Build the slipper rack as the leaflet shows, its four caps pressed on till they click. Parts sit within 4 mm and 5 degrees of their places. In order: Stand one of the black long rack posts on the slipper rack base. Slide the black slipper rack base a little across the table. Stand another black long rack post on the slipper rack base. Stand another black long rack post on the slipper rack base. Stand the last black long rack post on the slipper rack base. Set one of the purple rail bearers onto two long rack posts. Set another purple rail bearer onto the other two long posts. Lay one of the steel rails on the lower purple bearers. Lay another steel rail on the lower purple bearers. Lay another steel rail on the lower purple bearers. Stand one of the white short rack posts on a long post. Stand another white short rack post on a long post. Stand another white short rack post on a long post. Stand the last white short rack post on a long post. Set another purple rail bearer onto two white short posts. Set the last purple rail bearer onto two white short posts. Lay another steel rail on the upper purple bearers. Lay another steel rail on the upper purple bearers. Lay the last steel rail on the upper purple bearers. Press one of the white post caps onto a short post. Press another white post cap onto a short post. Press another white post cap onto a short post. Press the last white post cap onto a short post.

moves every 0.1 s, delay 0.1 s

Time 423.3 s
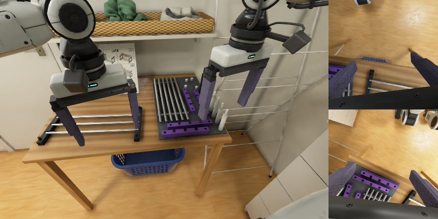C541 R539574328500600500409500459128e602495289 L463581313500600500409500459128e407523263 E476541

hold
R500497500 L500497500
R500490500e500491500 L500490500e500491500
R500482500e500482500 L500482500e500482500
R500477500e500478500 L500477500e500477500
R500476500e500478499 L500476500e501477500
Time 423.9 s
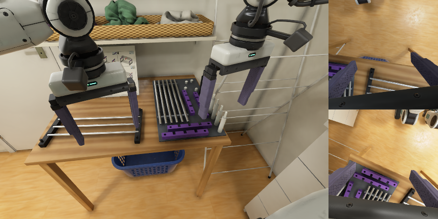C541 R539573328500600500409500459128e602497288 L463580313500600500409500459128e408523263 E476541

R500478500e500479499 L500478500e500479500
R500483500e500481501 L500482500e500482500
R500490500e500485502 L500490500e499486500
hold
hold
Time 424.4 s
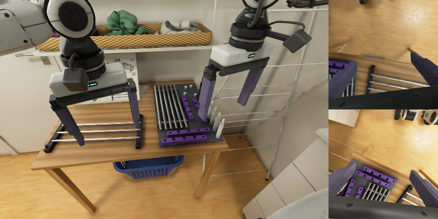C541 R539574328500600500409500459128e602496289 L463581313500600500409500459128e407522263 E476541

R500500500
hold
hold
hold
R498500498499502502500
R493500495498505504500e503500497
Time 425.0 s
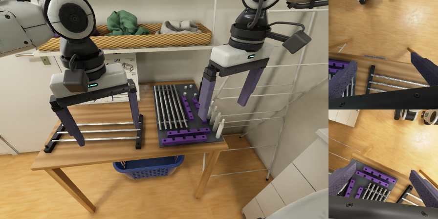C541 R539573328500600500409500459128e603496288 L463581313500600500409500459128e408522263 E476541

R489499493497509507500e503498495
R484498491496512510500e506499492
R479496488495516514500e509501490
R474493486493520517500e511502488
R469489486490524519500e511503488
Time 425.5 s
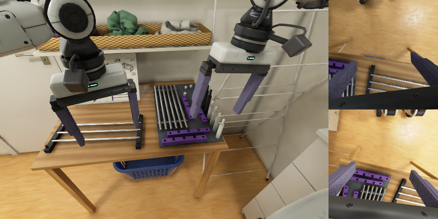C541 R532573324483598495404482478128e605496285 L463581313500600500409500459128e408522263 E476541

R465484488487527521500e512505488
R463477491484531524500e514506486
R462469495481534526500e515507484
R464462501477536528500e516510484
R467456508472538530500e516512484
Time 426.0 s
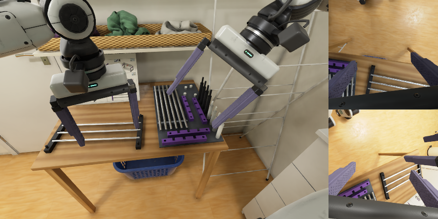C541 R513562318440580493424447538128e612498278 L463581313500600500409500459128e407522263 E476541

R474452516468539531500e516514484
R483449524463540533500e516516484
R493450531459540534500
R505457538455538535500
R516467542451537537500
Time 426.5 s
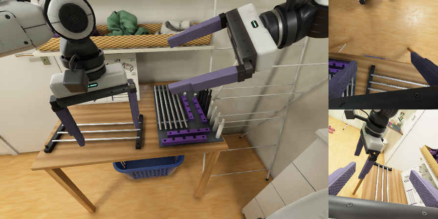C541 R501536329407533517509475596128e620505269 L463581313500600500409500459128e407522263 E476541

R525480543448535537500
R531496540447533536500
R534514535445531536500
R534530528444530534500
R534543520446529531500e507521497
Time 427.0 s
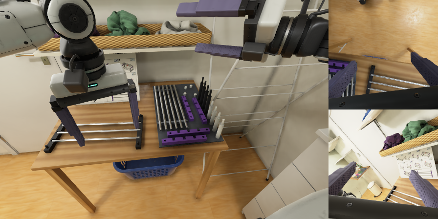C541 R517531352423511562538587532128e628519263 L463581313500600500409500459128e407522263 E476541

R538552513449529527500e507522495
R544556507452530522500e506519493
R550556501456531517500e505514490
R552553493460530513500e504511488
R548550484463527510500e504512488
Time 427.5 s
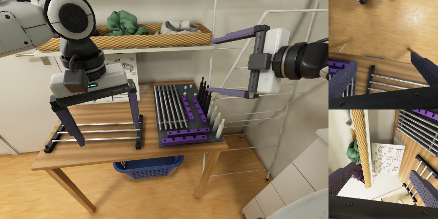C541 R541560356452548573486578440128e631528258 L463581313500600500409500459128e407522263 E476541

R540545475466523509500e503513489
R533540469468520507500e503514491
R528536466471517505500e502511492
R524531466474514504500e501508492
R521525468478511502500e501506492
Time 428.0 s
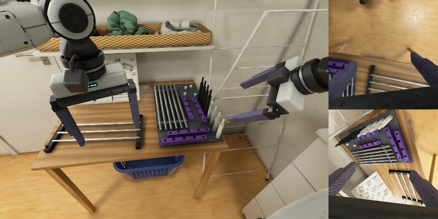C541 R558581342466578552450532419128e632534252 L463581313500600500409500459128e407522263 E476541

R517520471481509501500e501505494
R514516475484507500500e501505496
R511511480488505500500e500506498
R507507486492503500500
R504504492495501500500
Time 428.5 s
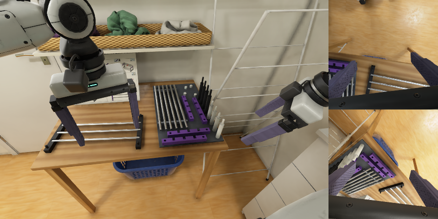C541 R567591327470591528436502423128e633537248 L463581313500600500409500459128e407522263 E476541

R502502497
hold
R500500500500500500500
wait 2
B500500508
B500500524
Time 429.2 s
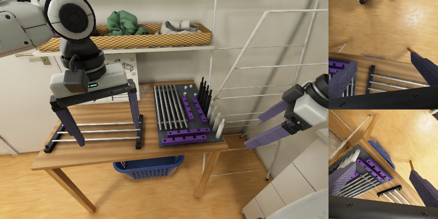C541 R568592325470592525436500423128e633537248 L463581313500600500409500459128e407522263 E476541

R498500501 L499500500 B500500541
L498500500 B500500553
B500500561
B500500564
L500500499 B500500560
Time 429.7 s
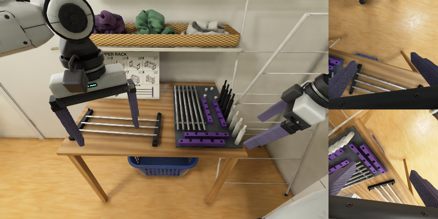C541 R568592325470592525436500423128e632537252 L463581313500600500409500459128e406522261 E476541

B500500551
B500500537
B500500520
L501500501 B502500505
R502500499 L502500501 B510500497
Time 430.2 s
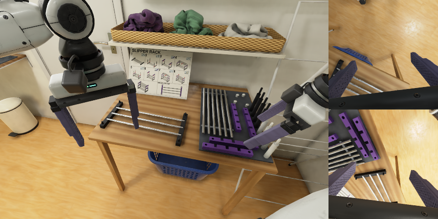C541 R568592325470592525436500423128e633537249 L463581313500600500409501459128e407522263 E476541

R501500500 L501500501 B520500494
B531500492
B540500490
B548499488
B555499487
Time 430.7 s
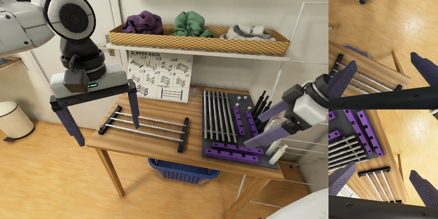C541 R568592325470592525436500423128e633537249 L463581313500600500409500459128e407522264 E476541

B561499486
B564499485
B566499484
B566499484
B564499484
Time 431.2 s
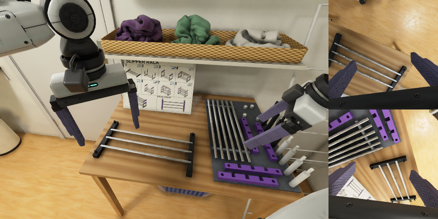C541 R568592325470592525436500423128e632537251 L463581313500600500409500459128e406522267 E476541

B561499485
B557499486
B550500488
B542500490
B533500492
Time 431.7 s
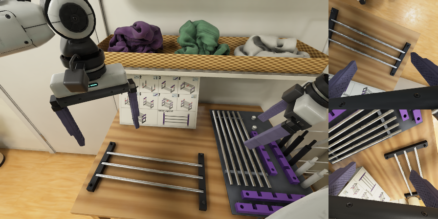C541 R568592325470592525436500423128e633537248 L463581313500600500409500459128e408522263 E476541

B524500494
B514500496
hold
hold
hold
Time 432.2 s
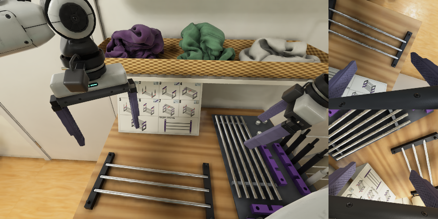C541 R568592325470592525436500423128e633537248 L463581313500600500409500459128e408522263 E476541

hold
hold
L500500500 E496502
E480509
E463518
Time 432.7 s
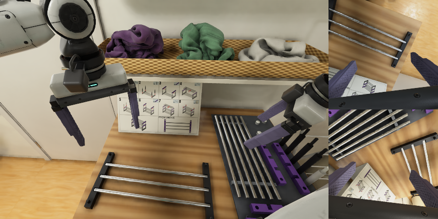C541 R568592325470592525436500423128e633537249 L463581313500600500409500459128e407522263 E476541

E457520
E468515
hold
hold
hold
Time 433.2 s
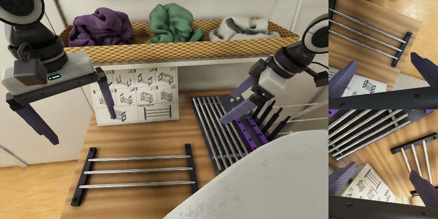C546 R550590336466592519450500413128e627535272 L449579307500600500417500444128e403521248 E466546

hold
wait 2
R503499501500504500460 L492500490500499500500
R507499503500509501460 L483501479500498501500
R512500505501514501460 L474501469501496501500
R518503508501517501460 L468500462501495501500
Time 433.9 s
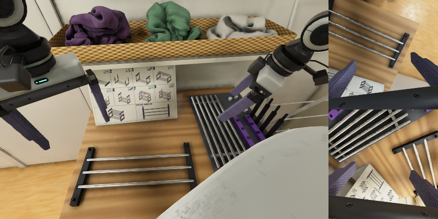C546 R551590337467592521445500417125e627535271 L445579302500600500418500442128e398521243 E466546

R521506509501519501460 L465500458501495501500
R522507509501519500460 L465501457501495501500e471501453
R523507509501519500466 L464501457500495501500e474502450
R523508509501519501500 L464501457500495501500e478505449
R522509508501519501500 L464501457500495501500e482506447
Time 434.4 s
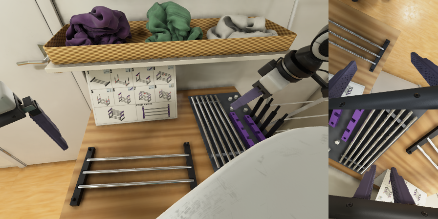C546 R562593342475591533420500441029e628533263 L426580280498600504424501435128e381522219 E466546

R522509507501519500500e500498492 L464501456500495501500
R522510506501520500500e500500494 L464501456500495501500
R521510506501520500500 L464501457500495502500
R520510505501519500500 L464501457500495502500
R520510504501519499500 L465501457500495501500
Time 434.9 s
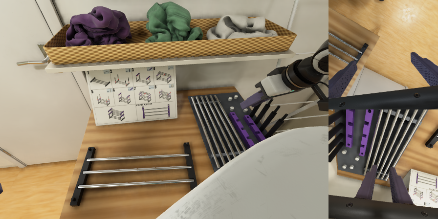C546 R575599346490590542403499478030e628532259 L404581253495600506431500427128e375529181 E466546

R520509503502519499500 L466501458500495501500
R519510502502519500500 L468501461500496501500
R518510501502519500500e500504502 L474501469500497501500
R518510501502519500500e500505504 L482500479500497501500
R518509501502519500500e500503505 L491500490
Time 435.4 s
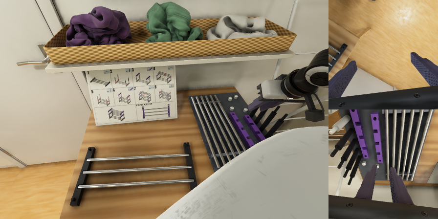C546 R585604348505589546401500510030e628531259 L389581234494600507437501423128e380535160 E466546

R518509499501519499500e500502508 L497500497
R517509499502519499500e500503508
R518509499502520499500e500504510
R518509498502520499500
R517510498502519498500
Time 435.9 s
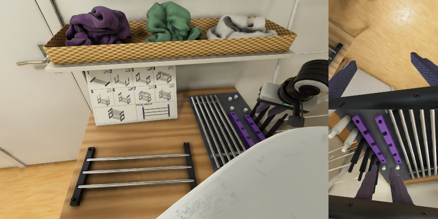C546 R596610347524587543413500549030e628534264 L386581232493600506438500422128e381536156 E466546

R518510498502519498500
R519510498502519498500
R519512498502519498500
R518513498502519498500
R518515499502518498500
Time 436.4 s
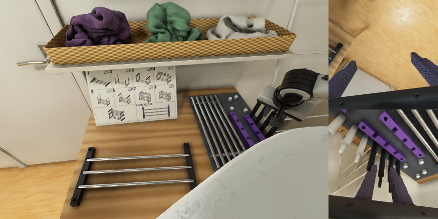C546 R606616346542584535436500577030e627535272 L386581232493600506438500422128e381536157 E466546

R517517499501517498500
R514517499501514498500
R509515500501510499500e496506514
R505509500500505499500e499505506
hold
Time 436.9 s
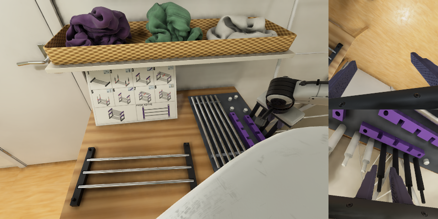C546 R613624346552582524458500591030e625537280 L386581232493600506438500422128e381536157 E466546

hold
hold
R505507503
R511515505
R514520505
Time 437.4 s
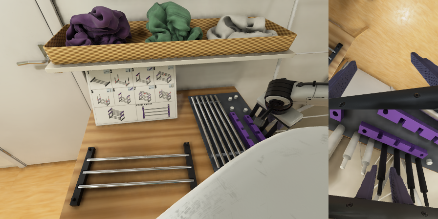C546 R616627347552582524458500591030e625537281 L386581232493600506438500422128e381536157 E466546

R514521506
R512519505
R509514504
R505507502
hold
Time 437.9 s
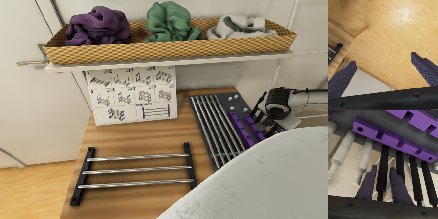C546 R621636349552582524458500591030e624538284 L386581232493600506438500422128e381536157 E466546

R500500500
hold
R500500500500500500471
hold
hold
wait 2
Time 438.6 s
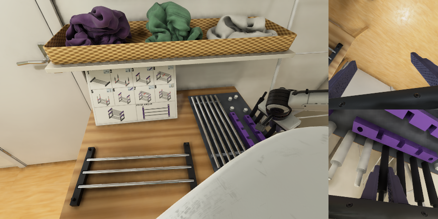C546 R621636349552582524458500591018e624538284 L386581232493600506438500422128e381536157 E466546

hold
R500489500
R498478500500499500500
R490475500500495500500
R479477501500491500500
R464483500500489500500
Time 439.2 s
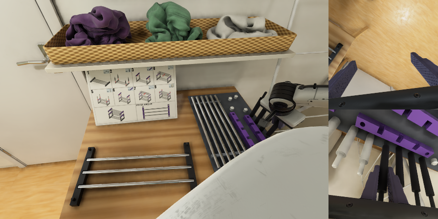C546 R619629349551582526455500589018e625536280 L386581232493600506438500422128e381536157 E466546

R451490499500487500500e498505509
R446496499500486500500
R445499500500487500500
R444500499500487500500
R444501499500486500500
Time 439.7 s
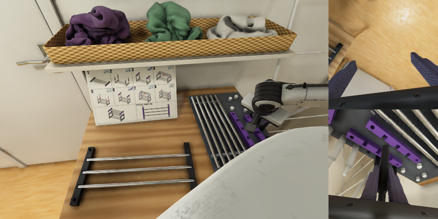C546 R591623349543582539433500574018e621539291 L386581232493600506438500422128e381536157 E466546

R444501500500486500500
R444502500499486501500
R444503499499486501500
R444503499500485500500
R443503500500484500500e466509535
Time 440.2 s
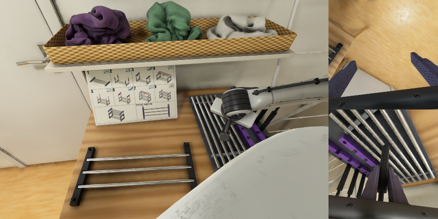C546 R560624348531582548416500554018e607544311 L386581232493600506438500422128e381536157 E466546

R443503500500484500500e464506533
R444502500500484501500
R444502499500483501500
R443502498500482500500
R443502498500482500500e463506519
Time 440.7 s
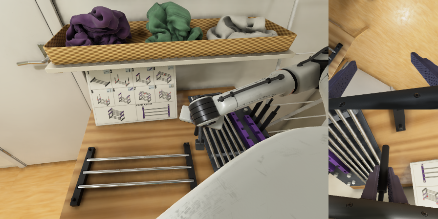C546 R532626348516582555404500528018e591548324 L386581232493600506438500422128e381536157 E466546

R443502498500481501500e464503515
R443501497500481501500e465501513
R444500496500481501500e466502510
R444499495500481500500e467500509
R444498495500481500500e467499507
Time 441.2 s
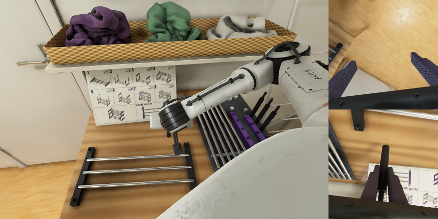C546 R500626347496582557400500493018e570550333 L386581232493600506438500422128e381536157 E466546

R444499494500481501500e468501504
R444498492500481501500e470500503
R444498491500481501500e469498502
R443497491500481500500e469498501
R444497491500482500500e468498499
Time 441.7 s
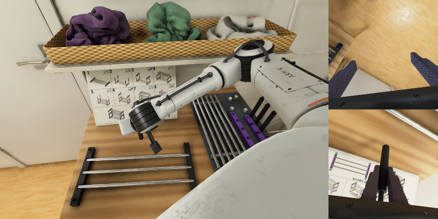C546 R469626343476582553409500459018e551549335 L386581232493600506438500422128e381536157 E466546

R445497490499482501500e469498497
R444497489499482501500e469497496
R445497488500482501500
R445498488500483500500
R448500488500483500500
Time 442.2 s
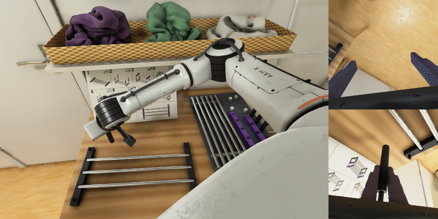C546 R438624337460582541429500430018e533548333 L386581232493600506438500422128e381536157 E466546

R453501488500483501500e474500491
R467502492500487501500
R482503496500491501500
R493503498500495501500
hold
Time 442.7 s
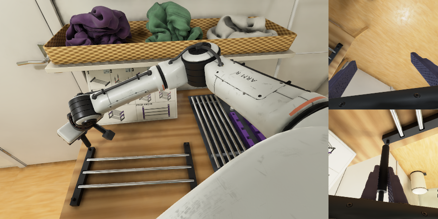C546 R416625332450582528450500413018e520549329 L386581232493600506438500422128e381536157 E466546

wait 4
R501500500
hold
hold
hold
R500506499500500499500
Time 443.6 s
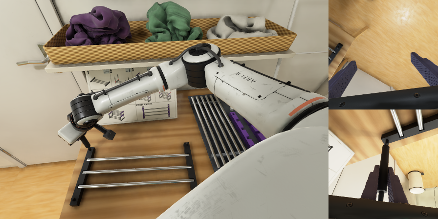C546 R416625332450582528451500413018e521549329 L386581232493600506438500422128e381536157 E466546

R499511498
R499511498
R500510499
R500511500
R500511500
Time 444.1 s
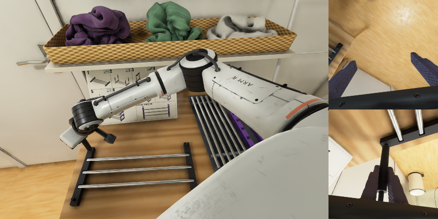C546 R416630332450582528451500413018e520552328 L386581232493600506438500422128e381536157 E466546

R500507500
hold
hold
R500501502
R500501501500500499500
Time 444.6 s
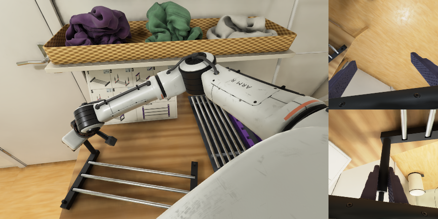C546 R416632331449581529451500413019e520554328 L386581232493600506438500422128e381536157 E466546

hold
R500496500
R500489500
R500483500e499486502
R501482499
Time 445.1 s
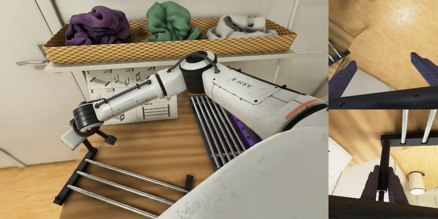C546 R416630332450581529451501413019e520553328 L386581232493600506438500422128e381536157 E466546

R501487498
R501493499
hold
R501499499498500498500
R501500499498500497500
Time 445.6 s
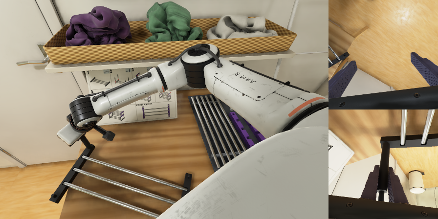C546 R416625332450581529451501413019e520549329 L386581232493600506438500422128e381536157 E466546

hold
R501499499498499498500
hold
R501499499498500498500
R501500499
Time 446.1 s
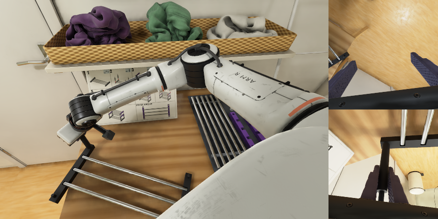C546 R416625332450582528451500413019e520549329 L386581232493600506438500422128e381536157 E466546

R501505499
R501511499
R501514499
R501514499
R501511499
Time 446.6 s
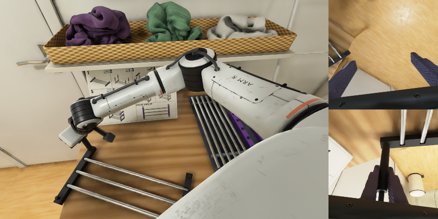C546 R416630332452583528451500413019e519551328 L386581232493600506438500422128e381536157 E466546

R501508500
R501505500
hold
hold
hold
R500500500501500501510
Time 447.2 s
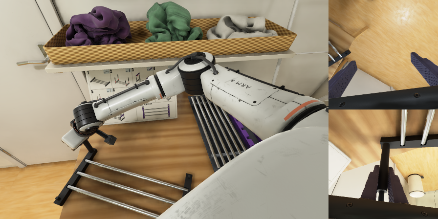C546 R416633332451583527451500413019e519554328 L386581232493600506438500422128e381536157 E466546

hold
hold
hold
hold
R500500500
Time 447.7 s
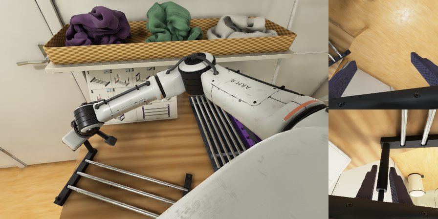C546 R416633332451582528451500413029e519554328 L386581232493600506438500422128e381536157 E466546

hold
hold
hold
R506490497
R513481493e510486507
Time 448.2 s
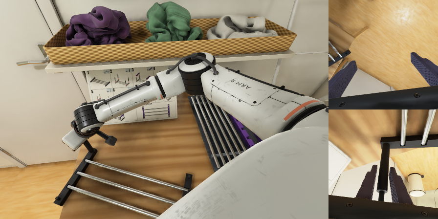C546 R416633332451582528451500413029e519554328 L386581232493600506438500422128e381536157 E466546

R519481488499499498500e513483508
R525488482498497496500e514487507
R533499474496495493500e517491507
R541509467495494491500e517495506
R544514464495493490500e516499505
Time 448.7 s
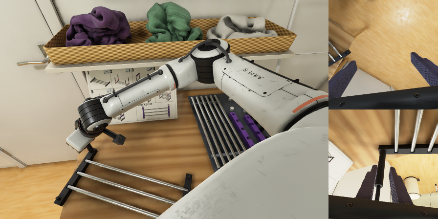C546 R428626323454586523455500411029e527547332 L386581232493600506438500422128e381536157 E466546

R544515464496493490500e514500504
R545515465496494490500e512501503
R544514465496494490500e509501502
R543514466496494489500e507501502
R541513468496494490500e503501500
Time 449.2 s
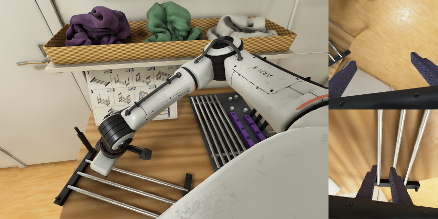C546 R455634302470595511467500406029e535547334 L386581232493600506438500422128e381536157 E466546

R532512475497495492500
R521510483498496494500
R510506491499498496500
hold
hold
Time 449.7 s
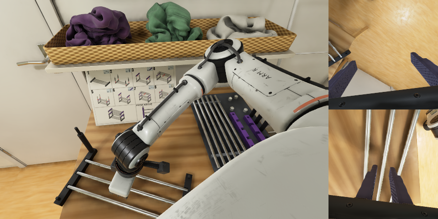C546 R467640292480598506474500404029e535549334 L386581232493600506438500422128e381536157 E466546

R500500501
hold
R500501500
R498508500
R495516500
R494522501
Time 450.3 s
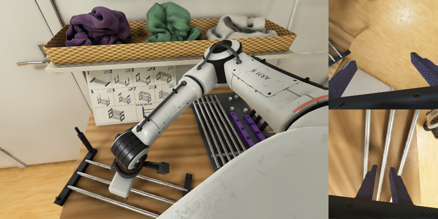C546 R467642292480598506474500404029e534551333 L386581232493600506438500422128e381536157 E466546

R494525501
R495523501
R496519501
R498511500
R500504500
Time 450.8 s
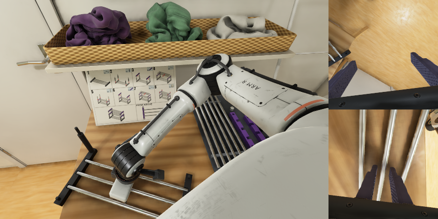C546 R464654292480598505474500404029e532558331 L386581232493600506438500422128e381536157 E466546

hold
hold
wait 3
R499499500
hold
hold
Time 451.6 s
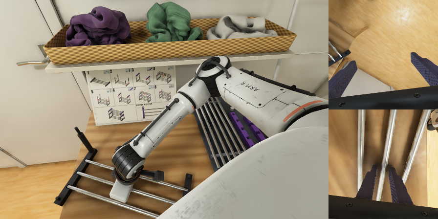C546 R464654292480598506474500404029e532558331 L386581232493600506438500422128e381536157 E466546

hold
R500500500500500500471
hold
hold
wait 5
R502500505499497500500
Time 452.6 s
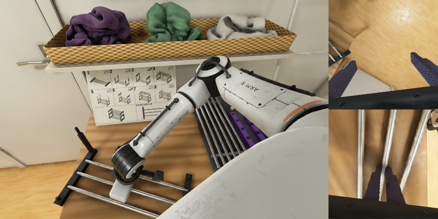C546 R464654292480598506474500404012e532558331 L386581232493600506438500422128e381536157 E466546

R504500510499495500500
R505500513500493500500
R505499513501493500500e507490504
R506499512501493500500
R506499512501493500500
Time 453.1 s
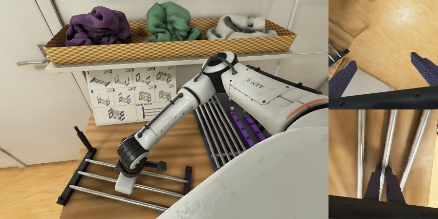C546 R466654298479598503483499401012e537554333 L386581232493600506438500422128e381536157 E466546

R505499512501494500500
R504499511500494500500
R505499511500494500500
R505499511500494500500
R505499512500494499500
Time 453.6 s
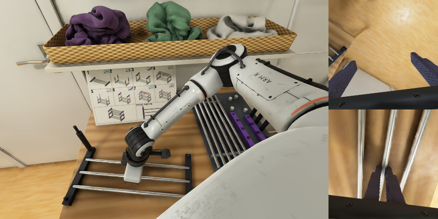C546 R469654304479598501495499400012e542551334 L386581232493600506438500422128e381536157 E466546

R504499511501494500500
R505499510501494500500
R505499510500495500500
R503499506500497500500
hold
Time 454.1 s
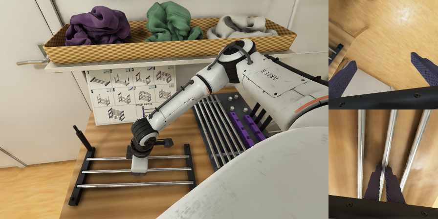C546 R471654309479598498505499400012e545550335 L386581232493600506438500422128e381536157 E466546

hold
R500499500500499500522
hold
hold
hold
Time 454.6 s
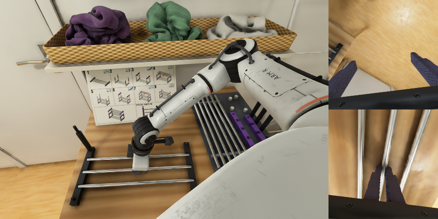C546 R471654309479598498506499400018e545549335 L386581232493600506438500422128e381536157 E466546

hold
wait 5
R500501500
hold
hold
hold
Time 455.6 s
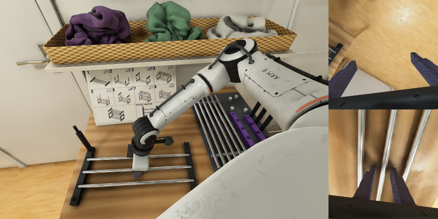C546 R471654309479598498506500400034e545549335 L386581232493600506438500422128e381536157 E466546

R503489500
R505478500500501500500e508484502
R507474501500503501500
R509477503500506501500
R514483509500511503500
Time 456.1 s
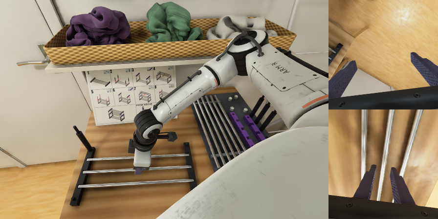C546 R474644310478598500501500400034e551544336 L386581232493600506438500422128e381536157 E466546

R519490514500515505500
R524495517501516506500
R527497518501517506500
R528498520501517506500
R530499521502517505500
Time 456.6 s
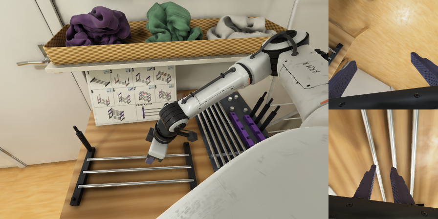C546 R487640320469595509471500404034e574544332 L386581232493600506438500422128e381536157 E466546

R531499521502518505500e540502484
R532500521502518505500e539500482
R533500522503517505500e538501479
R535500521503517504500e536501477
R537499520503517504500e534499475
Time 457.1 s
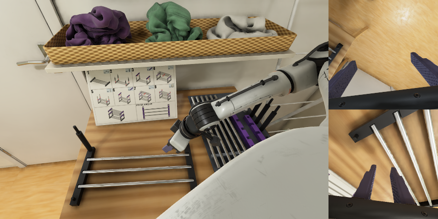C546 R504640330465591523443499417034e592545324 L386581232493600506438500422128e381536157 E466546

R538498520504518503500
R539497519504518503500
R540497519503518503500
R541496517503517502500
R543495516504518502500
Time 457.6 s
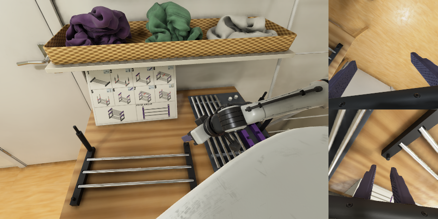C546 R525639341470587540419499441034e609544309 L386581232493600506438500422128e381536157 E466546

R545494515504518502500
R546492513504518501500
R547491511504518501500e519494465
R548490509504518501500e519496463
R550488508504518501500e515496461
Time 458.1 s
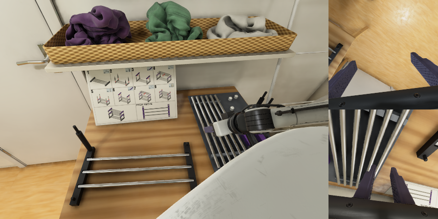C546 R553633348486582555403500475034e623539287 L386581232493600506438500422128e381536157 E466546

R551487507504518500500e512496462
R552487505504518500500
R552486504504518500500
R553486502504518499500
R554486502504518499500
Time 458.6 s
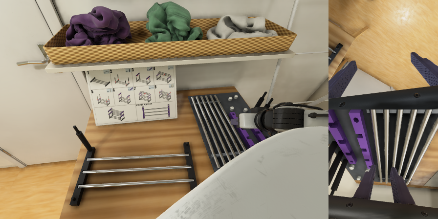C546 R582626351506578563400500509034e628537266 L386581232493600506438500422128e381536157 E466546

R553487502504518499500
R551490501504518499500e501501476
R547495502504517498500e501506483
R542500503504516498500e500510493
R531506504503513498500
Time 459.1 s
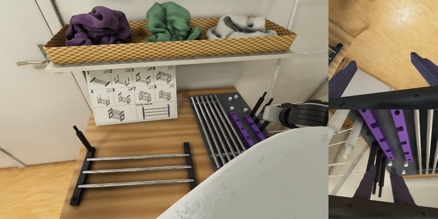C546 R609622352528573563409500541034e628538255 L386581232493600506438500422128e381536157 E466546

R518510505502509499500
R508507503501504499500
R502502501
hold
hold
R503507506
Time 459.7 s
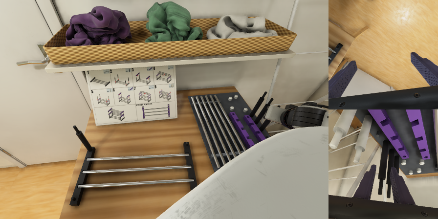C546 R614625353534571562412500548034e628540257 L386581232493600506438500422128e381536157 E466546

R506514512501501500500
R508518516
R509518517500500500500
R508516514
R506513511
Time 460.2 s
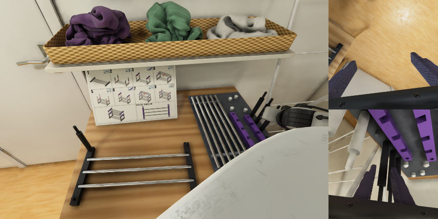C546 R618633360534571562413500549034e628544266 L386581232493600506438500422128e381536157 E466546

R503507506
hold
hold
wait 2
R500500500500500500466
hold
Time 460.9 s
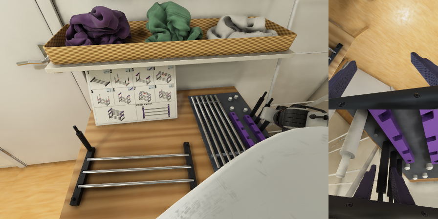C546 R619635362534571562413500549034e628544268 L386581232493600506438500422128e381536157 E466546

hold
hold
hold
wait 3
R500489500
R498478500500499500500
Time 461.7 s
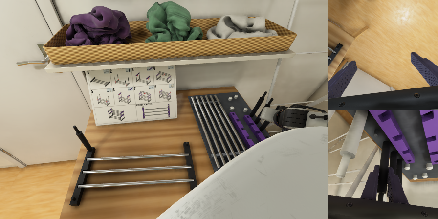C546 R619634362534571562413500549018e628544267 L386581232493600506438500422128e381536157 E466546

R490476499500495500500
R479479500500491500500e501494489
R462485500500487500500
R449490500500485500500
R443495499500484500500
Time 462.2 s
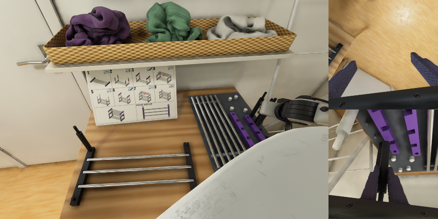C546 R606624362524571566406500534018e628540263 L386581232493600506438500422128e381536157 E466546

R442497499500484500500
R442499498500484500500
R442501498500484500500e496506522
R442502497500484501500
R442502497500484501500
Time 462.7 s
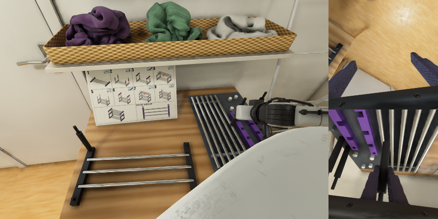C546 R571623361501571571400500502018e626542276 L386581232493600506438500422128e381536157 E466546

R442502496500484500500
R442503495500484500500
R442504493500484500500
R442504491500483501500
R443504489499483501500
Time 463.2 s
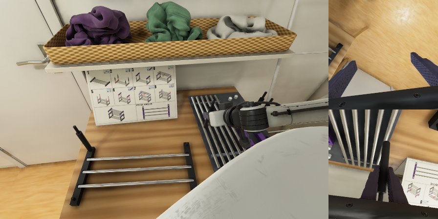C546 R539625358480570568404500471018e618542297 L386581232493600506438500422128e381536157 E466546

R444503487499483500500
R444503485500483500500
R444503483500482501500
R445503481500482501500
R447502478500483500500
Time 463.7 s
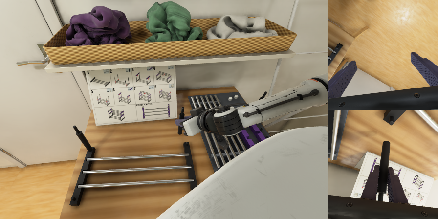C546 R508627349458571557419500442018e603545316 L386581232493600506438500422128e381536157 E466546

R448500475500483500500e466503526
R449500473500483500500e465500525
R450499472500484500500
R450499470500484500500
R452498468499484500500e459501517
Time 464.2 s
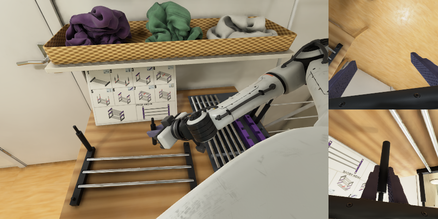C546 R480627334443571542441500419018e582547329 L386581232493600506438500422128e381536157 E466546

R453497467499485501500e457498515
R454496467500485500500
R454496466500485500500
R455496465500486500500
R456496464500486501500e455497504
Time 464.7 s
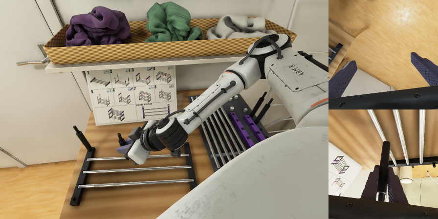C546 R457626317435571526463500407018e562547335 L386581232493600506438500422128e381536157 E466546

R457495463500486501500e454494501
R457495463500486500500e455494498
R457496463500486500500e454495494
R458497463499486500500e455494491
R460498463499486500500e458494489
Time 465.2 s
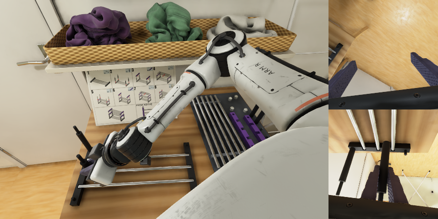C546 R430623295430571506492500400018e531544333 L386581232493600506438500422128e381536157 E466546

R463500466500486500500e461494487
R473503475500488501500e472497489
R484506485500491501500
R493505493500495500500
hold
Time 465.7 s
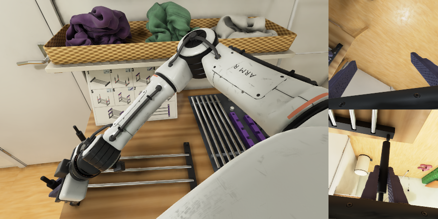C546 R417625283430571492511500401018e518542329 L386581232493600506438500422128e381536157 E466546

hold
hold
hold
R501505500
R501510499
R501511500
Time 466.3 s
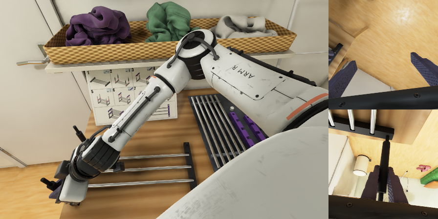C546 R417627283430571492511500401018e517542328 L386581232493600506438500422128e381536157 E466546

R500509500
R500510500
R500511500
R500507500
hold
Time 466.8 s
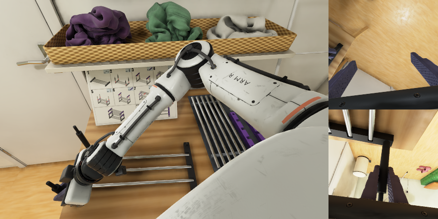C546 R417632283430571492511500401018e517548328 L386581232493600506438500422128e381536157 E466546

R500501500
hold
R500501500500500500516
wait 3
R500501500
hold
hold
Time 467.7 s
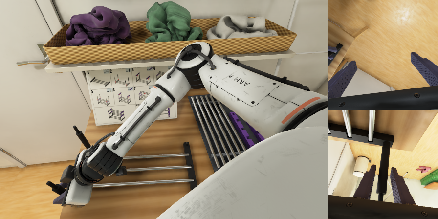C546 R418632283430571492511500401034e518549328 L386581232493600506438500422128e381536157 E466546

hold
hold
hold
hold
R500499500
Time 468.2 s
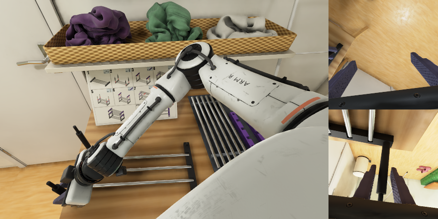C546 R418632283430571492511500401034e518549328 L386581232493600506438500422128e381536157 E466546

hold
hold
hold
hold
hold
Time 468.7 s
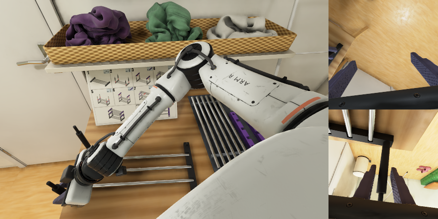C546 R418632283430571492511500401034e518548328 L386581232493600506438500422128e381536157 E466546

hold
hold
R508492501
R517484503
R523480507500503500500
R527481512500506500500e525487510
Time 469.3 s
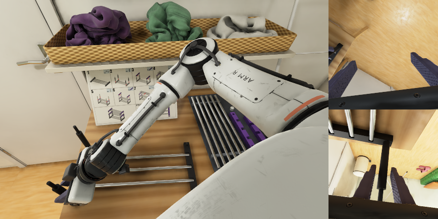C546 R421629283430571492511500401034e521546330 L386581232493600506438500422128e381536157 E466546

R534488522500508500500e534490511
R541496530500510499500
R545501533499511499500
R545503533500510500500
R544504533500510500500e552502501
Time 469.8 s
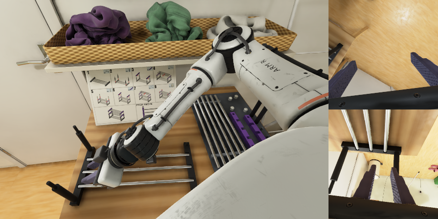C546 R444623298430571505493499400034e549544336 L386581232493600506438500422128e381536157 E466546

R544505533500511500500e551501497
R545506532500511500500e554502493
R546507532500511499500e553501489
R546506531500511499500
R547507531500512500500e555508477
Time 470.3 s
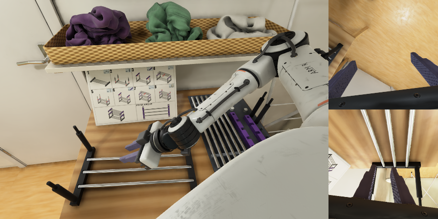C546 R469626316432571519473499404034e578545331 L386581232493600506438500422128e381536157 E466546

R547506530500513500500
R548506530500513500500
R548505528500514500500
R550505527500515499500
R551503526501515499500
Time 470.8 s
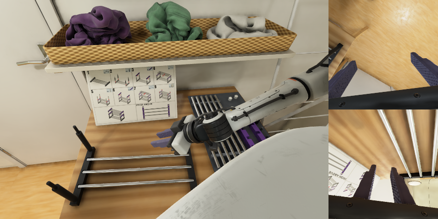C546 R495629332439571535449499414034e604545314 L386581232493600506438500422128e381536157 E466546

R552503525501516500500
R552502523500517500500
R554501521500517500500
R555499519500518500500
R555497517500519500500
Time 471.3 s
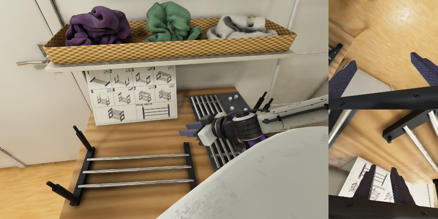C546 R525630345453571552425499433034e619540295 L386581232493600506438500422128e381536157 E466546

R555496515500519499500
R556495514500519499500e514494464
R556494512500519500500e512494463
R556492510501519500500
R557491509501518500500
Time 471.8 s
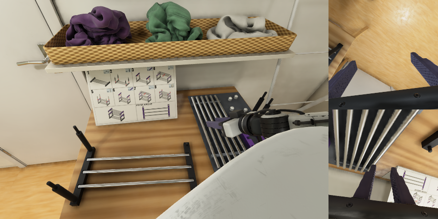C546 R553628352472571564408499461034e626537279 L386581232493600506438500422128e381536157 E466546

R557491509500518500500
R557491509500518499500
R557491510500518499500
R557492510501518500500
R556494511501518500500
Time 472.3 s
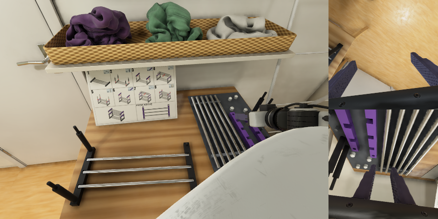C546 R584623357496571570400500495034e628531264 L386581232493600506438500422128e381536157 E466546

R554498512500518500500
R549502513500516499500
R536507511500513499500
R522510509500510500500
R510507505
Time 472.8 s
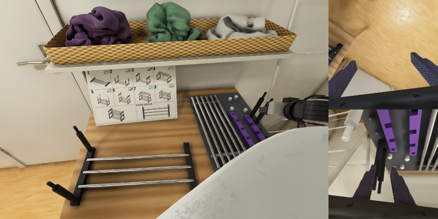C546 R612624363519571568404500527034e628532264 L386581232493600506438500422128e381536157 E466546

R503502502
hold
hold
R502507506500500499500
R504515513
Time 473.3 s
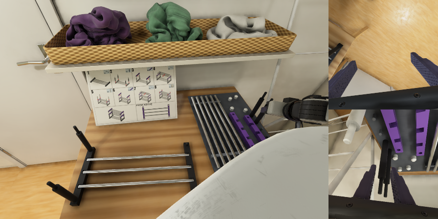C546 R614625365520571568404500529034e628532265 L386581232493600506438500422128e381536157 E466546

R505518517
R505518518
R504516516
R504513512
R502507506
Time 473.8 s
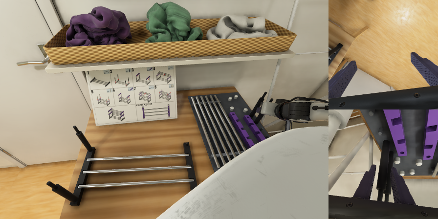C546 R617635373521571568404500529034e627538275 L386581232493600506438500422128e381536156 E466546

hold
hold
R500500500
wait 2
R500501500
hold
R500500500
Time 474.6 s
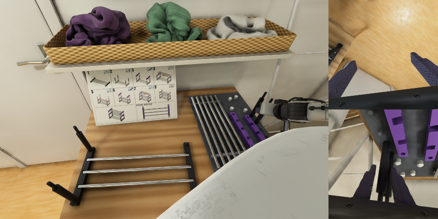C546 R617636374521571568404500529034e626539277 L386581232493600506438500422128e381536157 E466546

hold
hold
R500500500500501500466
hold
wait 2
R500500500
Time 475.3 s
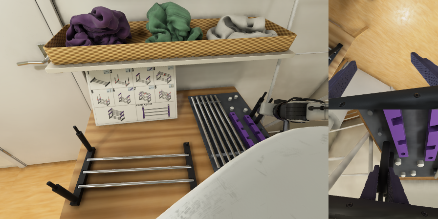C546 R617636374521571567405500530019e626539277 L386581232493600506438500422128e381536157 E466546

hold
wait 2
R500489500
R499478500500499500500
R493476498499495500500
R484478497498491500500e502486487
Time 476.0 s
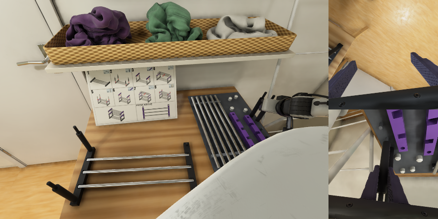C546 R617630374520571567404500529018e626536275 L386581232493600506438500422128e381536157 E466546

R470481495497487501500
R458485493496483501500
R454488492494482500500
R452490492494482500500
R452492491494481501500
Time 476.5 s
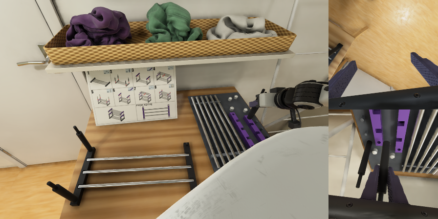C546 R597621371501577564400501500018e626527273 L386581232493600506438500422128e381536157 E466546

R454493491495481500500
R456493492496482500500
R458494492496482499500
R460495491497481499500
R462496491498481499500e494495511
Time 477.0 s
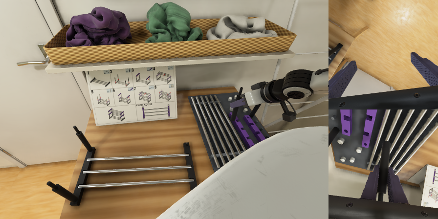C546 R570617365479582553407501462018e621517281 L386581232493600506438500422128e381536157 E466546

R464497491498481500500e495498510
R467498490499481500500
R469498490500481500500
R470499489500481500500
R472501488501481501500
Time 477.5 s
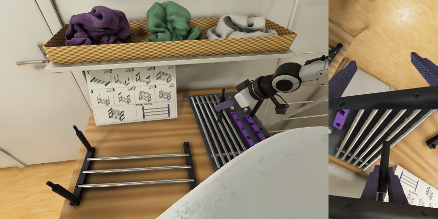C546 R552615360463583541427500432018e619516287 L386581232493600506438500422128e381536157 E466546

R474502487502481502500
R475502486502481503500
R476503485502481503500
R477504484502481503500
R476505483502481504500
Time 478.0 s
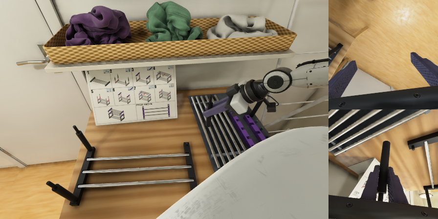C546 R540617353448580529452500412018e620521288 L386581232493600506438500422128e381536157 E466546

R477505482502481504500
R478506481501481504500
R478507480501481505500
R478509480501482505500
R480510480501482505500
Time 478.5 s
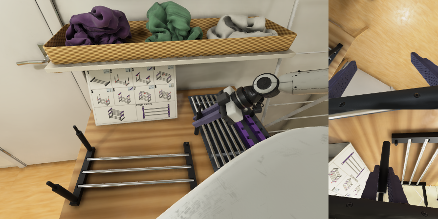C546 R526621341433574507489500401018e619532294 L386581232493600506438500422128e381536157 E466546

R483510482500483504500
R488510487500487503500
R493509492500491501500
R498505496500495500500
R500501499
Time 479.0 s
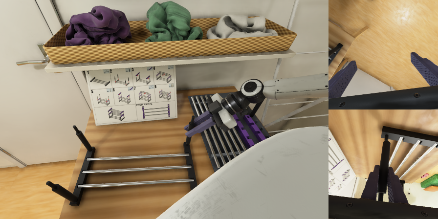C546 R520625335430571492510500401018e617537299 L386581232493600506438500422128e381536157 E466546

hold
hold
R499505501
R499509502
R499510502501500500500
R500510501
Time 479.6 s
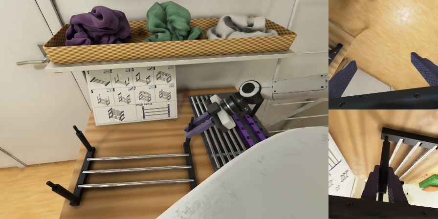C546 R520628336430571492511500401018e616539301 L386581232493600506438500422128e381536157 E466546

R500511500
R500511500
R500507500
hold
hold
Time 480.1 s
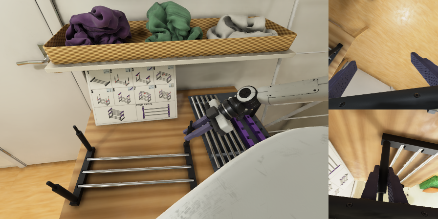C546 R520632336430571493511501401018e615540303 L386581232493600506438500422128e381536157 E466546

R501502500500500500516
hold
hold
hold
R500501499
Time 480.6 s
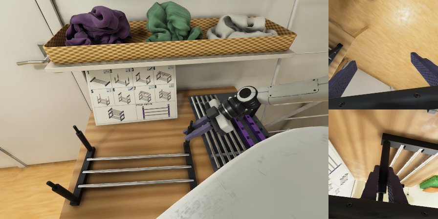C546 R520632336429571493511501401034e615540303 L386581232493600506438500422128e381536157 E466546

hold
hold
hold
hold
hold
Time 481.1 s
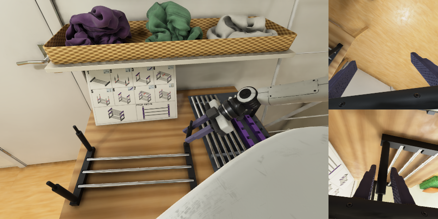C546 R520632336430571493511501401034e615540302 L386581232493600506438500422128e381536157 E466546

R500499501
hold
hold
hold
R507492500
R515483501
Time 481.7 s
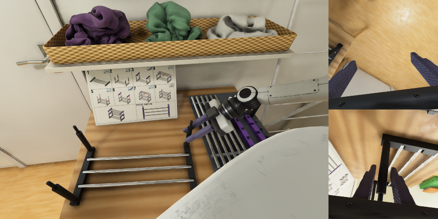C546 R520632336430571493511501401034e615540302 L386581232493600506438500422128e381536157 E466546

R519476503500501500500
R519473506499504499500
R518473512499509498500
R517476519500514497500
R514485523500517497500
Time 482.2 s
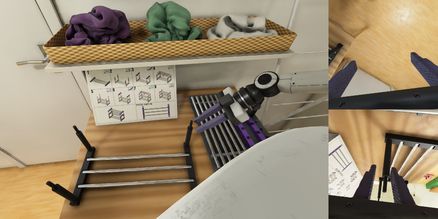C546 R531617341431573502497500400034e620530291 L386581232493600506438500422128e381536157 E466546

R511495524499517496500
R510501524499517495500
R512503523499518495500
R513503521499518496500
R514502520499518497500
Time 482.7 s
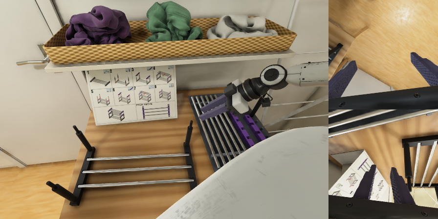C546 R538617354442578522465500406034e620526291 L386581232493600506438500422128e381536157 E466546

R516502519499518497500
R517501517498518497500
R520500515498518497500e498489499
R523499514499518498500
R525498512499519499500
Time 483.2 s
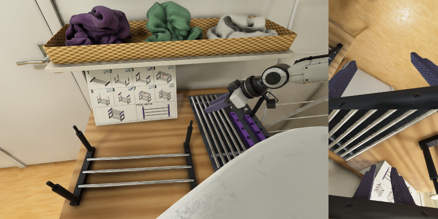C546 R547617362455582536438500421034e619521291 L386581232493600506438500422128e381536157 E466546

R528497510499519499500
R529496509499518500500
R532496508500518500500
R535496507501519500500
R535496505501519501500
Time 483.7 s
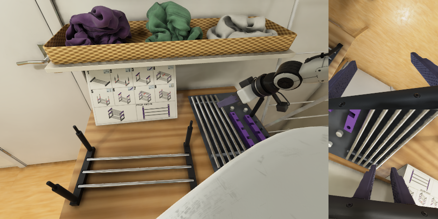C546 R565615368472582550413501450034e618512286 L386581232493600506438500422128e381536157 E466546

R537496505502518501500
R539497505503518501500
R539499505503518501500
R539501504504518501500
R539503504504518501500
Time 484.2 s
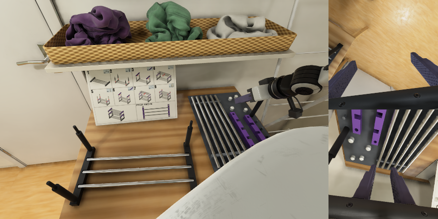C546 R584614370487579560402500479034e621514279 L386581232493600506438500422128e381536157 E466546

R539505505504518500500
R538507506505518499500
R536510506505517499500
R534514506505517500500
R529517507504516500500
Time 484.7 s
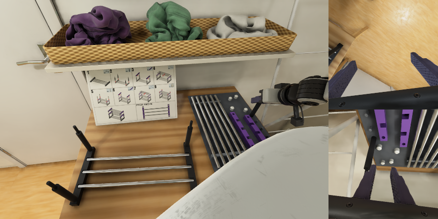C546 R605618373508573567401500512034e625524272 L386581232493600506438500422128e381536157 E466546

R520516507503513499500
R512513505502509499500
R506507503
hold
hold
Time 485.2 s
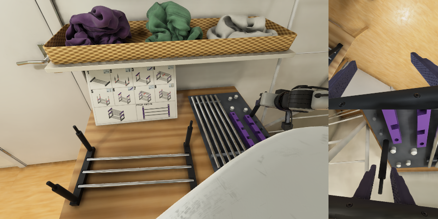C546 R613625376521570568404500529034e626532276 L386581232493600506438500422128e381536157 E466546

hold
R501507506499501500500
R503514513
R505518517
R505519517
R504516515
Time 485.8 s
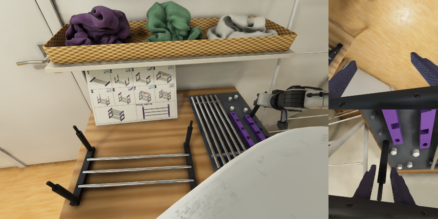C546 R614630380521571567405500530034e625535282 L386581232493600506438500422128e381536157 E466546

R504513512
R503507506
R500502502
hold
hold
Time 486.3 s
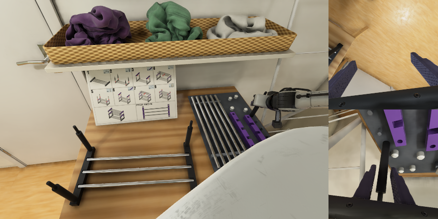C546 R616635386521571567405500530034e622537288 L386581232493600506438500422128e381536157 E466546

R500500500500500500466
hold
hold
hold
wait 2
R500489500
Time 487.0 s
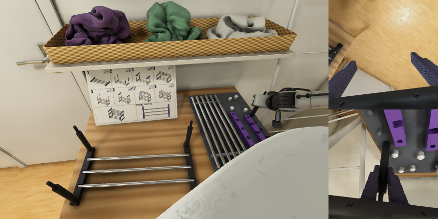C546 R616635386521571567405500530018e622537288 L386581232493600506438500422128e381536157 E466546

R499478500500499500500
R496473498499495500500
R490473497499491500500e505489483
R479475493497487501500e504485483
R470478490495484501500e501482489
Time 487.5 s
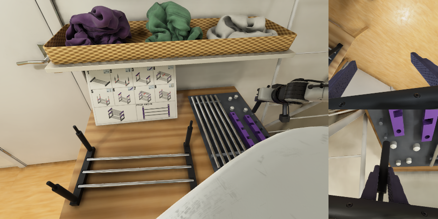C546 R614625385517572568403501523018e624533282 L386581232493600506438500422128e381536157 E466546

R465482487494482500500
R462486485494482500500
R462489483495482500500
R463491481495482500500
R464493480495481500500
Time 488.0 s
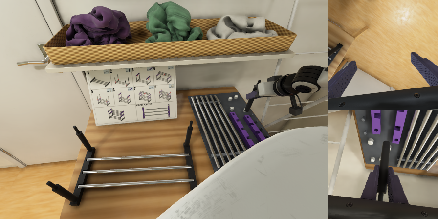C546 R593615376493579561401501487018e623520278 L386581232493600506438500422128e381536157 E466546

R465495479496481499500
R467497478497481499500e497489498
R469498477497482499500e498493497
R470499477497482500500e499496497
R471501476498481499500e501500496
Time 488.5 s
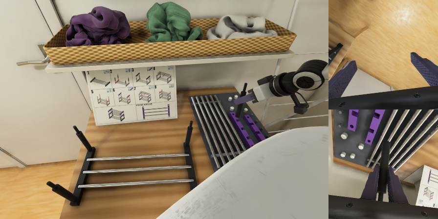C546 R576613366477583551410501457018e622514277 L386581232493600506438500422128e381536157 E466546

R473501476499480499500
R475502475500481500500
R476503474500481501500
R477503474500481500500
R478503474500481500500
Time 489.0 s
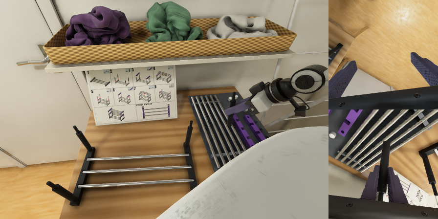C546 R561613352461584538430500428018e623515274 L386581232493600506438500422128e381536157 E466546

R479503474500481501500
R480503474501481502500
R482504474501481502500
R483504473500481502500
R483503473500481502500
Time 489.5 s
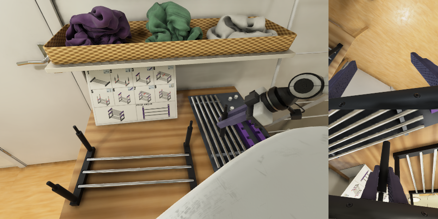C546 R549615336447582521464500407018e625522271 L386581232493600506438500422128e381536157 E466546

R484503473501481502500
R484504473501482502500
R485504474500482503500
R485503473499481503500
R486503473500481503500
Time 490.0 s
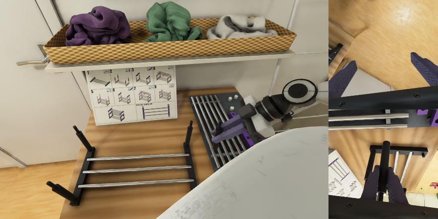C546 R541617323440580504495501400018e626526272 L386581232493600506438500422128e381536157 E466546

R486503473500482503500
R487503474499482503500
R487503474499481502500
R488504474499482502500
R488503475499482503500
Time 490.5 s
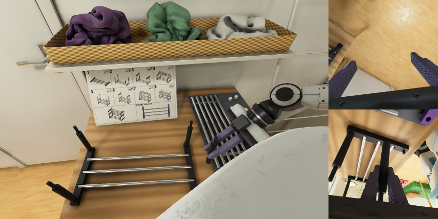C546 R534619308438576481530500405018e625530279 L386581232493600506438500422128e381536157 E466546

R488503475499482503500
R488504476498482502500
R489504476498481502500
R490504478499481502500
R491506480499482501500
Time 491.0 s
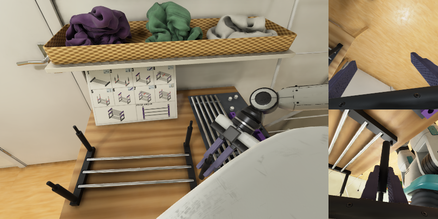C546 R526621293447572456564500423018e620536293 L386581232493600506438500422128e381536157 E466546

R492507482499484501500
R495508488499487501500
R498507493499491500500
R499504497500496500500
hold
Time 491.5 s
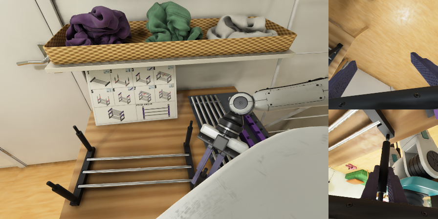C546 R523625286459571443581500441018e614541303 L386581232493600506438500422128e381536157 E466546

hold
hold
R501505501
R501509501
R501510501
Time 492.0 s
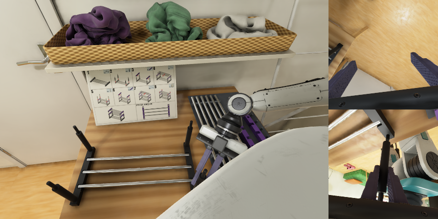C546 R524626286458571443581500441018e614541303 L386581232493600506438500422128e381536157 E466546

R500510501
R500511500501500499500
R500511500
R500507501
hold
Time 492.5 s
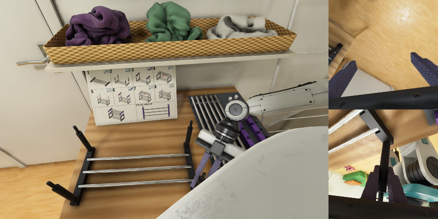C546 R524632286459571443581500441018e612543306 L386581232493600506438500422128e381536157 E466546

hold
R500500500500500500514
hold
hold
R500500500
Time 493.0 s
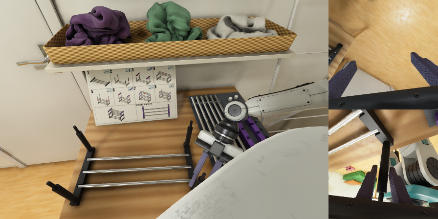C546 R524632286459571443581500441032e612543306 L386581232493600506438500422128e381536157 E466546

hold
hold
hold
hold
hold
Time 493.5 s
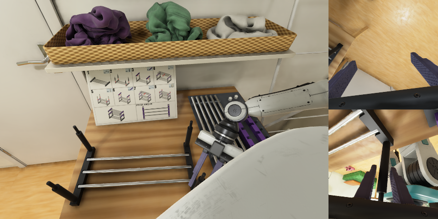C546 R524632286459571443581500441032e612543306 L386581232493600506438500422128e381536157 E466546

R505492507
R510483514
R515478517501502499500
R520476517503504498500
R532478516507508495500e523483459
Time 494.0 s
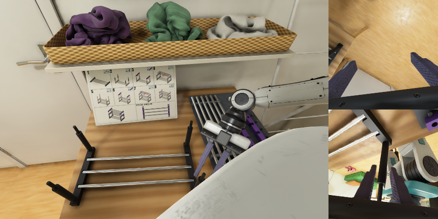C546 R529624292458573445580500440032e615540301 L386581232493600506438500422128e381536157 E466546

R544482514509511492500
R551487511509512491500
R553492510508513491500
R554498509507515491500
R554503508506516492500
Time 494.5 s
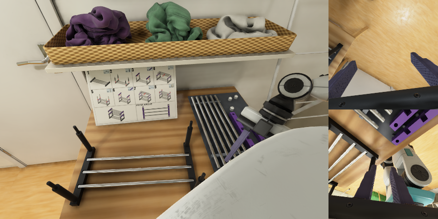C546 R554617299460586467564501423032e626529273 L386581232493600506438500422128e381536157 E466546

R554509507504516493500e500489458
R553515507503517494500
R550520508502517495500
R549523508501517495500
R545526510501517496500
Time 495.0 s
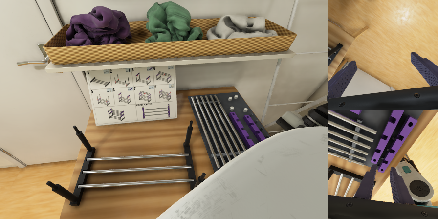C546 R586626304463592487533500406032e626523251 L386581232493600506438500422128e381536157 E466546

R540528510501516496500
R528525507501513496500
R516520505501509497500
R507511503
R502503501500501498500
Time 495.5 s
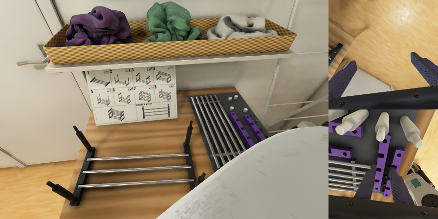C546 R599637307465594496513500401032e627527251 L386581232493600506438500422128e381536157 E466546

R500500500
hold
R499501500
R496509502
R493517503
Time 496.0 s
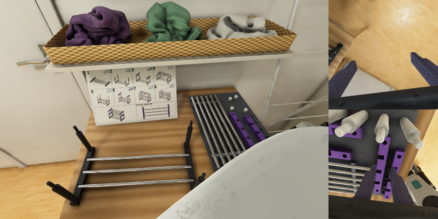C546 R599639307467594496513500401032e627527253 L386581232493600506438500422128e381536157 E466546

R491523502
R490525501
R492522500
R494517499
R497509500
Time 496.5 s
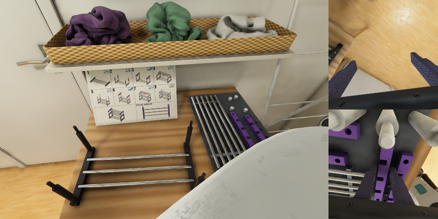C546 R594650308466594495513500401032e628531260 L386581232493600506438500422128e381536157 E466546

hold
R500500500
hold
R500500499500500501468
hold
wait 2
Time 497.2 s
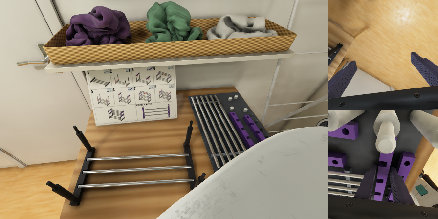C546 R594651308466594496513500401031e628533261 L386581232493600506438500422128e381536157 E466546

hold
hold
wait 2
R500489500
R499479501e499492488
R497475501500496500500e499491489
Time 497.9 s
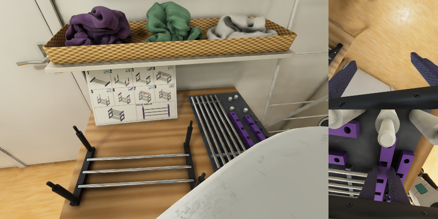C546 R594647308466594496513500401023e628530258 L386581232493600506438500422128e381536157 E466546

R494474501500492500500e499491492
R488475503500488500500
R482477505500484500500
R478478506500482500500
R477479507500482501500
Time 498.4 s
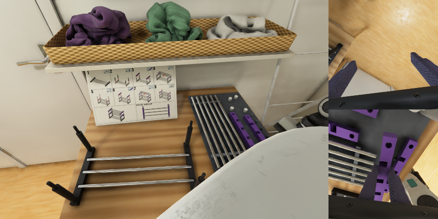C546 R588635309468594489534500406023e627527258 L386581232493600506438500422128e381536157 E466546

R477479507499482501500
R477480506499482500500
R477481506500482500500
R478481507500482501500
R477480507500483501500
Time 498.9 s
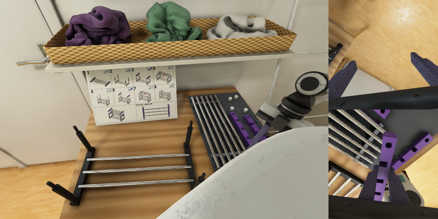C546 R575623313474594478564500423023e627527268 L386581232493600506438500422128e381536157 E466546

R477480507500483500500
R478480507500482500500
R478481507500482501500
R477481507500482501500
R478480507500482500500
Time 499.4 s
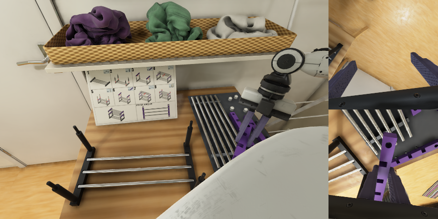C546 R561611317483594470588500452023e623532284 L386581232493600506438500422128e381536157 E466546

R478480507499483500500
R478481507499483500500
R478482508500482500500
R478482507500482501500
R479484506500483501500
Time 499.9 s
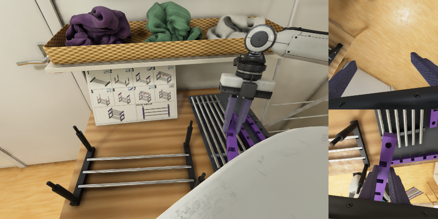C546 R549601321495594466599500485023e615538302 L386581232493600506438500422128e381536157 E466546

R481487506500485500500
R486491504500488500500
R491496502500491500500
R496499501
hold
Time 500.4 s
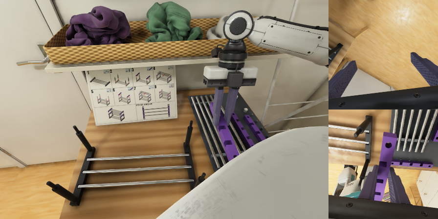C546 R543597323502594466600500505023e608541311 L386581232493600506438500422128e381536157 E466546

hold
hold
hold
R493503498
R486506496
R483508495500499500500
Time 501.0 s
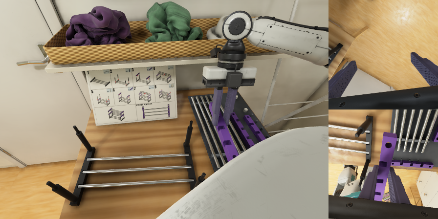C546 R541597323501594466600500504023e607541312 L386581232493600506438500422128e381536157 E466546

R482508495
R482509495
R482509495e489502510
R482508495e488501510
R483507496
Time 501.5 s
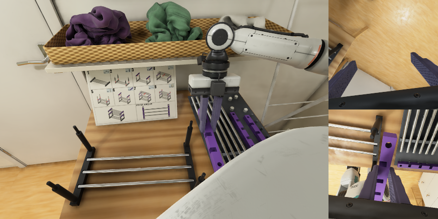C546 R531602320502594466600500505023e599544318 L386581232493600506438500422128e381536157 E466546

R484508496
R486509496
R492509498
R497509499
R500510500
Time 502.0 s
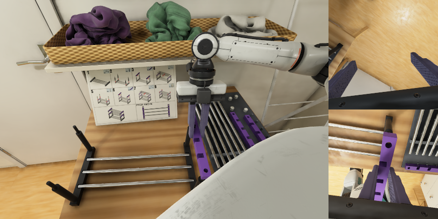C546 R524607318502594466600500505023e595546321 L386581232493600506438500422128e381536157 E466546

R500512500
R500513500
R500514500
R500514500
R500512500
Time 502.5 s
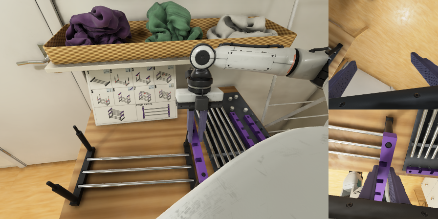C546 R524614318502594466600500505023e595548321 L386581232493600506438500422128e381536157 E466546

R500507500
hold
hold
R500501500500500500512
hold
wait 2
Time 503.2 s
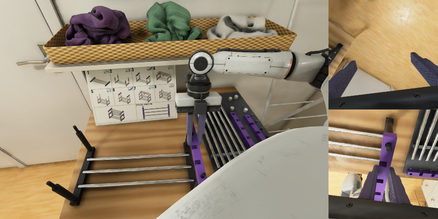C546 R524616318502594465600500505029e595548321 L386581232493600506438500422128e381536157 E466546

R500500500
hold
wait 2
R500489504
R501478509
R507475513502499500500
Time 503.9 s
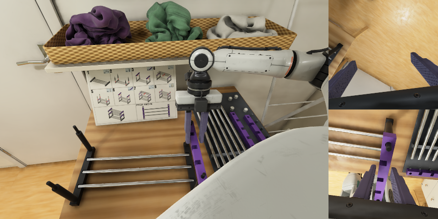C546 R524613319502594466600500505035e595548321 L386581232493600506438500422128e381536157 E466546

R516479515505499500500
R532491518508499500500
R545503520510499501500
R549512521510498501500
R549517521510498500500
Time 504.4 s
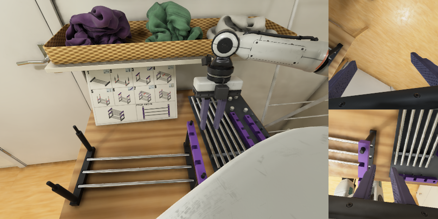C546 R540608329501598478600501507035e605543314 L386581232493600506438500422128e381536157 E466546

R548520521510499500500
R547522521510499501500
R546524521510499501500
R545524521510499500500e515491472
R545524522509499500500
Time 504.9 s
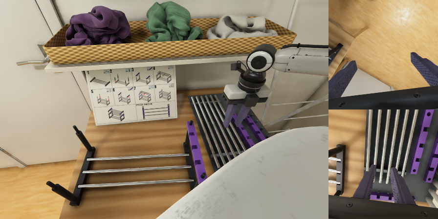C546 R568621342500600498600500510035e620534292 L386581232493600506438500422128e381536157 E466546

R545524522509498501500
R544524521510498501500
R539523520510499501500
R529521515507500500500
R518517510505500500500
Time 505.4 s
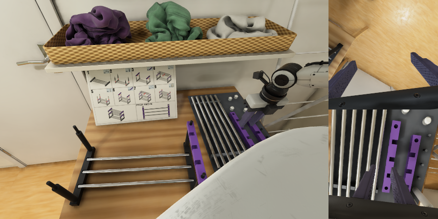C546 R589633352498599513599500512035e623531285 L386581232493600506438500422128e381536157 E466546

R508509505
hold
R500500500501500500500
hold
hold
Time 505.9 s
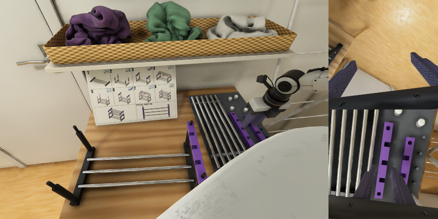C546 R592637354498598517599500513035e623531285 L386581232493600506438500422128e381536157 E466546

R499509503
R498519506
R498525507
R499526507
R500523505
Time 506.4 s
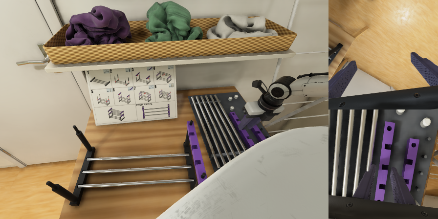C546 R592647356498599517599500513035e620534292 L386581232493600506438500422128e381536157 E466546

R500518504
R500510502
hold
hold
R500500500
R500500500500500500465
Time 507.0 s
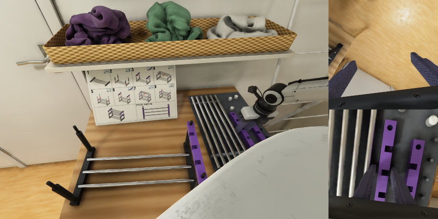C546 R591652357498599517599500513035e619536295 L386581232493600506438500422128e381536157 E466546

hold
hold
hold
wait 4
R500489500
R499478500
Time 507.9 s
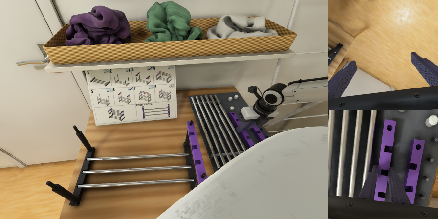C546 R591651357498599517599500513023e619536294 L386581232493600506438500422128e381536157 E466546

R494471499
R487468497e506497487
R476466494
R466465491499501500500
R461466489
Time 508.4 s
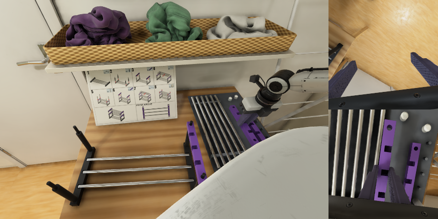C546 R585636356498598517599500513023e622534288 L386581232493600506438500422128e381536157 E466546

R458468489
R457471489500501500500
R457472488
R456473488
R456474487
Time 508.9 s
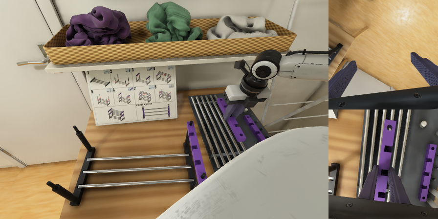C546 R561617349499599517599499511023e619536294 L386581232493600506438500422128e381536157 E466546

R455476487499501501500
R454477486
R453479486
R452481485500500500500
R452483485500501500500e463509538
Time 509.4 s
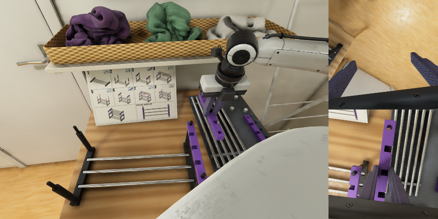C546 R538606342498599517600500510023e610540308 L386581232493600506438500422128e381536157 E466546

R452485485e456503537
R451487485e452503534
R450489484e449503530
R450492484500501501500
R450493484
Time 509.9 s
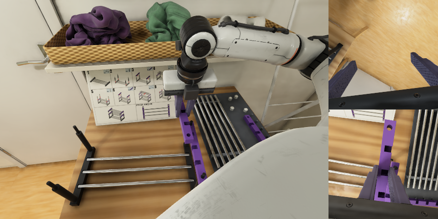C546 R511598334499599517600499509023e585544327 L386581232493600506438500422128e381536157 E466546

R449495483e444498517
R449495484500501500500e444488512 Le500503501
R449496484e445488507
R449497484e446492502
R449500484500500501500e449491498 Le501500499
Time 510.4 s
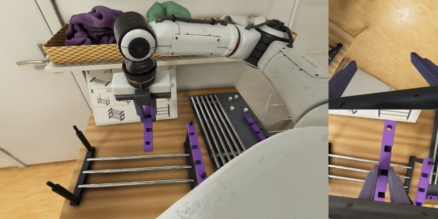C546 R483594325500599517600499506023e554540336 L386581232493600506438500422128e381536157 E466546

R449499485e449486493
R449500485500501501500e452489490
R449501486
R451503487
R454505488501500501500
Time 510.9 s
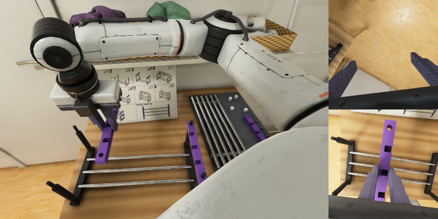C546 R455594317500599516600499505023e525535331 L386581232493600506438500422128e381535157 E466546

R464506490
R475506494
R488504498
hold
hold
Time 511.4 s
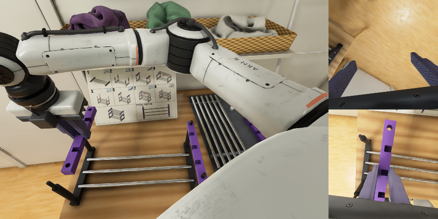C546 R438597312500598517600500505023e509536324 L386581232493600506438500422128e381535157 E466546

R500500500
R499501500
R492504498
R485507496
R481509494
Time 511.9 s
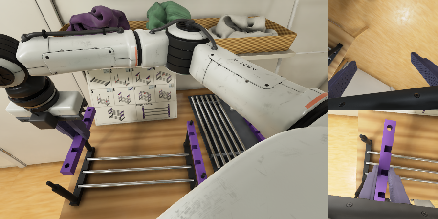C546 R436598312499599517600500505023e508537323 L386581232493600506438500422128e381535157 E466546

R480510494
R481509495
R481509495
R480509494501501501500
R481509495
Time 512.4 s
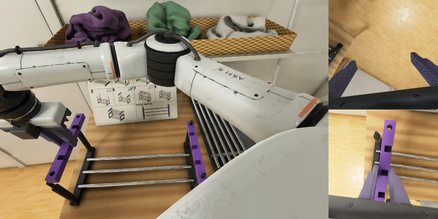C546 R426603309500599517600499505023e499539316 L386581232493600506438500422128e381535157 E466546

R486509496
R492510498
R497511500
R500513500
R500514500
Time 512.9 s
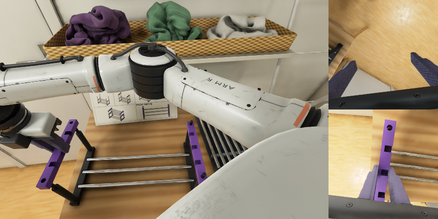C546 R419608307499598518600500504023e493542311 L386581232493600506438500422128e381535157 E466546

R500514500e501505500
R500515500e501503500
R500514500e499505499
R500508499
hold
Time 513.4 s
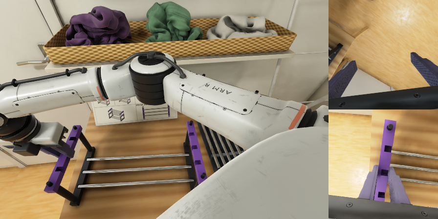C546 R419617307499598518600500504023e493546310 L386581232493600506438500422128e381535157 E466546

hold
R500501501
R500501501500500500510
R500501500500500500504
hold
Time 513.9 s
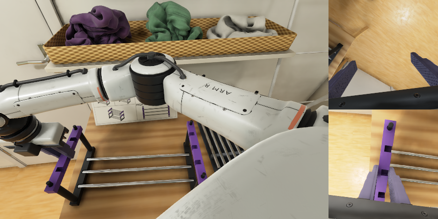C546 R420617307499598518600500504023e494546310 L386581232493600506438500422128e381535157 E466546

hold
hold
hold
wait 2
R500489498
R500478496
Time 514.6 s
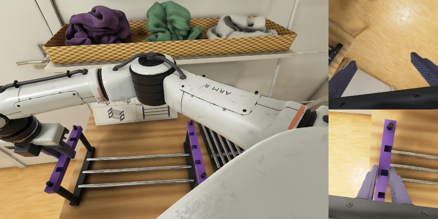C546 R420617307499598517600500504027e494545310 L386581232493600506438500422128e381535157 E466546

R502475496500503500500
R504479498499506500500
R511487502499511500500
R518495505498516500500
R522500508497518500500
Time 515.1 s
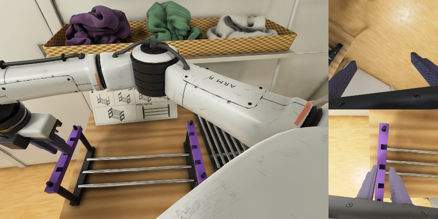C546 R422606306500599517600500495027e495541312 L386581232493600506438500422128e381535157 E466546

R524502509497519500500
R525504510498519500500
R525504511498518500500e521502516
R526505512498518500500e523503516
R526505512498518501500e525505516
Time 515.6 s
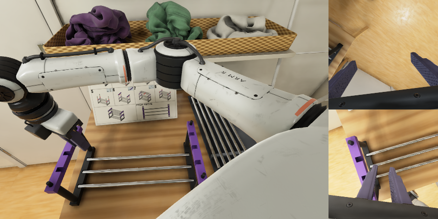C546 R435608311504599511592501460027e505543321 L386581232493600506438500422128e381535156 E466546

R526506512498518501500e526507515
R526506513498518501500e524506513
R526506513498518501500e525506512
R526506513498518501500e529504512
R527507514498518501500
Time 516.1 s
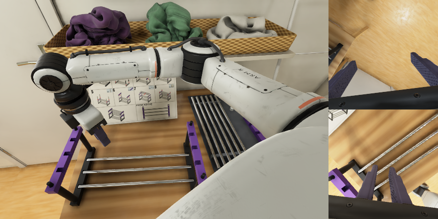C546 R451611319505600506570501429027e523547330 L386581232493600506438500422128e381536156 E466546

R526507514498518501500
R525507514498518502500
R526508514499518502500
R526508515499518501500
R526507515499518502500
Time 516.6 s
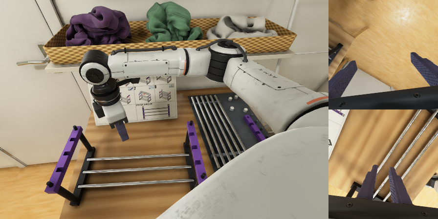C546 R464615326503600502544501410027e537550334 L386581232493600506438500422128e381535156 E466546

R526507515499519502500
R526507515499519502500
R526508515499518502500
R526507515500518502500
R527507514500518502500
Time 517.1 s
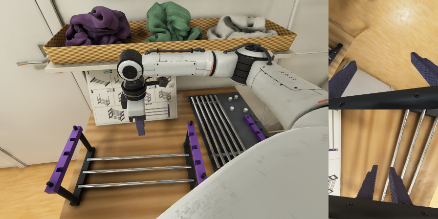C546 R480619335498600500507500400027e558553334 L386581232493600506438500422128e381535156 E466546

R527507514500518502500e531498496
R527508514500518502500
R527507515501518502500
R528507514501518502500
R528507513501518502500
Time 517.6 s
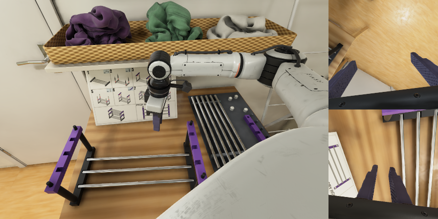C546 R495623343494600502472500404027e575553331 L386581232493600506438500422128e381535156 E466546

R529507513501518502500
R529506513501518502500
R529507512501518502500
R529507512501518502500
R530507511501518502500
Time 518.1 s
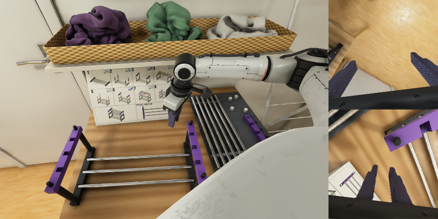C546 R511627350491599506441500420027e590551324 L386581232493600506438500422128e381535157 E466546

R530506510502518502500
R530506510502518501500
R530507510502518501500
R530507510502518501500
R531507508502518501500
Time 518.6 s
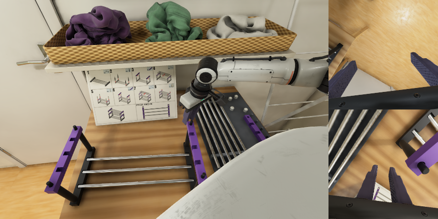C546 R528631356491599513417500445027e602548316 L386581232493600506438500422128e381535156 E466546

R530507508502518501500
R528508508502518501500
R525509507502518501500
R522509506502517500500
R515507504502513500500
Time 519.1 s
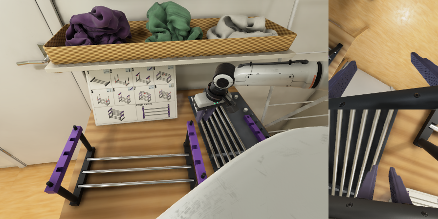C546 R543635360495598519403500477027e608545310 L386581232493600506438500422128e381535157 E466546

R508506502501509500500
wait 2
R500500500
hold
R500501501500500500490
R500506502
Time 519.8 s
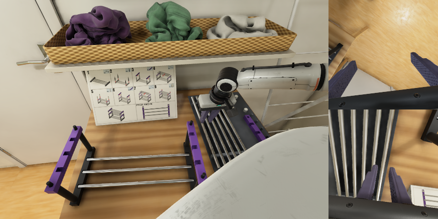C546 R546637361497598521401500488027e608545310 L386581232493600506438500422128e381535157 E466546

R500512502
R500515503
R499515503500501500500
R499514503
R500514503
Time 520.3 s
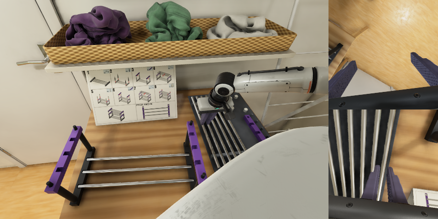C546 R546644362498598521401500488017e606548312 L386581232493600506438500422128e381535157 E466546

R501513503
R500512503
R499512502
R499510502e496500504
R500506501
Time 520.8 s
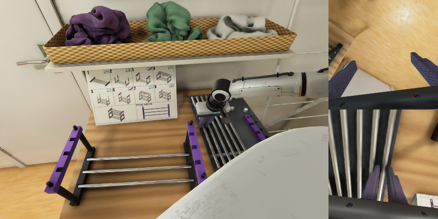C546 R546651363498598520401500488017e604550314 L386581232493600506438500422128e381535157 E466546

hold
hold
hold
R500500500500500500483
hold
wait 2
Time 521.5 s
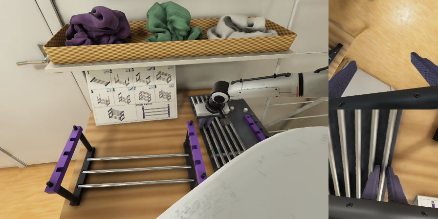C546 R546652364498598521401500489017e603550314 L386581232493600506438500422128e381535157 E466546

hold
hold
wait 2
R500489500
R500478500500499500500
R500469497500497500500
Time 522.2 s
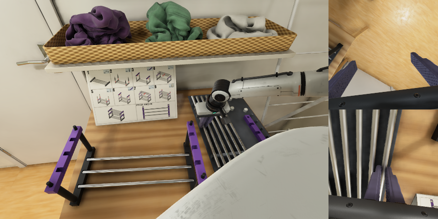C546 R546647364497598521401500488011e605549313 L386581232493600506438500422128e381535156 E466546

R500464493500494500500
R501459486500489500500
R501455480500485500500
R498455475500483500500
R494457473500482500500
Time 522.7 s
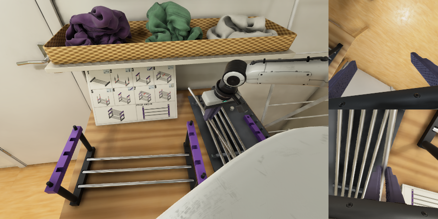C546 R546625355493598520406500466011e613540304 L386581232493600506438500422128e381535157 E466546

R490462474500482500500
R485467476500482500500
R479472478500481501500
R474476480500481501500
R468480482500482501500
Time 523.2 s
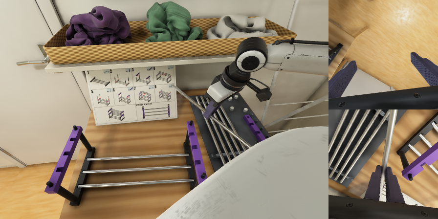C546 R536607342485597518424500435011e616538301 L386581232493600506438500422128e381535157 E466546

R463485484500482500500
R459489486500482500500
R455491487500482501500
R452493488500482501500e464510534
R449496488500482500500e457509535
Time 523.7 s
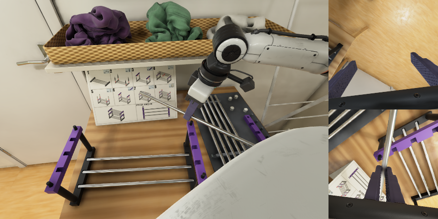C546 R513601334480597511451500413011e601544317 L386581232493600506438500422128e381535157 E466546

R448497488500482500500
R448498487500482500500
R449499487500482500500
R451500486500482500500
R455501486500482500500
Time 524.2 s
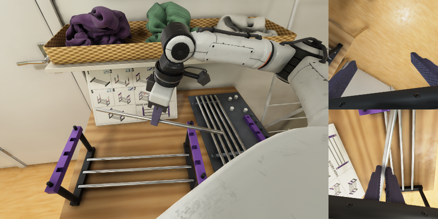C546 R485600327479598504484500401011e573549332 L386581232493600506438500422128e381535156 E466546

R462503487500483500500
R474507491500487500500e474503504
R485509494500492501500e488500502
R494506497500496501500e496502500
Re500501500
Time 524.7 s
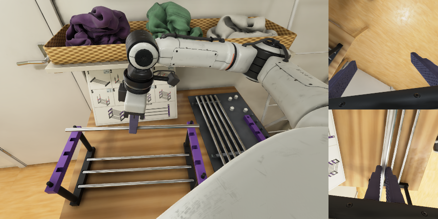C546 R472603322479598499505500400011e560550335 L386581232493600506438500422128e381535156 E466546

hold
hold
R499509501500500499500
R499519501500500498500
R499523500500500498500
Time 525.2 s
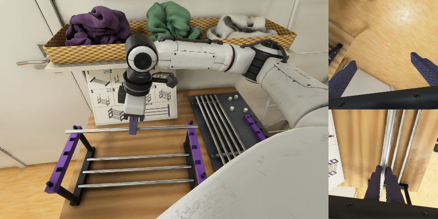C546 R472607322480598499505500400011e559552334 L386581232493600506438500422128e381535157 E466546

R500521500500500498500
R498516500
R496511500
R496507500
R497505500500500501500
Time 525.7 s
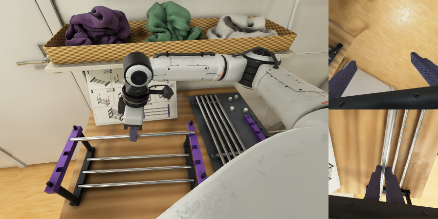C546 R471615322482598499505499400011e558555334 L386581232493600506438500422128e381535157 E466546

R499506500500500502500
R501506500500500503500
hold
R501501500
R500501500
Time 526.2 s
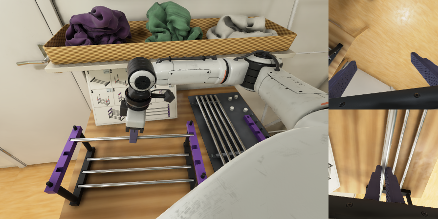C546 R471617322479598499505500400011e559557334 L386581232493600506438500422128e381535157 E466546

hold
R500501500500500500510
R500501500500500500507
hold
hold
hold
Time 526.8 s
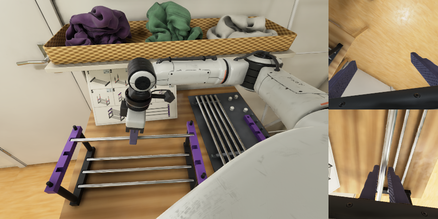C546 R471617322479598499505500400018e559557333 L386581232493600506438500422128e381535157 E466546

hold
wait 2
R502489500
R505478501
R507475502500503500500
R510479505500506500500
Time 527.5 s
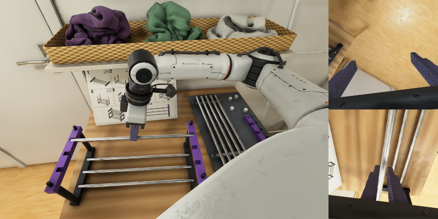C546 R472611323479598499504500400018e560555334 L386581232493600506438500422128e381535157 E466546

R518487511500511500500
R525496518500516500500
R530503522499518500500
R531505524499518500500
R532506524500518499500
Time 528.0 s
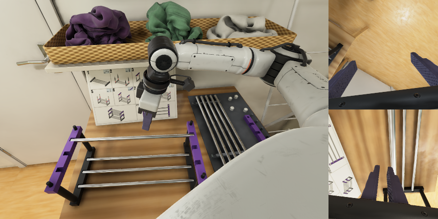C546 R486608333479598505475499403018e575552331 L386581232493600506438500422128e381535156 E466546

R532508523500518499500e528494490
R532510523500518500500
R533510522501518500500
R533512520500518499500
R533513519500518499500
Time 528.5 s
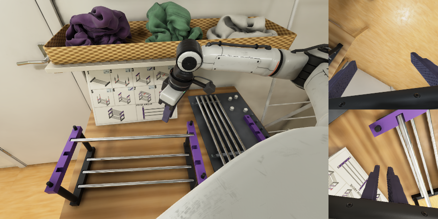C546 R503613344482598511446500416018e588550326 L386581232493600506438500422128e381535156 E466546

R534513518500519500500
R536514517500519500500
R537515515501518500500
R537515514501518500500
R538515513500518500500
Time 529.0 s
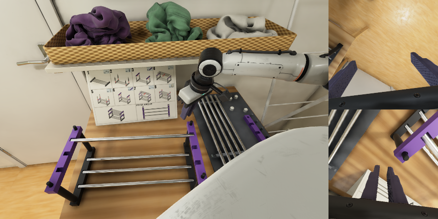C546 R522621353487598517420500440018e600548317 L386581232493600506438500422128e381535156 E466546

R540517511500518499500
R540518510500518499500
R540517510500518500500
R538518510500517500500
R534519508500516500500
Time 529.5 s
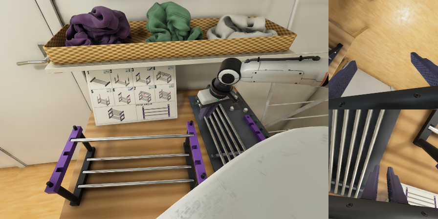C546 R544630359494598520404500471018e609544309 L386581232493600506438500422128e381535156 E466546

R524518506500513500500
R514514504500509500500
R506508502500505499500
hold
hold
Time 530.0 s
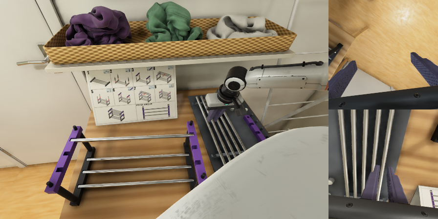C546 R553637362498598521401500488018e611543307 L386581232493600506438500422128e381535156 E466546

hold
R499510502
R499520504
R499522504
R500519504
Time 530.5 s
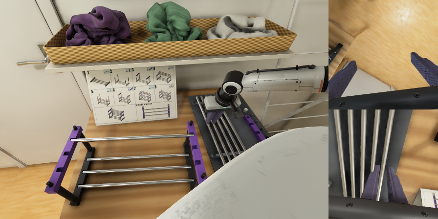C546 R553644363498598521401500488018e609545309 L386581232493600506438500422128e381535156 E466546

R500517503
R500514503
R499512503
R500510502
R500506501
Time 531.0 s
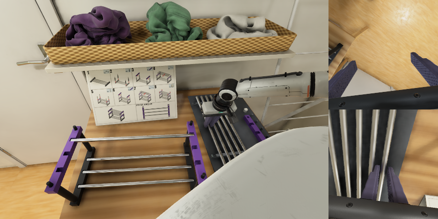C546 R553651364498598521401500488018e607548311 L386581232493600506438500422128e381535156 E466546

hold
R500500500
hold
R500500500500500500482
hold
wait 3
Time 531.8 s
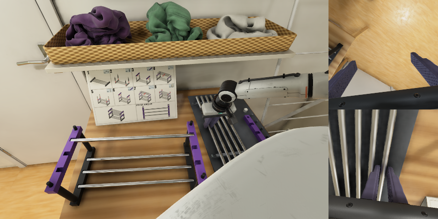C546 R553652365498598521401500488012e607549311 L386581232493600506438500422128e381535157 E466546

hold
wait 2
R500489500
R499478500500499501500
R498469497500496500500
R498465492500493500500
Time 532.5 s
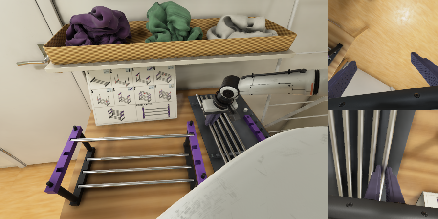C546 R553646364497598521401500487011e608547310 L386581232493600506438500422128e381535157 E466546

R494459486500489500500
R490456480500485500500
R486455476500483500500
R483457474499483500500
R479461473499483500500
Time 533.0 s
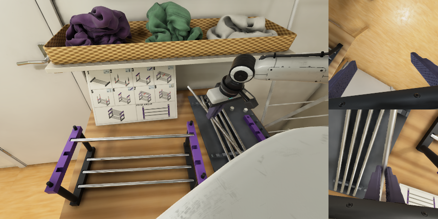C546 R547622354492598520408500462011e614539303 L386581232493600506438500422128e381535157 E466546

R476465473500482500500
R473470473500481500500
R470475474499481500500
R467480475499482500500
R464484475500482500500
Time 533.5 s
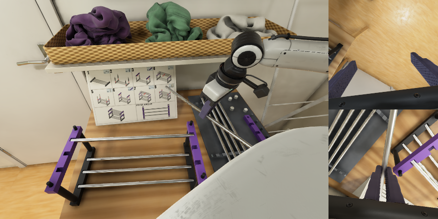C546 R531604338485598515429500430011e612539305 L386581232493600506438500422128e381535157 E466546

R460488476500482500500e476511527 Le501500500
R458492477500482500500e471510531
R455494478500482500500
R453496477499482500500
R452498478499482501500
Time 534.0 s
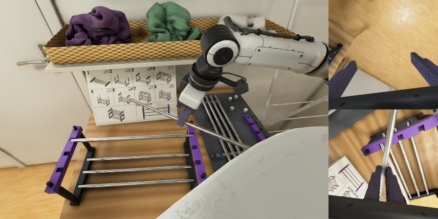C546 R507599325482598509457500410011e593546323 L386581232493600506438500422128e381536157 E466546

R452499478500482501500
R451499478500481501500
R452500478500482500500
R455501480500483500500e451503513
R461503482500484501500
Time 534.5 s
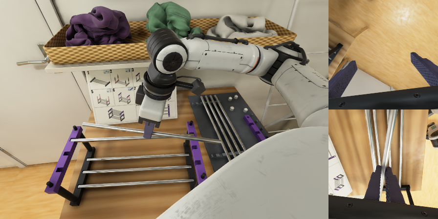C546 R481599313480598502490500400011e564551334 L386581232493600506438500422128e381536157 E466546

R473507487500487501500
R485510492500491501500
R494507496500495501500
hold
hold
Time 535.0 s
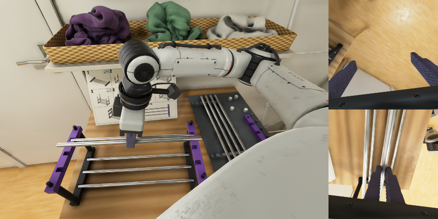C546 R473603309479598499506500400011e556553335 L386581232493600506438500422128e381536157 E466546

hold
R499509500500500499500
R499519500500500498500
R499523500500500498500
R499521501500501498500
R498516500
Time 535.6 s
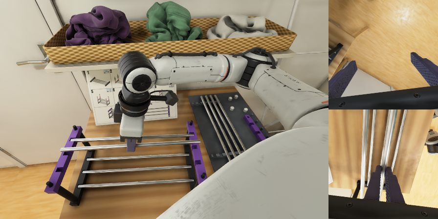C546 R472610309482598499505500400011e555557334 L386581232493600506438500422128e381536157 E466546

R497511500
R496507500
R496505500500500501500
R498506500500500502500
R501506500500500503500
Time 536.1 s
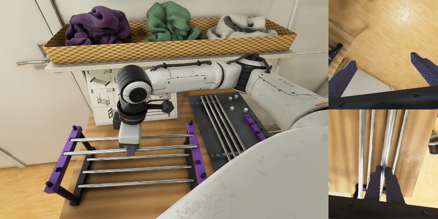C546 R471615309482598499505500400011e554558333 L386581232493600506438500422128e381536157 E466546

R502504500
hold
hold
hold
R501501500500500500510
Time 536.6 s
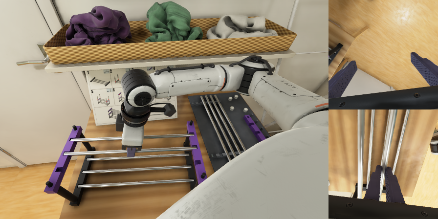C546 R471617309479598499505500400011e556560333 L386581232493600506438500422128e381536157 E466546

R500501500500500500507
hold
hold
R500500500
hold
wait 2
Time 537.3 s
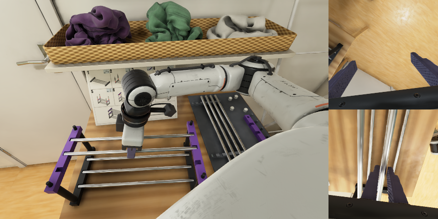C546 R471617309479598499505500400018e556560333 L386581232493600506438500422128e381536157 E466546

hold
R503489500
R505478501
R507475502500502500500
R509478505500506500500
R515485513500511500500
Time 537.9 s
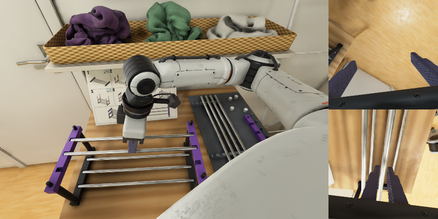C546 R474608310479598500502500400018e558556334 L386581232493600506438500422128e381536157 E466546

R523492522499516499500
R528496528499518500500
R531499531500518500500e537492492
R533500533500518500500e538491490
R535501534500518500500e536491488
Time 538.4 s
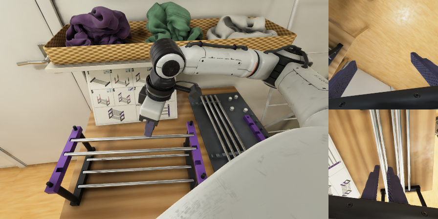C546 R489605326480598506469499405018e577552330 L386581232493600506438500422128e381536157 E466546

R537503535500519499500
R539504535500518499500
R540506533500518500500
R541508532501518500500
R542510530501518500500
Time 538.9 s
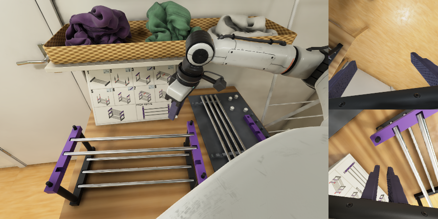C546 R511608344483598513438499422018e596547321 L386581232493600506438500422128e381536157 E466546

R543512528500518500500
R544515526500519499500
R544517523500519499500
R544520518501518500500
R544522515501518500500
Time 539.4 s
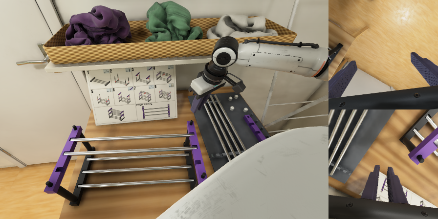C546 R533615357488598517416499446018e606544312 L386581232493600506438500422128e381536157 E466546

R543525512500518500500
R542527509500518500500
R538529506500517499500
R532529503500516499500
R522525502500513500500
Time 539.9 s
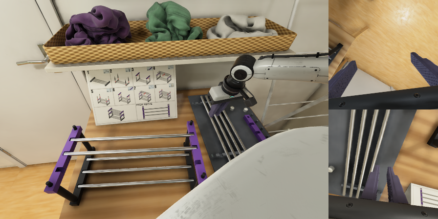C546 R557632362496598520402500479018e614540303 L386581232493600506438500422128e381536157 E466546

R512519501501509500500
R505511500500505500500
hold
hold
hold
R499509502
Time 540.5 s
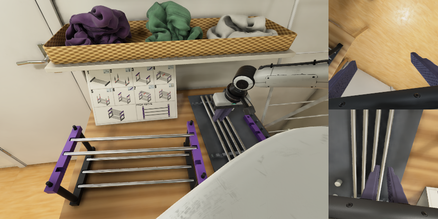C546 R560637362497598520401499488018e614540304 L386581232493600506438500422128e381536157 E466546

R499519504501500499500
R500522505
R500519505
R499516503
R499514502
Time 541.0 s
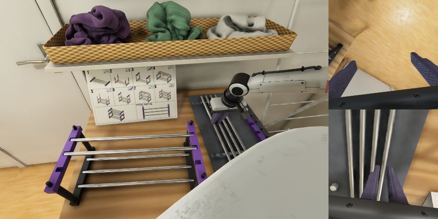C546 R560645364498598521401500488018e611544307 L386581232493600506438500422128e381536157 E466546

R499513502
R500511502
R500506501
hold
hold
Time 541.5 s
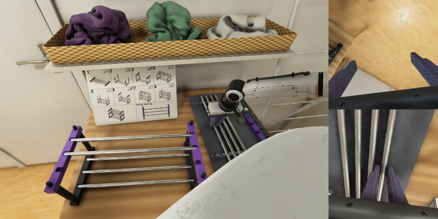C546 R560652365498598521401500488018e609546309 L386581232493600506438500422128e381536157 E466546

R500500501500500500482
hold
hold
hold
hold
hold
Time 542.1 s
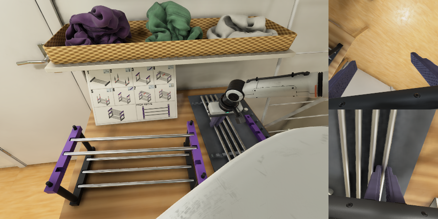C546 R560652366498598521401500488011e609547309 L386581232493600506438500422128e381536157 E466546

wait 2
R500488500
R499476499500499500500
R497469496500496500500
R493465491500492500500
R487459485499488500500
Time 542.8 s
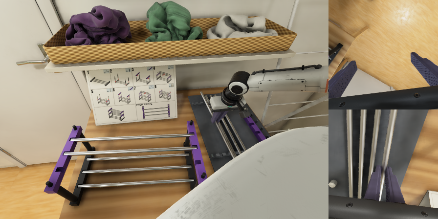C546 R558639364496598521402500482011e613541305 L386581232493600506438500422128e381536157 E466546

R482456479499486500500
R477457476500485500500
R474459475500484500500
R472462473499483500500
R468465472499483500500
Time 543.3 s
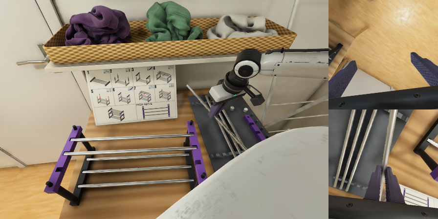C546 R547618352491598520410501457011e616537301 L386581232493600506438500422128e381536157 E466546

R465469472499482500500
R463474471499482500500
R461479471500481500500
R459483471500481501500e479512526
R458487472499481501500e473509529
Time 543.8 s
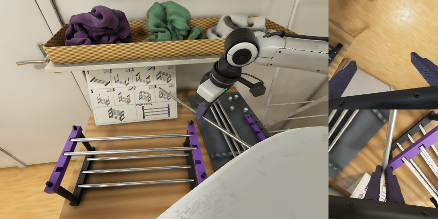C546 R525602334485598515433501426011e608542310 L386581232493600506438500422128e381536157 E466546

R456491471499481500500
R455494470500482500500
R455497469500482501500
R455498469500481501500
R455499468500481500500
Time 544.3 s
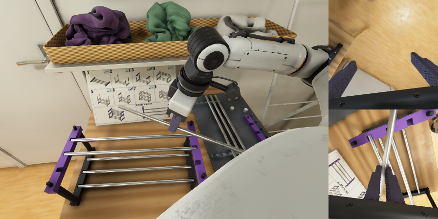C546 R503599320481598509460501408011e591547324 L386581232493600506438500422128e381536157 E466546

R455500467500482500500
R456500466500482501500
R459501467499482501500e447503509
R463504469499483501500
R473508478500487501500
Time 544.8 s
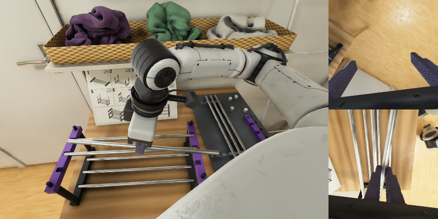C546 R477600300480598501497500400011e555553335 L386581232493600506438500422128e381536157 E466546

R485510487500491501500
R494506494
hold
hold
R500510500500500499500
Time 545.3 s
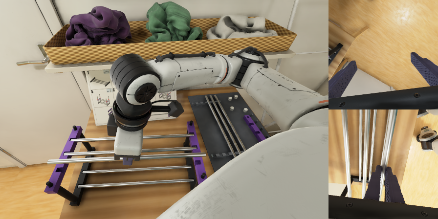C546 R473603296479598499505501400011e550555334 L386581232493600506438500422128e381536157 E466546

R499520500
R499523501500500498500
R500522501
R498516500500500499500
R497511499
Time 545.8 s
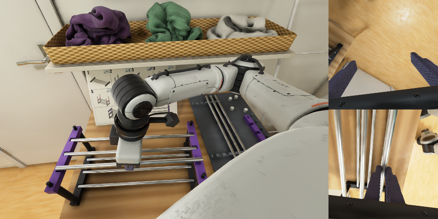C546 R472614296482598499505500400011e549560333 L386581232493600506438500422128e381536157 E466546

R496507500
R496505500500500501500
R498506500500500502500
R501506500500500503500
R502504500
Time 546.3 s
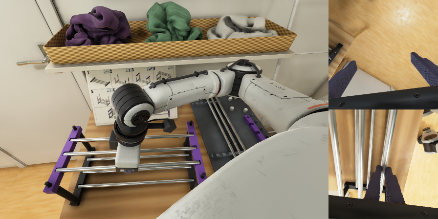C546 R471617296479598499505500400011e551562333 L386581232493600506438500422128e381536157 E466546

hold
hold
R500501500500500500523
hold
hold
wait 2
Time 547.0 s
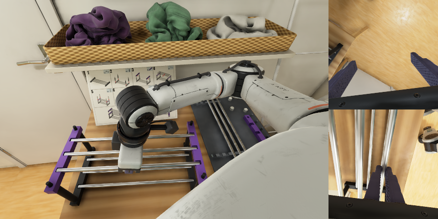C546 R471617296479598499505501400019e551562333 L386581232493600506438500422128e381536157 E466546

hold
hold
hold
R502488500
R505477501
R510474506500499501500
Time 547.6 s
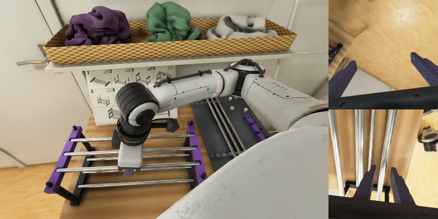C546 R472614296479598499505500400034e551561333 L386581232493600506438500422128e381536157 E466546

R516476512500499502500
R527484522500499503500
R536493530499498504500
R541498532499498504500
R544499530500498504500
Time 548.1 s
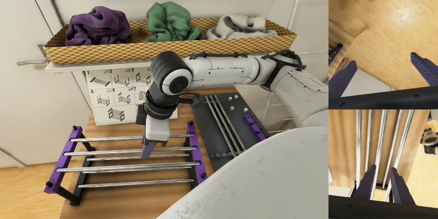C546 R488605309472596498508500400034e578554329 L386581232493600506438500422128e381536157 E466546

R546500526500499504500
R547500523499499504500
R549500520499499504500
R551500517500500504500
R552500513500500504500
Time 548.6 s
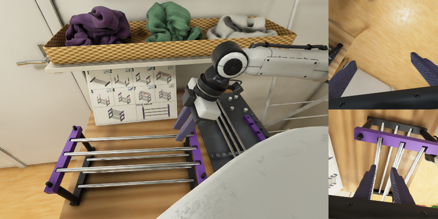C546 R515605321464593497510500400034e612540306 L386581232493600506438500422128e381536157 E466546

R552499509500500504500e533468444
R553499505500500505500e525472442
R553499502500500505500e519477443
R553499499500500504500
R553499496499500504500
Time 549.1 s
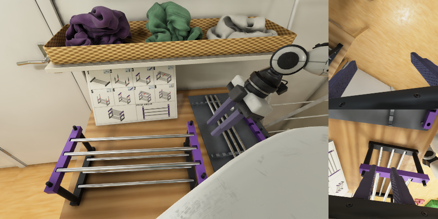C546 R544604324456589497509501400034e625525275 L386581232493600506438500422128e381536157 E466546

R553500494499500505500
R552501492500500505500
R552501490500500504500
R552501489499501504500
R551502488499501504500
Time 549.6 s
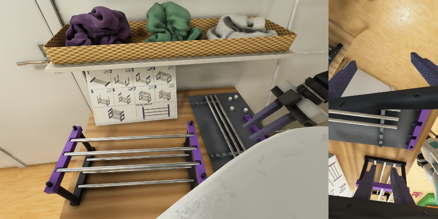C546 R573605319447585497507500400034e627524252 L386581232493600506438500422128e381536157 E466546

R551504487499500504500
R551505487500501504500
R551506486500501504500
R551507486499501504500
R550509486499501504500
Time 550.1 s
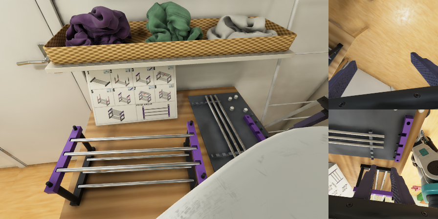C546 R601607311439579497505500400034e626529244 L386581232493600506438500422128e381536157 E466546

R549512487500501504500
R548515487500501504500
R546521488499501504500
R543527489499501503500
R533535492499501503500
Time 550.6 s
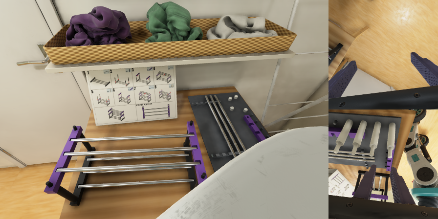C546 R624615305432573499502500400034e628537248 L386581232493600506438500422128e381536157 E466546

R522539494500500503500
R509535498500500501500
R500526500
R498514500499500499500
hold
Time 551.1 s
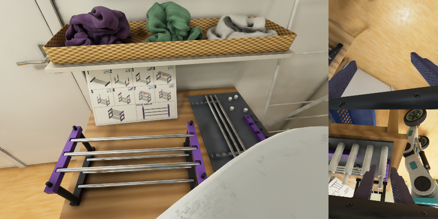C546 R631632302429570499501500400034e627553259 L386581232493600506438500422128e381536157 E466546

hold
hold
R494507501
R487514501
R482517501
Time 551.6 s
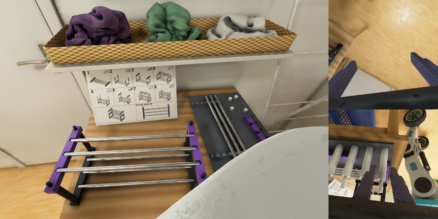C546 R630635302429571499501500400034e627553259 L386581232493600506438500422128e381536157 E466546

R482518500
R484516499e498511491
R488513500
R493507500
hold
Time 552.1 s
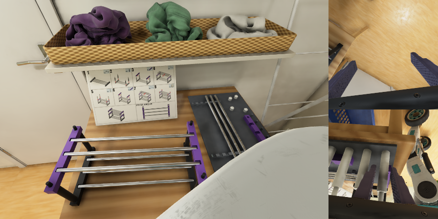C546 R621643303429571499501500400034e626558254 L386581232493600506438500422128e381536157 E466546

R500500500
hold
hold
hold
R500500500500500500466
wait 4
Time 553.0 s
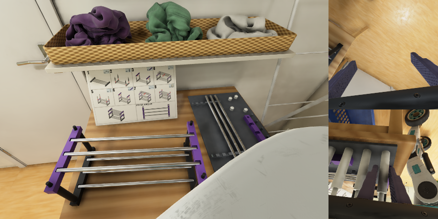C546 R621643303429571499501500400019e626558254 L386581232493600506438500422128e381536157 E466546

hold
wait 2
R500489500
R499478499
R495471498500499500500
R488467498500498501500
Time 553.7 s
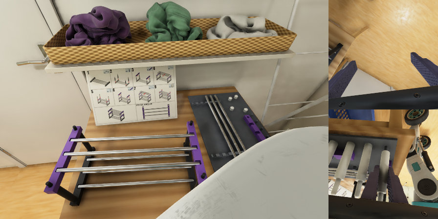C546 R621637302430571499502500400018e627555252 L386581232493600506438500422128e381536157 E466546

R476465498500497503500
R464466499500496504500
R457469502500495503500
R454473505500496503500
R452476508500497503500e500487496
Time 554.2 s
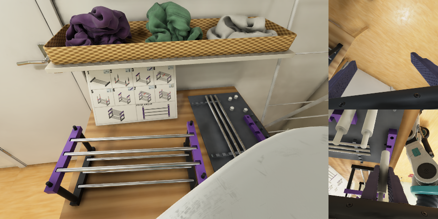C546 R601618303428569493509500400018e627543242 L386581232493600506438500422128e381536157 E466546

R452479510500497503500e501490502
R451481512500497502500
R451483513500498502500
R451484514500498502500
R451486515
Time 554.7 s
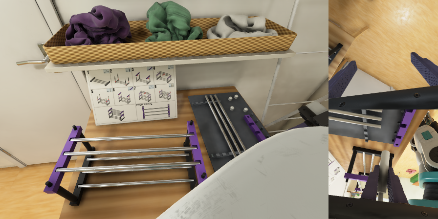C546 R577608308426567490514500401018e627539243 L386581232493600506438500422128e381536157 E466546

R451487515500499501500
R451488515
R451489515
R450490516
R450491516
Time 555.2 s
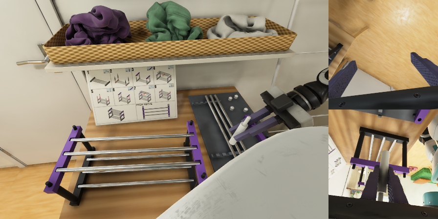C546 R546601317426566488516500401018e628539260 L386581232493600506438500422128e381536157 E466546

R450492515
R450493514500501500500
R450493514500502500500
R449493514501502500500
R449494514501502500500
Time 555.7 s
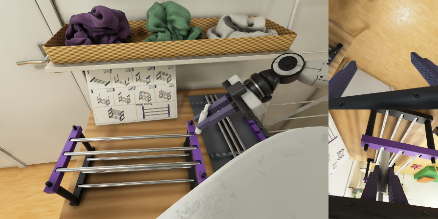C546 R518596325426566489514500401018e624539284 L386581232493600506438500422128e381536157 E466546

R449495513501502500500
R449495513501503500500
R448495512500503500500
R448496510500503499500
R448497509501503499500e463502542
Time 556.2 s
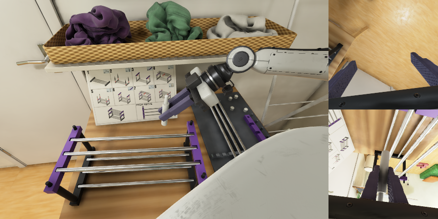C546 R490594331426567492511499401018e609541309 L386581232493600506438500422128e381536157 E466546

R448497509501504499500e460499539
R448497508501504499500e457498535
R448498507501504499500e454497532
R448499505500504499500
R448499504500504499500
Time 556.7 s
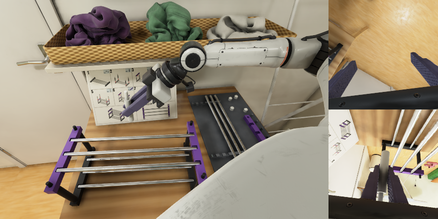C546 R460593334427569496504499400018e584540328 L386581232493600506438500422128e381536157 E466546

R448499503501505499500
R448500502501505499500
R448501500501505499500
R448502499501505499500e445496506
R450503497501505499500
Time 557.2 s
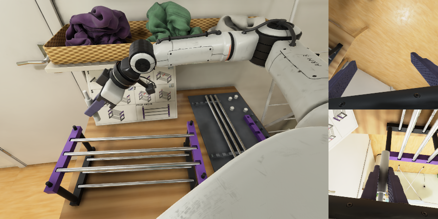C546 R431593333429570502496499400018e554539336 L386581232493600506438500422128e381536157 E466546

R454504496501505499500
R465506497
R477508498500503500500
R490506500
R498502501
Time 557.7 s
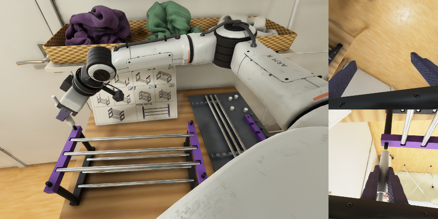C546 R414595331430571506491500400018e536540334 L386580232493600506438500422128e381536157 E466546

hold
hold
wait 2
R501496500501503502500
R503492500501507505500
R505493500501510508500
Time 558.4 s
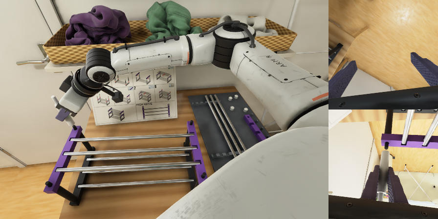C546 R415595331429570508489500401018e537540334 L386580232493600506438500422128e381536157 E466546

R505496500502512509500
R504501500502510508500
R503505500501507506500e503514499
R502505500501504503500e500508499
Re501502500
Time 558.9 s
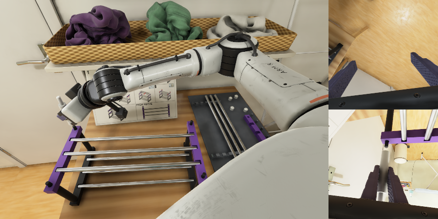C546 R417595331423559524471500404018e541548335 L386581232493600506438500422128e381536157 E466546

hold
hold
R500505501
R500509501
R500510501
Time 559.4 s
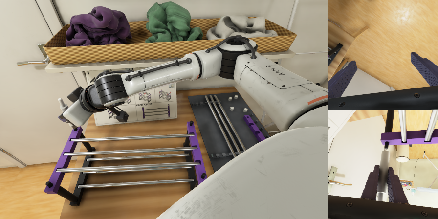C546 R417596331423558525470500405018e541549335 L386581232493600506438500422128e381536157 E466546

R500509500
R500510500
R500512500
R500508500
hold
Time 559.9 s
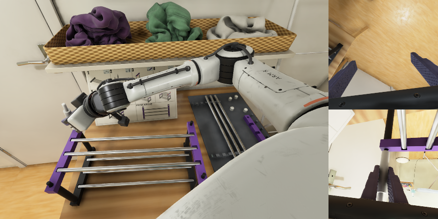C546 R417600331422558524470500405018e541552335 L386581232493600506438500422128e381536157 E466546

hold
R500504501499500498500
R499502500499500496500
R498501500499500496500
R498499501499500496500
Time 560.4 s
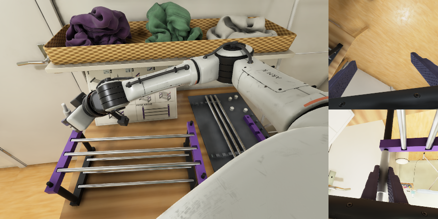C546 R417601331424560524470500405018e540550334 L386581232493600506438500422128e381536157 E466546

R498498501499500496500
R498499500499500496500
R499500500499500497500
R499500500499500497500
R499500501499500496500
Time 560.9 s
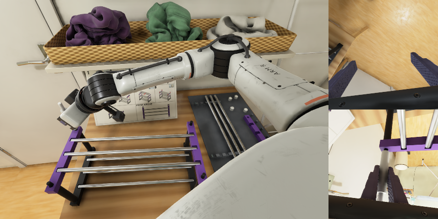C546 R416600331428566522470500405018e536546334 L386581232493600506438500422128e381536157 E466546

R498500501499500496500
R498501500499500497500
R499503500499500498500e494494499
R500505500499500498500e496498499
R500506500e500501500
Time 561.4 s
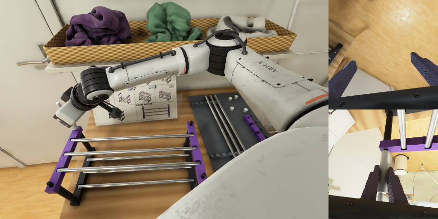C546 R415601332432571521470500405018e533543334 L386581232493600506438500422128e381536157 E466546

R500505500
R500502500
hold
hold
R500500500500500500516
hold
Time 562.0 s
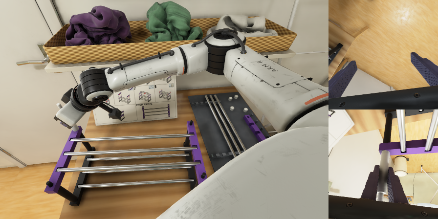C546 R415602331433571521470500405018e533543334 L386581232493600506438500422128e381536157 E466546

hold
hold
hold
hold
R508492498
R517484496
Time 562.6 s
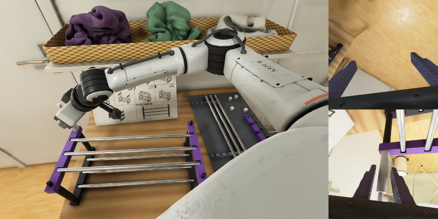C546 R416601331433571521470500405034e534543334 L387581232493600506438500422128e381536157 E466546

R524480496
R530482498500499500500
R541489503500498500500
R550497506500497500500e554496501
R553501508499496500500e558495496
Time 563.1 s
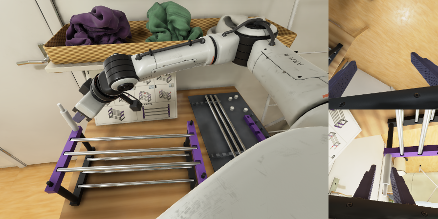C546 R433594331432571520472500404034e548539336 L386581232493600506438500422128e381536157 E466546

R554504508499497499500
R554506507500497499500
R554507506500497499500
R554506505500497500500
R553506505500497500500
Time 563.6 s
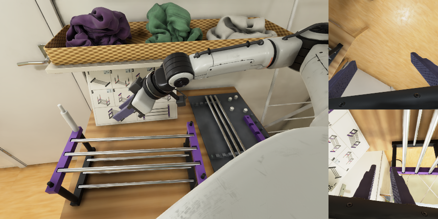C546 R466597335431571516478500402034e587540327 L386582232493600506438500422128e381536156 E466546

R553507504
R554507503499498499500
R554507502499497499500
R554506502500497500500
R554506501e536503450
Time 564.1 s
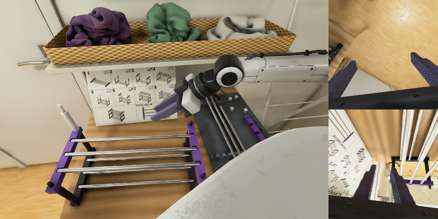C546 R493600336431571512482500402034e609541310 L386582232493600506438500422128e381536156 E466546

R554505499500498500500e530506449
R554505498e525506449
R554505498500498499500
R554506497
R554506496500498500500
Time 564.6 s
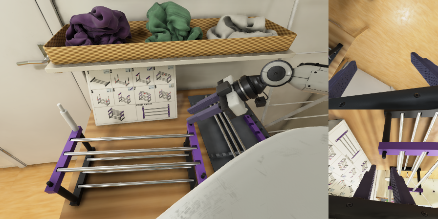C546 R526603335430571511485500401034e626543277 L386581232493600506438500422128e381536157 E466546

R554505495
R554504494e504508460
R554504493e501509465
R554505492
R554505491
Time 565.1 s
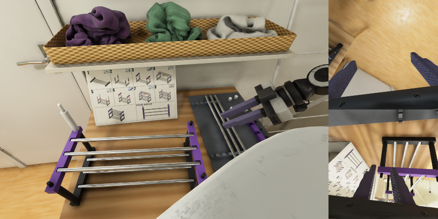C546 R553605332430570510486500401034e628546258 L386581232493600506438500422128e381536157 E466546

R553505490
R553505490
R553505490
R553505489
R553506488500501500500
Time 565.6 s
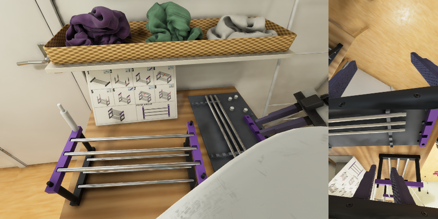C546 R582607326430570510486500401034e627547246 L386581232493600506438500422128e381536157 E466546

R553507487
R552508486500501499500
R551510486499502499500
R551513486499502499500
R550517486
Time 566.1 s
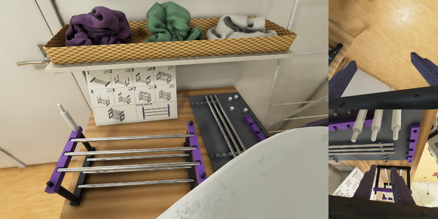C546 R614612318430570512483500402034e627549245 L386581232493600506438500422128e381536157 E466546

R546523486500501499500
R536532489500502499500
R524539492
R511535497
R501526500499500498500
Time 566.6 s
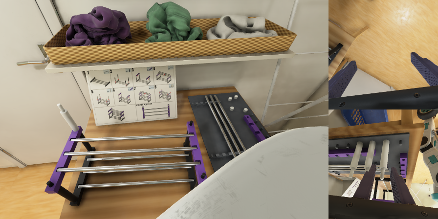C546 R631627312430570514481500402034e626556253 L386581232493600506438500422128e381536157 E466546

R498514500
R499505500
hold
hold
R493506501
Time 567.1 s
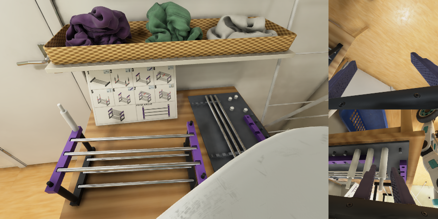C546 R630633313431571513481500402034e626559254 L386581232493600506438500422128e381536157 E466546

R487514503
R483518504
R482518504
R484516503
R487513502
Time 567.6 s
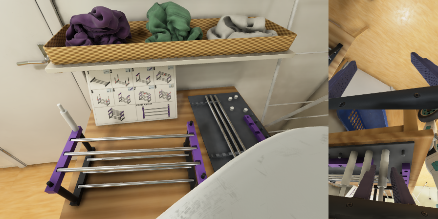C546 R622641314431571513481500402034e624564252 L386581232493600506438500422128e381536157 E466546

R493507501
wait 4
R500500500500500500466
hold
hold
hold
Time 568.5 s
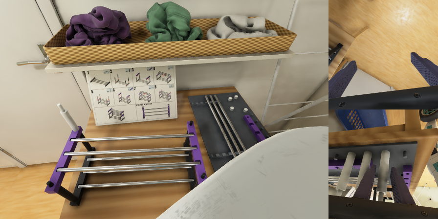C546 R620643314431571513481500402034e624565251 L386581232493600506438500422128e381536157 E466546

hold
hold
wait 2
R500489500
R499477500
R492470499500498500500e505480490
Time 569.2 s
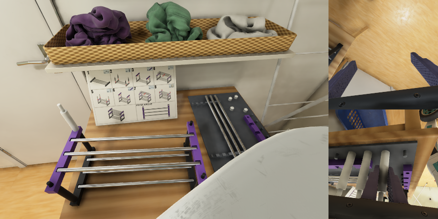C546 R620640315431571514481500402018e624562249 L386581232493600506438500422128e381536157 E466546

R483468499500496501500
R470467500500493501500
R459468500500491501500
R454471500500491501500
R452474500500491501500
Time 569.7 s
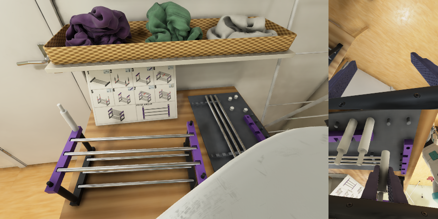C546 R607624314430571507490500400018e626554244 L386581232493600506438500422128e381536157 E466546

R451475501500492501500
R450477502500492501500
R449479502500493501500
R448480503500493500500
R448481503500494500500
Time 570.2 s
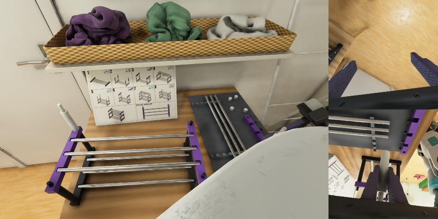C546 R580611315430571496506500400018e627549244 L386581232493600506438500422128e381536157 E466546

R448483502500494501500
R448485502500495501500
R447486502500495501500
R447487501501496501500e500499531
R447488500501497500500e499499533
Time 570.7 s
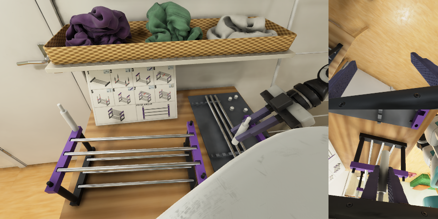C546 R548601316431572487518499402018e628546260 L386581232493600506438500422128e381536157 E466546

R447489499500497500500e497499539
R446491498500497501500
R446493497500498501500
R446494496500498500500
R446494494
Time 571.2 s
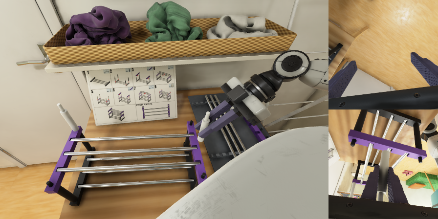C546 R521596315432572484523499403018e625544279 L386581232493600506438500422128e381536157 E466546

R446495493501499501500
R446496492
R446497490500499501500
R446498489
R447499489e452490546 Le501500500
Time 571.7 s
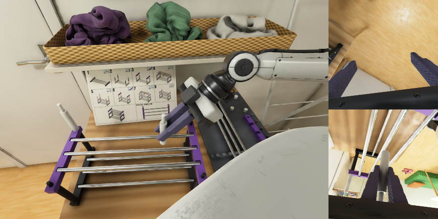C546 R488594309433572481526500404018e605540314 L386581232493600506438500422128e381536157 E466546

R447499487501500500500
R447499486
R447500485
R448500484500500501500
R449501483e439495517
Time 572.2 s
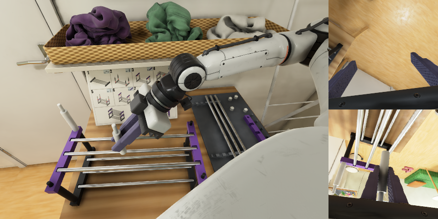C546 R459594300433572481527500404018e573535332 L386581232493600506438500422128e381536157 E466546

R448501482500500501500e440495512
R448501481501499501500
R449501481
R451501481501499501500
R454503481500499501500e450501493
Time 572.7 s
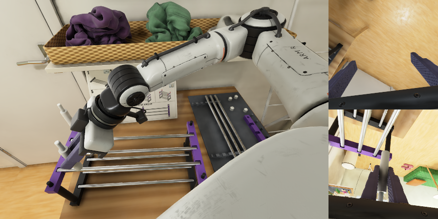C546 R434594290433572479529500404018e546534335 L386581232493600506438500422128e381536157 E466546

R463504485500499501500e461501492
R475503491e473505493
R487502497e488504497
hold
R500501502500500500500
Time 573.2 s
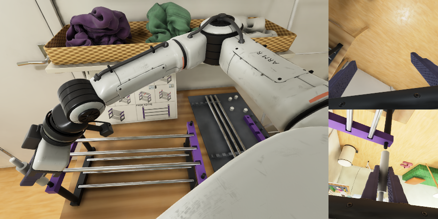C546 R417596282433571478531500405017e527536332 L386581232493600506438500422128e381536157 E466546

hold
hold
R501503501501499497500
R502507501502499495500
R502510500
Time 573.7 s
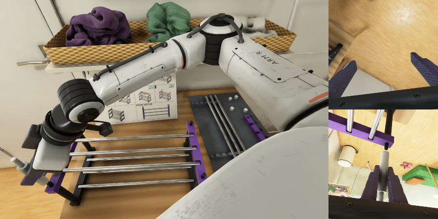C546 R417597282435573478532500405018e526535332 L386581232493600506438500422128e381536157 E466546

R501510500
R500512500
R500513500
R500508500
hold
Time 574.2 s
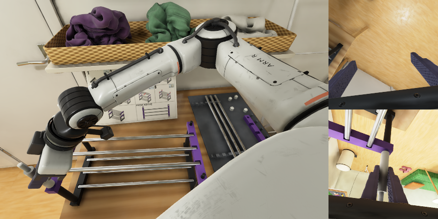C546 R418603282437574479532500405018e526539332 L386581232493600506438500422128e381536157 E466546

hold
R500501500500500500511
hold
hold
hold
hold
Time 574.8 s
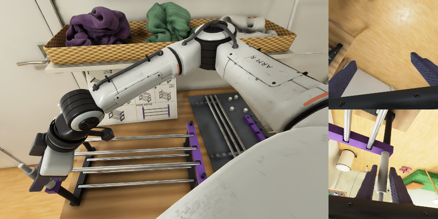C546 R418603282436574479532500405029e526539332 L386581232493600506438500422128e381536157 E466546

R500499500
hold
hold
hold
R508491503
R516482506
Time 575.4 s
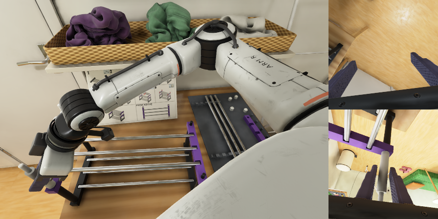C546 R418603282437574478532500405029e527538332 L386581232493600506438500422128e381536157 E466546

R521477509500501500500
R525477512e530484506
R534485518500501501500e541490506
R543495523e554499506
R547502525499500502500e560506502
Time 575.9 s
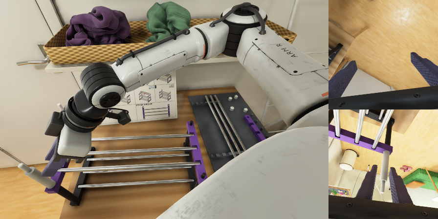C546 R431593289435574480530501405029e541532335 L387581232493600506438500422128e381536157 E466546

R548506525e561509497
R549510523499500501500e561510491
R549511521499500501500e561510486 Le501499500
R549510519499500501500e559511480
R551510518500500501500e559508474
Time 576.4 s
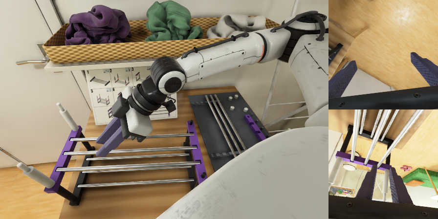C546 R460596303433571479530500405029e582537329 L386580232493600506438500422128e381536157 E466546

R551510517500500501500
R551509516500501501500
R552509514
R552508513499501500500
R553508511499501501500
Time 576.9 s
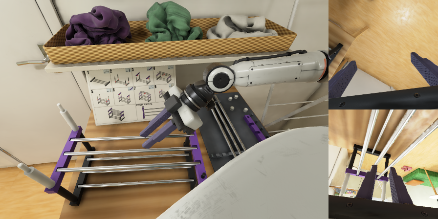C546 R486600310431569480528501404029e606541313 L386581232493600506438500422128e381536157 E466546

R554507510500502501500
R554506509500502500500
R553506508500502500500e522502452 Le499500500
R553505507500503500500
R554505506500503500500
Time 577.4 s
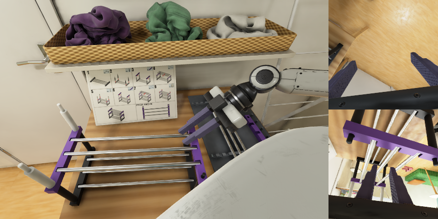C546 R518604316428567483524500403029e625542280 L386581232493600506438500422128e381536157 E466546

R555505505500503500500
R555504504500504499500
R555503503500504499500
R555502502500505499500e501503467
R555503501500506499500
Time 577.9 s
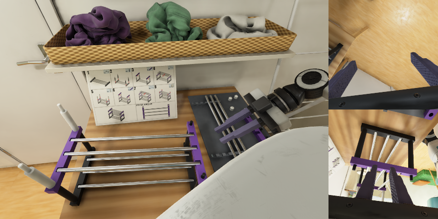C546 R546606318427567488517501401029e628541262 L386581232493600506438500422128e381536157 E466546

R554503500500506499500
R555502500499506499500
R555502500499507499500
R555503500500507499500
R555504500500508499500
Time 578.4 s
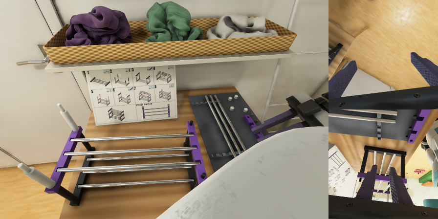C546 R576607318426567497504500400029e628542247 L386581232493600506438500422128e381536157 E466546

R554505500500509499500
R554506500500510498500
R554508501500511498500
R554512502499511498500
R552518503499512498500
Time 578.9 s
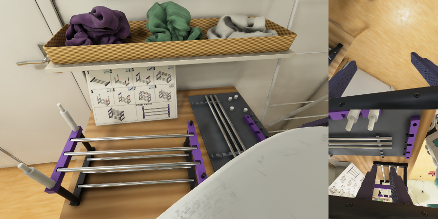C546 R609610318428569512484501401029e627544245 L386581232493600506438500422128e381536157 E466546

R547525506500513498500
R536535508500513498500
R523541510499511498500
R509536510499508498500
R499526507
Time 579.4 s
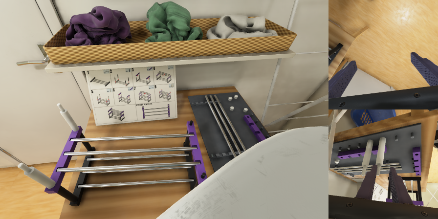C546 R629627321434570526463500407029e627555251 L386581232493600506438500422128e381536157 E466546

R498514503500501499500
hold
hold
hold
R494507502
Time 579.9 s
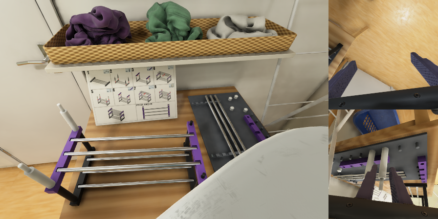C546 R628632323435571527461500408029e626557252 L386581232493600506438500422128e381536157 E466546

R487514505500501500500e499503499
R484518507
R483518507
R485516507
R489513505
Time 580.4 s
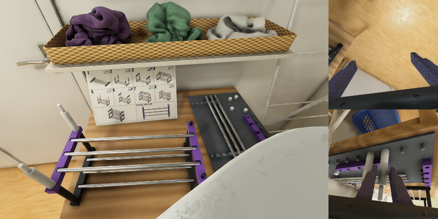C546 R621640326435571528461500408029e625561252 L386581232493600506438500422128e381536157 E466546

R494507502
R498502501
hold
hold
R500500500500500500471
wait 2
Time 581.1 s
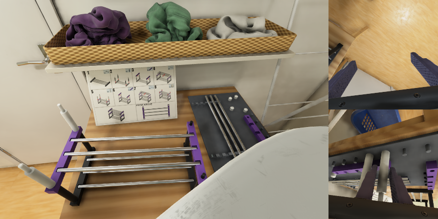C546 R619643327435571528460500408029e625562252 L386581232493600506438500422128e381536157 E466546

hold
hold
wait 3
R500489500
R498478500
R488474498500497500500
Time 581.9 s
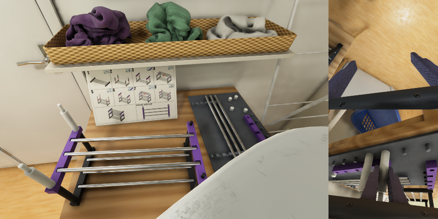C546 R618640327435571528460500408018e626559250 L386581232493600506438500422128e381536157 E466546

R476476497500495500500
R463478496500493500500
R453479497500492501500e501483489
R449479498500492501500
R449478500500493501500
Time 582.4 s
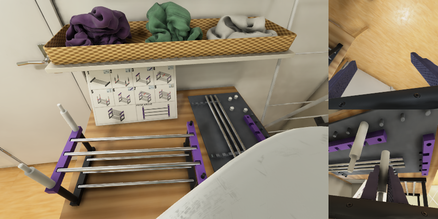C546 R603629325434572522469500405018e626551245 L386581232493600506438500422128e381536157 E466546

R450478503500493501500
R450478505500493501500
R450477507500493501500
R450477508500493501500
R451477509500494501500
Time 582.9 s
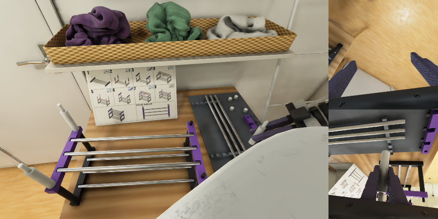C546 R572615328431571511484500401018e628544250 L386581232493600506438500422128e381536157 E466546

R451477509501494501500
R451477509501493500500
R451478510500493500500
R451479510500493501500
R451480509500493501500
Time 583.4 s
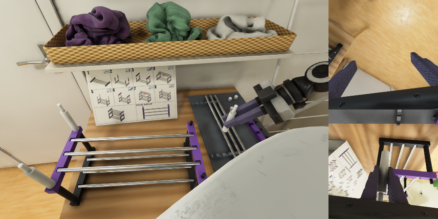C546 R548604332430572503495500400018e628542264 L386581232493600506438500422128e381536157 E466546

R451482507500493501500
R453486505500493501500
R463492503501494500500
R475498502501496500500
R487500500500498501500
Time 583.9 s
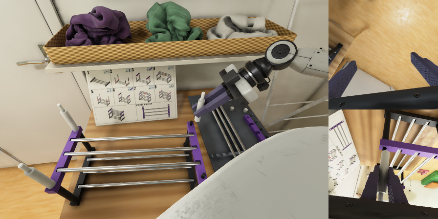C546 R521596335430571493510500400018e622540289 L386581232493600506438500422128e381536157 E466546

hold
R500500500
hold
R500501500
R501505501
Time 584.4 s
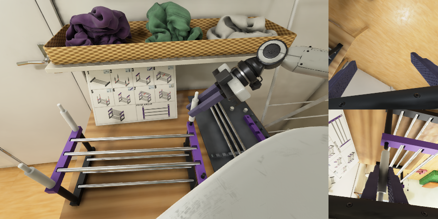C546 R519596336430571493511500401018e622540290 L386581232493600506438500422128e381536157 E466546

R501509501
R501510500
R500510500
R500511500
R500511500501499499500
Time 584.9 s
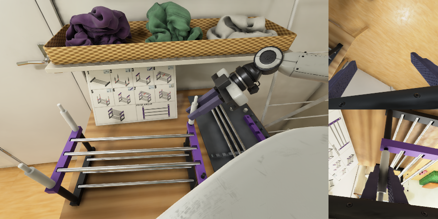C546 R519601336430571492511500401018e621540290 L386581232493600506438500422128e381536157 E466546

R501507500
R500502500500500500500
hold
hold
R500501500500500500516
hold
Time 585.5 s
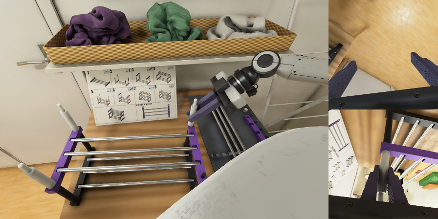C546 R519603336430571492511501401018e621540291 L386581232493600506438500422128e381536157 E466546

hold
hold
hold
hold
hold
R508491501
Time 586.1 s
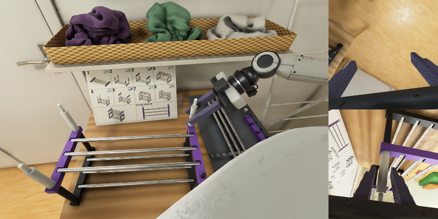C546 R519603336430571492511501401034e621540291 L386581232493600506438500422128e381536157 E466546

R517484502
R524486503500503500500e508502479
R529493503500506500500e509504474
R538505501500508500500e511502465
R546517500500509500500e510501461
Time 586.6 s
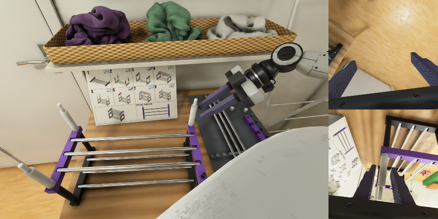C546 R534599337430571498503501400034e626541278 L386581232493600506438500422128e381536157 E466546

R550520498499509501500e508503460
R551518497499509501500
R552515495500509500500
R553513494500509499500
R553511493500509499500
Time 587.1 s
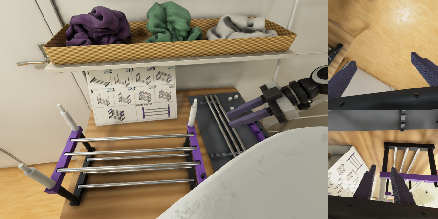C546 R560607335429570509487501401034e628542261 L386581232493600506438500422128e381536157 E466546

R553510493500508500500
R553508492500509500500
R553507492499510499500
R554506492499510499500
R554506493500511500500
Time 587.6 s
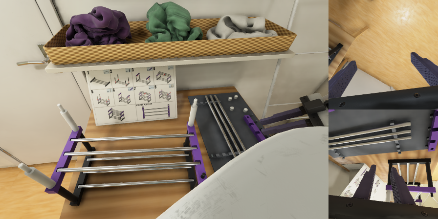C546 R589612331432570522470500405034e627544245 L386581232493600506438500422128e381536157 E466546

R554507493500513500500
R553509493500515499500
R550514496499516499500
R544519500499518499500
R533527504500518499500
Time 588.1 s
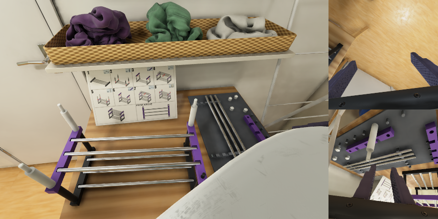C546 R618618328440570539445500416034e625547238 L386581232493600506438500422128e381536157 E466546

R521532507500517499500
R509530509500513499500
R501524508500508499500
R498513505
R499504501
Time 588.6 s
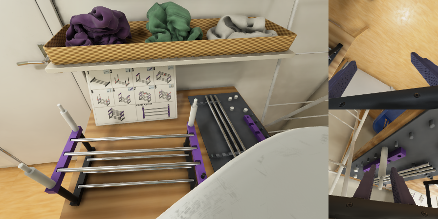C546 R625632331452571552427500432034e624555236 L386581232493600506438500422128e381536157 E466546

R500500500500500500500
hold
R499501501
R495507505e502501506
R491513510
R488517513
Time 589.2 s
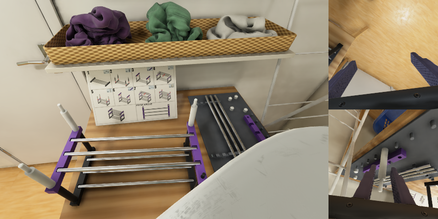C546 R624635333452571552427500432034e624557238 L386581232493600506438500422128e381536157 E466546

R487518514
R489516512
R492513509
R496507505
hold
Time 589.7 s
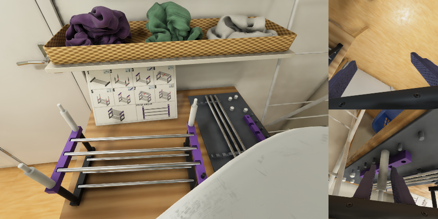C546 R618642339452571552427500432034e624561242 L386581232493600506438500422128e381536157 E466546

R500500500
hold
R500500500500500500466
hold
hold
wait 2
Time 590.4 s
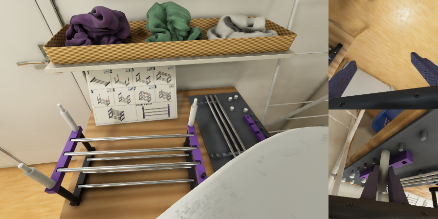C546 R618643339452571552427500432019e624562243 L386581232493600506438500422128e381536157 E466546

hold
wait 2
R500489500
R499478499
R497475494500495500500
R495477488500490500500
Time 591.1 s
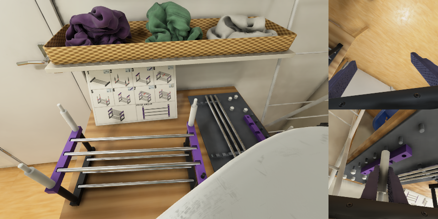C546 R618637339452571551427500431018e624559241 L386581232493600506438500422128e381536157 E466546

R491481480500485501500
R485484473500482501500e501487495
R481485472500481500500e501487495
R477486474500480500500e501490498
R474487477499480501500
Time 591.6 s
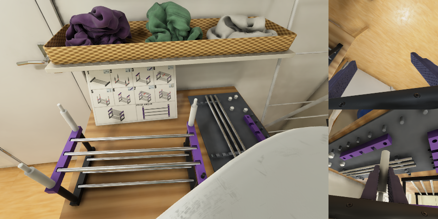C546 R609626325437571532455501411018e625551239 L386581232493600506438500422128e381536157 E466546

R471486481500481501500
R467485483500481500500
R464484485500481500500
R462484487500480501500
R460484488499480501500
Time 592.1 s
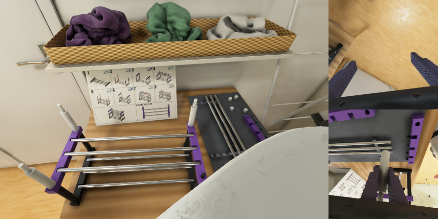C546 R593619316430571510487500401018e626547240 L386581232493600506438500422128e381536157 E466546

R457483489499481500500
R455482489500481500500
R454481487500481501500
R454481486500481501500
R453481485500481501500
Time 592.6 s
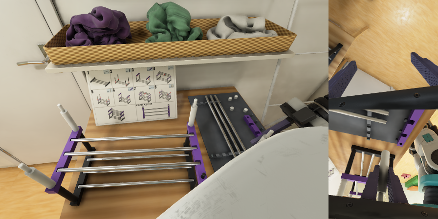C546 R568609310432571483524500403018e628543248 L386581232493600506438500422128e381536157 E466546

R452481484500481501500
R452481481500481501500
R453482479500481501500
R454483476500481501500
R455485474500482501500e491502546
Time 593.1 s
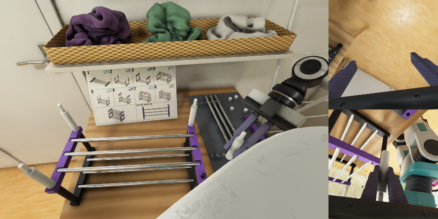C546 R539598298444571457561500421018e627541271 L386581232493600506438500422128e381536157 E466546

R460488474500482500500e488502548
R466492475499483500500e484501548
R476498481499487501500
R487502488500491501500
R496502495500495501500
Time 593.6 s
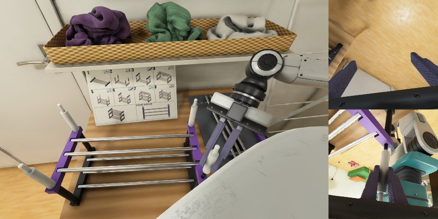C546 R524595286458571443581500441018e620541293 L386581232493600506438500422128e381536157 E466546

R499501499
hold
hold
R501505500
R502510500
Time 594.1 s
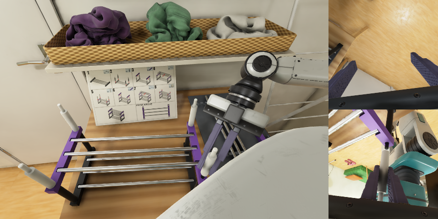C546 R523597286459571443581500442018e620541294 L386581232493600506438500422128e381536157 E466546

R501511501
R500509501
R500510500
R501511500
R500507500
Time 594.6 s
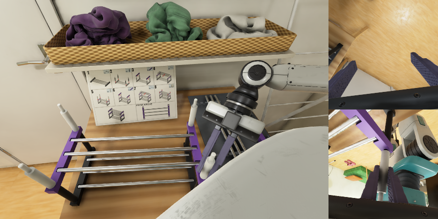C546 R524602286459571442581500442018e619541295 L386581232493600506438500422128e381536157 E466546

R500502500
hold
hold
R500500500500500500517
hold
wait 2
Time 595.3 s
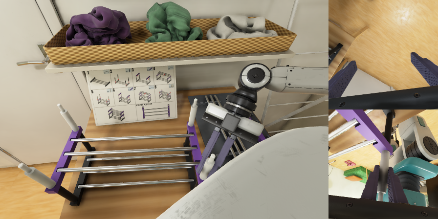C546 R524603286459571443581500442018e619541295 L386581232493600506438500422128e381536157 E466546

hold
hold
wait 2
R504493506
R509485513
R512481516501502499500
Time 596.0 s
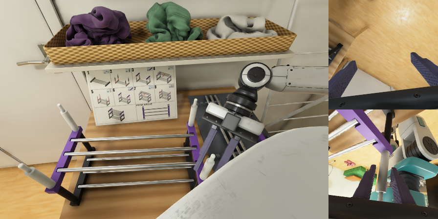C546 R525601288459571443581500442035e620541293 L386581232493600506438500422128e381536157 E466546

R515483516502504498500
R521495515505508496500
R527508514507512494500e514503463
R531518512507514493500e513502459
R532524511507514492500e512500457
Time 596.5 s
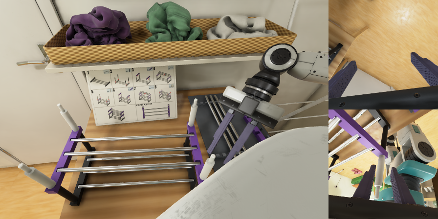C546 R535597295457577453574500432035e625541282 L386581232493600506438500422128e381536157 E466546

R533527508507514491500
R534528506507513491500
R534529505506514491500
R535530502505514491500
R536530499505514490500e499493465
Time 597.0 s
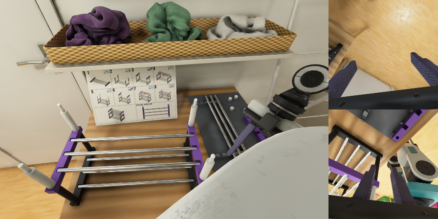C546 R555614300460589477550500413035e628538256 L386581232493600506438500422128e381536157 E466546

R536530498505514490500e498494466
R536529496504514490500e496494472
R536528494503514490500e496485479
R534527494503514490500e496475491
R531524494502512490500e498472501
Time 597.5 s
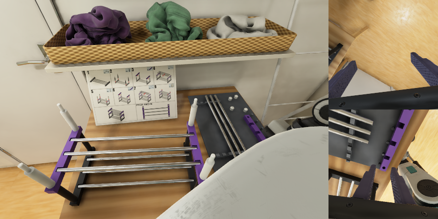C546 R573628298472596492528500404035e627534244 L386581232493600506438500422128e381536157 E466546

R522518495502510492500e498480505
R513512497501507495500e499489507
R505506499500503497500e501496504
Re501499502
hold
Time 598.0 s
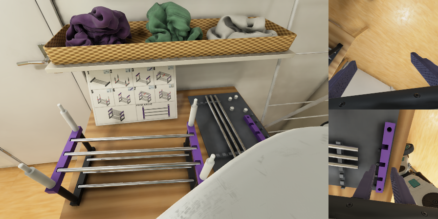C546 R584637296483598498512500401035e626526246 L386581232493600506438500422128e381536157 E466546

R500500500500500500500
R500501500
R499509499e501497511
R497519499e502499524
R496525499
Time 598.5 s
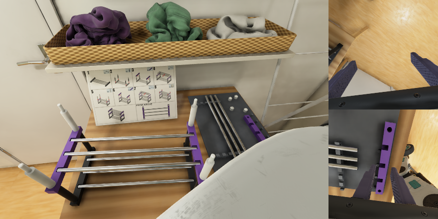C546 R583641296483598498512500401035e627525251 L386581232493600506438500422128e381536157 E466546

R496525499
R496522499
R497517500
R498510500
hold
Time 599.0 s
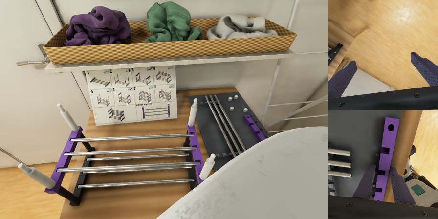C546 R581652295483598498512500401035e628530259 L386581232493600506438500422128e381536157 E466546

hold
R500500500500500500465
hold
hold
hold
hold
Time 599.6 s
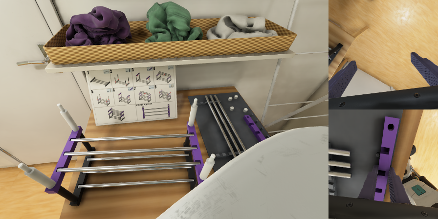C546 R581652295483598498512500401023e628530259 L386581232493600506438500422128e381536157 E466546

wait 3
R500490500
R500478501e498490485
R498471505500501500500e498488482
R495467511500502500500e497488489
R490463519e498492496
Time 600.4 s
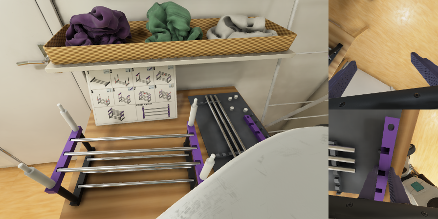C546 R581644296483599498511500401023e627527254 L386581232493600506438500422128e381536157 E466546

R485461526e500499503
R481461530
R477462529
R473463527500501500500
R469464526500502500500
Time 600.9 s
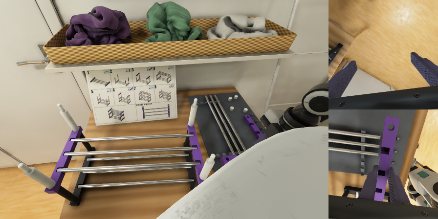C546 R571620311483599498510500400023e627526261 L386581232493600506438500422128e381536157 E466546

R465466523500504501500e499513534
R462467520500506501500e496515539
R459469515500507500500
R456472511500508500500
R454475507500510500500
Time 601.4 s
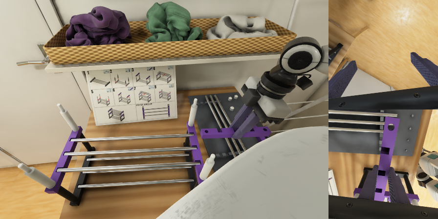C546 R551602321484599500500500400023e624533284 L386581232493600506438500422128e381536157 E466546

R453477505500512501500
R451479501500513501500
R450480498500514500500
R450482495500515500500
R450485493500516501500
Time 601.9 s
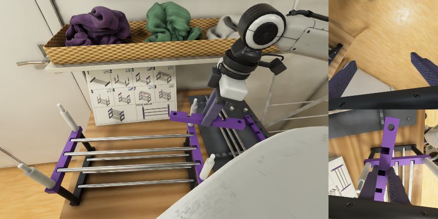C546 R524590322485599504476500403023e605541314 L386581232493600506438500422128e381536157 E466546

R449486491500517501500e442503544
R449487490500518500500
R450488489500518500500
R450489487500518501500
R451489487500518501500e440481514
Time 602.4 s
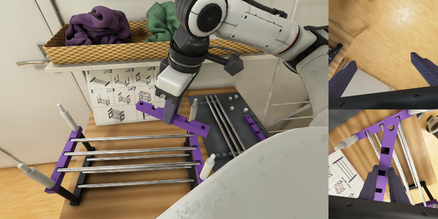C546 R499583318487599509449501414023e577541331 L386581232493600506438500422128e381536157 E466546

R452491486500518501500e446470507
R453491487500519501500e447471501
R454492487500519501500e447479497
R454492487500518501500e449483493
R454493488500518501500e453477488
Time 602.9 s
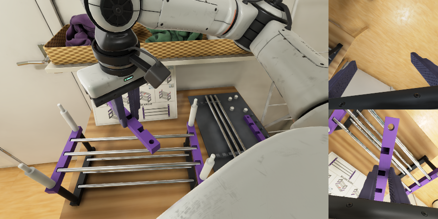C546 R470578310491599514420501440023e539527334 L386581232493600506438500422128e381536157 E466546

R455494488500518501500e454478484
R455494489500518502500e455486482
R456495490500518502500
R456496492500518501500
R457499494501518501500
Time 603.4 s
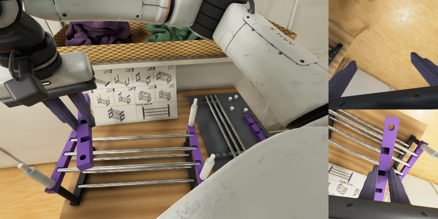C546 R446574304496599516404501471023e513519323 L386581232493600506438500422128e381536157 E466546

R460502496501516501500
R469504499500513501500
R479506502500509501500
R489505503
R496502501500501501500
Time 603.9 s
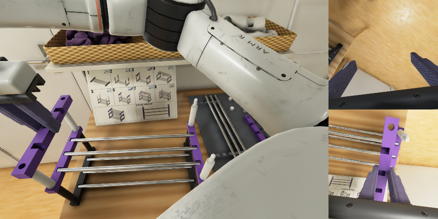C546 R429576303500598517400501496023e500520313 L386581232493600506438500422128e381536157 E466546

hold
R501500500
R500500501
R493502504
R487503506
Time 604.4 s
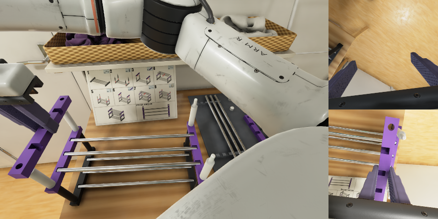C546 R428576303500598517400500496023e500520313 L386581232493600506438500422128e381536157 E466546

R484504508
R484504508
R487505507501499501500
R491507505
R495508502
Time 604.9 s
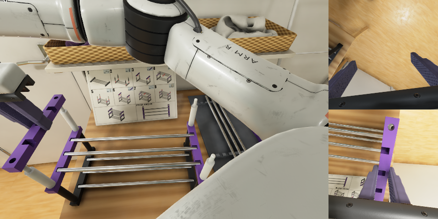C546 R420579307500598518400501495023e494523308 L386581232493600506438500422128e381536157 E466546

R498509500
R500511500
R500512500e501503502
R500513500499500500500e501503502
R500512500
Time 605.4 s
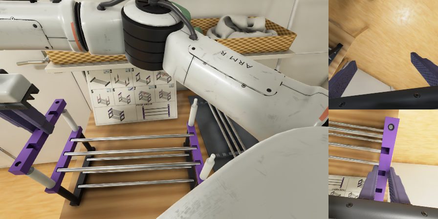C546 R420585307499598518400500495023e494525309 L386581232493600506438500422128e381536157 E466546

R500507500
hold
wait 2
R500501500500500500512
hold
hold
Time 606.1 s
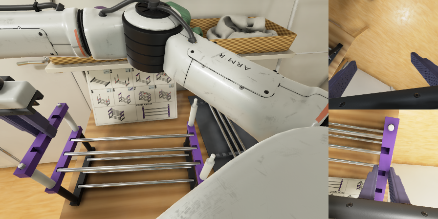C546 R419588307499599517400500495023e494526309 L386581232493600506438500422128e381536157 E466546

hold
hold
hold
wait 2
R500488498
R502477497
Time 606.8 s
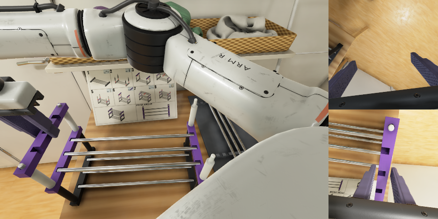C546 R420588307499599517400500495035e494526309 L386581232493600506438500422128e381536157 E466546

R508475497
R516479499499500500500
R531490503498499500500
R545501506498499499500e539498533
R552509508498499499500e545502534
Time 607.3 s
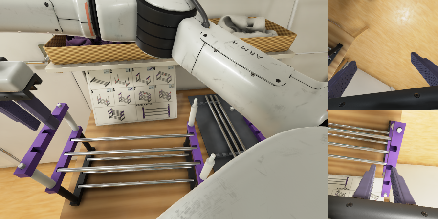C546 R430578307499599516400500494035e505521318 L386581232493600506438500422128e381536157 E466546

R553511508498499499500e545506530
R552512508497499499500e546509526
R552513508e547509522
R552513508498500499500e547509518
R552513507498499499500e548509514
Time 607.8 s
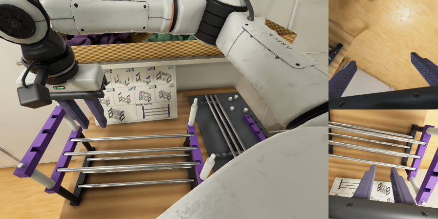C546 R456583311498599513400499493035e526524330 L386581232493600506438500422128e381536157 E466546

R552514508497499499500
R552515508
R551514509498500498500
R551514509498499498500
R551514509498499499500
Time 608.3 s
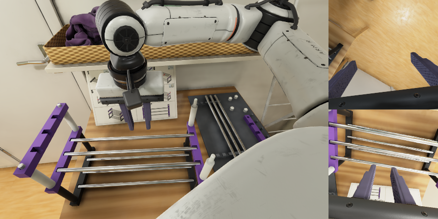C546 R486591316499600509400500491035e561532335 L386581232493600506438500422128e381536157 E466546

R551515510
R550515511499500499500
R550514510498500499500
R550514511498500499500
R549515512
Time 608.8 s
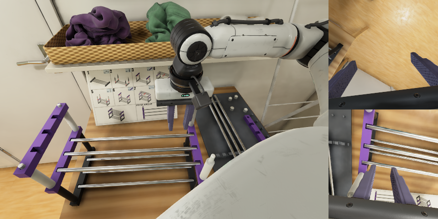C546 R512598321499600507400499490035e587537327 L386581232493600506438500422128e381536157 E466546

R549515513499499499500
R549515513
R549516513499500499500
R549516515499500499500
R548516516e525500463
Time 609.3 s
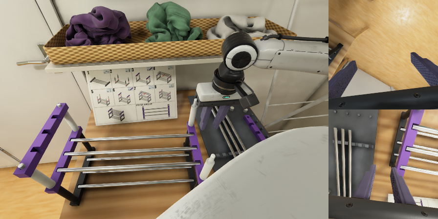C546 R539607328499600504401500489035e612540306 L386581232493600506438500422128e381536157 E466546

R548516516499499499500e521501466
R547517517e516501469 Le499501501
R547517518e513499474
R546517518e509499480
R546518519499499500500e506499485
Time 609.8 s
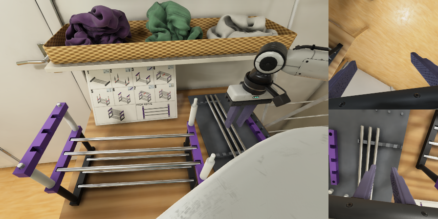C546 R568617338500600502401500489035e623539285 L386581232493600506438500422128e381536157 E466546

R546519520e503499491
R545519521e501498497
R544519522500500499500e500500502
R543520523500499499500e498502507
R540521523
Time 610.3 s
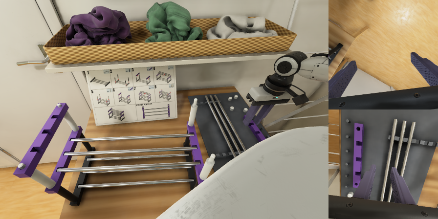C546 R593628350499600500401499488035e624540285 L386581232493600506438500422128e381536157 E466546

R536520521500499499500
R527518516
R518515511
R509508506
hold
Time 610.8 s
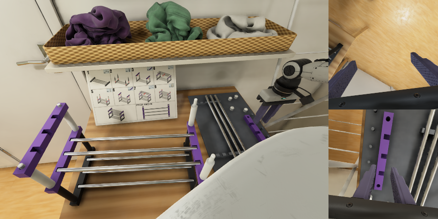C546 R608637358500600500401500486035e621540290 L386581232493600506438500422128e381536157 E466546

hold
hold
hold
R499510500
R499520500
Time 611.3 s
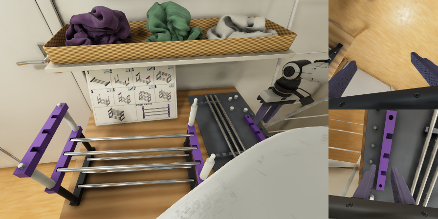C546 R608638359500600500401500486035e621540291 L386581232493600506438500422128e381536157 E466546

R500525500
R500525499
R500522500
R500518500
R500510500
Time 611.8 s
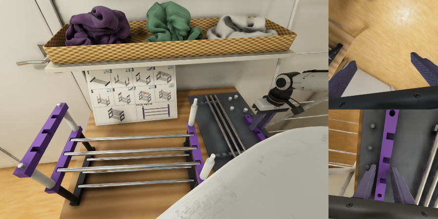C546 R608650358500600500401500486035e618541296 L386581232493600506438500422128e381536157 E466546

hold
R500500500
hold
R500500500500500500465
hold
hold
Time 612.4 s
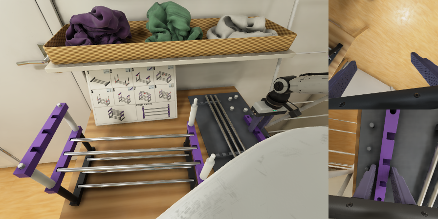C546 R608652358500600500401500486032e618541298 L386581232493600506438500422128e381536157 E466546

hold
hold
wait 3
R500490500
R499479500
R495473497
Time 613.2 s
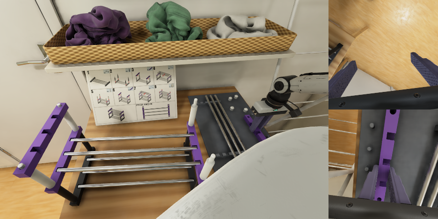C546 R608651358500600500401500486023e618541297 L386581232493600506438500422128e381536157 E466546

R489470493e509498484
R480468487499501500500e509499481
R471467482e508500481
R467468480
R466469479499501500500
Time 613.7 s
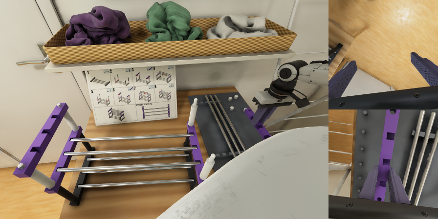C546 R598632352501600500401501487023e624539285 L386581232493600506438500422128e381536157 E466546

R465470478
R464470478500501501500
R464470478
R465470479499501501500e501504501
R465470479
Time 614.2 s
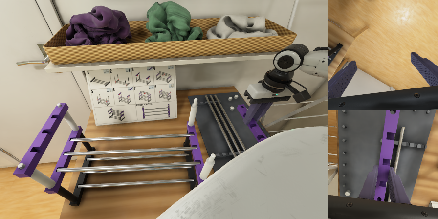C546 R579615340501600501401501489023e625539282 L386581232493600506438500422128e381536157 E466546

R464469479499501500500
R464469479499501500500
R465469480499501501500
R465470479499501501500
R464470479499501501500
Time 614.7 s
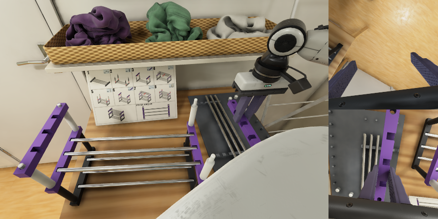C546 R561599330501600501400501491023e623540287 L386581232493600506438500422128e381536157 E466546

R464469479
R464470479499501500500
R465472480
R467475482499501501500
R473481486499501501500
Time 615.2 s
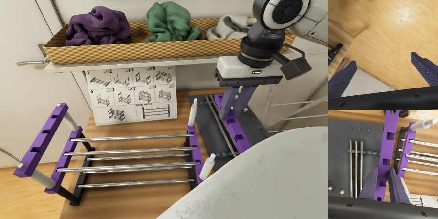C546 R542583319501600501400501493023e612538306 L386581232493600506438500422128e381536157 E466546

R481488490499501500500
R490495495
R497499499
hold
hold
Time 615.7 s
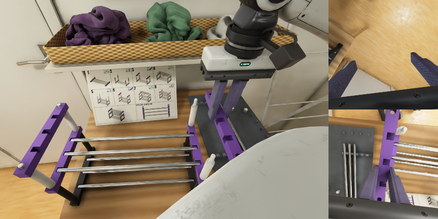C546 R533577314500600500400500494023e604536315 L386581232493600506438500422128e381536157 E466546

R493502504e497496503
R486504508
R483504510
R484505509
R487506508
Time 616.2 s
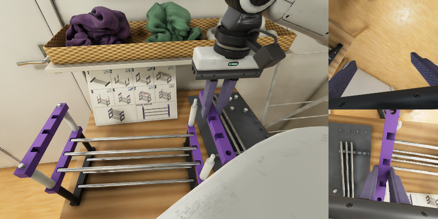C546 R528579317501600499400500494023e600534318 L386581232493600506438500422128e381536157 E466546

R490506505
R495507503
R499509501
R500511500
R500513499
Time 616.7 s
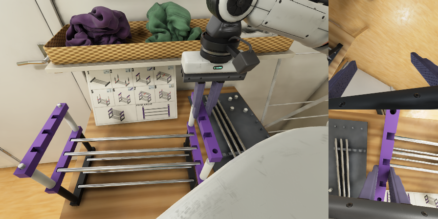C546 R524583319500600500400500494023e597535321 L386581232493600506438500422128e381536157 E466546

R500513499
R500512500
hold
R500502500
hold
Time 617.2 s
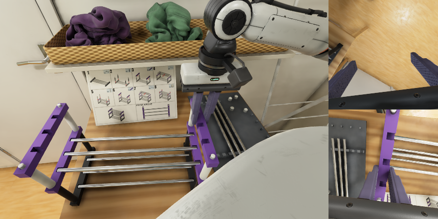C546 R524589319500600500400500494023e597537320 L386581232493600506438500422128e381536157 E466546

hold
R500501500500500500510
R500501500500500501504
hold
R500501500500500500500
R500501500
hold
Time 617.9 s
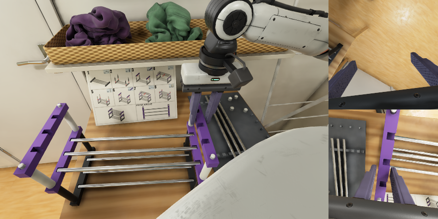C546 R524589319500600500400500494027e598537320 L386581232493600506438500422128e381536157 E466546

hold
hold
R500489500
R501478501
R506474504502500500500
R514477508504500500500
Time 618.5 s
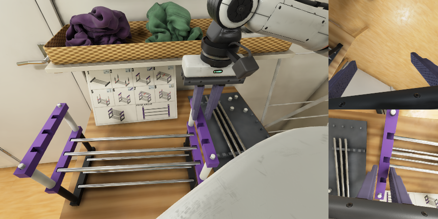C546 R525583320500600500400500494027e597536320 L386581232493600506438500422128e381536157 E466546

R528490516506499500500
R538506523508499500500
R540519526509499500500
R536528527509499501500
R530534527508499501500
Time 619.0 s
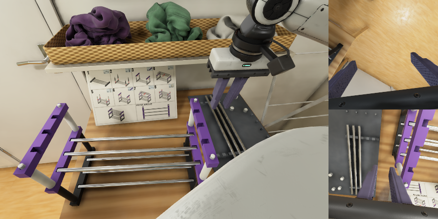C546 R543586332498599515400499492027e615538302 L386581232493600506438500422128e381536157 E466546

R525538526507499500500e520504469
R521542525507499500500e514504475
R519543524507499500500 Le501497501
R518543524507499501500e508498485
R518544524507499501500e505501490
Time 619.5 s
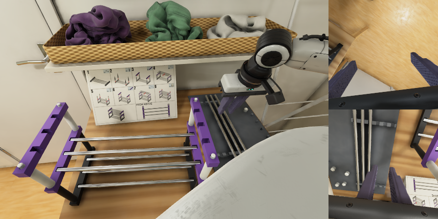C546 R556608346497596527400500490027e622539289 L386581232493600506438500422128e381536157 E466546

R518544525507499501500
R519543525507499501500
R518542523506499501500
R516539520505499501500
R511532515504500501500
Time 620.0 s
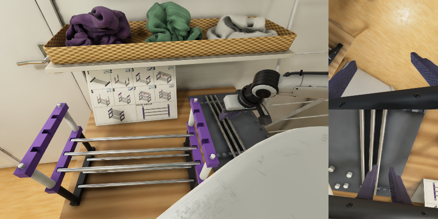C546 R565629357496593537401500488027e622538288 L386581232493600506438500422128e381536157 E466546

R505523510503500500500
R501512505
R500504501
hold
hold
R499506503500500501491
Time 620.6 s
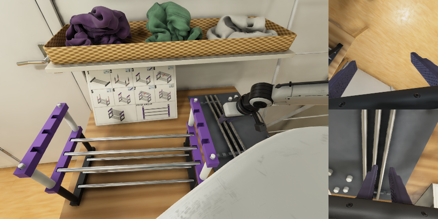C546 R568638361496591540401500488027e621539292 L386581232493600506438500422128e381536157 E466546

R498512506
R499514506
R498513506
R499512506
R499512505
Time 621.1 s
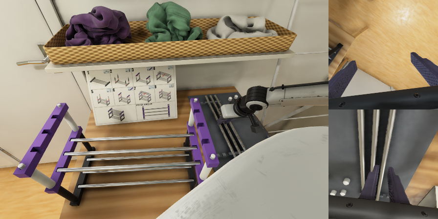C546 R567644364495591540401499488018e618540297 L386581232493600506438500422128e381536157 E466546

R500513505
R500512505
R499511505
R499509504
R500505502
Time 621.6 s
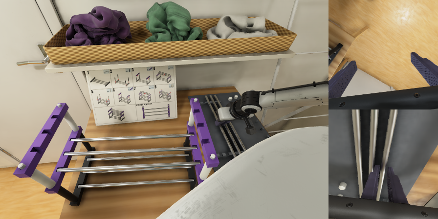C546 R566651367495591540401499488018e615542302 L386581232493600506438500422128e381536157 E466546

hold
R500500500
hold
R500500500501500500482
hold
hold
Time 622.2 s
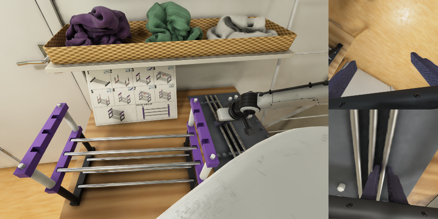C546 R566651367495591541401500488018e615542302 L386581232493600506438500422128e381536157 E466546

hold
hold
hold
hold
hold
R499490500
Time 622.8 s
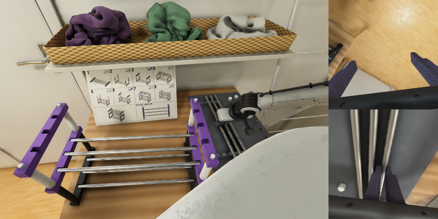C546 R567651367495591541401500488011e615542302 L386581232493600506438500422128e381536157 E466546

R499478500
R499470499499497500500
R498465496499494499500
R495459492500490500500e514495475
R492454487499486500500e514497471
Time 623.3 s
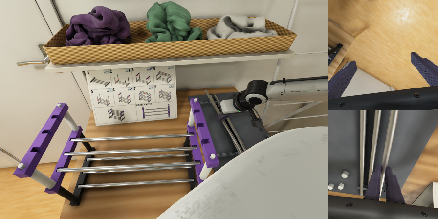C546 R565637366493591540402500482011e619539296 L386581232493600506438500422128e381536156 E466546

R489452484499483500500e511498472
R486453483499482500500
R484455483499482499500
R483457483499482499500
R480459483499482500500
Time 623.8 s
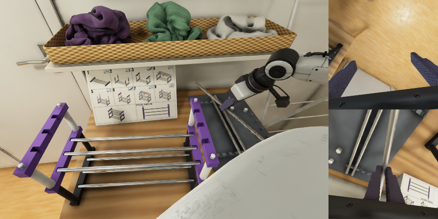C546 R558608356480592533414500448011e625538281 L386581232493600506438500422128e381536157 E466546

R478460484499482500500
R476462484499482499500e497505510
R473463484499482500500e493506515
R469465484499482500500
R466467484499482500500
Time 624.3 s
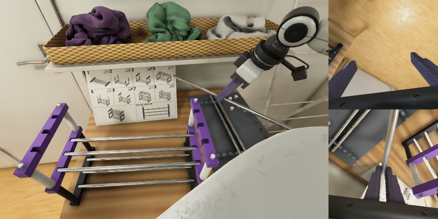C546 R545589347472593525434500425011e624539285 L386581232493600506438500422128e381536157 E466546

R461470485500483500500
R458473485500483500500
R455476484500484501500
R454479485500485501500
R452483485500486501500
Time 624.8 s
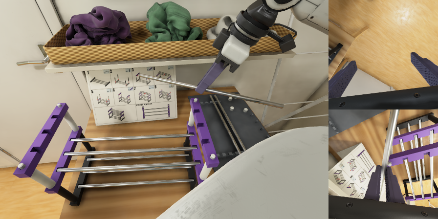C546 R520573338465593513465500406011e610537308 L386581232493600506438500422128e381536157 E466546

R451486485500487502500
R450489485500488502500e462491532
R450492485500488502500e460491529
R450496485500489502500e458493526
R450499485500490502500e459493522
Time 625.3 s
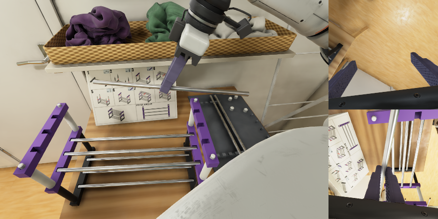C546 R495568330462592505486499401011e593534323 L386581232493600506438500422128e381535157 E466546

R452503486500490502500e461495518
R456507487500490502500e462501515
R468511490500492502500e473506510
R481512494501494502500e486504504
R492508497500496501500
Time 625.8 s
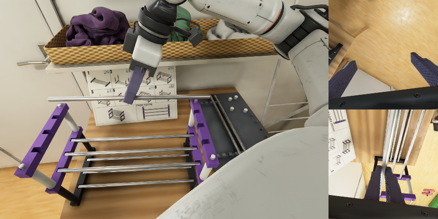C546 R473572323459591498504499400011e571533333 L386581232493600506438500422128e381536157 E466546

R498502500
hold
hold
hold
hold
R500510499
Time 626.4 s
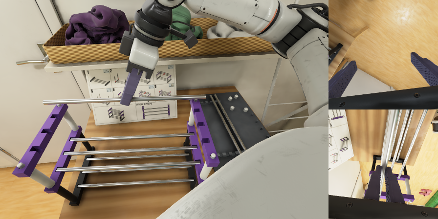C546 R472572323459591497505499400011e571533333 L386580232493600506438500422128e381535157 E466546

R499520499501500498500
R499524500
R498521499500500498500
R498516499
R497511500
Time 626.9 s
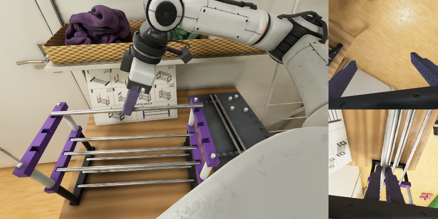C546 R471582323462592497505499400011e570536333 L386580232493600506438500422128e381535157 E466546

R496508499500500501500
R496505499
R499505500500500502500
R501506500500500502500
R502504500500500502500
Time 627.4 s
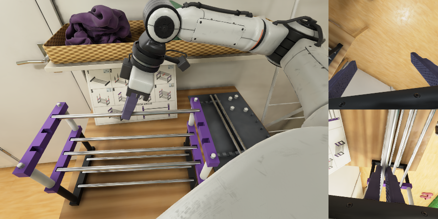C546 R470586323459591497505499400011e571539333 L386580232493600506438500422128e381535157 E466546

hold
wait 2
R500501500500500500510
R500501500500500500507
hold
hold
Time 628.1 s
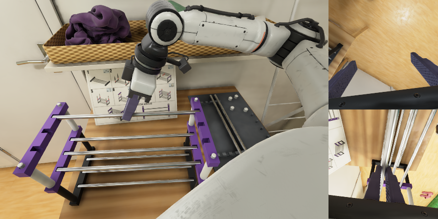C546 R470587323459591498505500400019e571539333 L386580232493600506438500422128e381535157 E466546

hold
hold
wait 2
R505489501
R510479502500501500500
R514475504500503500500
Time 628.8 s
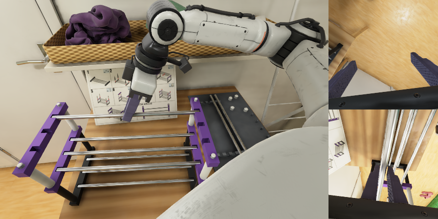C546 R472584323459591498505500400018e573538332 L386580232493600506438500422128e381535157 E466546

R518478509500507500500
R526489521500512500500
R535501532500516500500e536499485
R540509536500518500500
R541513536500518499500
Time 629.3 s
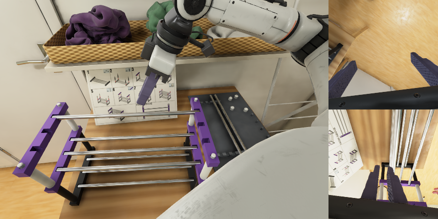C546 R486578334459591506484500401018e589537326 L386581232493600506438500422128e381535157 E466546

R542517534500517499500
R542519532500518499500
R543521529500518500500
R543523527500518500500
R544525524500518499500
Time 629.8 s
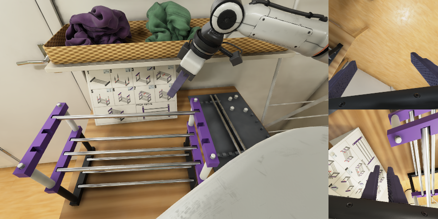C546 R510588351463591519452499412018e606540313 L386581232493600506438500422128e381536157 E466546

R545527520500519499500
R545528515500519499500
R546530512501519499500
R546531508501518500500
R545531505500518500500
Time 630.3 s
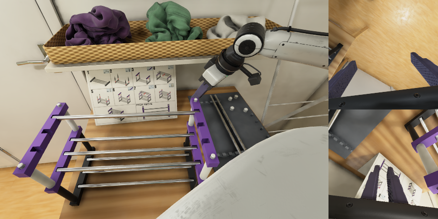C546 R532602360472591530426500432018e615539302 L386581232493600506438500422128e381536157 E466546

R545532503500518500500
R545533501500518500500e511496479
R545533500500518499500e509498482
R544534499500517499500
R541535499500517500500
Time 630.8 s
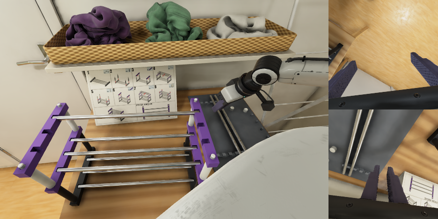C546 R559622362485591538407500464018e622536288 L386581232493600506438500422128e381536157 E466546

R537533500500517500500
R527528501500513499500
R515521501500509499500
R506511501500505500500
hold
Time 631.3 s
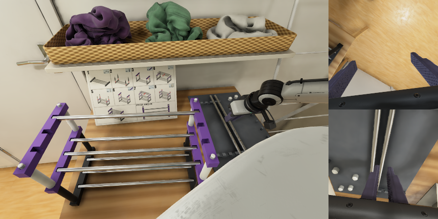C546 R574637362495591540401500488018e622536289 L386581232493600506438500422128e381536157 E466546

hold
R500500500
R500501501
R500509504
R499517507
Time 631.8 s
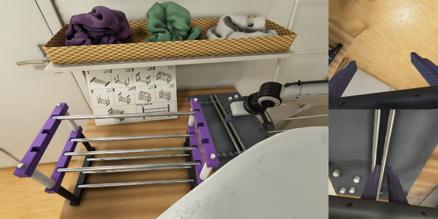C546 R574638362495591540401500488018e622536289 L386581232493600506438500422128e381536157 E466546

R498520509
R499518508
R500515507
R500513505
R499511505
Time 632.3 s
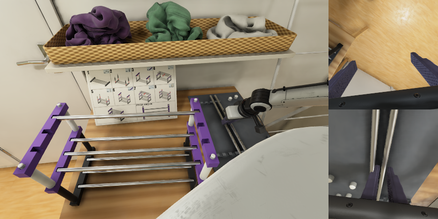C546 R574648366495591540401500488018e618539297 L386581232493600506438500422128e381536157 E466546

R499509505
R500506503
R500502500
hold
hold
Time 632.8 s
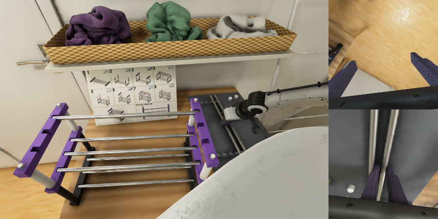C546 R574651368495591540401500488018e616540300 L386581232493600506438500422128e381536157 E466546

R500500500500500500482
hold
hold
hold
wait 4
R500489500
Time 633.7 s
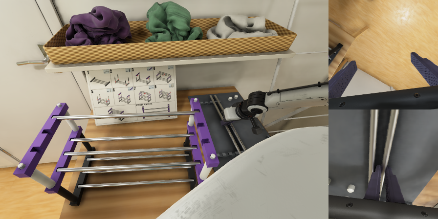C546 R574651368495591540401500488011e616540300 L386581232493600506438500422128e381536157 E466546

R499477500500499500500
R498469498500496500500
R495464497500493500500e511494480
R490457493499489499500e511494477
R485453488499485499500e509493478
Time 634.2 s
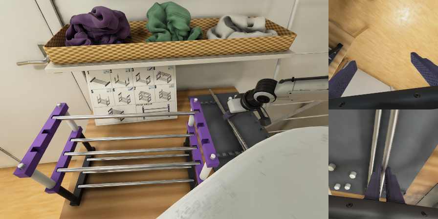C546 R571634366491592539403500478011e621537290 L386581232493600506438500422128e381536156 E466546

R482452485498482500500e508494479
R480453483498482500500e507496481
R477454482499482500500e503498488
R476455481499482499500e503499491
R474456480499482500500e500502498
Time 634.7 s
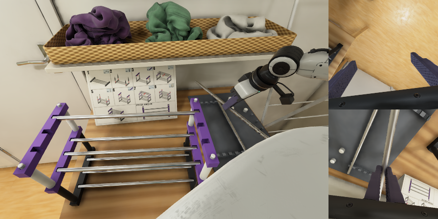C546 R560607356480593532416501446011e625534281 L386581232493600506438500422128e381536157 E466546

R473458479499482500500e499504502
R471460479499483500500
R468462478499483500500
R466463478499484500500
R464466477500484500500
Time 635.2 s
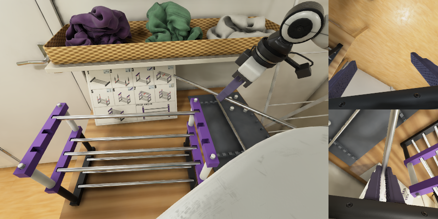C546 R545587345472593524435500424011e624536284 L386581232493600506438500422128e381536157 E466546

R461469476500484501500
R459472476500485501500
R457476476500486501500
R456479476500486501500
R454483476500486501500
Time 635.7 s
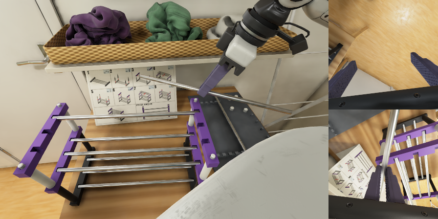C546 R523572332466593516460501409011e615537302 L386581232493600506438500422128e381536157 E466546

R452487477500487501500e461496540
R450492477499487502500e459494536
R450496478500488502500
R450500478500488502500
R450503479500489502500
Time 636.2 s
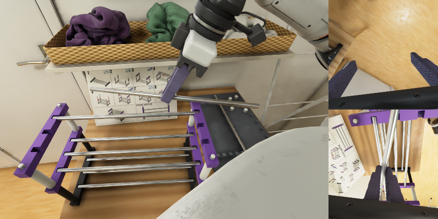C546 R496567319462592507483500401011e592536324 L386581232493600506438500422128e381536157 E466546

R452507481500489502500
R456511483500489502500e460502514
R467512487500490502500e473502508
R480511492500493501500e482504504
R491506497500496501500
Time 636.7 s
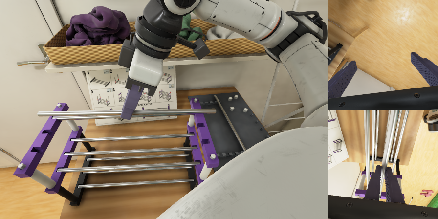C546 R473572310460592498504500400011e567536334 L386581232493600506438500422128e381536157 E466546

hold
hold
hold
R500510500500500499500
R499520500500500498500
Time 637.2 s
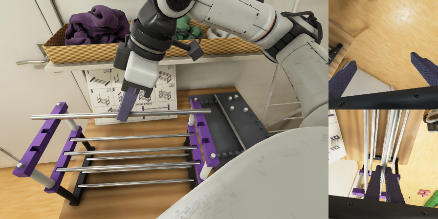C546 R472574310460591498505500400011e567537334 L386580232493600506438500422128e381535157 E466546

R499523500500500498500
R499522500
R498517500500500499500
R497511500
R496507499
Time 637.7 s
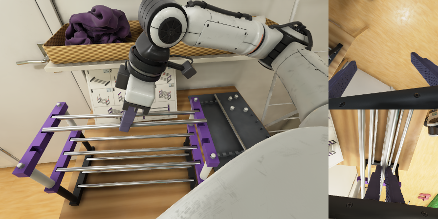C546 R471584310462592498505500400011e566541334 L386580232493600506438500422128e381535157 E466546

R497506499500500501500
R499505500500500502500
R501505500500500503500
R501504500
hold
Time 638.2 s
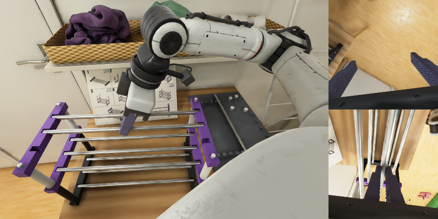C546 R471587310459591498505500400011e568543334 L386580232493600506438500422128e381535157 E466546

hold
R500501500500500500512
hold
hold
R500500500
hold
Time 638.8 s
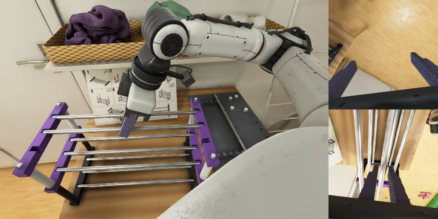C546 R471587310459591498505500400023e568544334 L386580232493600506438500422128e381535157 E466546

hold
R505489500
R510478501500501500500
R517473504500503499500
R524473507500506499500
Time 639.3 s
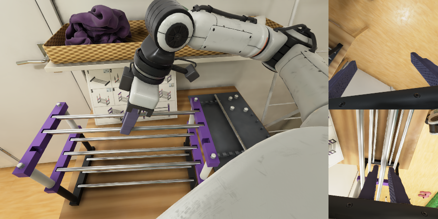C546 R474581310459591498504500400023e571540333 L386580232493600506438500422128e381535157 E466546

R535479513500511498500
R546487519500514498500e542492483
R551492521499515498500e550493476
R553496521499515497500
R552500522499515497500
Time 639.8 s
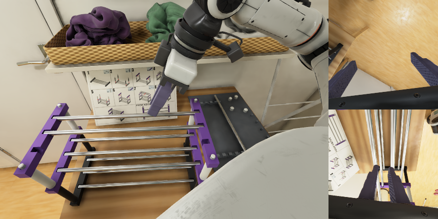C546 R497573319463592507481500402023e594537323 L386581232493600506438500422128e381536157 E466546

R552503523499515497500
R552507523499516497500
R551511523499517497500
R549516524499517497500
R547520524499518497500
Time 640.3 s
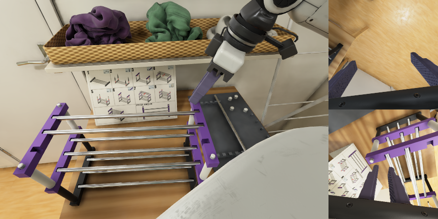C546 R522575330469594515455499411023e612538305 L386581232493600506438500422128e381536157 E466546

R545525523499518497500
R543530523499518497500
R540533523499518497500e511497477
R537536522499518498500e507499483
R535538522499518498500e504497489
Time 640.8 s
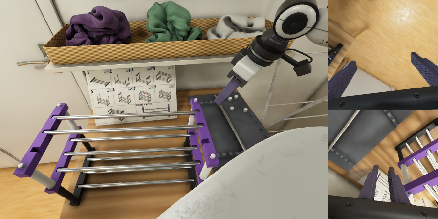C546 R549592344481596521425500434023e623536286 L386581232493600506438500422128e381536157 E466546

R534540521499517498500e502496494
R532541521498516499500e500499500
R531541521498516499500
R530542520499516498500
R529542520499516499500
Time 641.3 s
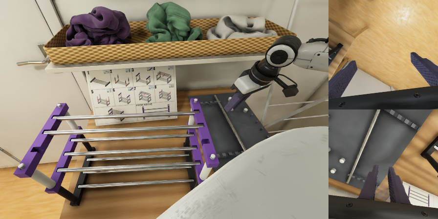C546 R567615356490597522408499461023e623535287 L386581232493600506438500422128e381536156 E466546

R528541519499516499500
R526540518499515499500
R518533513499512499500
R511523508499508500500
R505512504500504500500
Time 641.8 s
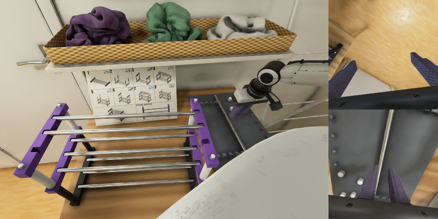C546 R580636365497598520401500486023e619537295 L386581232493600506438500422128e381536156 E466546

hold
hold
hold
R499509502
R499518504
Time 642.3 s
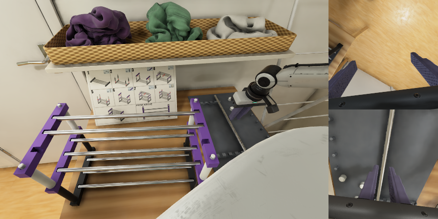C546 R581638365498598521401500488023e619537295 L386581232493600506438500422128e381536156 E466546

R499524505
R499525506
R499523505
R499517504
R500509501
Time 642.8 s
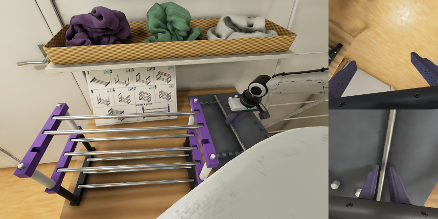C546 R581651368498598521401500488023e614541303 L386581232493600506438500422128e381536156 E466546

hold
R500500500
hold
R500500500500500500477
hold
hold
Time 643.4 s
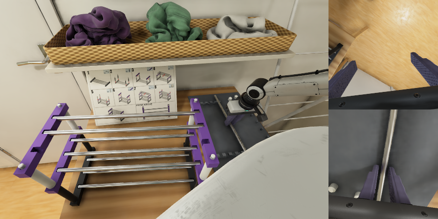C546 R581652368498598521401500488023e614541303 L386581232493600506438500422128e381536156 E466546

hold
hold
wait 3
R500489500
R499477500
R498468498500498500500
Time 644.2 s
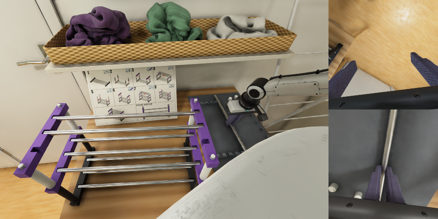C546 R581649368498598521401500488011e616540301 L386581232493600506438500422128e381536156 E466546

R495464495500494500500
R491459489499491500500e512493480
R486454483499489500500e512494477
R482453479500488500500e510496479
R481455478500487500500
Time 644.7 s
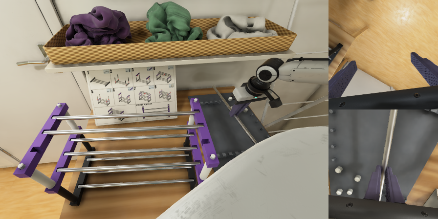C546 R577629364495598520403500476011e620536292 L386581232493600506438500422128e381536157 E466546

R479456477499487500500
R478457475499486500500
R476458475499486500500
R474459475499486501500
R473461474499485501500
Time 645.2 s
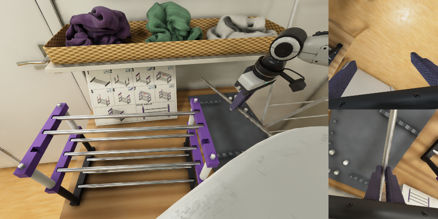C546 R564602349490598518414501450011e624535284 L386581232493600506438500422128e381536157 E466546

R471463473500485500500
R468464473500485500500
R466466473499484500500
R464469473499484500500
R461471473499484501500
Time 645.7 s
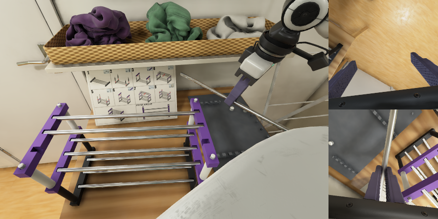C546 R549584336486598516430501429011e622536289 L386581232493600506438500422128e381536157 E466546

R458474474499484501500
R457477473499484500500
R455481474499485500500e460499547
R453485474499485500500e455494545
R452488475499485501500e450492540
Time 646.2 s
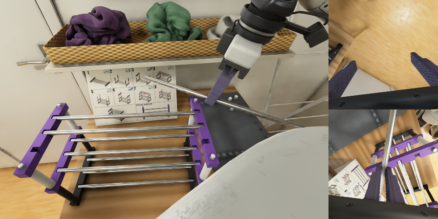C546 R526570321482598510454501411011e606537313 L386581232493600506438500422128e381536157 E466546

R452491475499486501500e447490534
R451495476499486501500
R450498477500486501500
R450501478500487501500
R450504478500488501500
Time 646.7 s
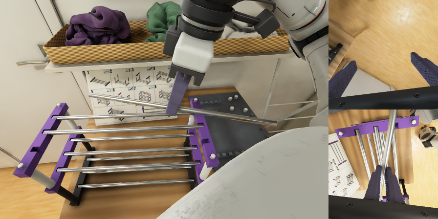C546 R497566306481598504482500402011e569531333 L386581232493600506438500422128e381536157 E466546

R452509480500488501500
R456512482500488501500
R467514487500490501500
R480514493500493501500
R491508497500496502500
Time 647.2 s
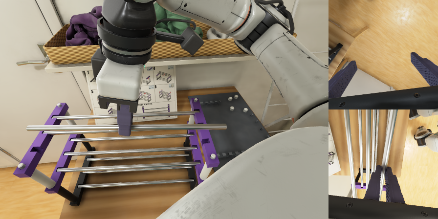C546 R475572297480598500503500400011e547533335 L387581232493600506438500422128e381536157 E466546

hold
R500500500
hold
R500502500
R500510500499500499500
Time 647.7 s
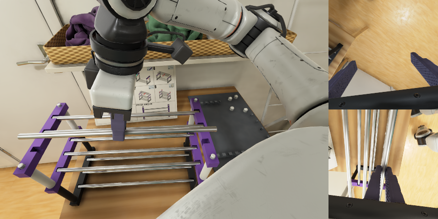C546 R473573297479598500505501400011e547534335 L386581232493600506438500422128e381536157 E466546

R499518500499500498500
R499522501500500498500
R500522500500500498500
R499517500
R497511500
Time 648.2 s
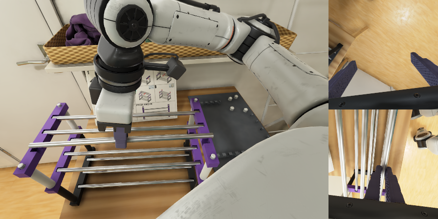C546 R473583297482598499505499400011e546539336 L386581232493600506438500422128e381536157 E466546

R496507500
R496506500501500501500
R499506499500500502500
R501506499500500502500
hold
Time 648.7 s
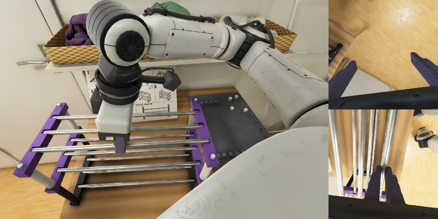C546 R472587297480598499505500400011e546541336 L386581232493600506438500422128e381536157 E466546

hold
hold
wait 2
R501501501
hold
hold
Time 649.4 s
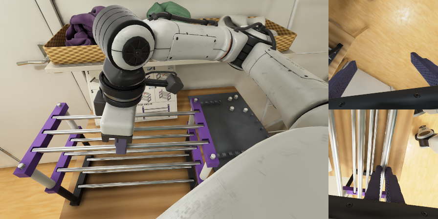C546 R472588297479598499505500400011e547542336 L386581232493600506438500422128e381536157 E466546

hold
R500502500500500500523
hold
hold
hold
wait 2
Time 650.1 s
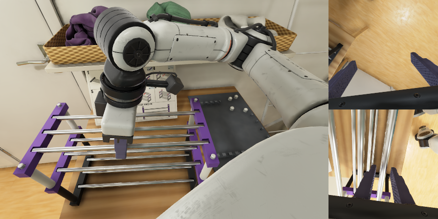C546 R472588297479598499505500400034e547542336 L386581232493600506438500422128e381536157 E466546

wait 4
R500499500
hold
hold
hold
R502489500
R505478500e502485500 Le500500500
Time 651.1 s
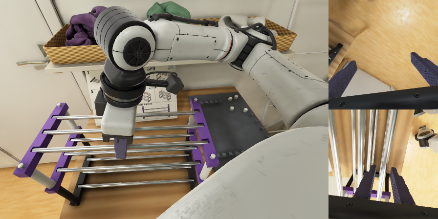C546 R472588297479598499505500400034e548541336 L386581232493600506438500422128e381536157 E466546

R508472502500503500500
R513472506500506501500
R525476515500510502500
R536482523500514503500
R542488527500516503500
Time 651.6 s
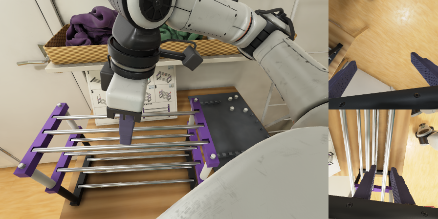C546 R481574301477597502493500400034e561535335 L387581232493600506438500422128e382536157 E466546

R544493529500516502500
R544497529500515502500
R544500530501514502500
R544503530501515502500
R543505531501515502500
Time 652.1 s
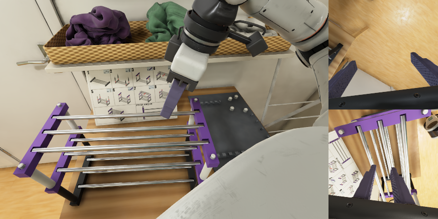C546 R503571316473596509467500405034e588537326 L386581232493600506438500422128e381536156 E466546

R543507531502515502500
R543510531502516503500
R542512531503516503500
R542514532503516502500
R540517532503516502500e525497459
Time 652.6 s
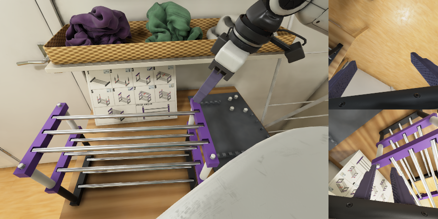C546 R526576333471594520441499419034e614537303 L386581232493600506438500422128e381536157 E466546

R539520531503516502500e520497462
R539522531503516503500e514495466
R538524531503517502500e511496473
R536526530504517502500
R535528530504517502500
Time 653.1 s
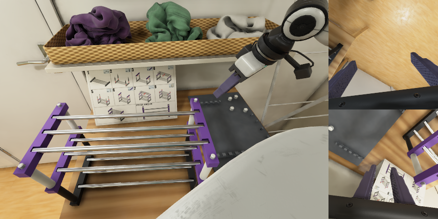C546 R550589352476591534418499443034e625535281 L386581232493600506438500422128e381536156 E466546

R535531529504517501500
R533532528504517501500
R532533528504517501500
R531534528504517501500e499503506
R530535527504517501500e497505511
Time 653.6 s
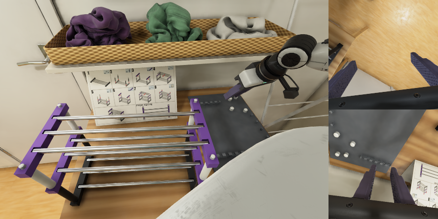C546 R569607368486588546404500472034e625534280 L386581232493600506438500422128e381536156 E466546

R529536527504517500500e495506517
R527538526504517500500e494507520
R526538526504517500500
R524538524504517500500
R521537522503515500500
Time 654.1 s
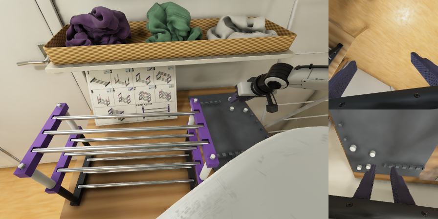C546 R584625380500584554400500501034e622536288 L386581232493600506438500422128e381536157 E466546

R514531516502512500500
R507522511502508499500
R502511505
R500503501501501500500
hold
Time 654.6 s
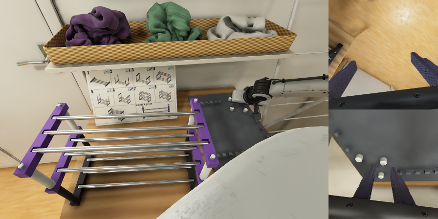C546 R591639388511582556402500520034e617540299 L386581232493600506438500422128e381536156 E466546

hold
R501507506
R502515512
R502521514499500500500
R503522514
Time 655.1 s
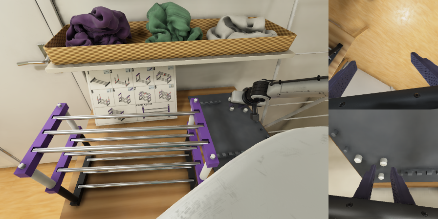C546 R591644391511582556402500520034e613542304 L386581232493600506438500422128e381536157 E466546

R503519513
R502514510
R501508505
hold
hold
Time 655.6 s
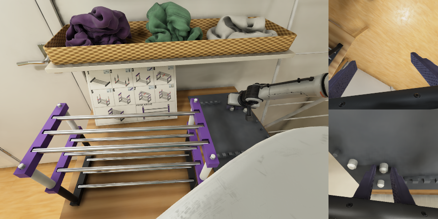C546 R592652396511582556402500520034e609545309 L386581232493600506438500422128e381536156 E466546

R500499500
R500499500500500500466
hold
R500500500
hold
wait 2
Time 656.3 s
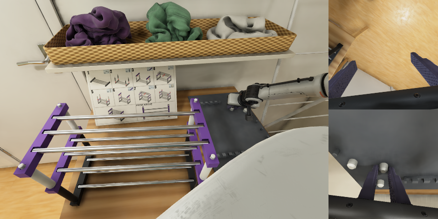C546 R592651397511582556402500520019e609545309 L386581232493600506438500422128e381536157 E466546

hold
hold
R500489500
R498477499
R488468495500497500500
R476465491500494500500
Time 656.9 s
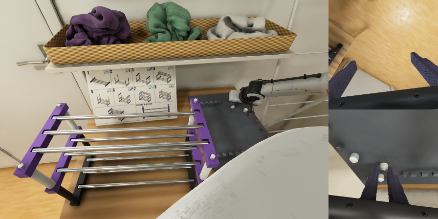C546 R590643396510582556402500518019e613543305 L386581232493600506438500422128e381536157 E466546

R466465487500493500500
R460466485500493500500
R457468484500493500500
R456470483500492500500
R455472482500492500500
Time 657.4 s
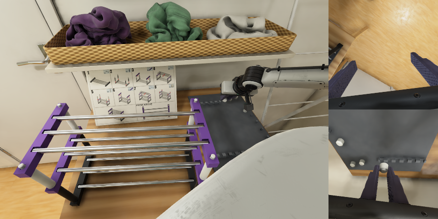C546 R569624387503582557400500504019e616540300 L386581232493600506438500422128e381536157 E466546

R454474482500493500500
R452475483500494501500
R452476483500494501500
R452477482499493500500
R451478482499493500500
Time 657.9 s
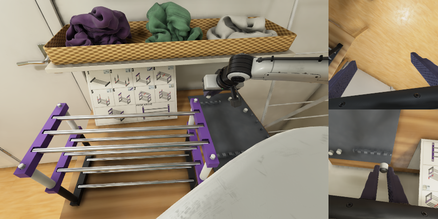C546 R543610377495582557400500492019e612541306 L386581232493600506438500422128e381536157 E466546

R450479483500494500500
R450481482500494500500e476500527
R450481482500494500500e471496527 Le501498499
R450482482500494500500e468497528
R449484482500494500500e463497528
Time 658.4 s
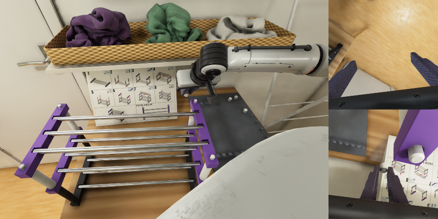C546 R518601368489582556402500481019e601542317 L386582232493600506438500422128e381536156 E466546

R449484483500494500500
R449484483499494501500
R449485482499494501500
R448486482500494500500e452492517
R448487482500493500500
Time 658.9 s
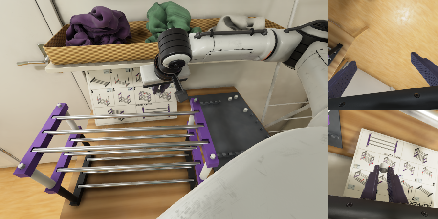C546 R486590357483583554405500469019e572537333 L386580232493600506438500422128e381536157 E466546

R448487482500493501500
R448487482500494501500
R448487481500494500500
R448487481500494500500e451490499
R448488482501494501500e452490495
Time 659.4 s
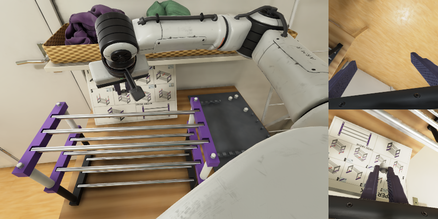C546 R458583347477583551409500458019e545533335 L386580232493600506438500422128e381535157 E466546

R448489482501493501500e454491492
R448490481500493501500
R448489481500493501500
R449490481500493501500
R452491483500493501500
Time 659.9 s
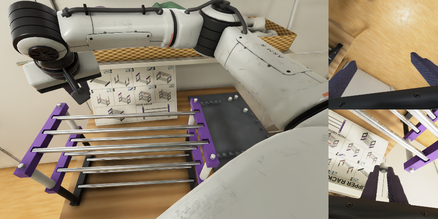C546 R429578337471583548415500448019e520530329 L386581232493600506438500422128e381536157 E466546

R462496486500493501500
R474500490500494501500e482498490
R487501496500496501500
hold
R500500500
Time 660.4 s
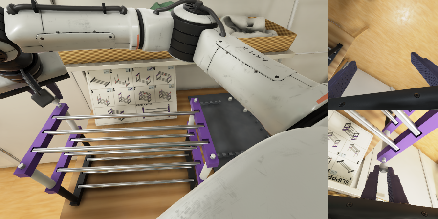C546 R417577332466583545420500441019e511530324 L386581232493600506438500422128e381536157 E466546

hold
R500501500
R501504500
R501507500
R501508500
R500507501
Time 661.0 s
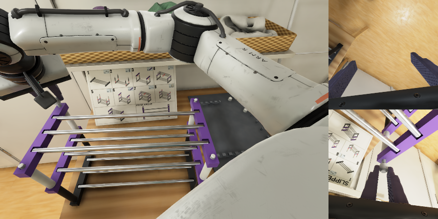C546 R417579332466582545420499440019e511531324 L386581232493600506438500422128e381536157 E466546

R500507501
R500506500
R500504500
hold
hold
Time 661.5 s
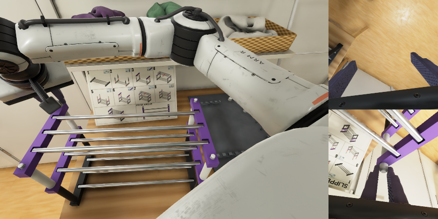C546 R417581332466582545420499440019e511532325 L386581232493600506438500422128e381536157 E466546

R500506500500500499500
R500511500
R501516500
R501520500
hold
hold
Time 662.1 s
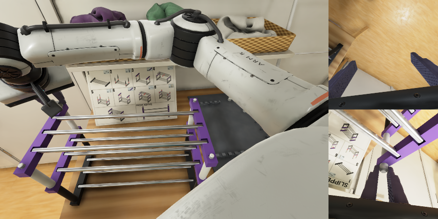C546 R416582333465581547420499441019e511533325 L386581232493600506438500422128e381536157 E466546

R501514500
R501508500
R500502501498500498500
R500498500
R500497500
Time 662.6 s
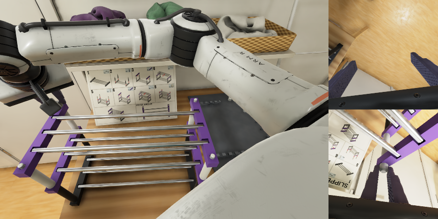C546 R417582332466582546420500441019e511533325 L386581232493600506438500422128e381536157 E466546

R500497500
hold
hold
R500501500500500500515
R500503500
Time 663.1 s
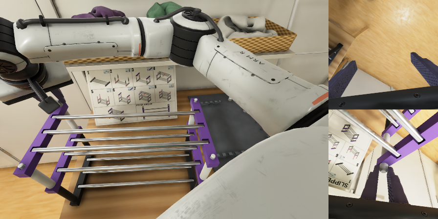C546 R417581332466582546420500441019e511532324 L386581232493600506438500422128e381536157 E466546

hold
hold
hold
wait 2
R505491494e502490500
R510482490500501500500e505486501
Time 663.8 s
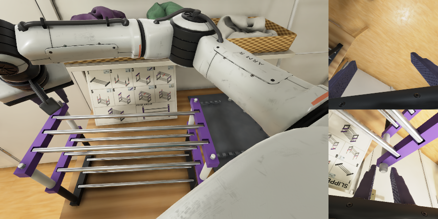C546 R417581332466582546420500441034e511531324 L386581232493600506438500422128e381536157 E466546

R517481492500503500500
R525487498499505499500
R537497508499507499500
R547507515498508499500
R551513519498508499500
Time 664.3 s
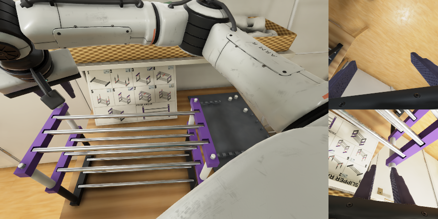C546 R432575332471583548415500448034e522529330 L386581232493600506438500422128e381536157 E466546

R552514519499508499500e542505514
R552515519499509499500
R551515519498509499500
R551515519498508498500
R551515519499508498500
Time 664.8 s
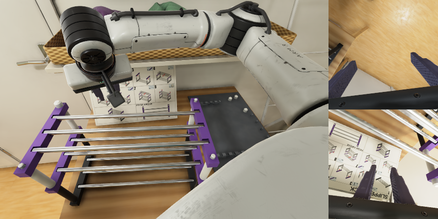C546 R457582341478584549408499460034e542533335 L386581232493600506438500422128e381536157 E466546

R551516518499508499500e545506499
R551516518498508499500
R551515518498508499500
R551516517499508499500
R551517517499508499500
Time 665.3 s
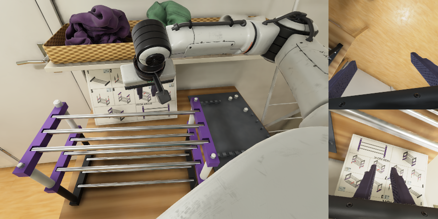C546 R488591352487586550403500476034e573538332 L386580232493600506438500422128e381535157 E466546

R551517517498508499500e545504483
R550516517499508500500e543501480
R550517516499508500500
R551518516499508499500
R551517516499508499500
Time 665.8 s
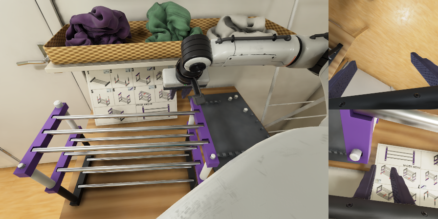C546 R517601361495587549400500491034e597541321 L386581232493600506438500422128e381536157 E466546

R551517515499508499500
R551517515499508500500
R551518515498508500500
R551518514498508500500
R551518514499507500500
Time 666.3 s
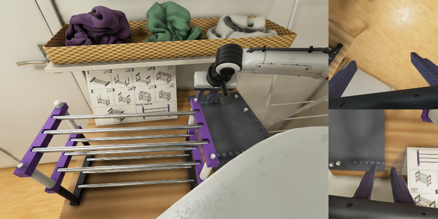C546 R545611370503589546400500506034e612541306 L386581232493600506438500422128e381536157 E466546

R551518514499507500500
R551518514499508500500
R550519513499508500500
R550519513499508500500
R550519514499508500500
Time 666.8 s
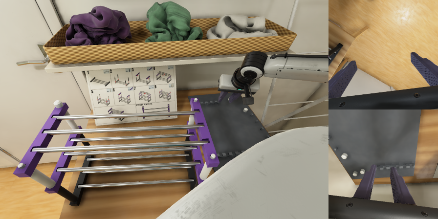C546 R573621377509590544402500520034e618538296 L386581232493600506438500422128e381536157 E466546

R550520514499508500500e504501495
R549520514499508500500e502503498
R547521513500508500500
R543522512500508500500
R533520510499506500500
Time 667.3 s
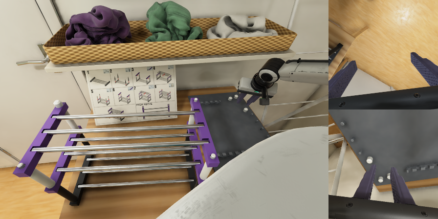C546 R600632385515590540406500535034e618539296 L386581232493600506438500422128e381536157 E466546

R521515507499505500500
R510508503
hold
R500500500
hold
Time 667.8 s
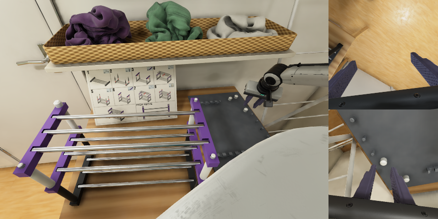C546 R608638387517591538408500540034e617540299 L386581232493600506438500422128e381536157 E466546

R500502501
R501509504
R503517507
R504522509500500499500
R504523510
R503521509
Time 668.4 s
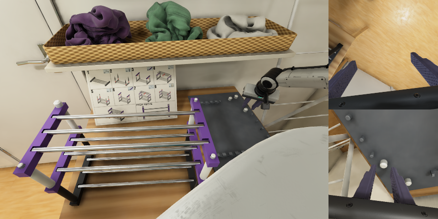C546 R609646390517591538408501540034e612543305 L386581232493600506438500422128e381536157 E466546

R503516507
R502509503
hold
R500500500
hold
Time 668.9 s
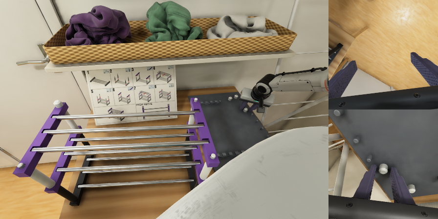C546 R610651393518591538409501540034e610545308 L386581232493600506438500422128e381536157 E466546

R500500500500500500466
hold
hold
hold
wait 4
R500489500
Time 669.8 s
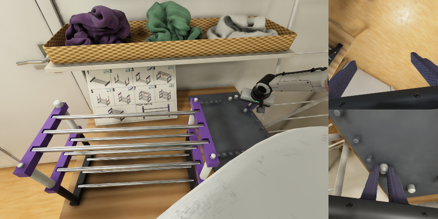C546 R610651393518591538408501540019e610545308 L386581232493600506438500422128e381536157 E466546

R497478499500499500500
R485474492500495500500
R471476485501491500500
R462475481501490500500
R458474479500490500500
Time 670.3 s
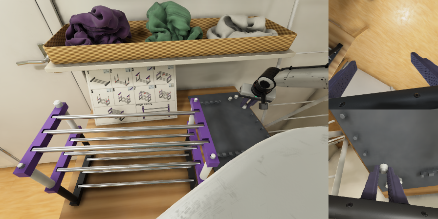C546 R599638387514590541405501530019e616540300 L386581232493600506438500422128e381536157 E466546

R456474479500491500500
R455474480500491500500e506500490 Le499500500
R455473481500491501500
R455473482500491501500
R455474482499491500500
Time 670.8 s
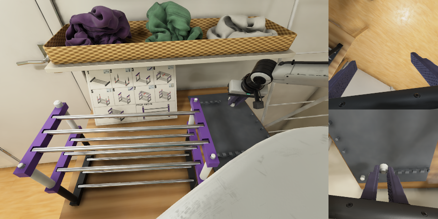C546 R577625377507590544401500515019e619539295 L386581232493600506438500422128e381536157 E466546

R454474483499491500500
R454474483500491500500
R454474482500491500500
R454474482500491500500
R453474483499490500500
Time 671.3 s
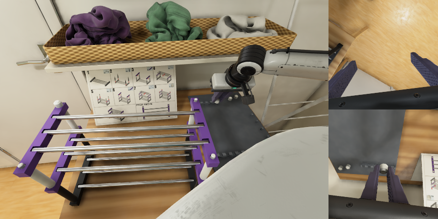C546 R549608366499590544400501496019e616539301 L386581232493600506438500422128e381536157 E466546

R453475483499490500500
R453476482500491501500
R453476481500491501500e477498527
R453477481500490500500e472495528 Le501497499
R452478481500490500500e468494529 Le501499499
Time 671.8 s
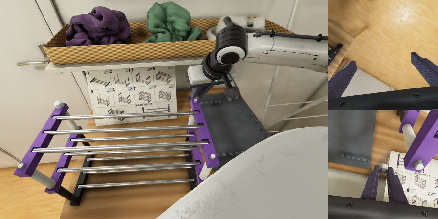C546 R523596356491590543403501477019e604540315 L386582232493600506438500422128e381536156 E466546

R452479480499490500500e464494528
R452480478499490500500e463491526
R453481477500490500500
R453483476500490500500
R452484475499490501500
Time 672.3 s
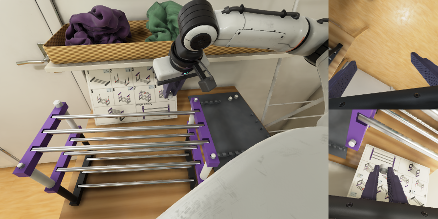C546 R497584344484590540409501459019e581534329 L386580232493600506438500422128e381535157 E466546

R452485473499490501500
R453487472500489500500
R454488471500489500500
R454489470500490501500e453488504
R454491469500490501500e452488500
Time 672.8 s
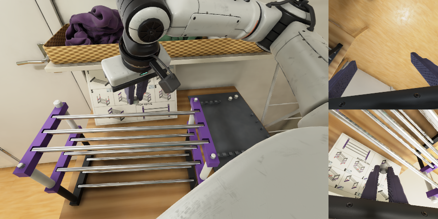C546 R471577328476590536418501442019e555529335 L386581232493600506438500422128e381536157 E466546

R455493467499490500500e452490497
R455495466499490500500e453493494
R456495466500490501500e454495491
R457497465500490501500e456495488
R457498464500490501500
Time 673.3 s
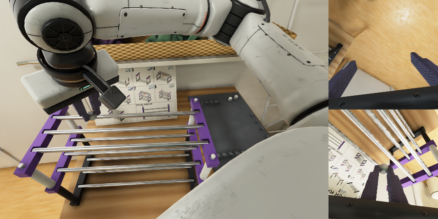C546 R449574311471591531429501430019e533525332 L386581232493600506438500422128e381536157 E466546

R458500463500490500500
R458501463500490500500
R460503463500490501500
R464506465500491501500
R473508473500492501500e478500484
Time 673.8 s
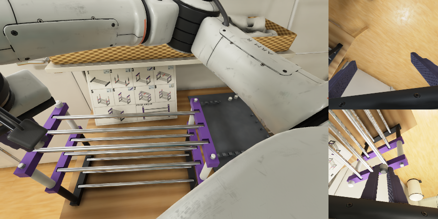C546 R426575291466591525443502418019e509524322 L386581232493600506438500422128e381536157 E466546

R482508482499493501500e488502491
R491504491499495501500
hold
hold
hold
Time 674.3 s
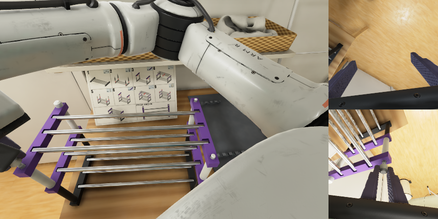C546 R419577284464591521451501413019e502525317 L386581232493600506438500422128e381536157 E466546

R500505500
R500510500
R501511500
R501509500
R500505500
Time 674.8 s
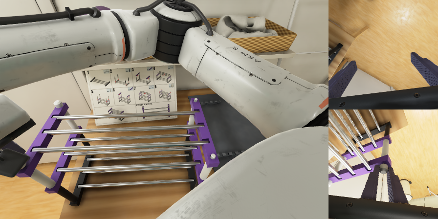C546 R420582284464591521451501413019e502527317 L386581232493600506438500422128e381536157 E466546

hold
hold
R500505500
R500510500
R501514500
R501517501
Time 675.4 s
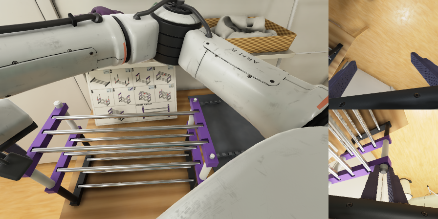C546 R419582284462590522451500413019e502528318 L386581232493600506438500422128e381536157 E466546

R501517501
hold
R501512501
R501506501
R500501501
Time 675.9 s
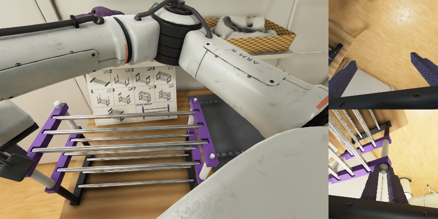C546 R419582284462590522451500413019e502528318 L386581232493600506438500422128e381536157 E466546

R500497500
R500496500
hold
hold
hold
R501502500500500500516
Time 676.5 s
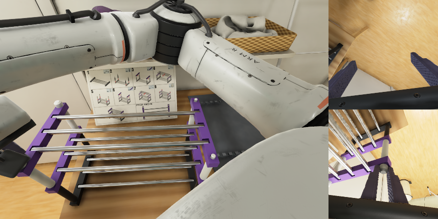C546 R419581284464591521451501413019e502527317 L386581232493600506438500422128e381536157 E466546

R501503500
R500502500
hold
R500501500
hold
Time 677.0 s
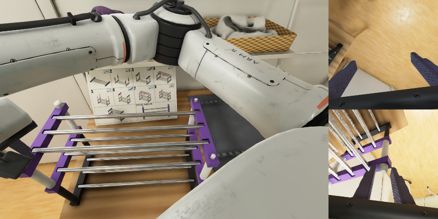C546 R419582284464591521451501413035e502528317 L386581232493600506438500422128e381536157 E466546

hold
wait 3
R504489498
R509478496500501500500
R515476500501503500500
R521480509501506501500e514485507
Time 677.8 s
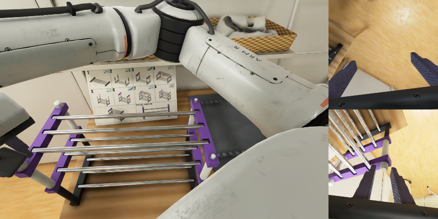C546 R421577283464591521450501413035e503525317 L386581232493600506438500422128e381536157 E466546

R530488523501510502500
R538495534501512502500
R541499538501512502500
R542501539501511501500
R542504538502511501500e544502518
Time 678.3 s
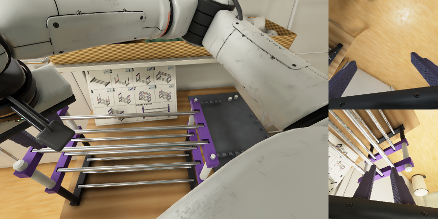C546 R441572298465588531434500425035e522523328 L386581232493600506438500422128e381536156 E466546

R542505538502511501500
R542505538502510501500
R543507538502510501500
R543509537502510500500
R543510536502510500500
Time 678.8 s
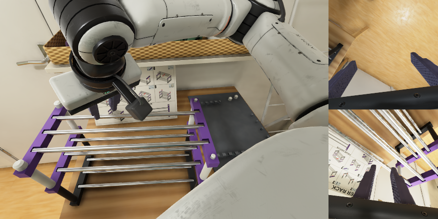C546 R464575319469586540421500439035e549527335 L386581232493600506438500422128e381536156 E466546

R543511536502510501500e551510498
R543512535502510501500e551509494
R543513534502510500500
R543514534502510500500
R544515533502510501500
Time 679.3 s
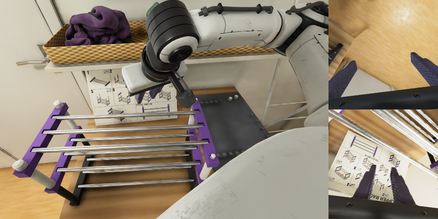C546 R488581339476584548411501455035e577534331 L386581232493600506438500422128e381536157 E466546

R544516533502510501500
R544517532502509500500
R544518531502509500500
R544519530502510500500
R544519530503510501500
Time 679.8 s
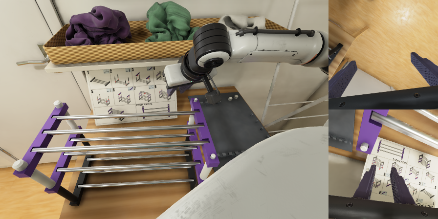C546 R513590357484582555404500472035e600540318 L386581232493600506438500422128e381536157 E466546

R544520529503509501500
R545521528502509500500
R544521528502509500500
R544521528503510500500
R545522527503510500500
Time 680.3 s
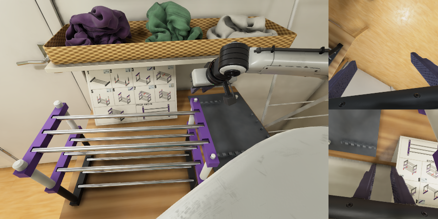C546 R535601371492580560401500487035e611541307 L386581232493600506438500422128e381536157 E466546

R545523526502510500500
R545522526502509500500
R545523526503509500500
R545523526503510500500
R545523526503510500500
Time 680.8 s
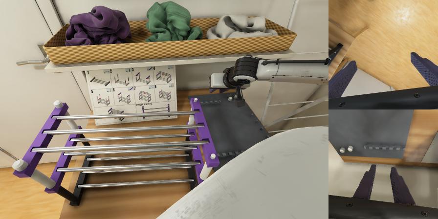C546 R562615387505577564400500507035e616540301 L386581232493600506438500422128e381536157 E466546

R544522526503510499500
R544523525502510499500
R544524525502510500500
R543525525503510500500
R542526525503510499500
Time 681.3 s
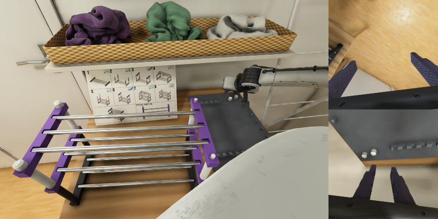C546 R587628402518574565404500526035e613542305 L386581232493600506438500422128e381536157 E466546

R537526523503510499500e485510519
R527523518502508499500e484508519
R516517513502506499500
R506509507
hold
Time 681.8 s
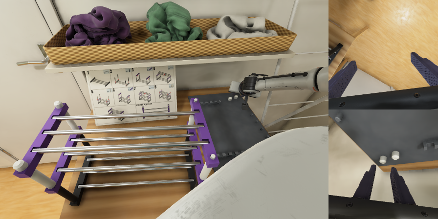C546 R602640411528571565408500540035e606546312 L386581232493600506438500422128e381536156 E466546

hold
hold
R503507505
R506514511
R506518515
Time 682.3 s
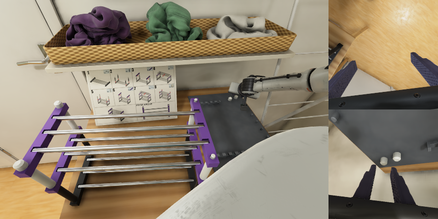C546 R604642413529571565409500540035e605547314 L386581232493600506438500422128e381536157 E466546

R507518516
R506516514
R504512511
R502506506
hold
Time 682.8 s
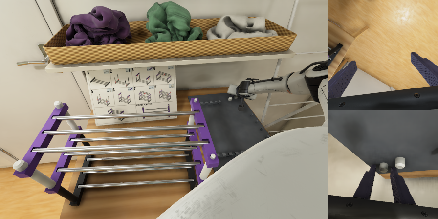C546 R607651421529571565408500540035e596554320 L386581232493600506438500422128e381536156 E466546

hold
hold
R500500501500500500466
hold
R500500500
hold
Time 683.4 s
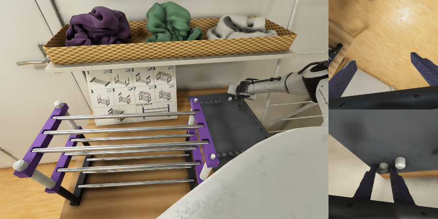C546 R607651421529571565408500540022e595555320 L386581232493600506438500422128e381536156 E466546

hold
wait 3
R500489500
R499479499500499500500
R492475493499494500500
R485476487499487500500
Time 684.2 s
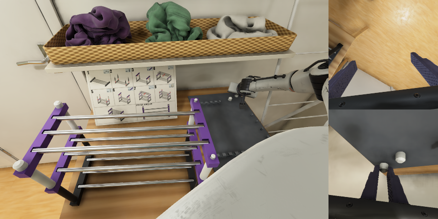C546 R607646421528571565408500540019e598552319 L386581232493600506438500422128e381536156 E466546

R478475481500483501500
R473474476500482501500
R470474473499481500500
R468474472499481500500
R467473471499481500500
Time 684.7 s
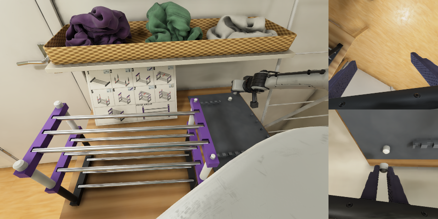C546 R594632410508571570401501511019e613542305 L386581232493600506438500422128e381536157 E466546

R467472470499481501500e518490470
R467472469500481501500e516491469
R467472469500481500500e512491473
R467472469499481500500e510489475
R467472469499481501500
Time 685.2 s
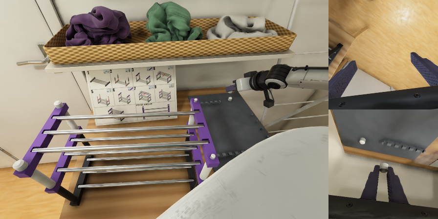C546 R575615391481572567404501472019e623535286 L386581232493600506438500422128e381535157 E466546

R467471469500481501500
R467471469500480500500
R466471469500480500500
R466471468500481501500e503499485
R468471469500481501500
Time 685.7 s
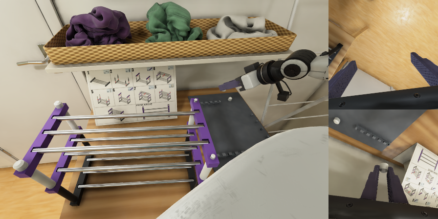C546 R559600376461572558418501443019e625530277 L386581232493600506438500422128e381536157 E466546

R468472469500481501500
R468474469499481501500
R468475469499481501500
R469477469500481501500
R470479469500481501500
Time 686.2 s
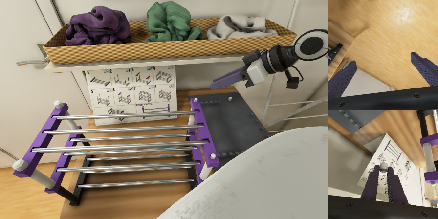C546 R539583357441571538446500416019e627532273 L386581232493600506438500422128e381536157 E466546

R470481469500481500500
R471484471500481500500
R474489473500482501500
R478494476500483501500
R485500483499487500500
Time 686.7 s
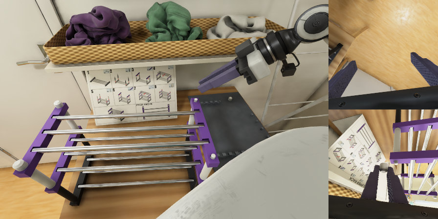C546 R524575340431571516478501402019e625535280 L386581232493600506438500422128e381536157 E466546

R492505490499491500500
R497505495500495500500
hold
hold
hold
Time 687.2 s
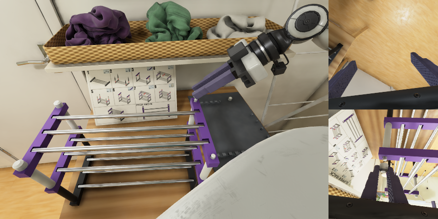C546 R521576336430571507490500400019e624535282 L386581232493600506438500422128e381536157 E466546

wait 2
R500504500
R500508501
R500509500
R500507500
R500506500
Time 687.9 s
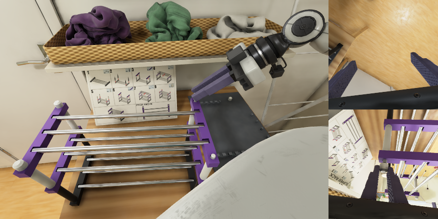C546 R521579337430571507490500401019e625535282 L386581232493600506438500422128e381536157 E466546

R500506500
R500504500
Re500505501
hold
hold
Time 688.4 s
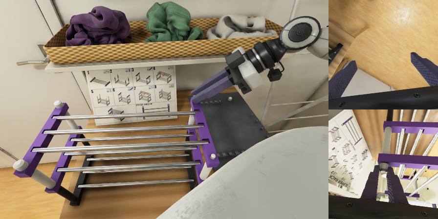C546 R521581337430571507490500401019e625537282 L386581232493600506438500422128e381536156 E466546

hold
R500504500
R500508500
R501511500499500500500
R501513500
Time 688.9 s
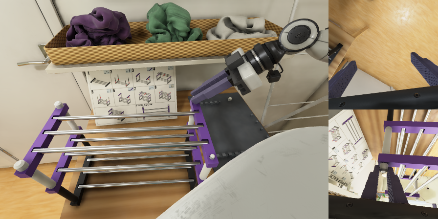C546 R521582337429570508490501401019e625537282 L386582232493600506438500422128e381536157 E466546

R501514500
R501512500
R502509499
R501504500
R500500500
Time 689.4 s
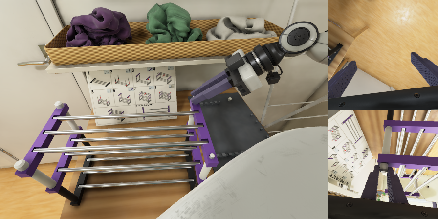C546 R521582337428569508490501401019e625537282 L386582232493600506438500422128e382536157 E466546

R500497500
hold
R500497500
hold
hold
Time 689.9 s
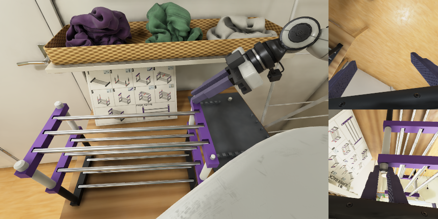C546 R521581337429571507490500401019e625537282 L386581232493600506438500422128e381536156 E466546

hold
R500502500500500500516
R500504500
hold
hold
hold
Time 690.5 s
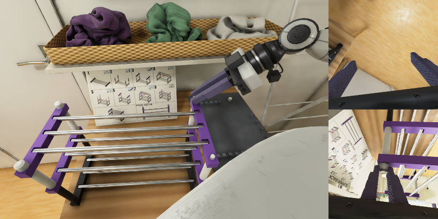C546 R521582337429570507490500400019e625537282 L386581232493600506438500422128e381536156 E466546

hold
hold
hold
R508492499
R516484499
R518483500500503500500
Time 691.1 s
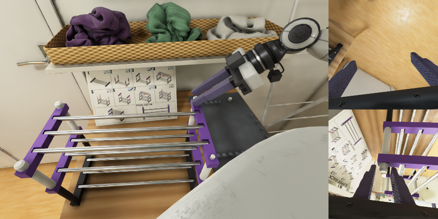C546 R523579336430571507490500401035e626537279 L386581232493600506438500422128e381536156 E466546

R517488504500507500500
R516497511500511500500
R515507518500516500500
R516514522499518500500
R518516524500519500500
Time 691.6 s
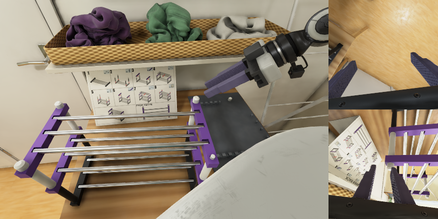C546 R532577342432571521470500405035e627535271 L386581232493600506438500422128e381536156 E466546

R520518526500519499500
R521519527500519499500
R523521528500519500500
R524522529500519500500
R525523529500518499500
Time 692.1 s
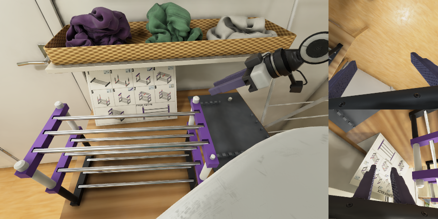C546 R544588357444571543438499421035e627530269 L386581232493600506438500422128e381536156 E466546

R526524530500518499500e498496510
R528526530500519500500e498499511
R530527531500519500500e497501515
R531528531500519500500e497507517
R532528531500519499500e497513518
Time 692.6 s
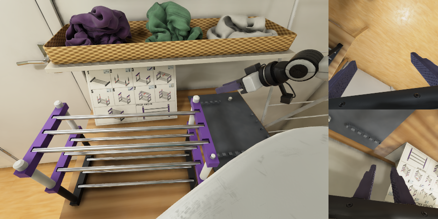C546 R559602374463571559415499447035e625530277 L386581232493600506438500422128e381536157 E466546

R533529531500519499500
R533530530501520500500
R533530530501520500500
R533530529500519500500
R532531528500519500500
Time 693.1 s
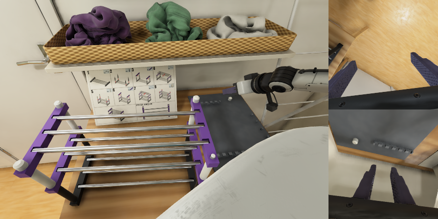C546 R577618390486571569402499481035e622537289 L386581232493600506438500422128e381536157 E466546

R531532528501519499500
R529532527501519499500
R526532524500518500500
R518527517500514500500
R511521511500510499500
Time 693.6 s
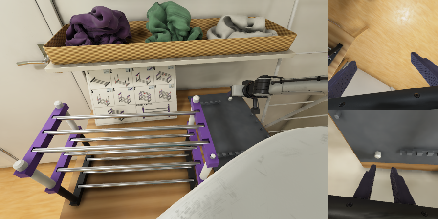C546 R592636404509571570401500514035e612543305 L386581232493600506438500422128e381536156 E466546

R505511506
R501503501500502500500
R501500499
hold
R500501501
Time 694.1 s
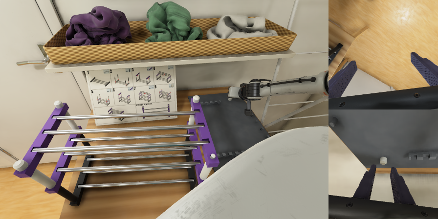C546 R594640407514571569402500521035e610544308 L386581232493600506438500422128e381536157 E466546

R501507506
R502514512
R503517517
R504518518
R503516516
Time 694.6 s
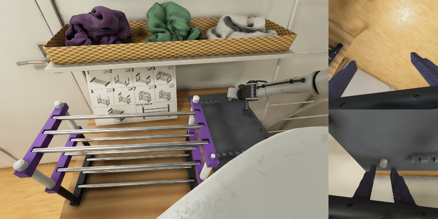C546 R595645411515571569402500521035e605547313 L386581232493600506438500422128e381536157 E466546

R502513512e484508513
R501507506e490503508
hold
hold
hold
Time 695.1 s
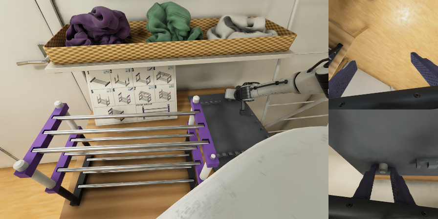C546 R596651417514571569402500521035e599550318 L386581232493600506438500422128e381536157 E466546

hold
R500500500500500500466
hold
hold
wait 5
R501489500
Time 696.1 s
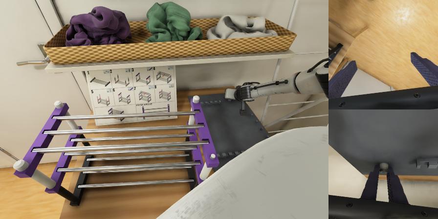C546 R596651417514571569402500521019e599550318 L386581232493600506438500422128e381536157 E466546

R499477499500498500500
R491469493500492500500
R483465487500487500500
R475464479500483500500
R468466473500481500500
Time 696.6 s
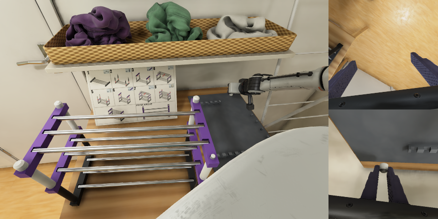C546 R590634411503571571400500503019e611543307 L386581232493600506438500422128e381536157 E466546

R465469469500481500500
R465471467499481500500
R466473466499481501500e517497468
R467475465500480501500e515498471
R468476466500480500500
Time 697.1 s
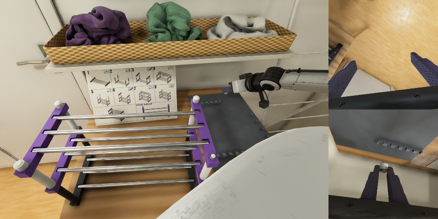C546 R573620395480571567404500472019e621541292 L386581232493600506438500422128e381536157 E466546

R469477465499481500500
R471478465499481500500
R473479466500480500500
R474480466500480501500e504498483
R476481466499480501500e504502483
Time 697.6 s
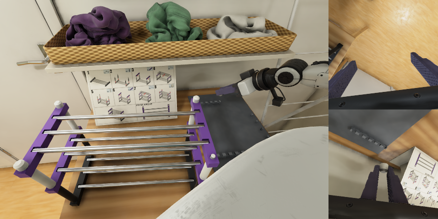C546 R556606374456571554423500436019e626537277 L386581232493600506438500422128e381536157 E466546

R478482467499481500500e503504486
R480482468500481500500
R482483468500480500500
R484484468500480500500
R486484469499481500500
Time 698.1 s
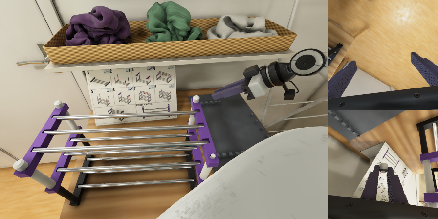C546 R546596357440571537448500415019e627538271 L386581232493600506438500422128e381536157 E466546

R487485470499481500500
R488486470500481500500
R489486470500481501500
R490486470499481500500
R491487471500481500500
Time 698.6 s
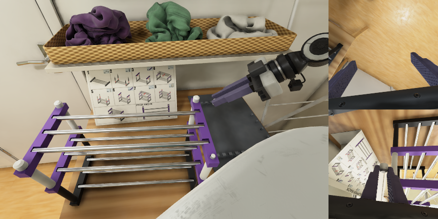C546 R539588340431571513481500402019e628541269 L386581232493600506438500422128e381536157 E466546

R492488471500481500500
R492488471499481501500e498507509
R492488472499481500500e498505512
R493489472500481500500
R493490472500481500500
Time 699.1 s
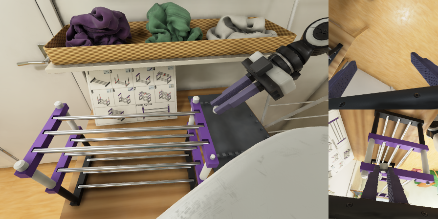C546 R535581323431571486521500402019e627543274 L386581232493600506438500422128e381536156 E466546

R493490472499481500500
R493490472499481500500
R493491473500481501500
R493492473500481501500
R493492473499481500500
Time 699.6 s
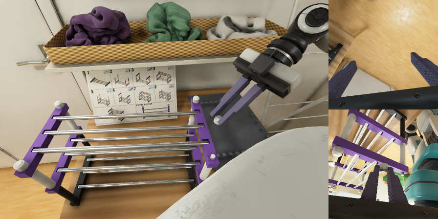C546 R531576309439571464551500414019e625542281 L386581232493600506438500422128e381536156 E466546

R493493473499481500500
R493495474500481500500
R493496475500482500500
R493498476500482500500
R493502478499482501500
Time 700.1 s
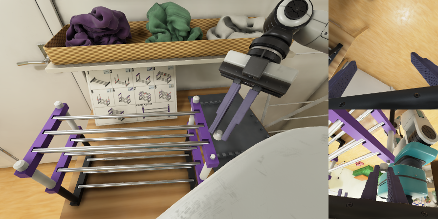C546 R527573293459571443581500441019e619540295 L386581232493600506438500422128e381536157 E466546

R494505481499483500500
R496507487500487500500
R498508493500491500500
R500505497500495500500
hold
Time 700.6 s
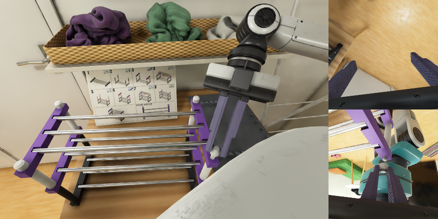C546 R525577287472571435592499460019e613539304 L386581232493600506438500422128e381536156 E466546

hold
R500504500
R500508500
R500509500
R500508500
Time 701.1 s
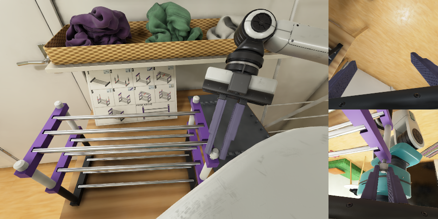C546 R525579287472571435592500460019e614539304 L386581232493600506438500422128e381536156 E466546

R500507500
R500506500
hold
hold
R500508500
R500513500
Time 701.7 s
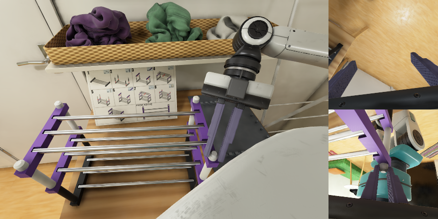C546 R525581287472571435592500460019e614539304 L386581232493600506438500422128e381536157 E466546

R501514501
R502512501
R501505501
R501498501
R500496500
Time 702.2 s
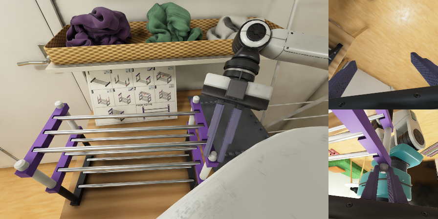C546 R525582287472570434592500460019e614540304 L386581232493600506438500422128e381536157 E466546

R500497499
hold
hold
R500502500500500500510
R500504500500500500505
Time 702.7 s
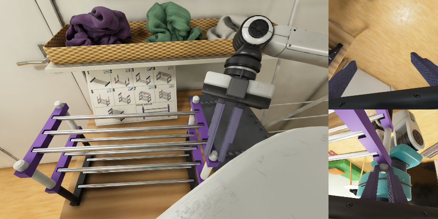C546 R525581287472571435592500460019e614539303 L386581232493600506438500422128e381536156 E466546

hold
hold
hold
hold
hold
R502494506500500500540
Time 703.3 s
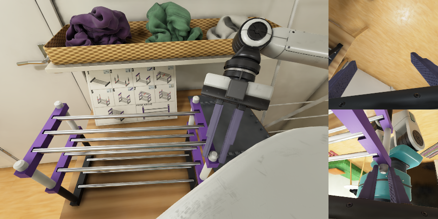C546 R525582287472571435592500460024e614539303 L386581232493600506438500422128e381536156 E466546

R505487512500500500540
R507479515500500500540
R507473515500500500534
R505469513
R504469511
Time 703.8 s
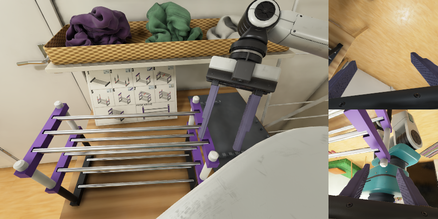C546 R528573293472571435592500460064e613539304 L386581232493600506438500422128e381536156 E466546

R503475508
R502483505
R501491502
hold
hold
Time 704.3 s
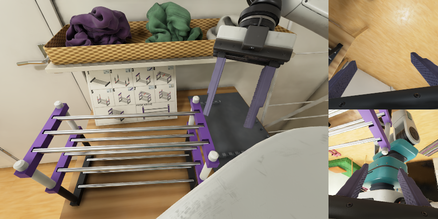C546 R529561297472571435592500460070e611538307 L386581232493600506438500422128e381536156 E466546

R500500500
hold
hold
hold
hold
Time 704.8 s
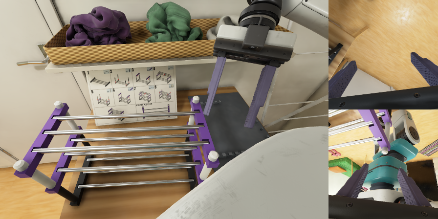C546 R529561297472571435592500460070e611538307 L386581232493600506438500422128e381536156 E466546

hold
hold
hold
hold
hold
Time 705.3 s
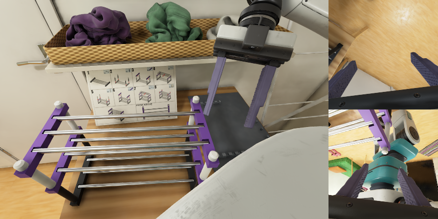C546 R529561297472571435592500460070e611538307 L386581232493600506438500422128e381536156 E466546

done
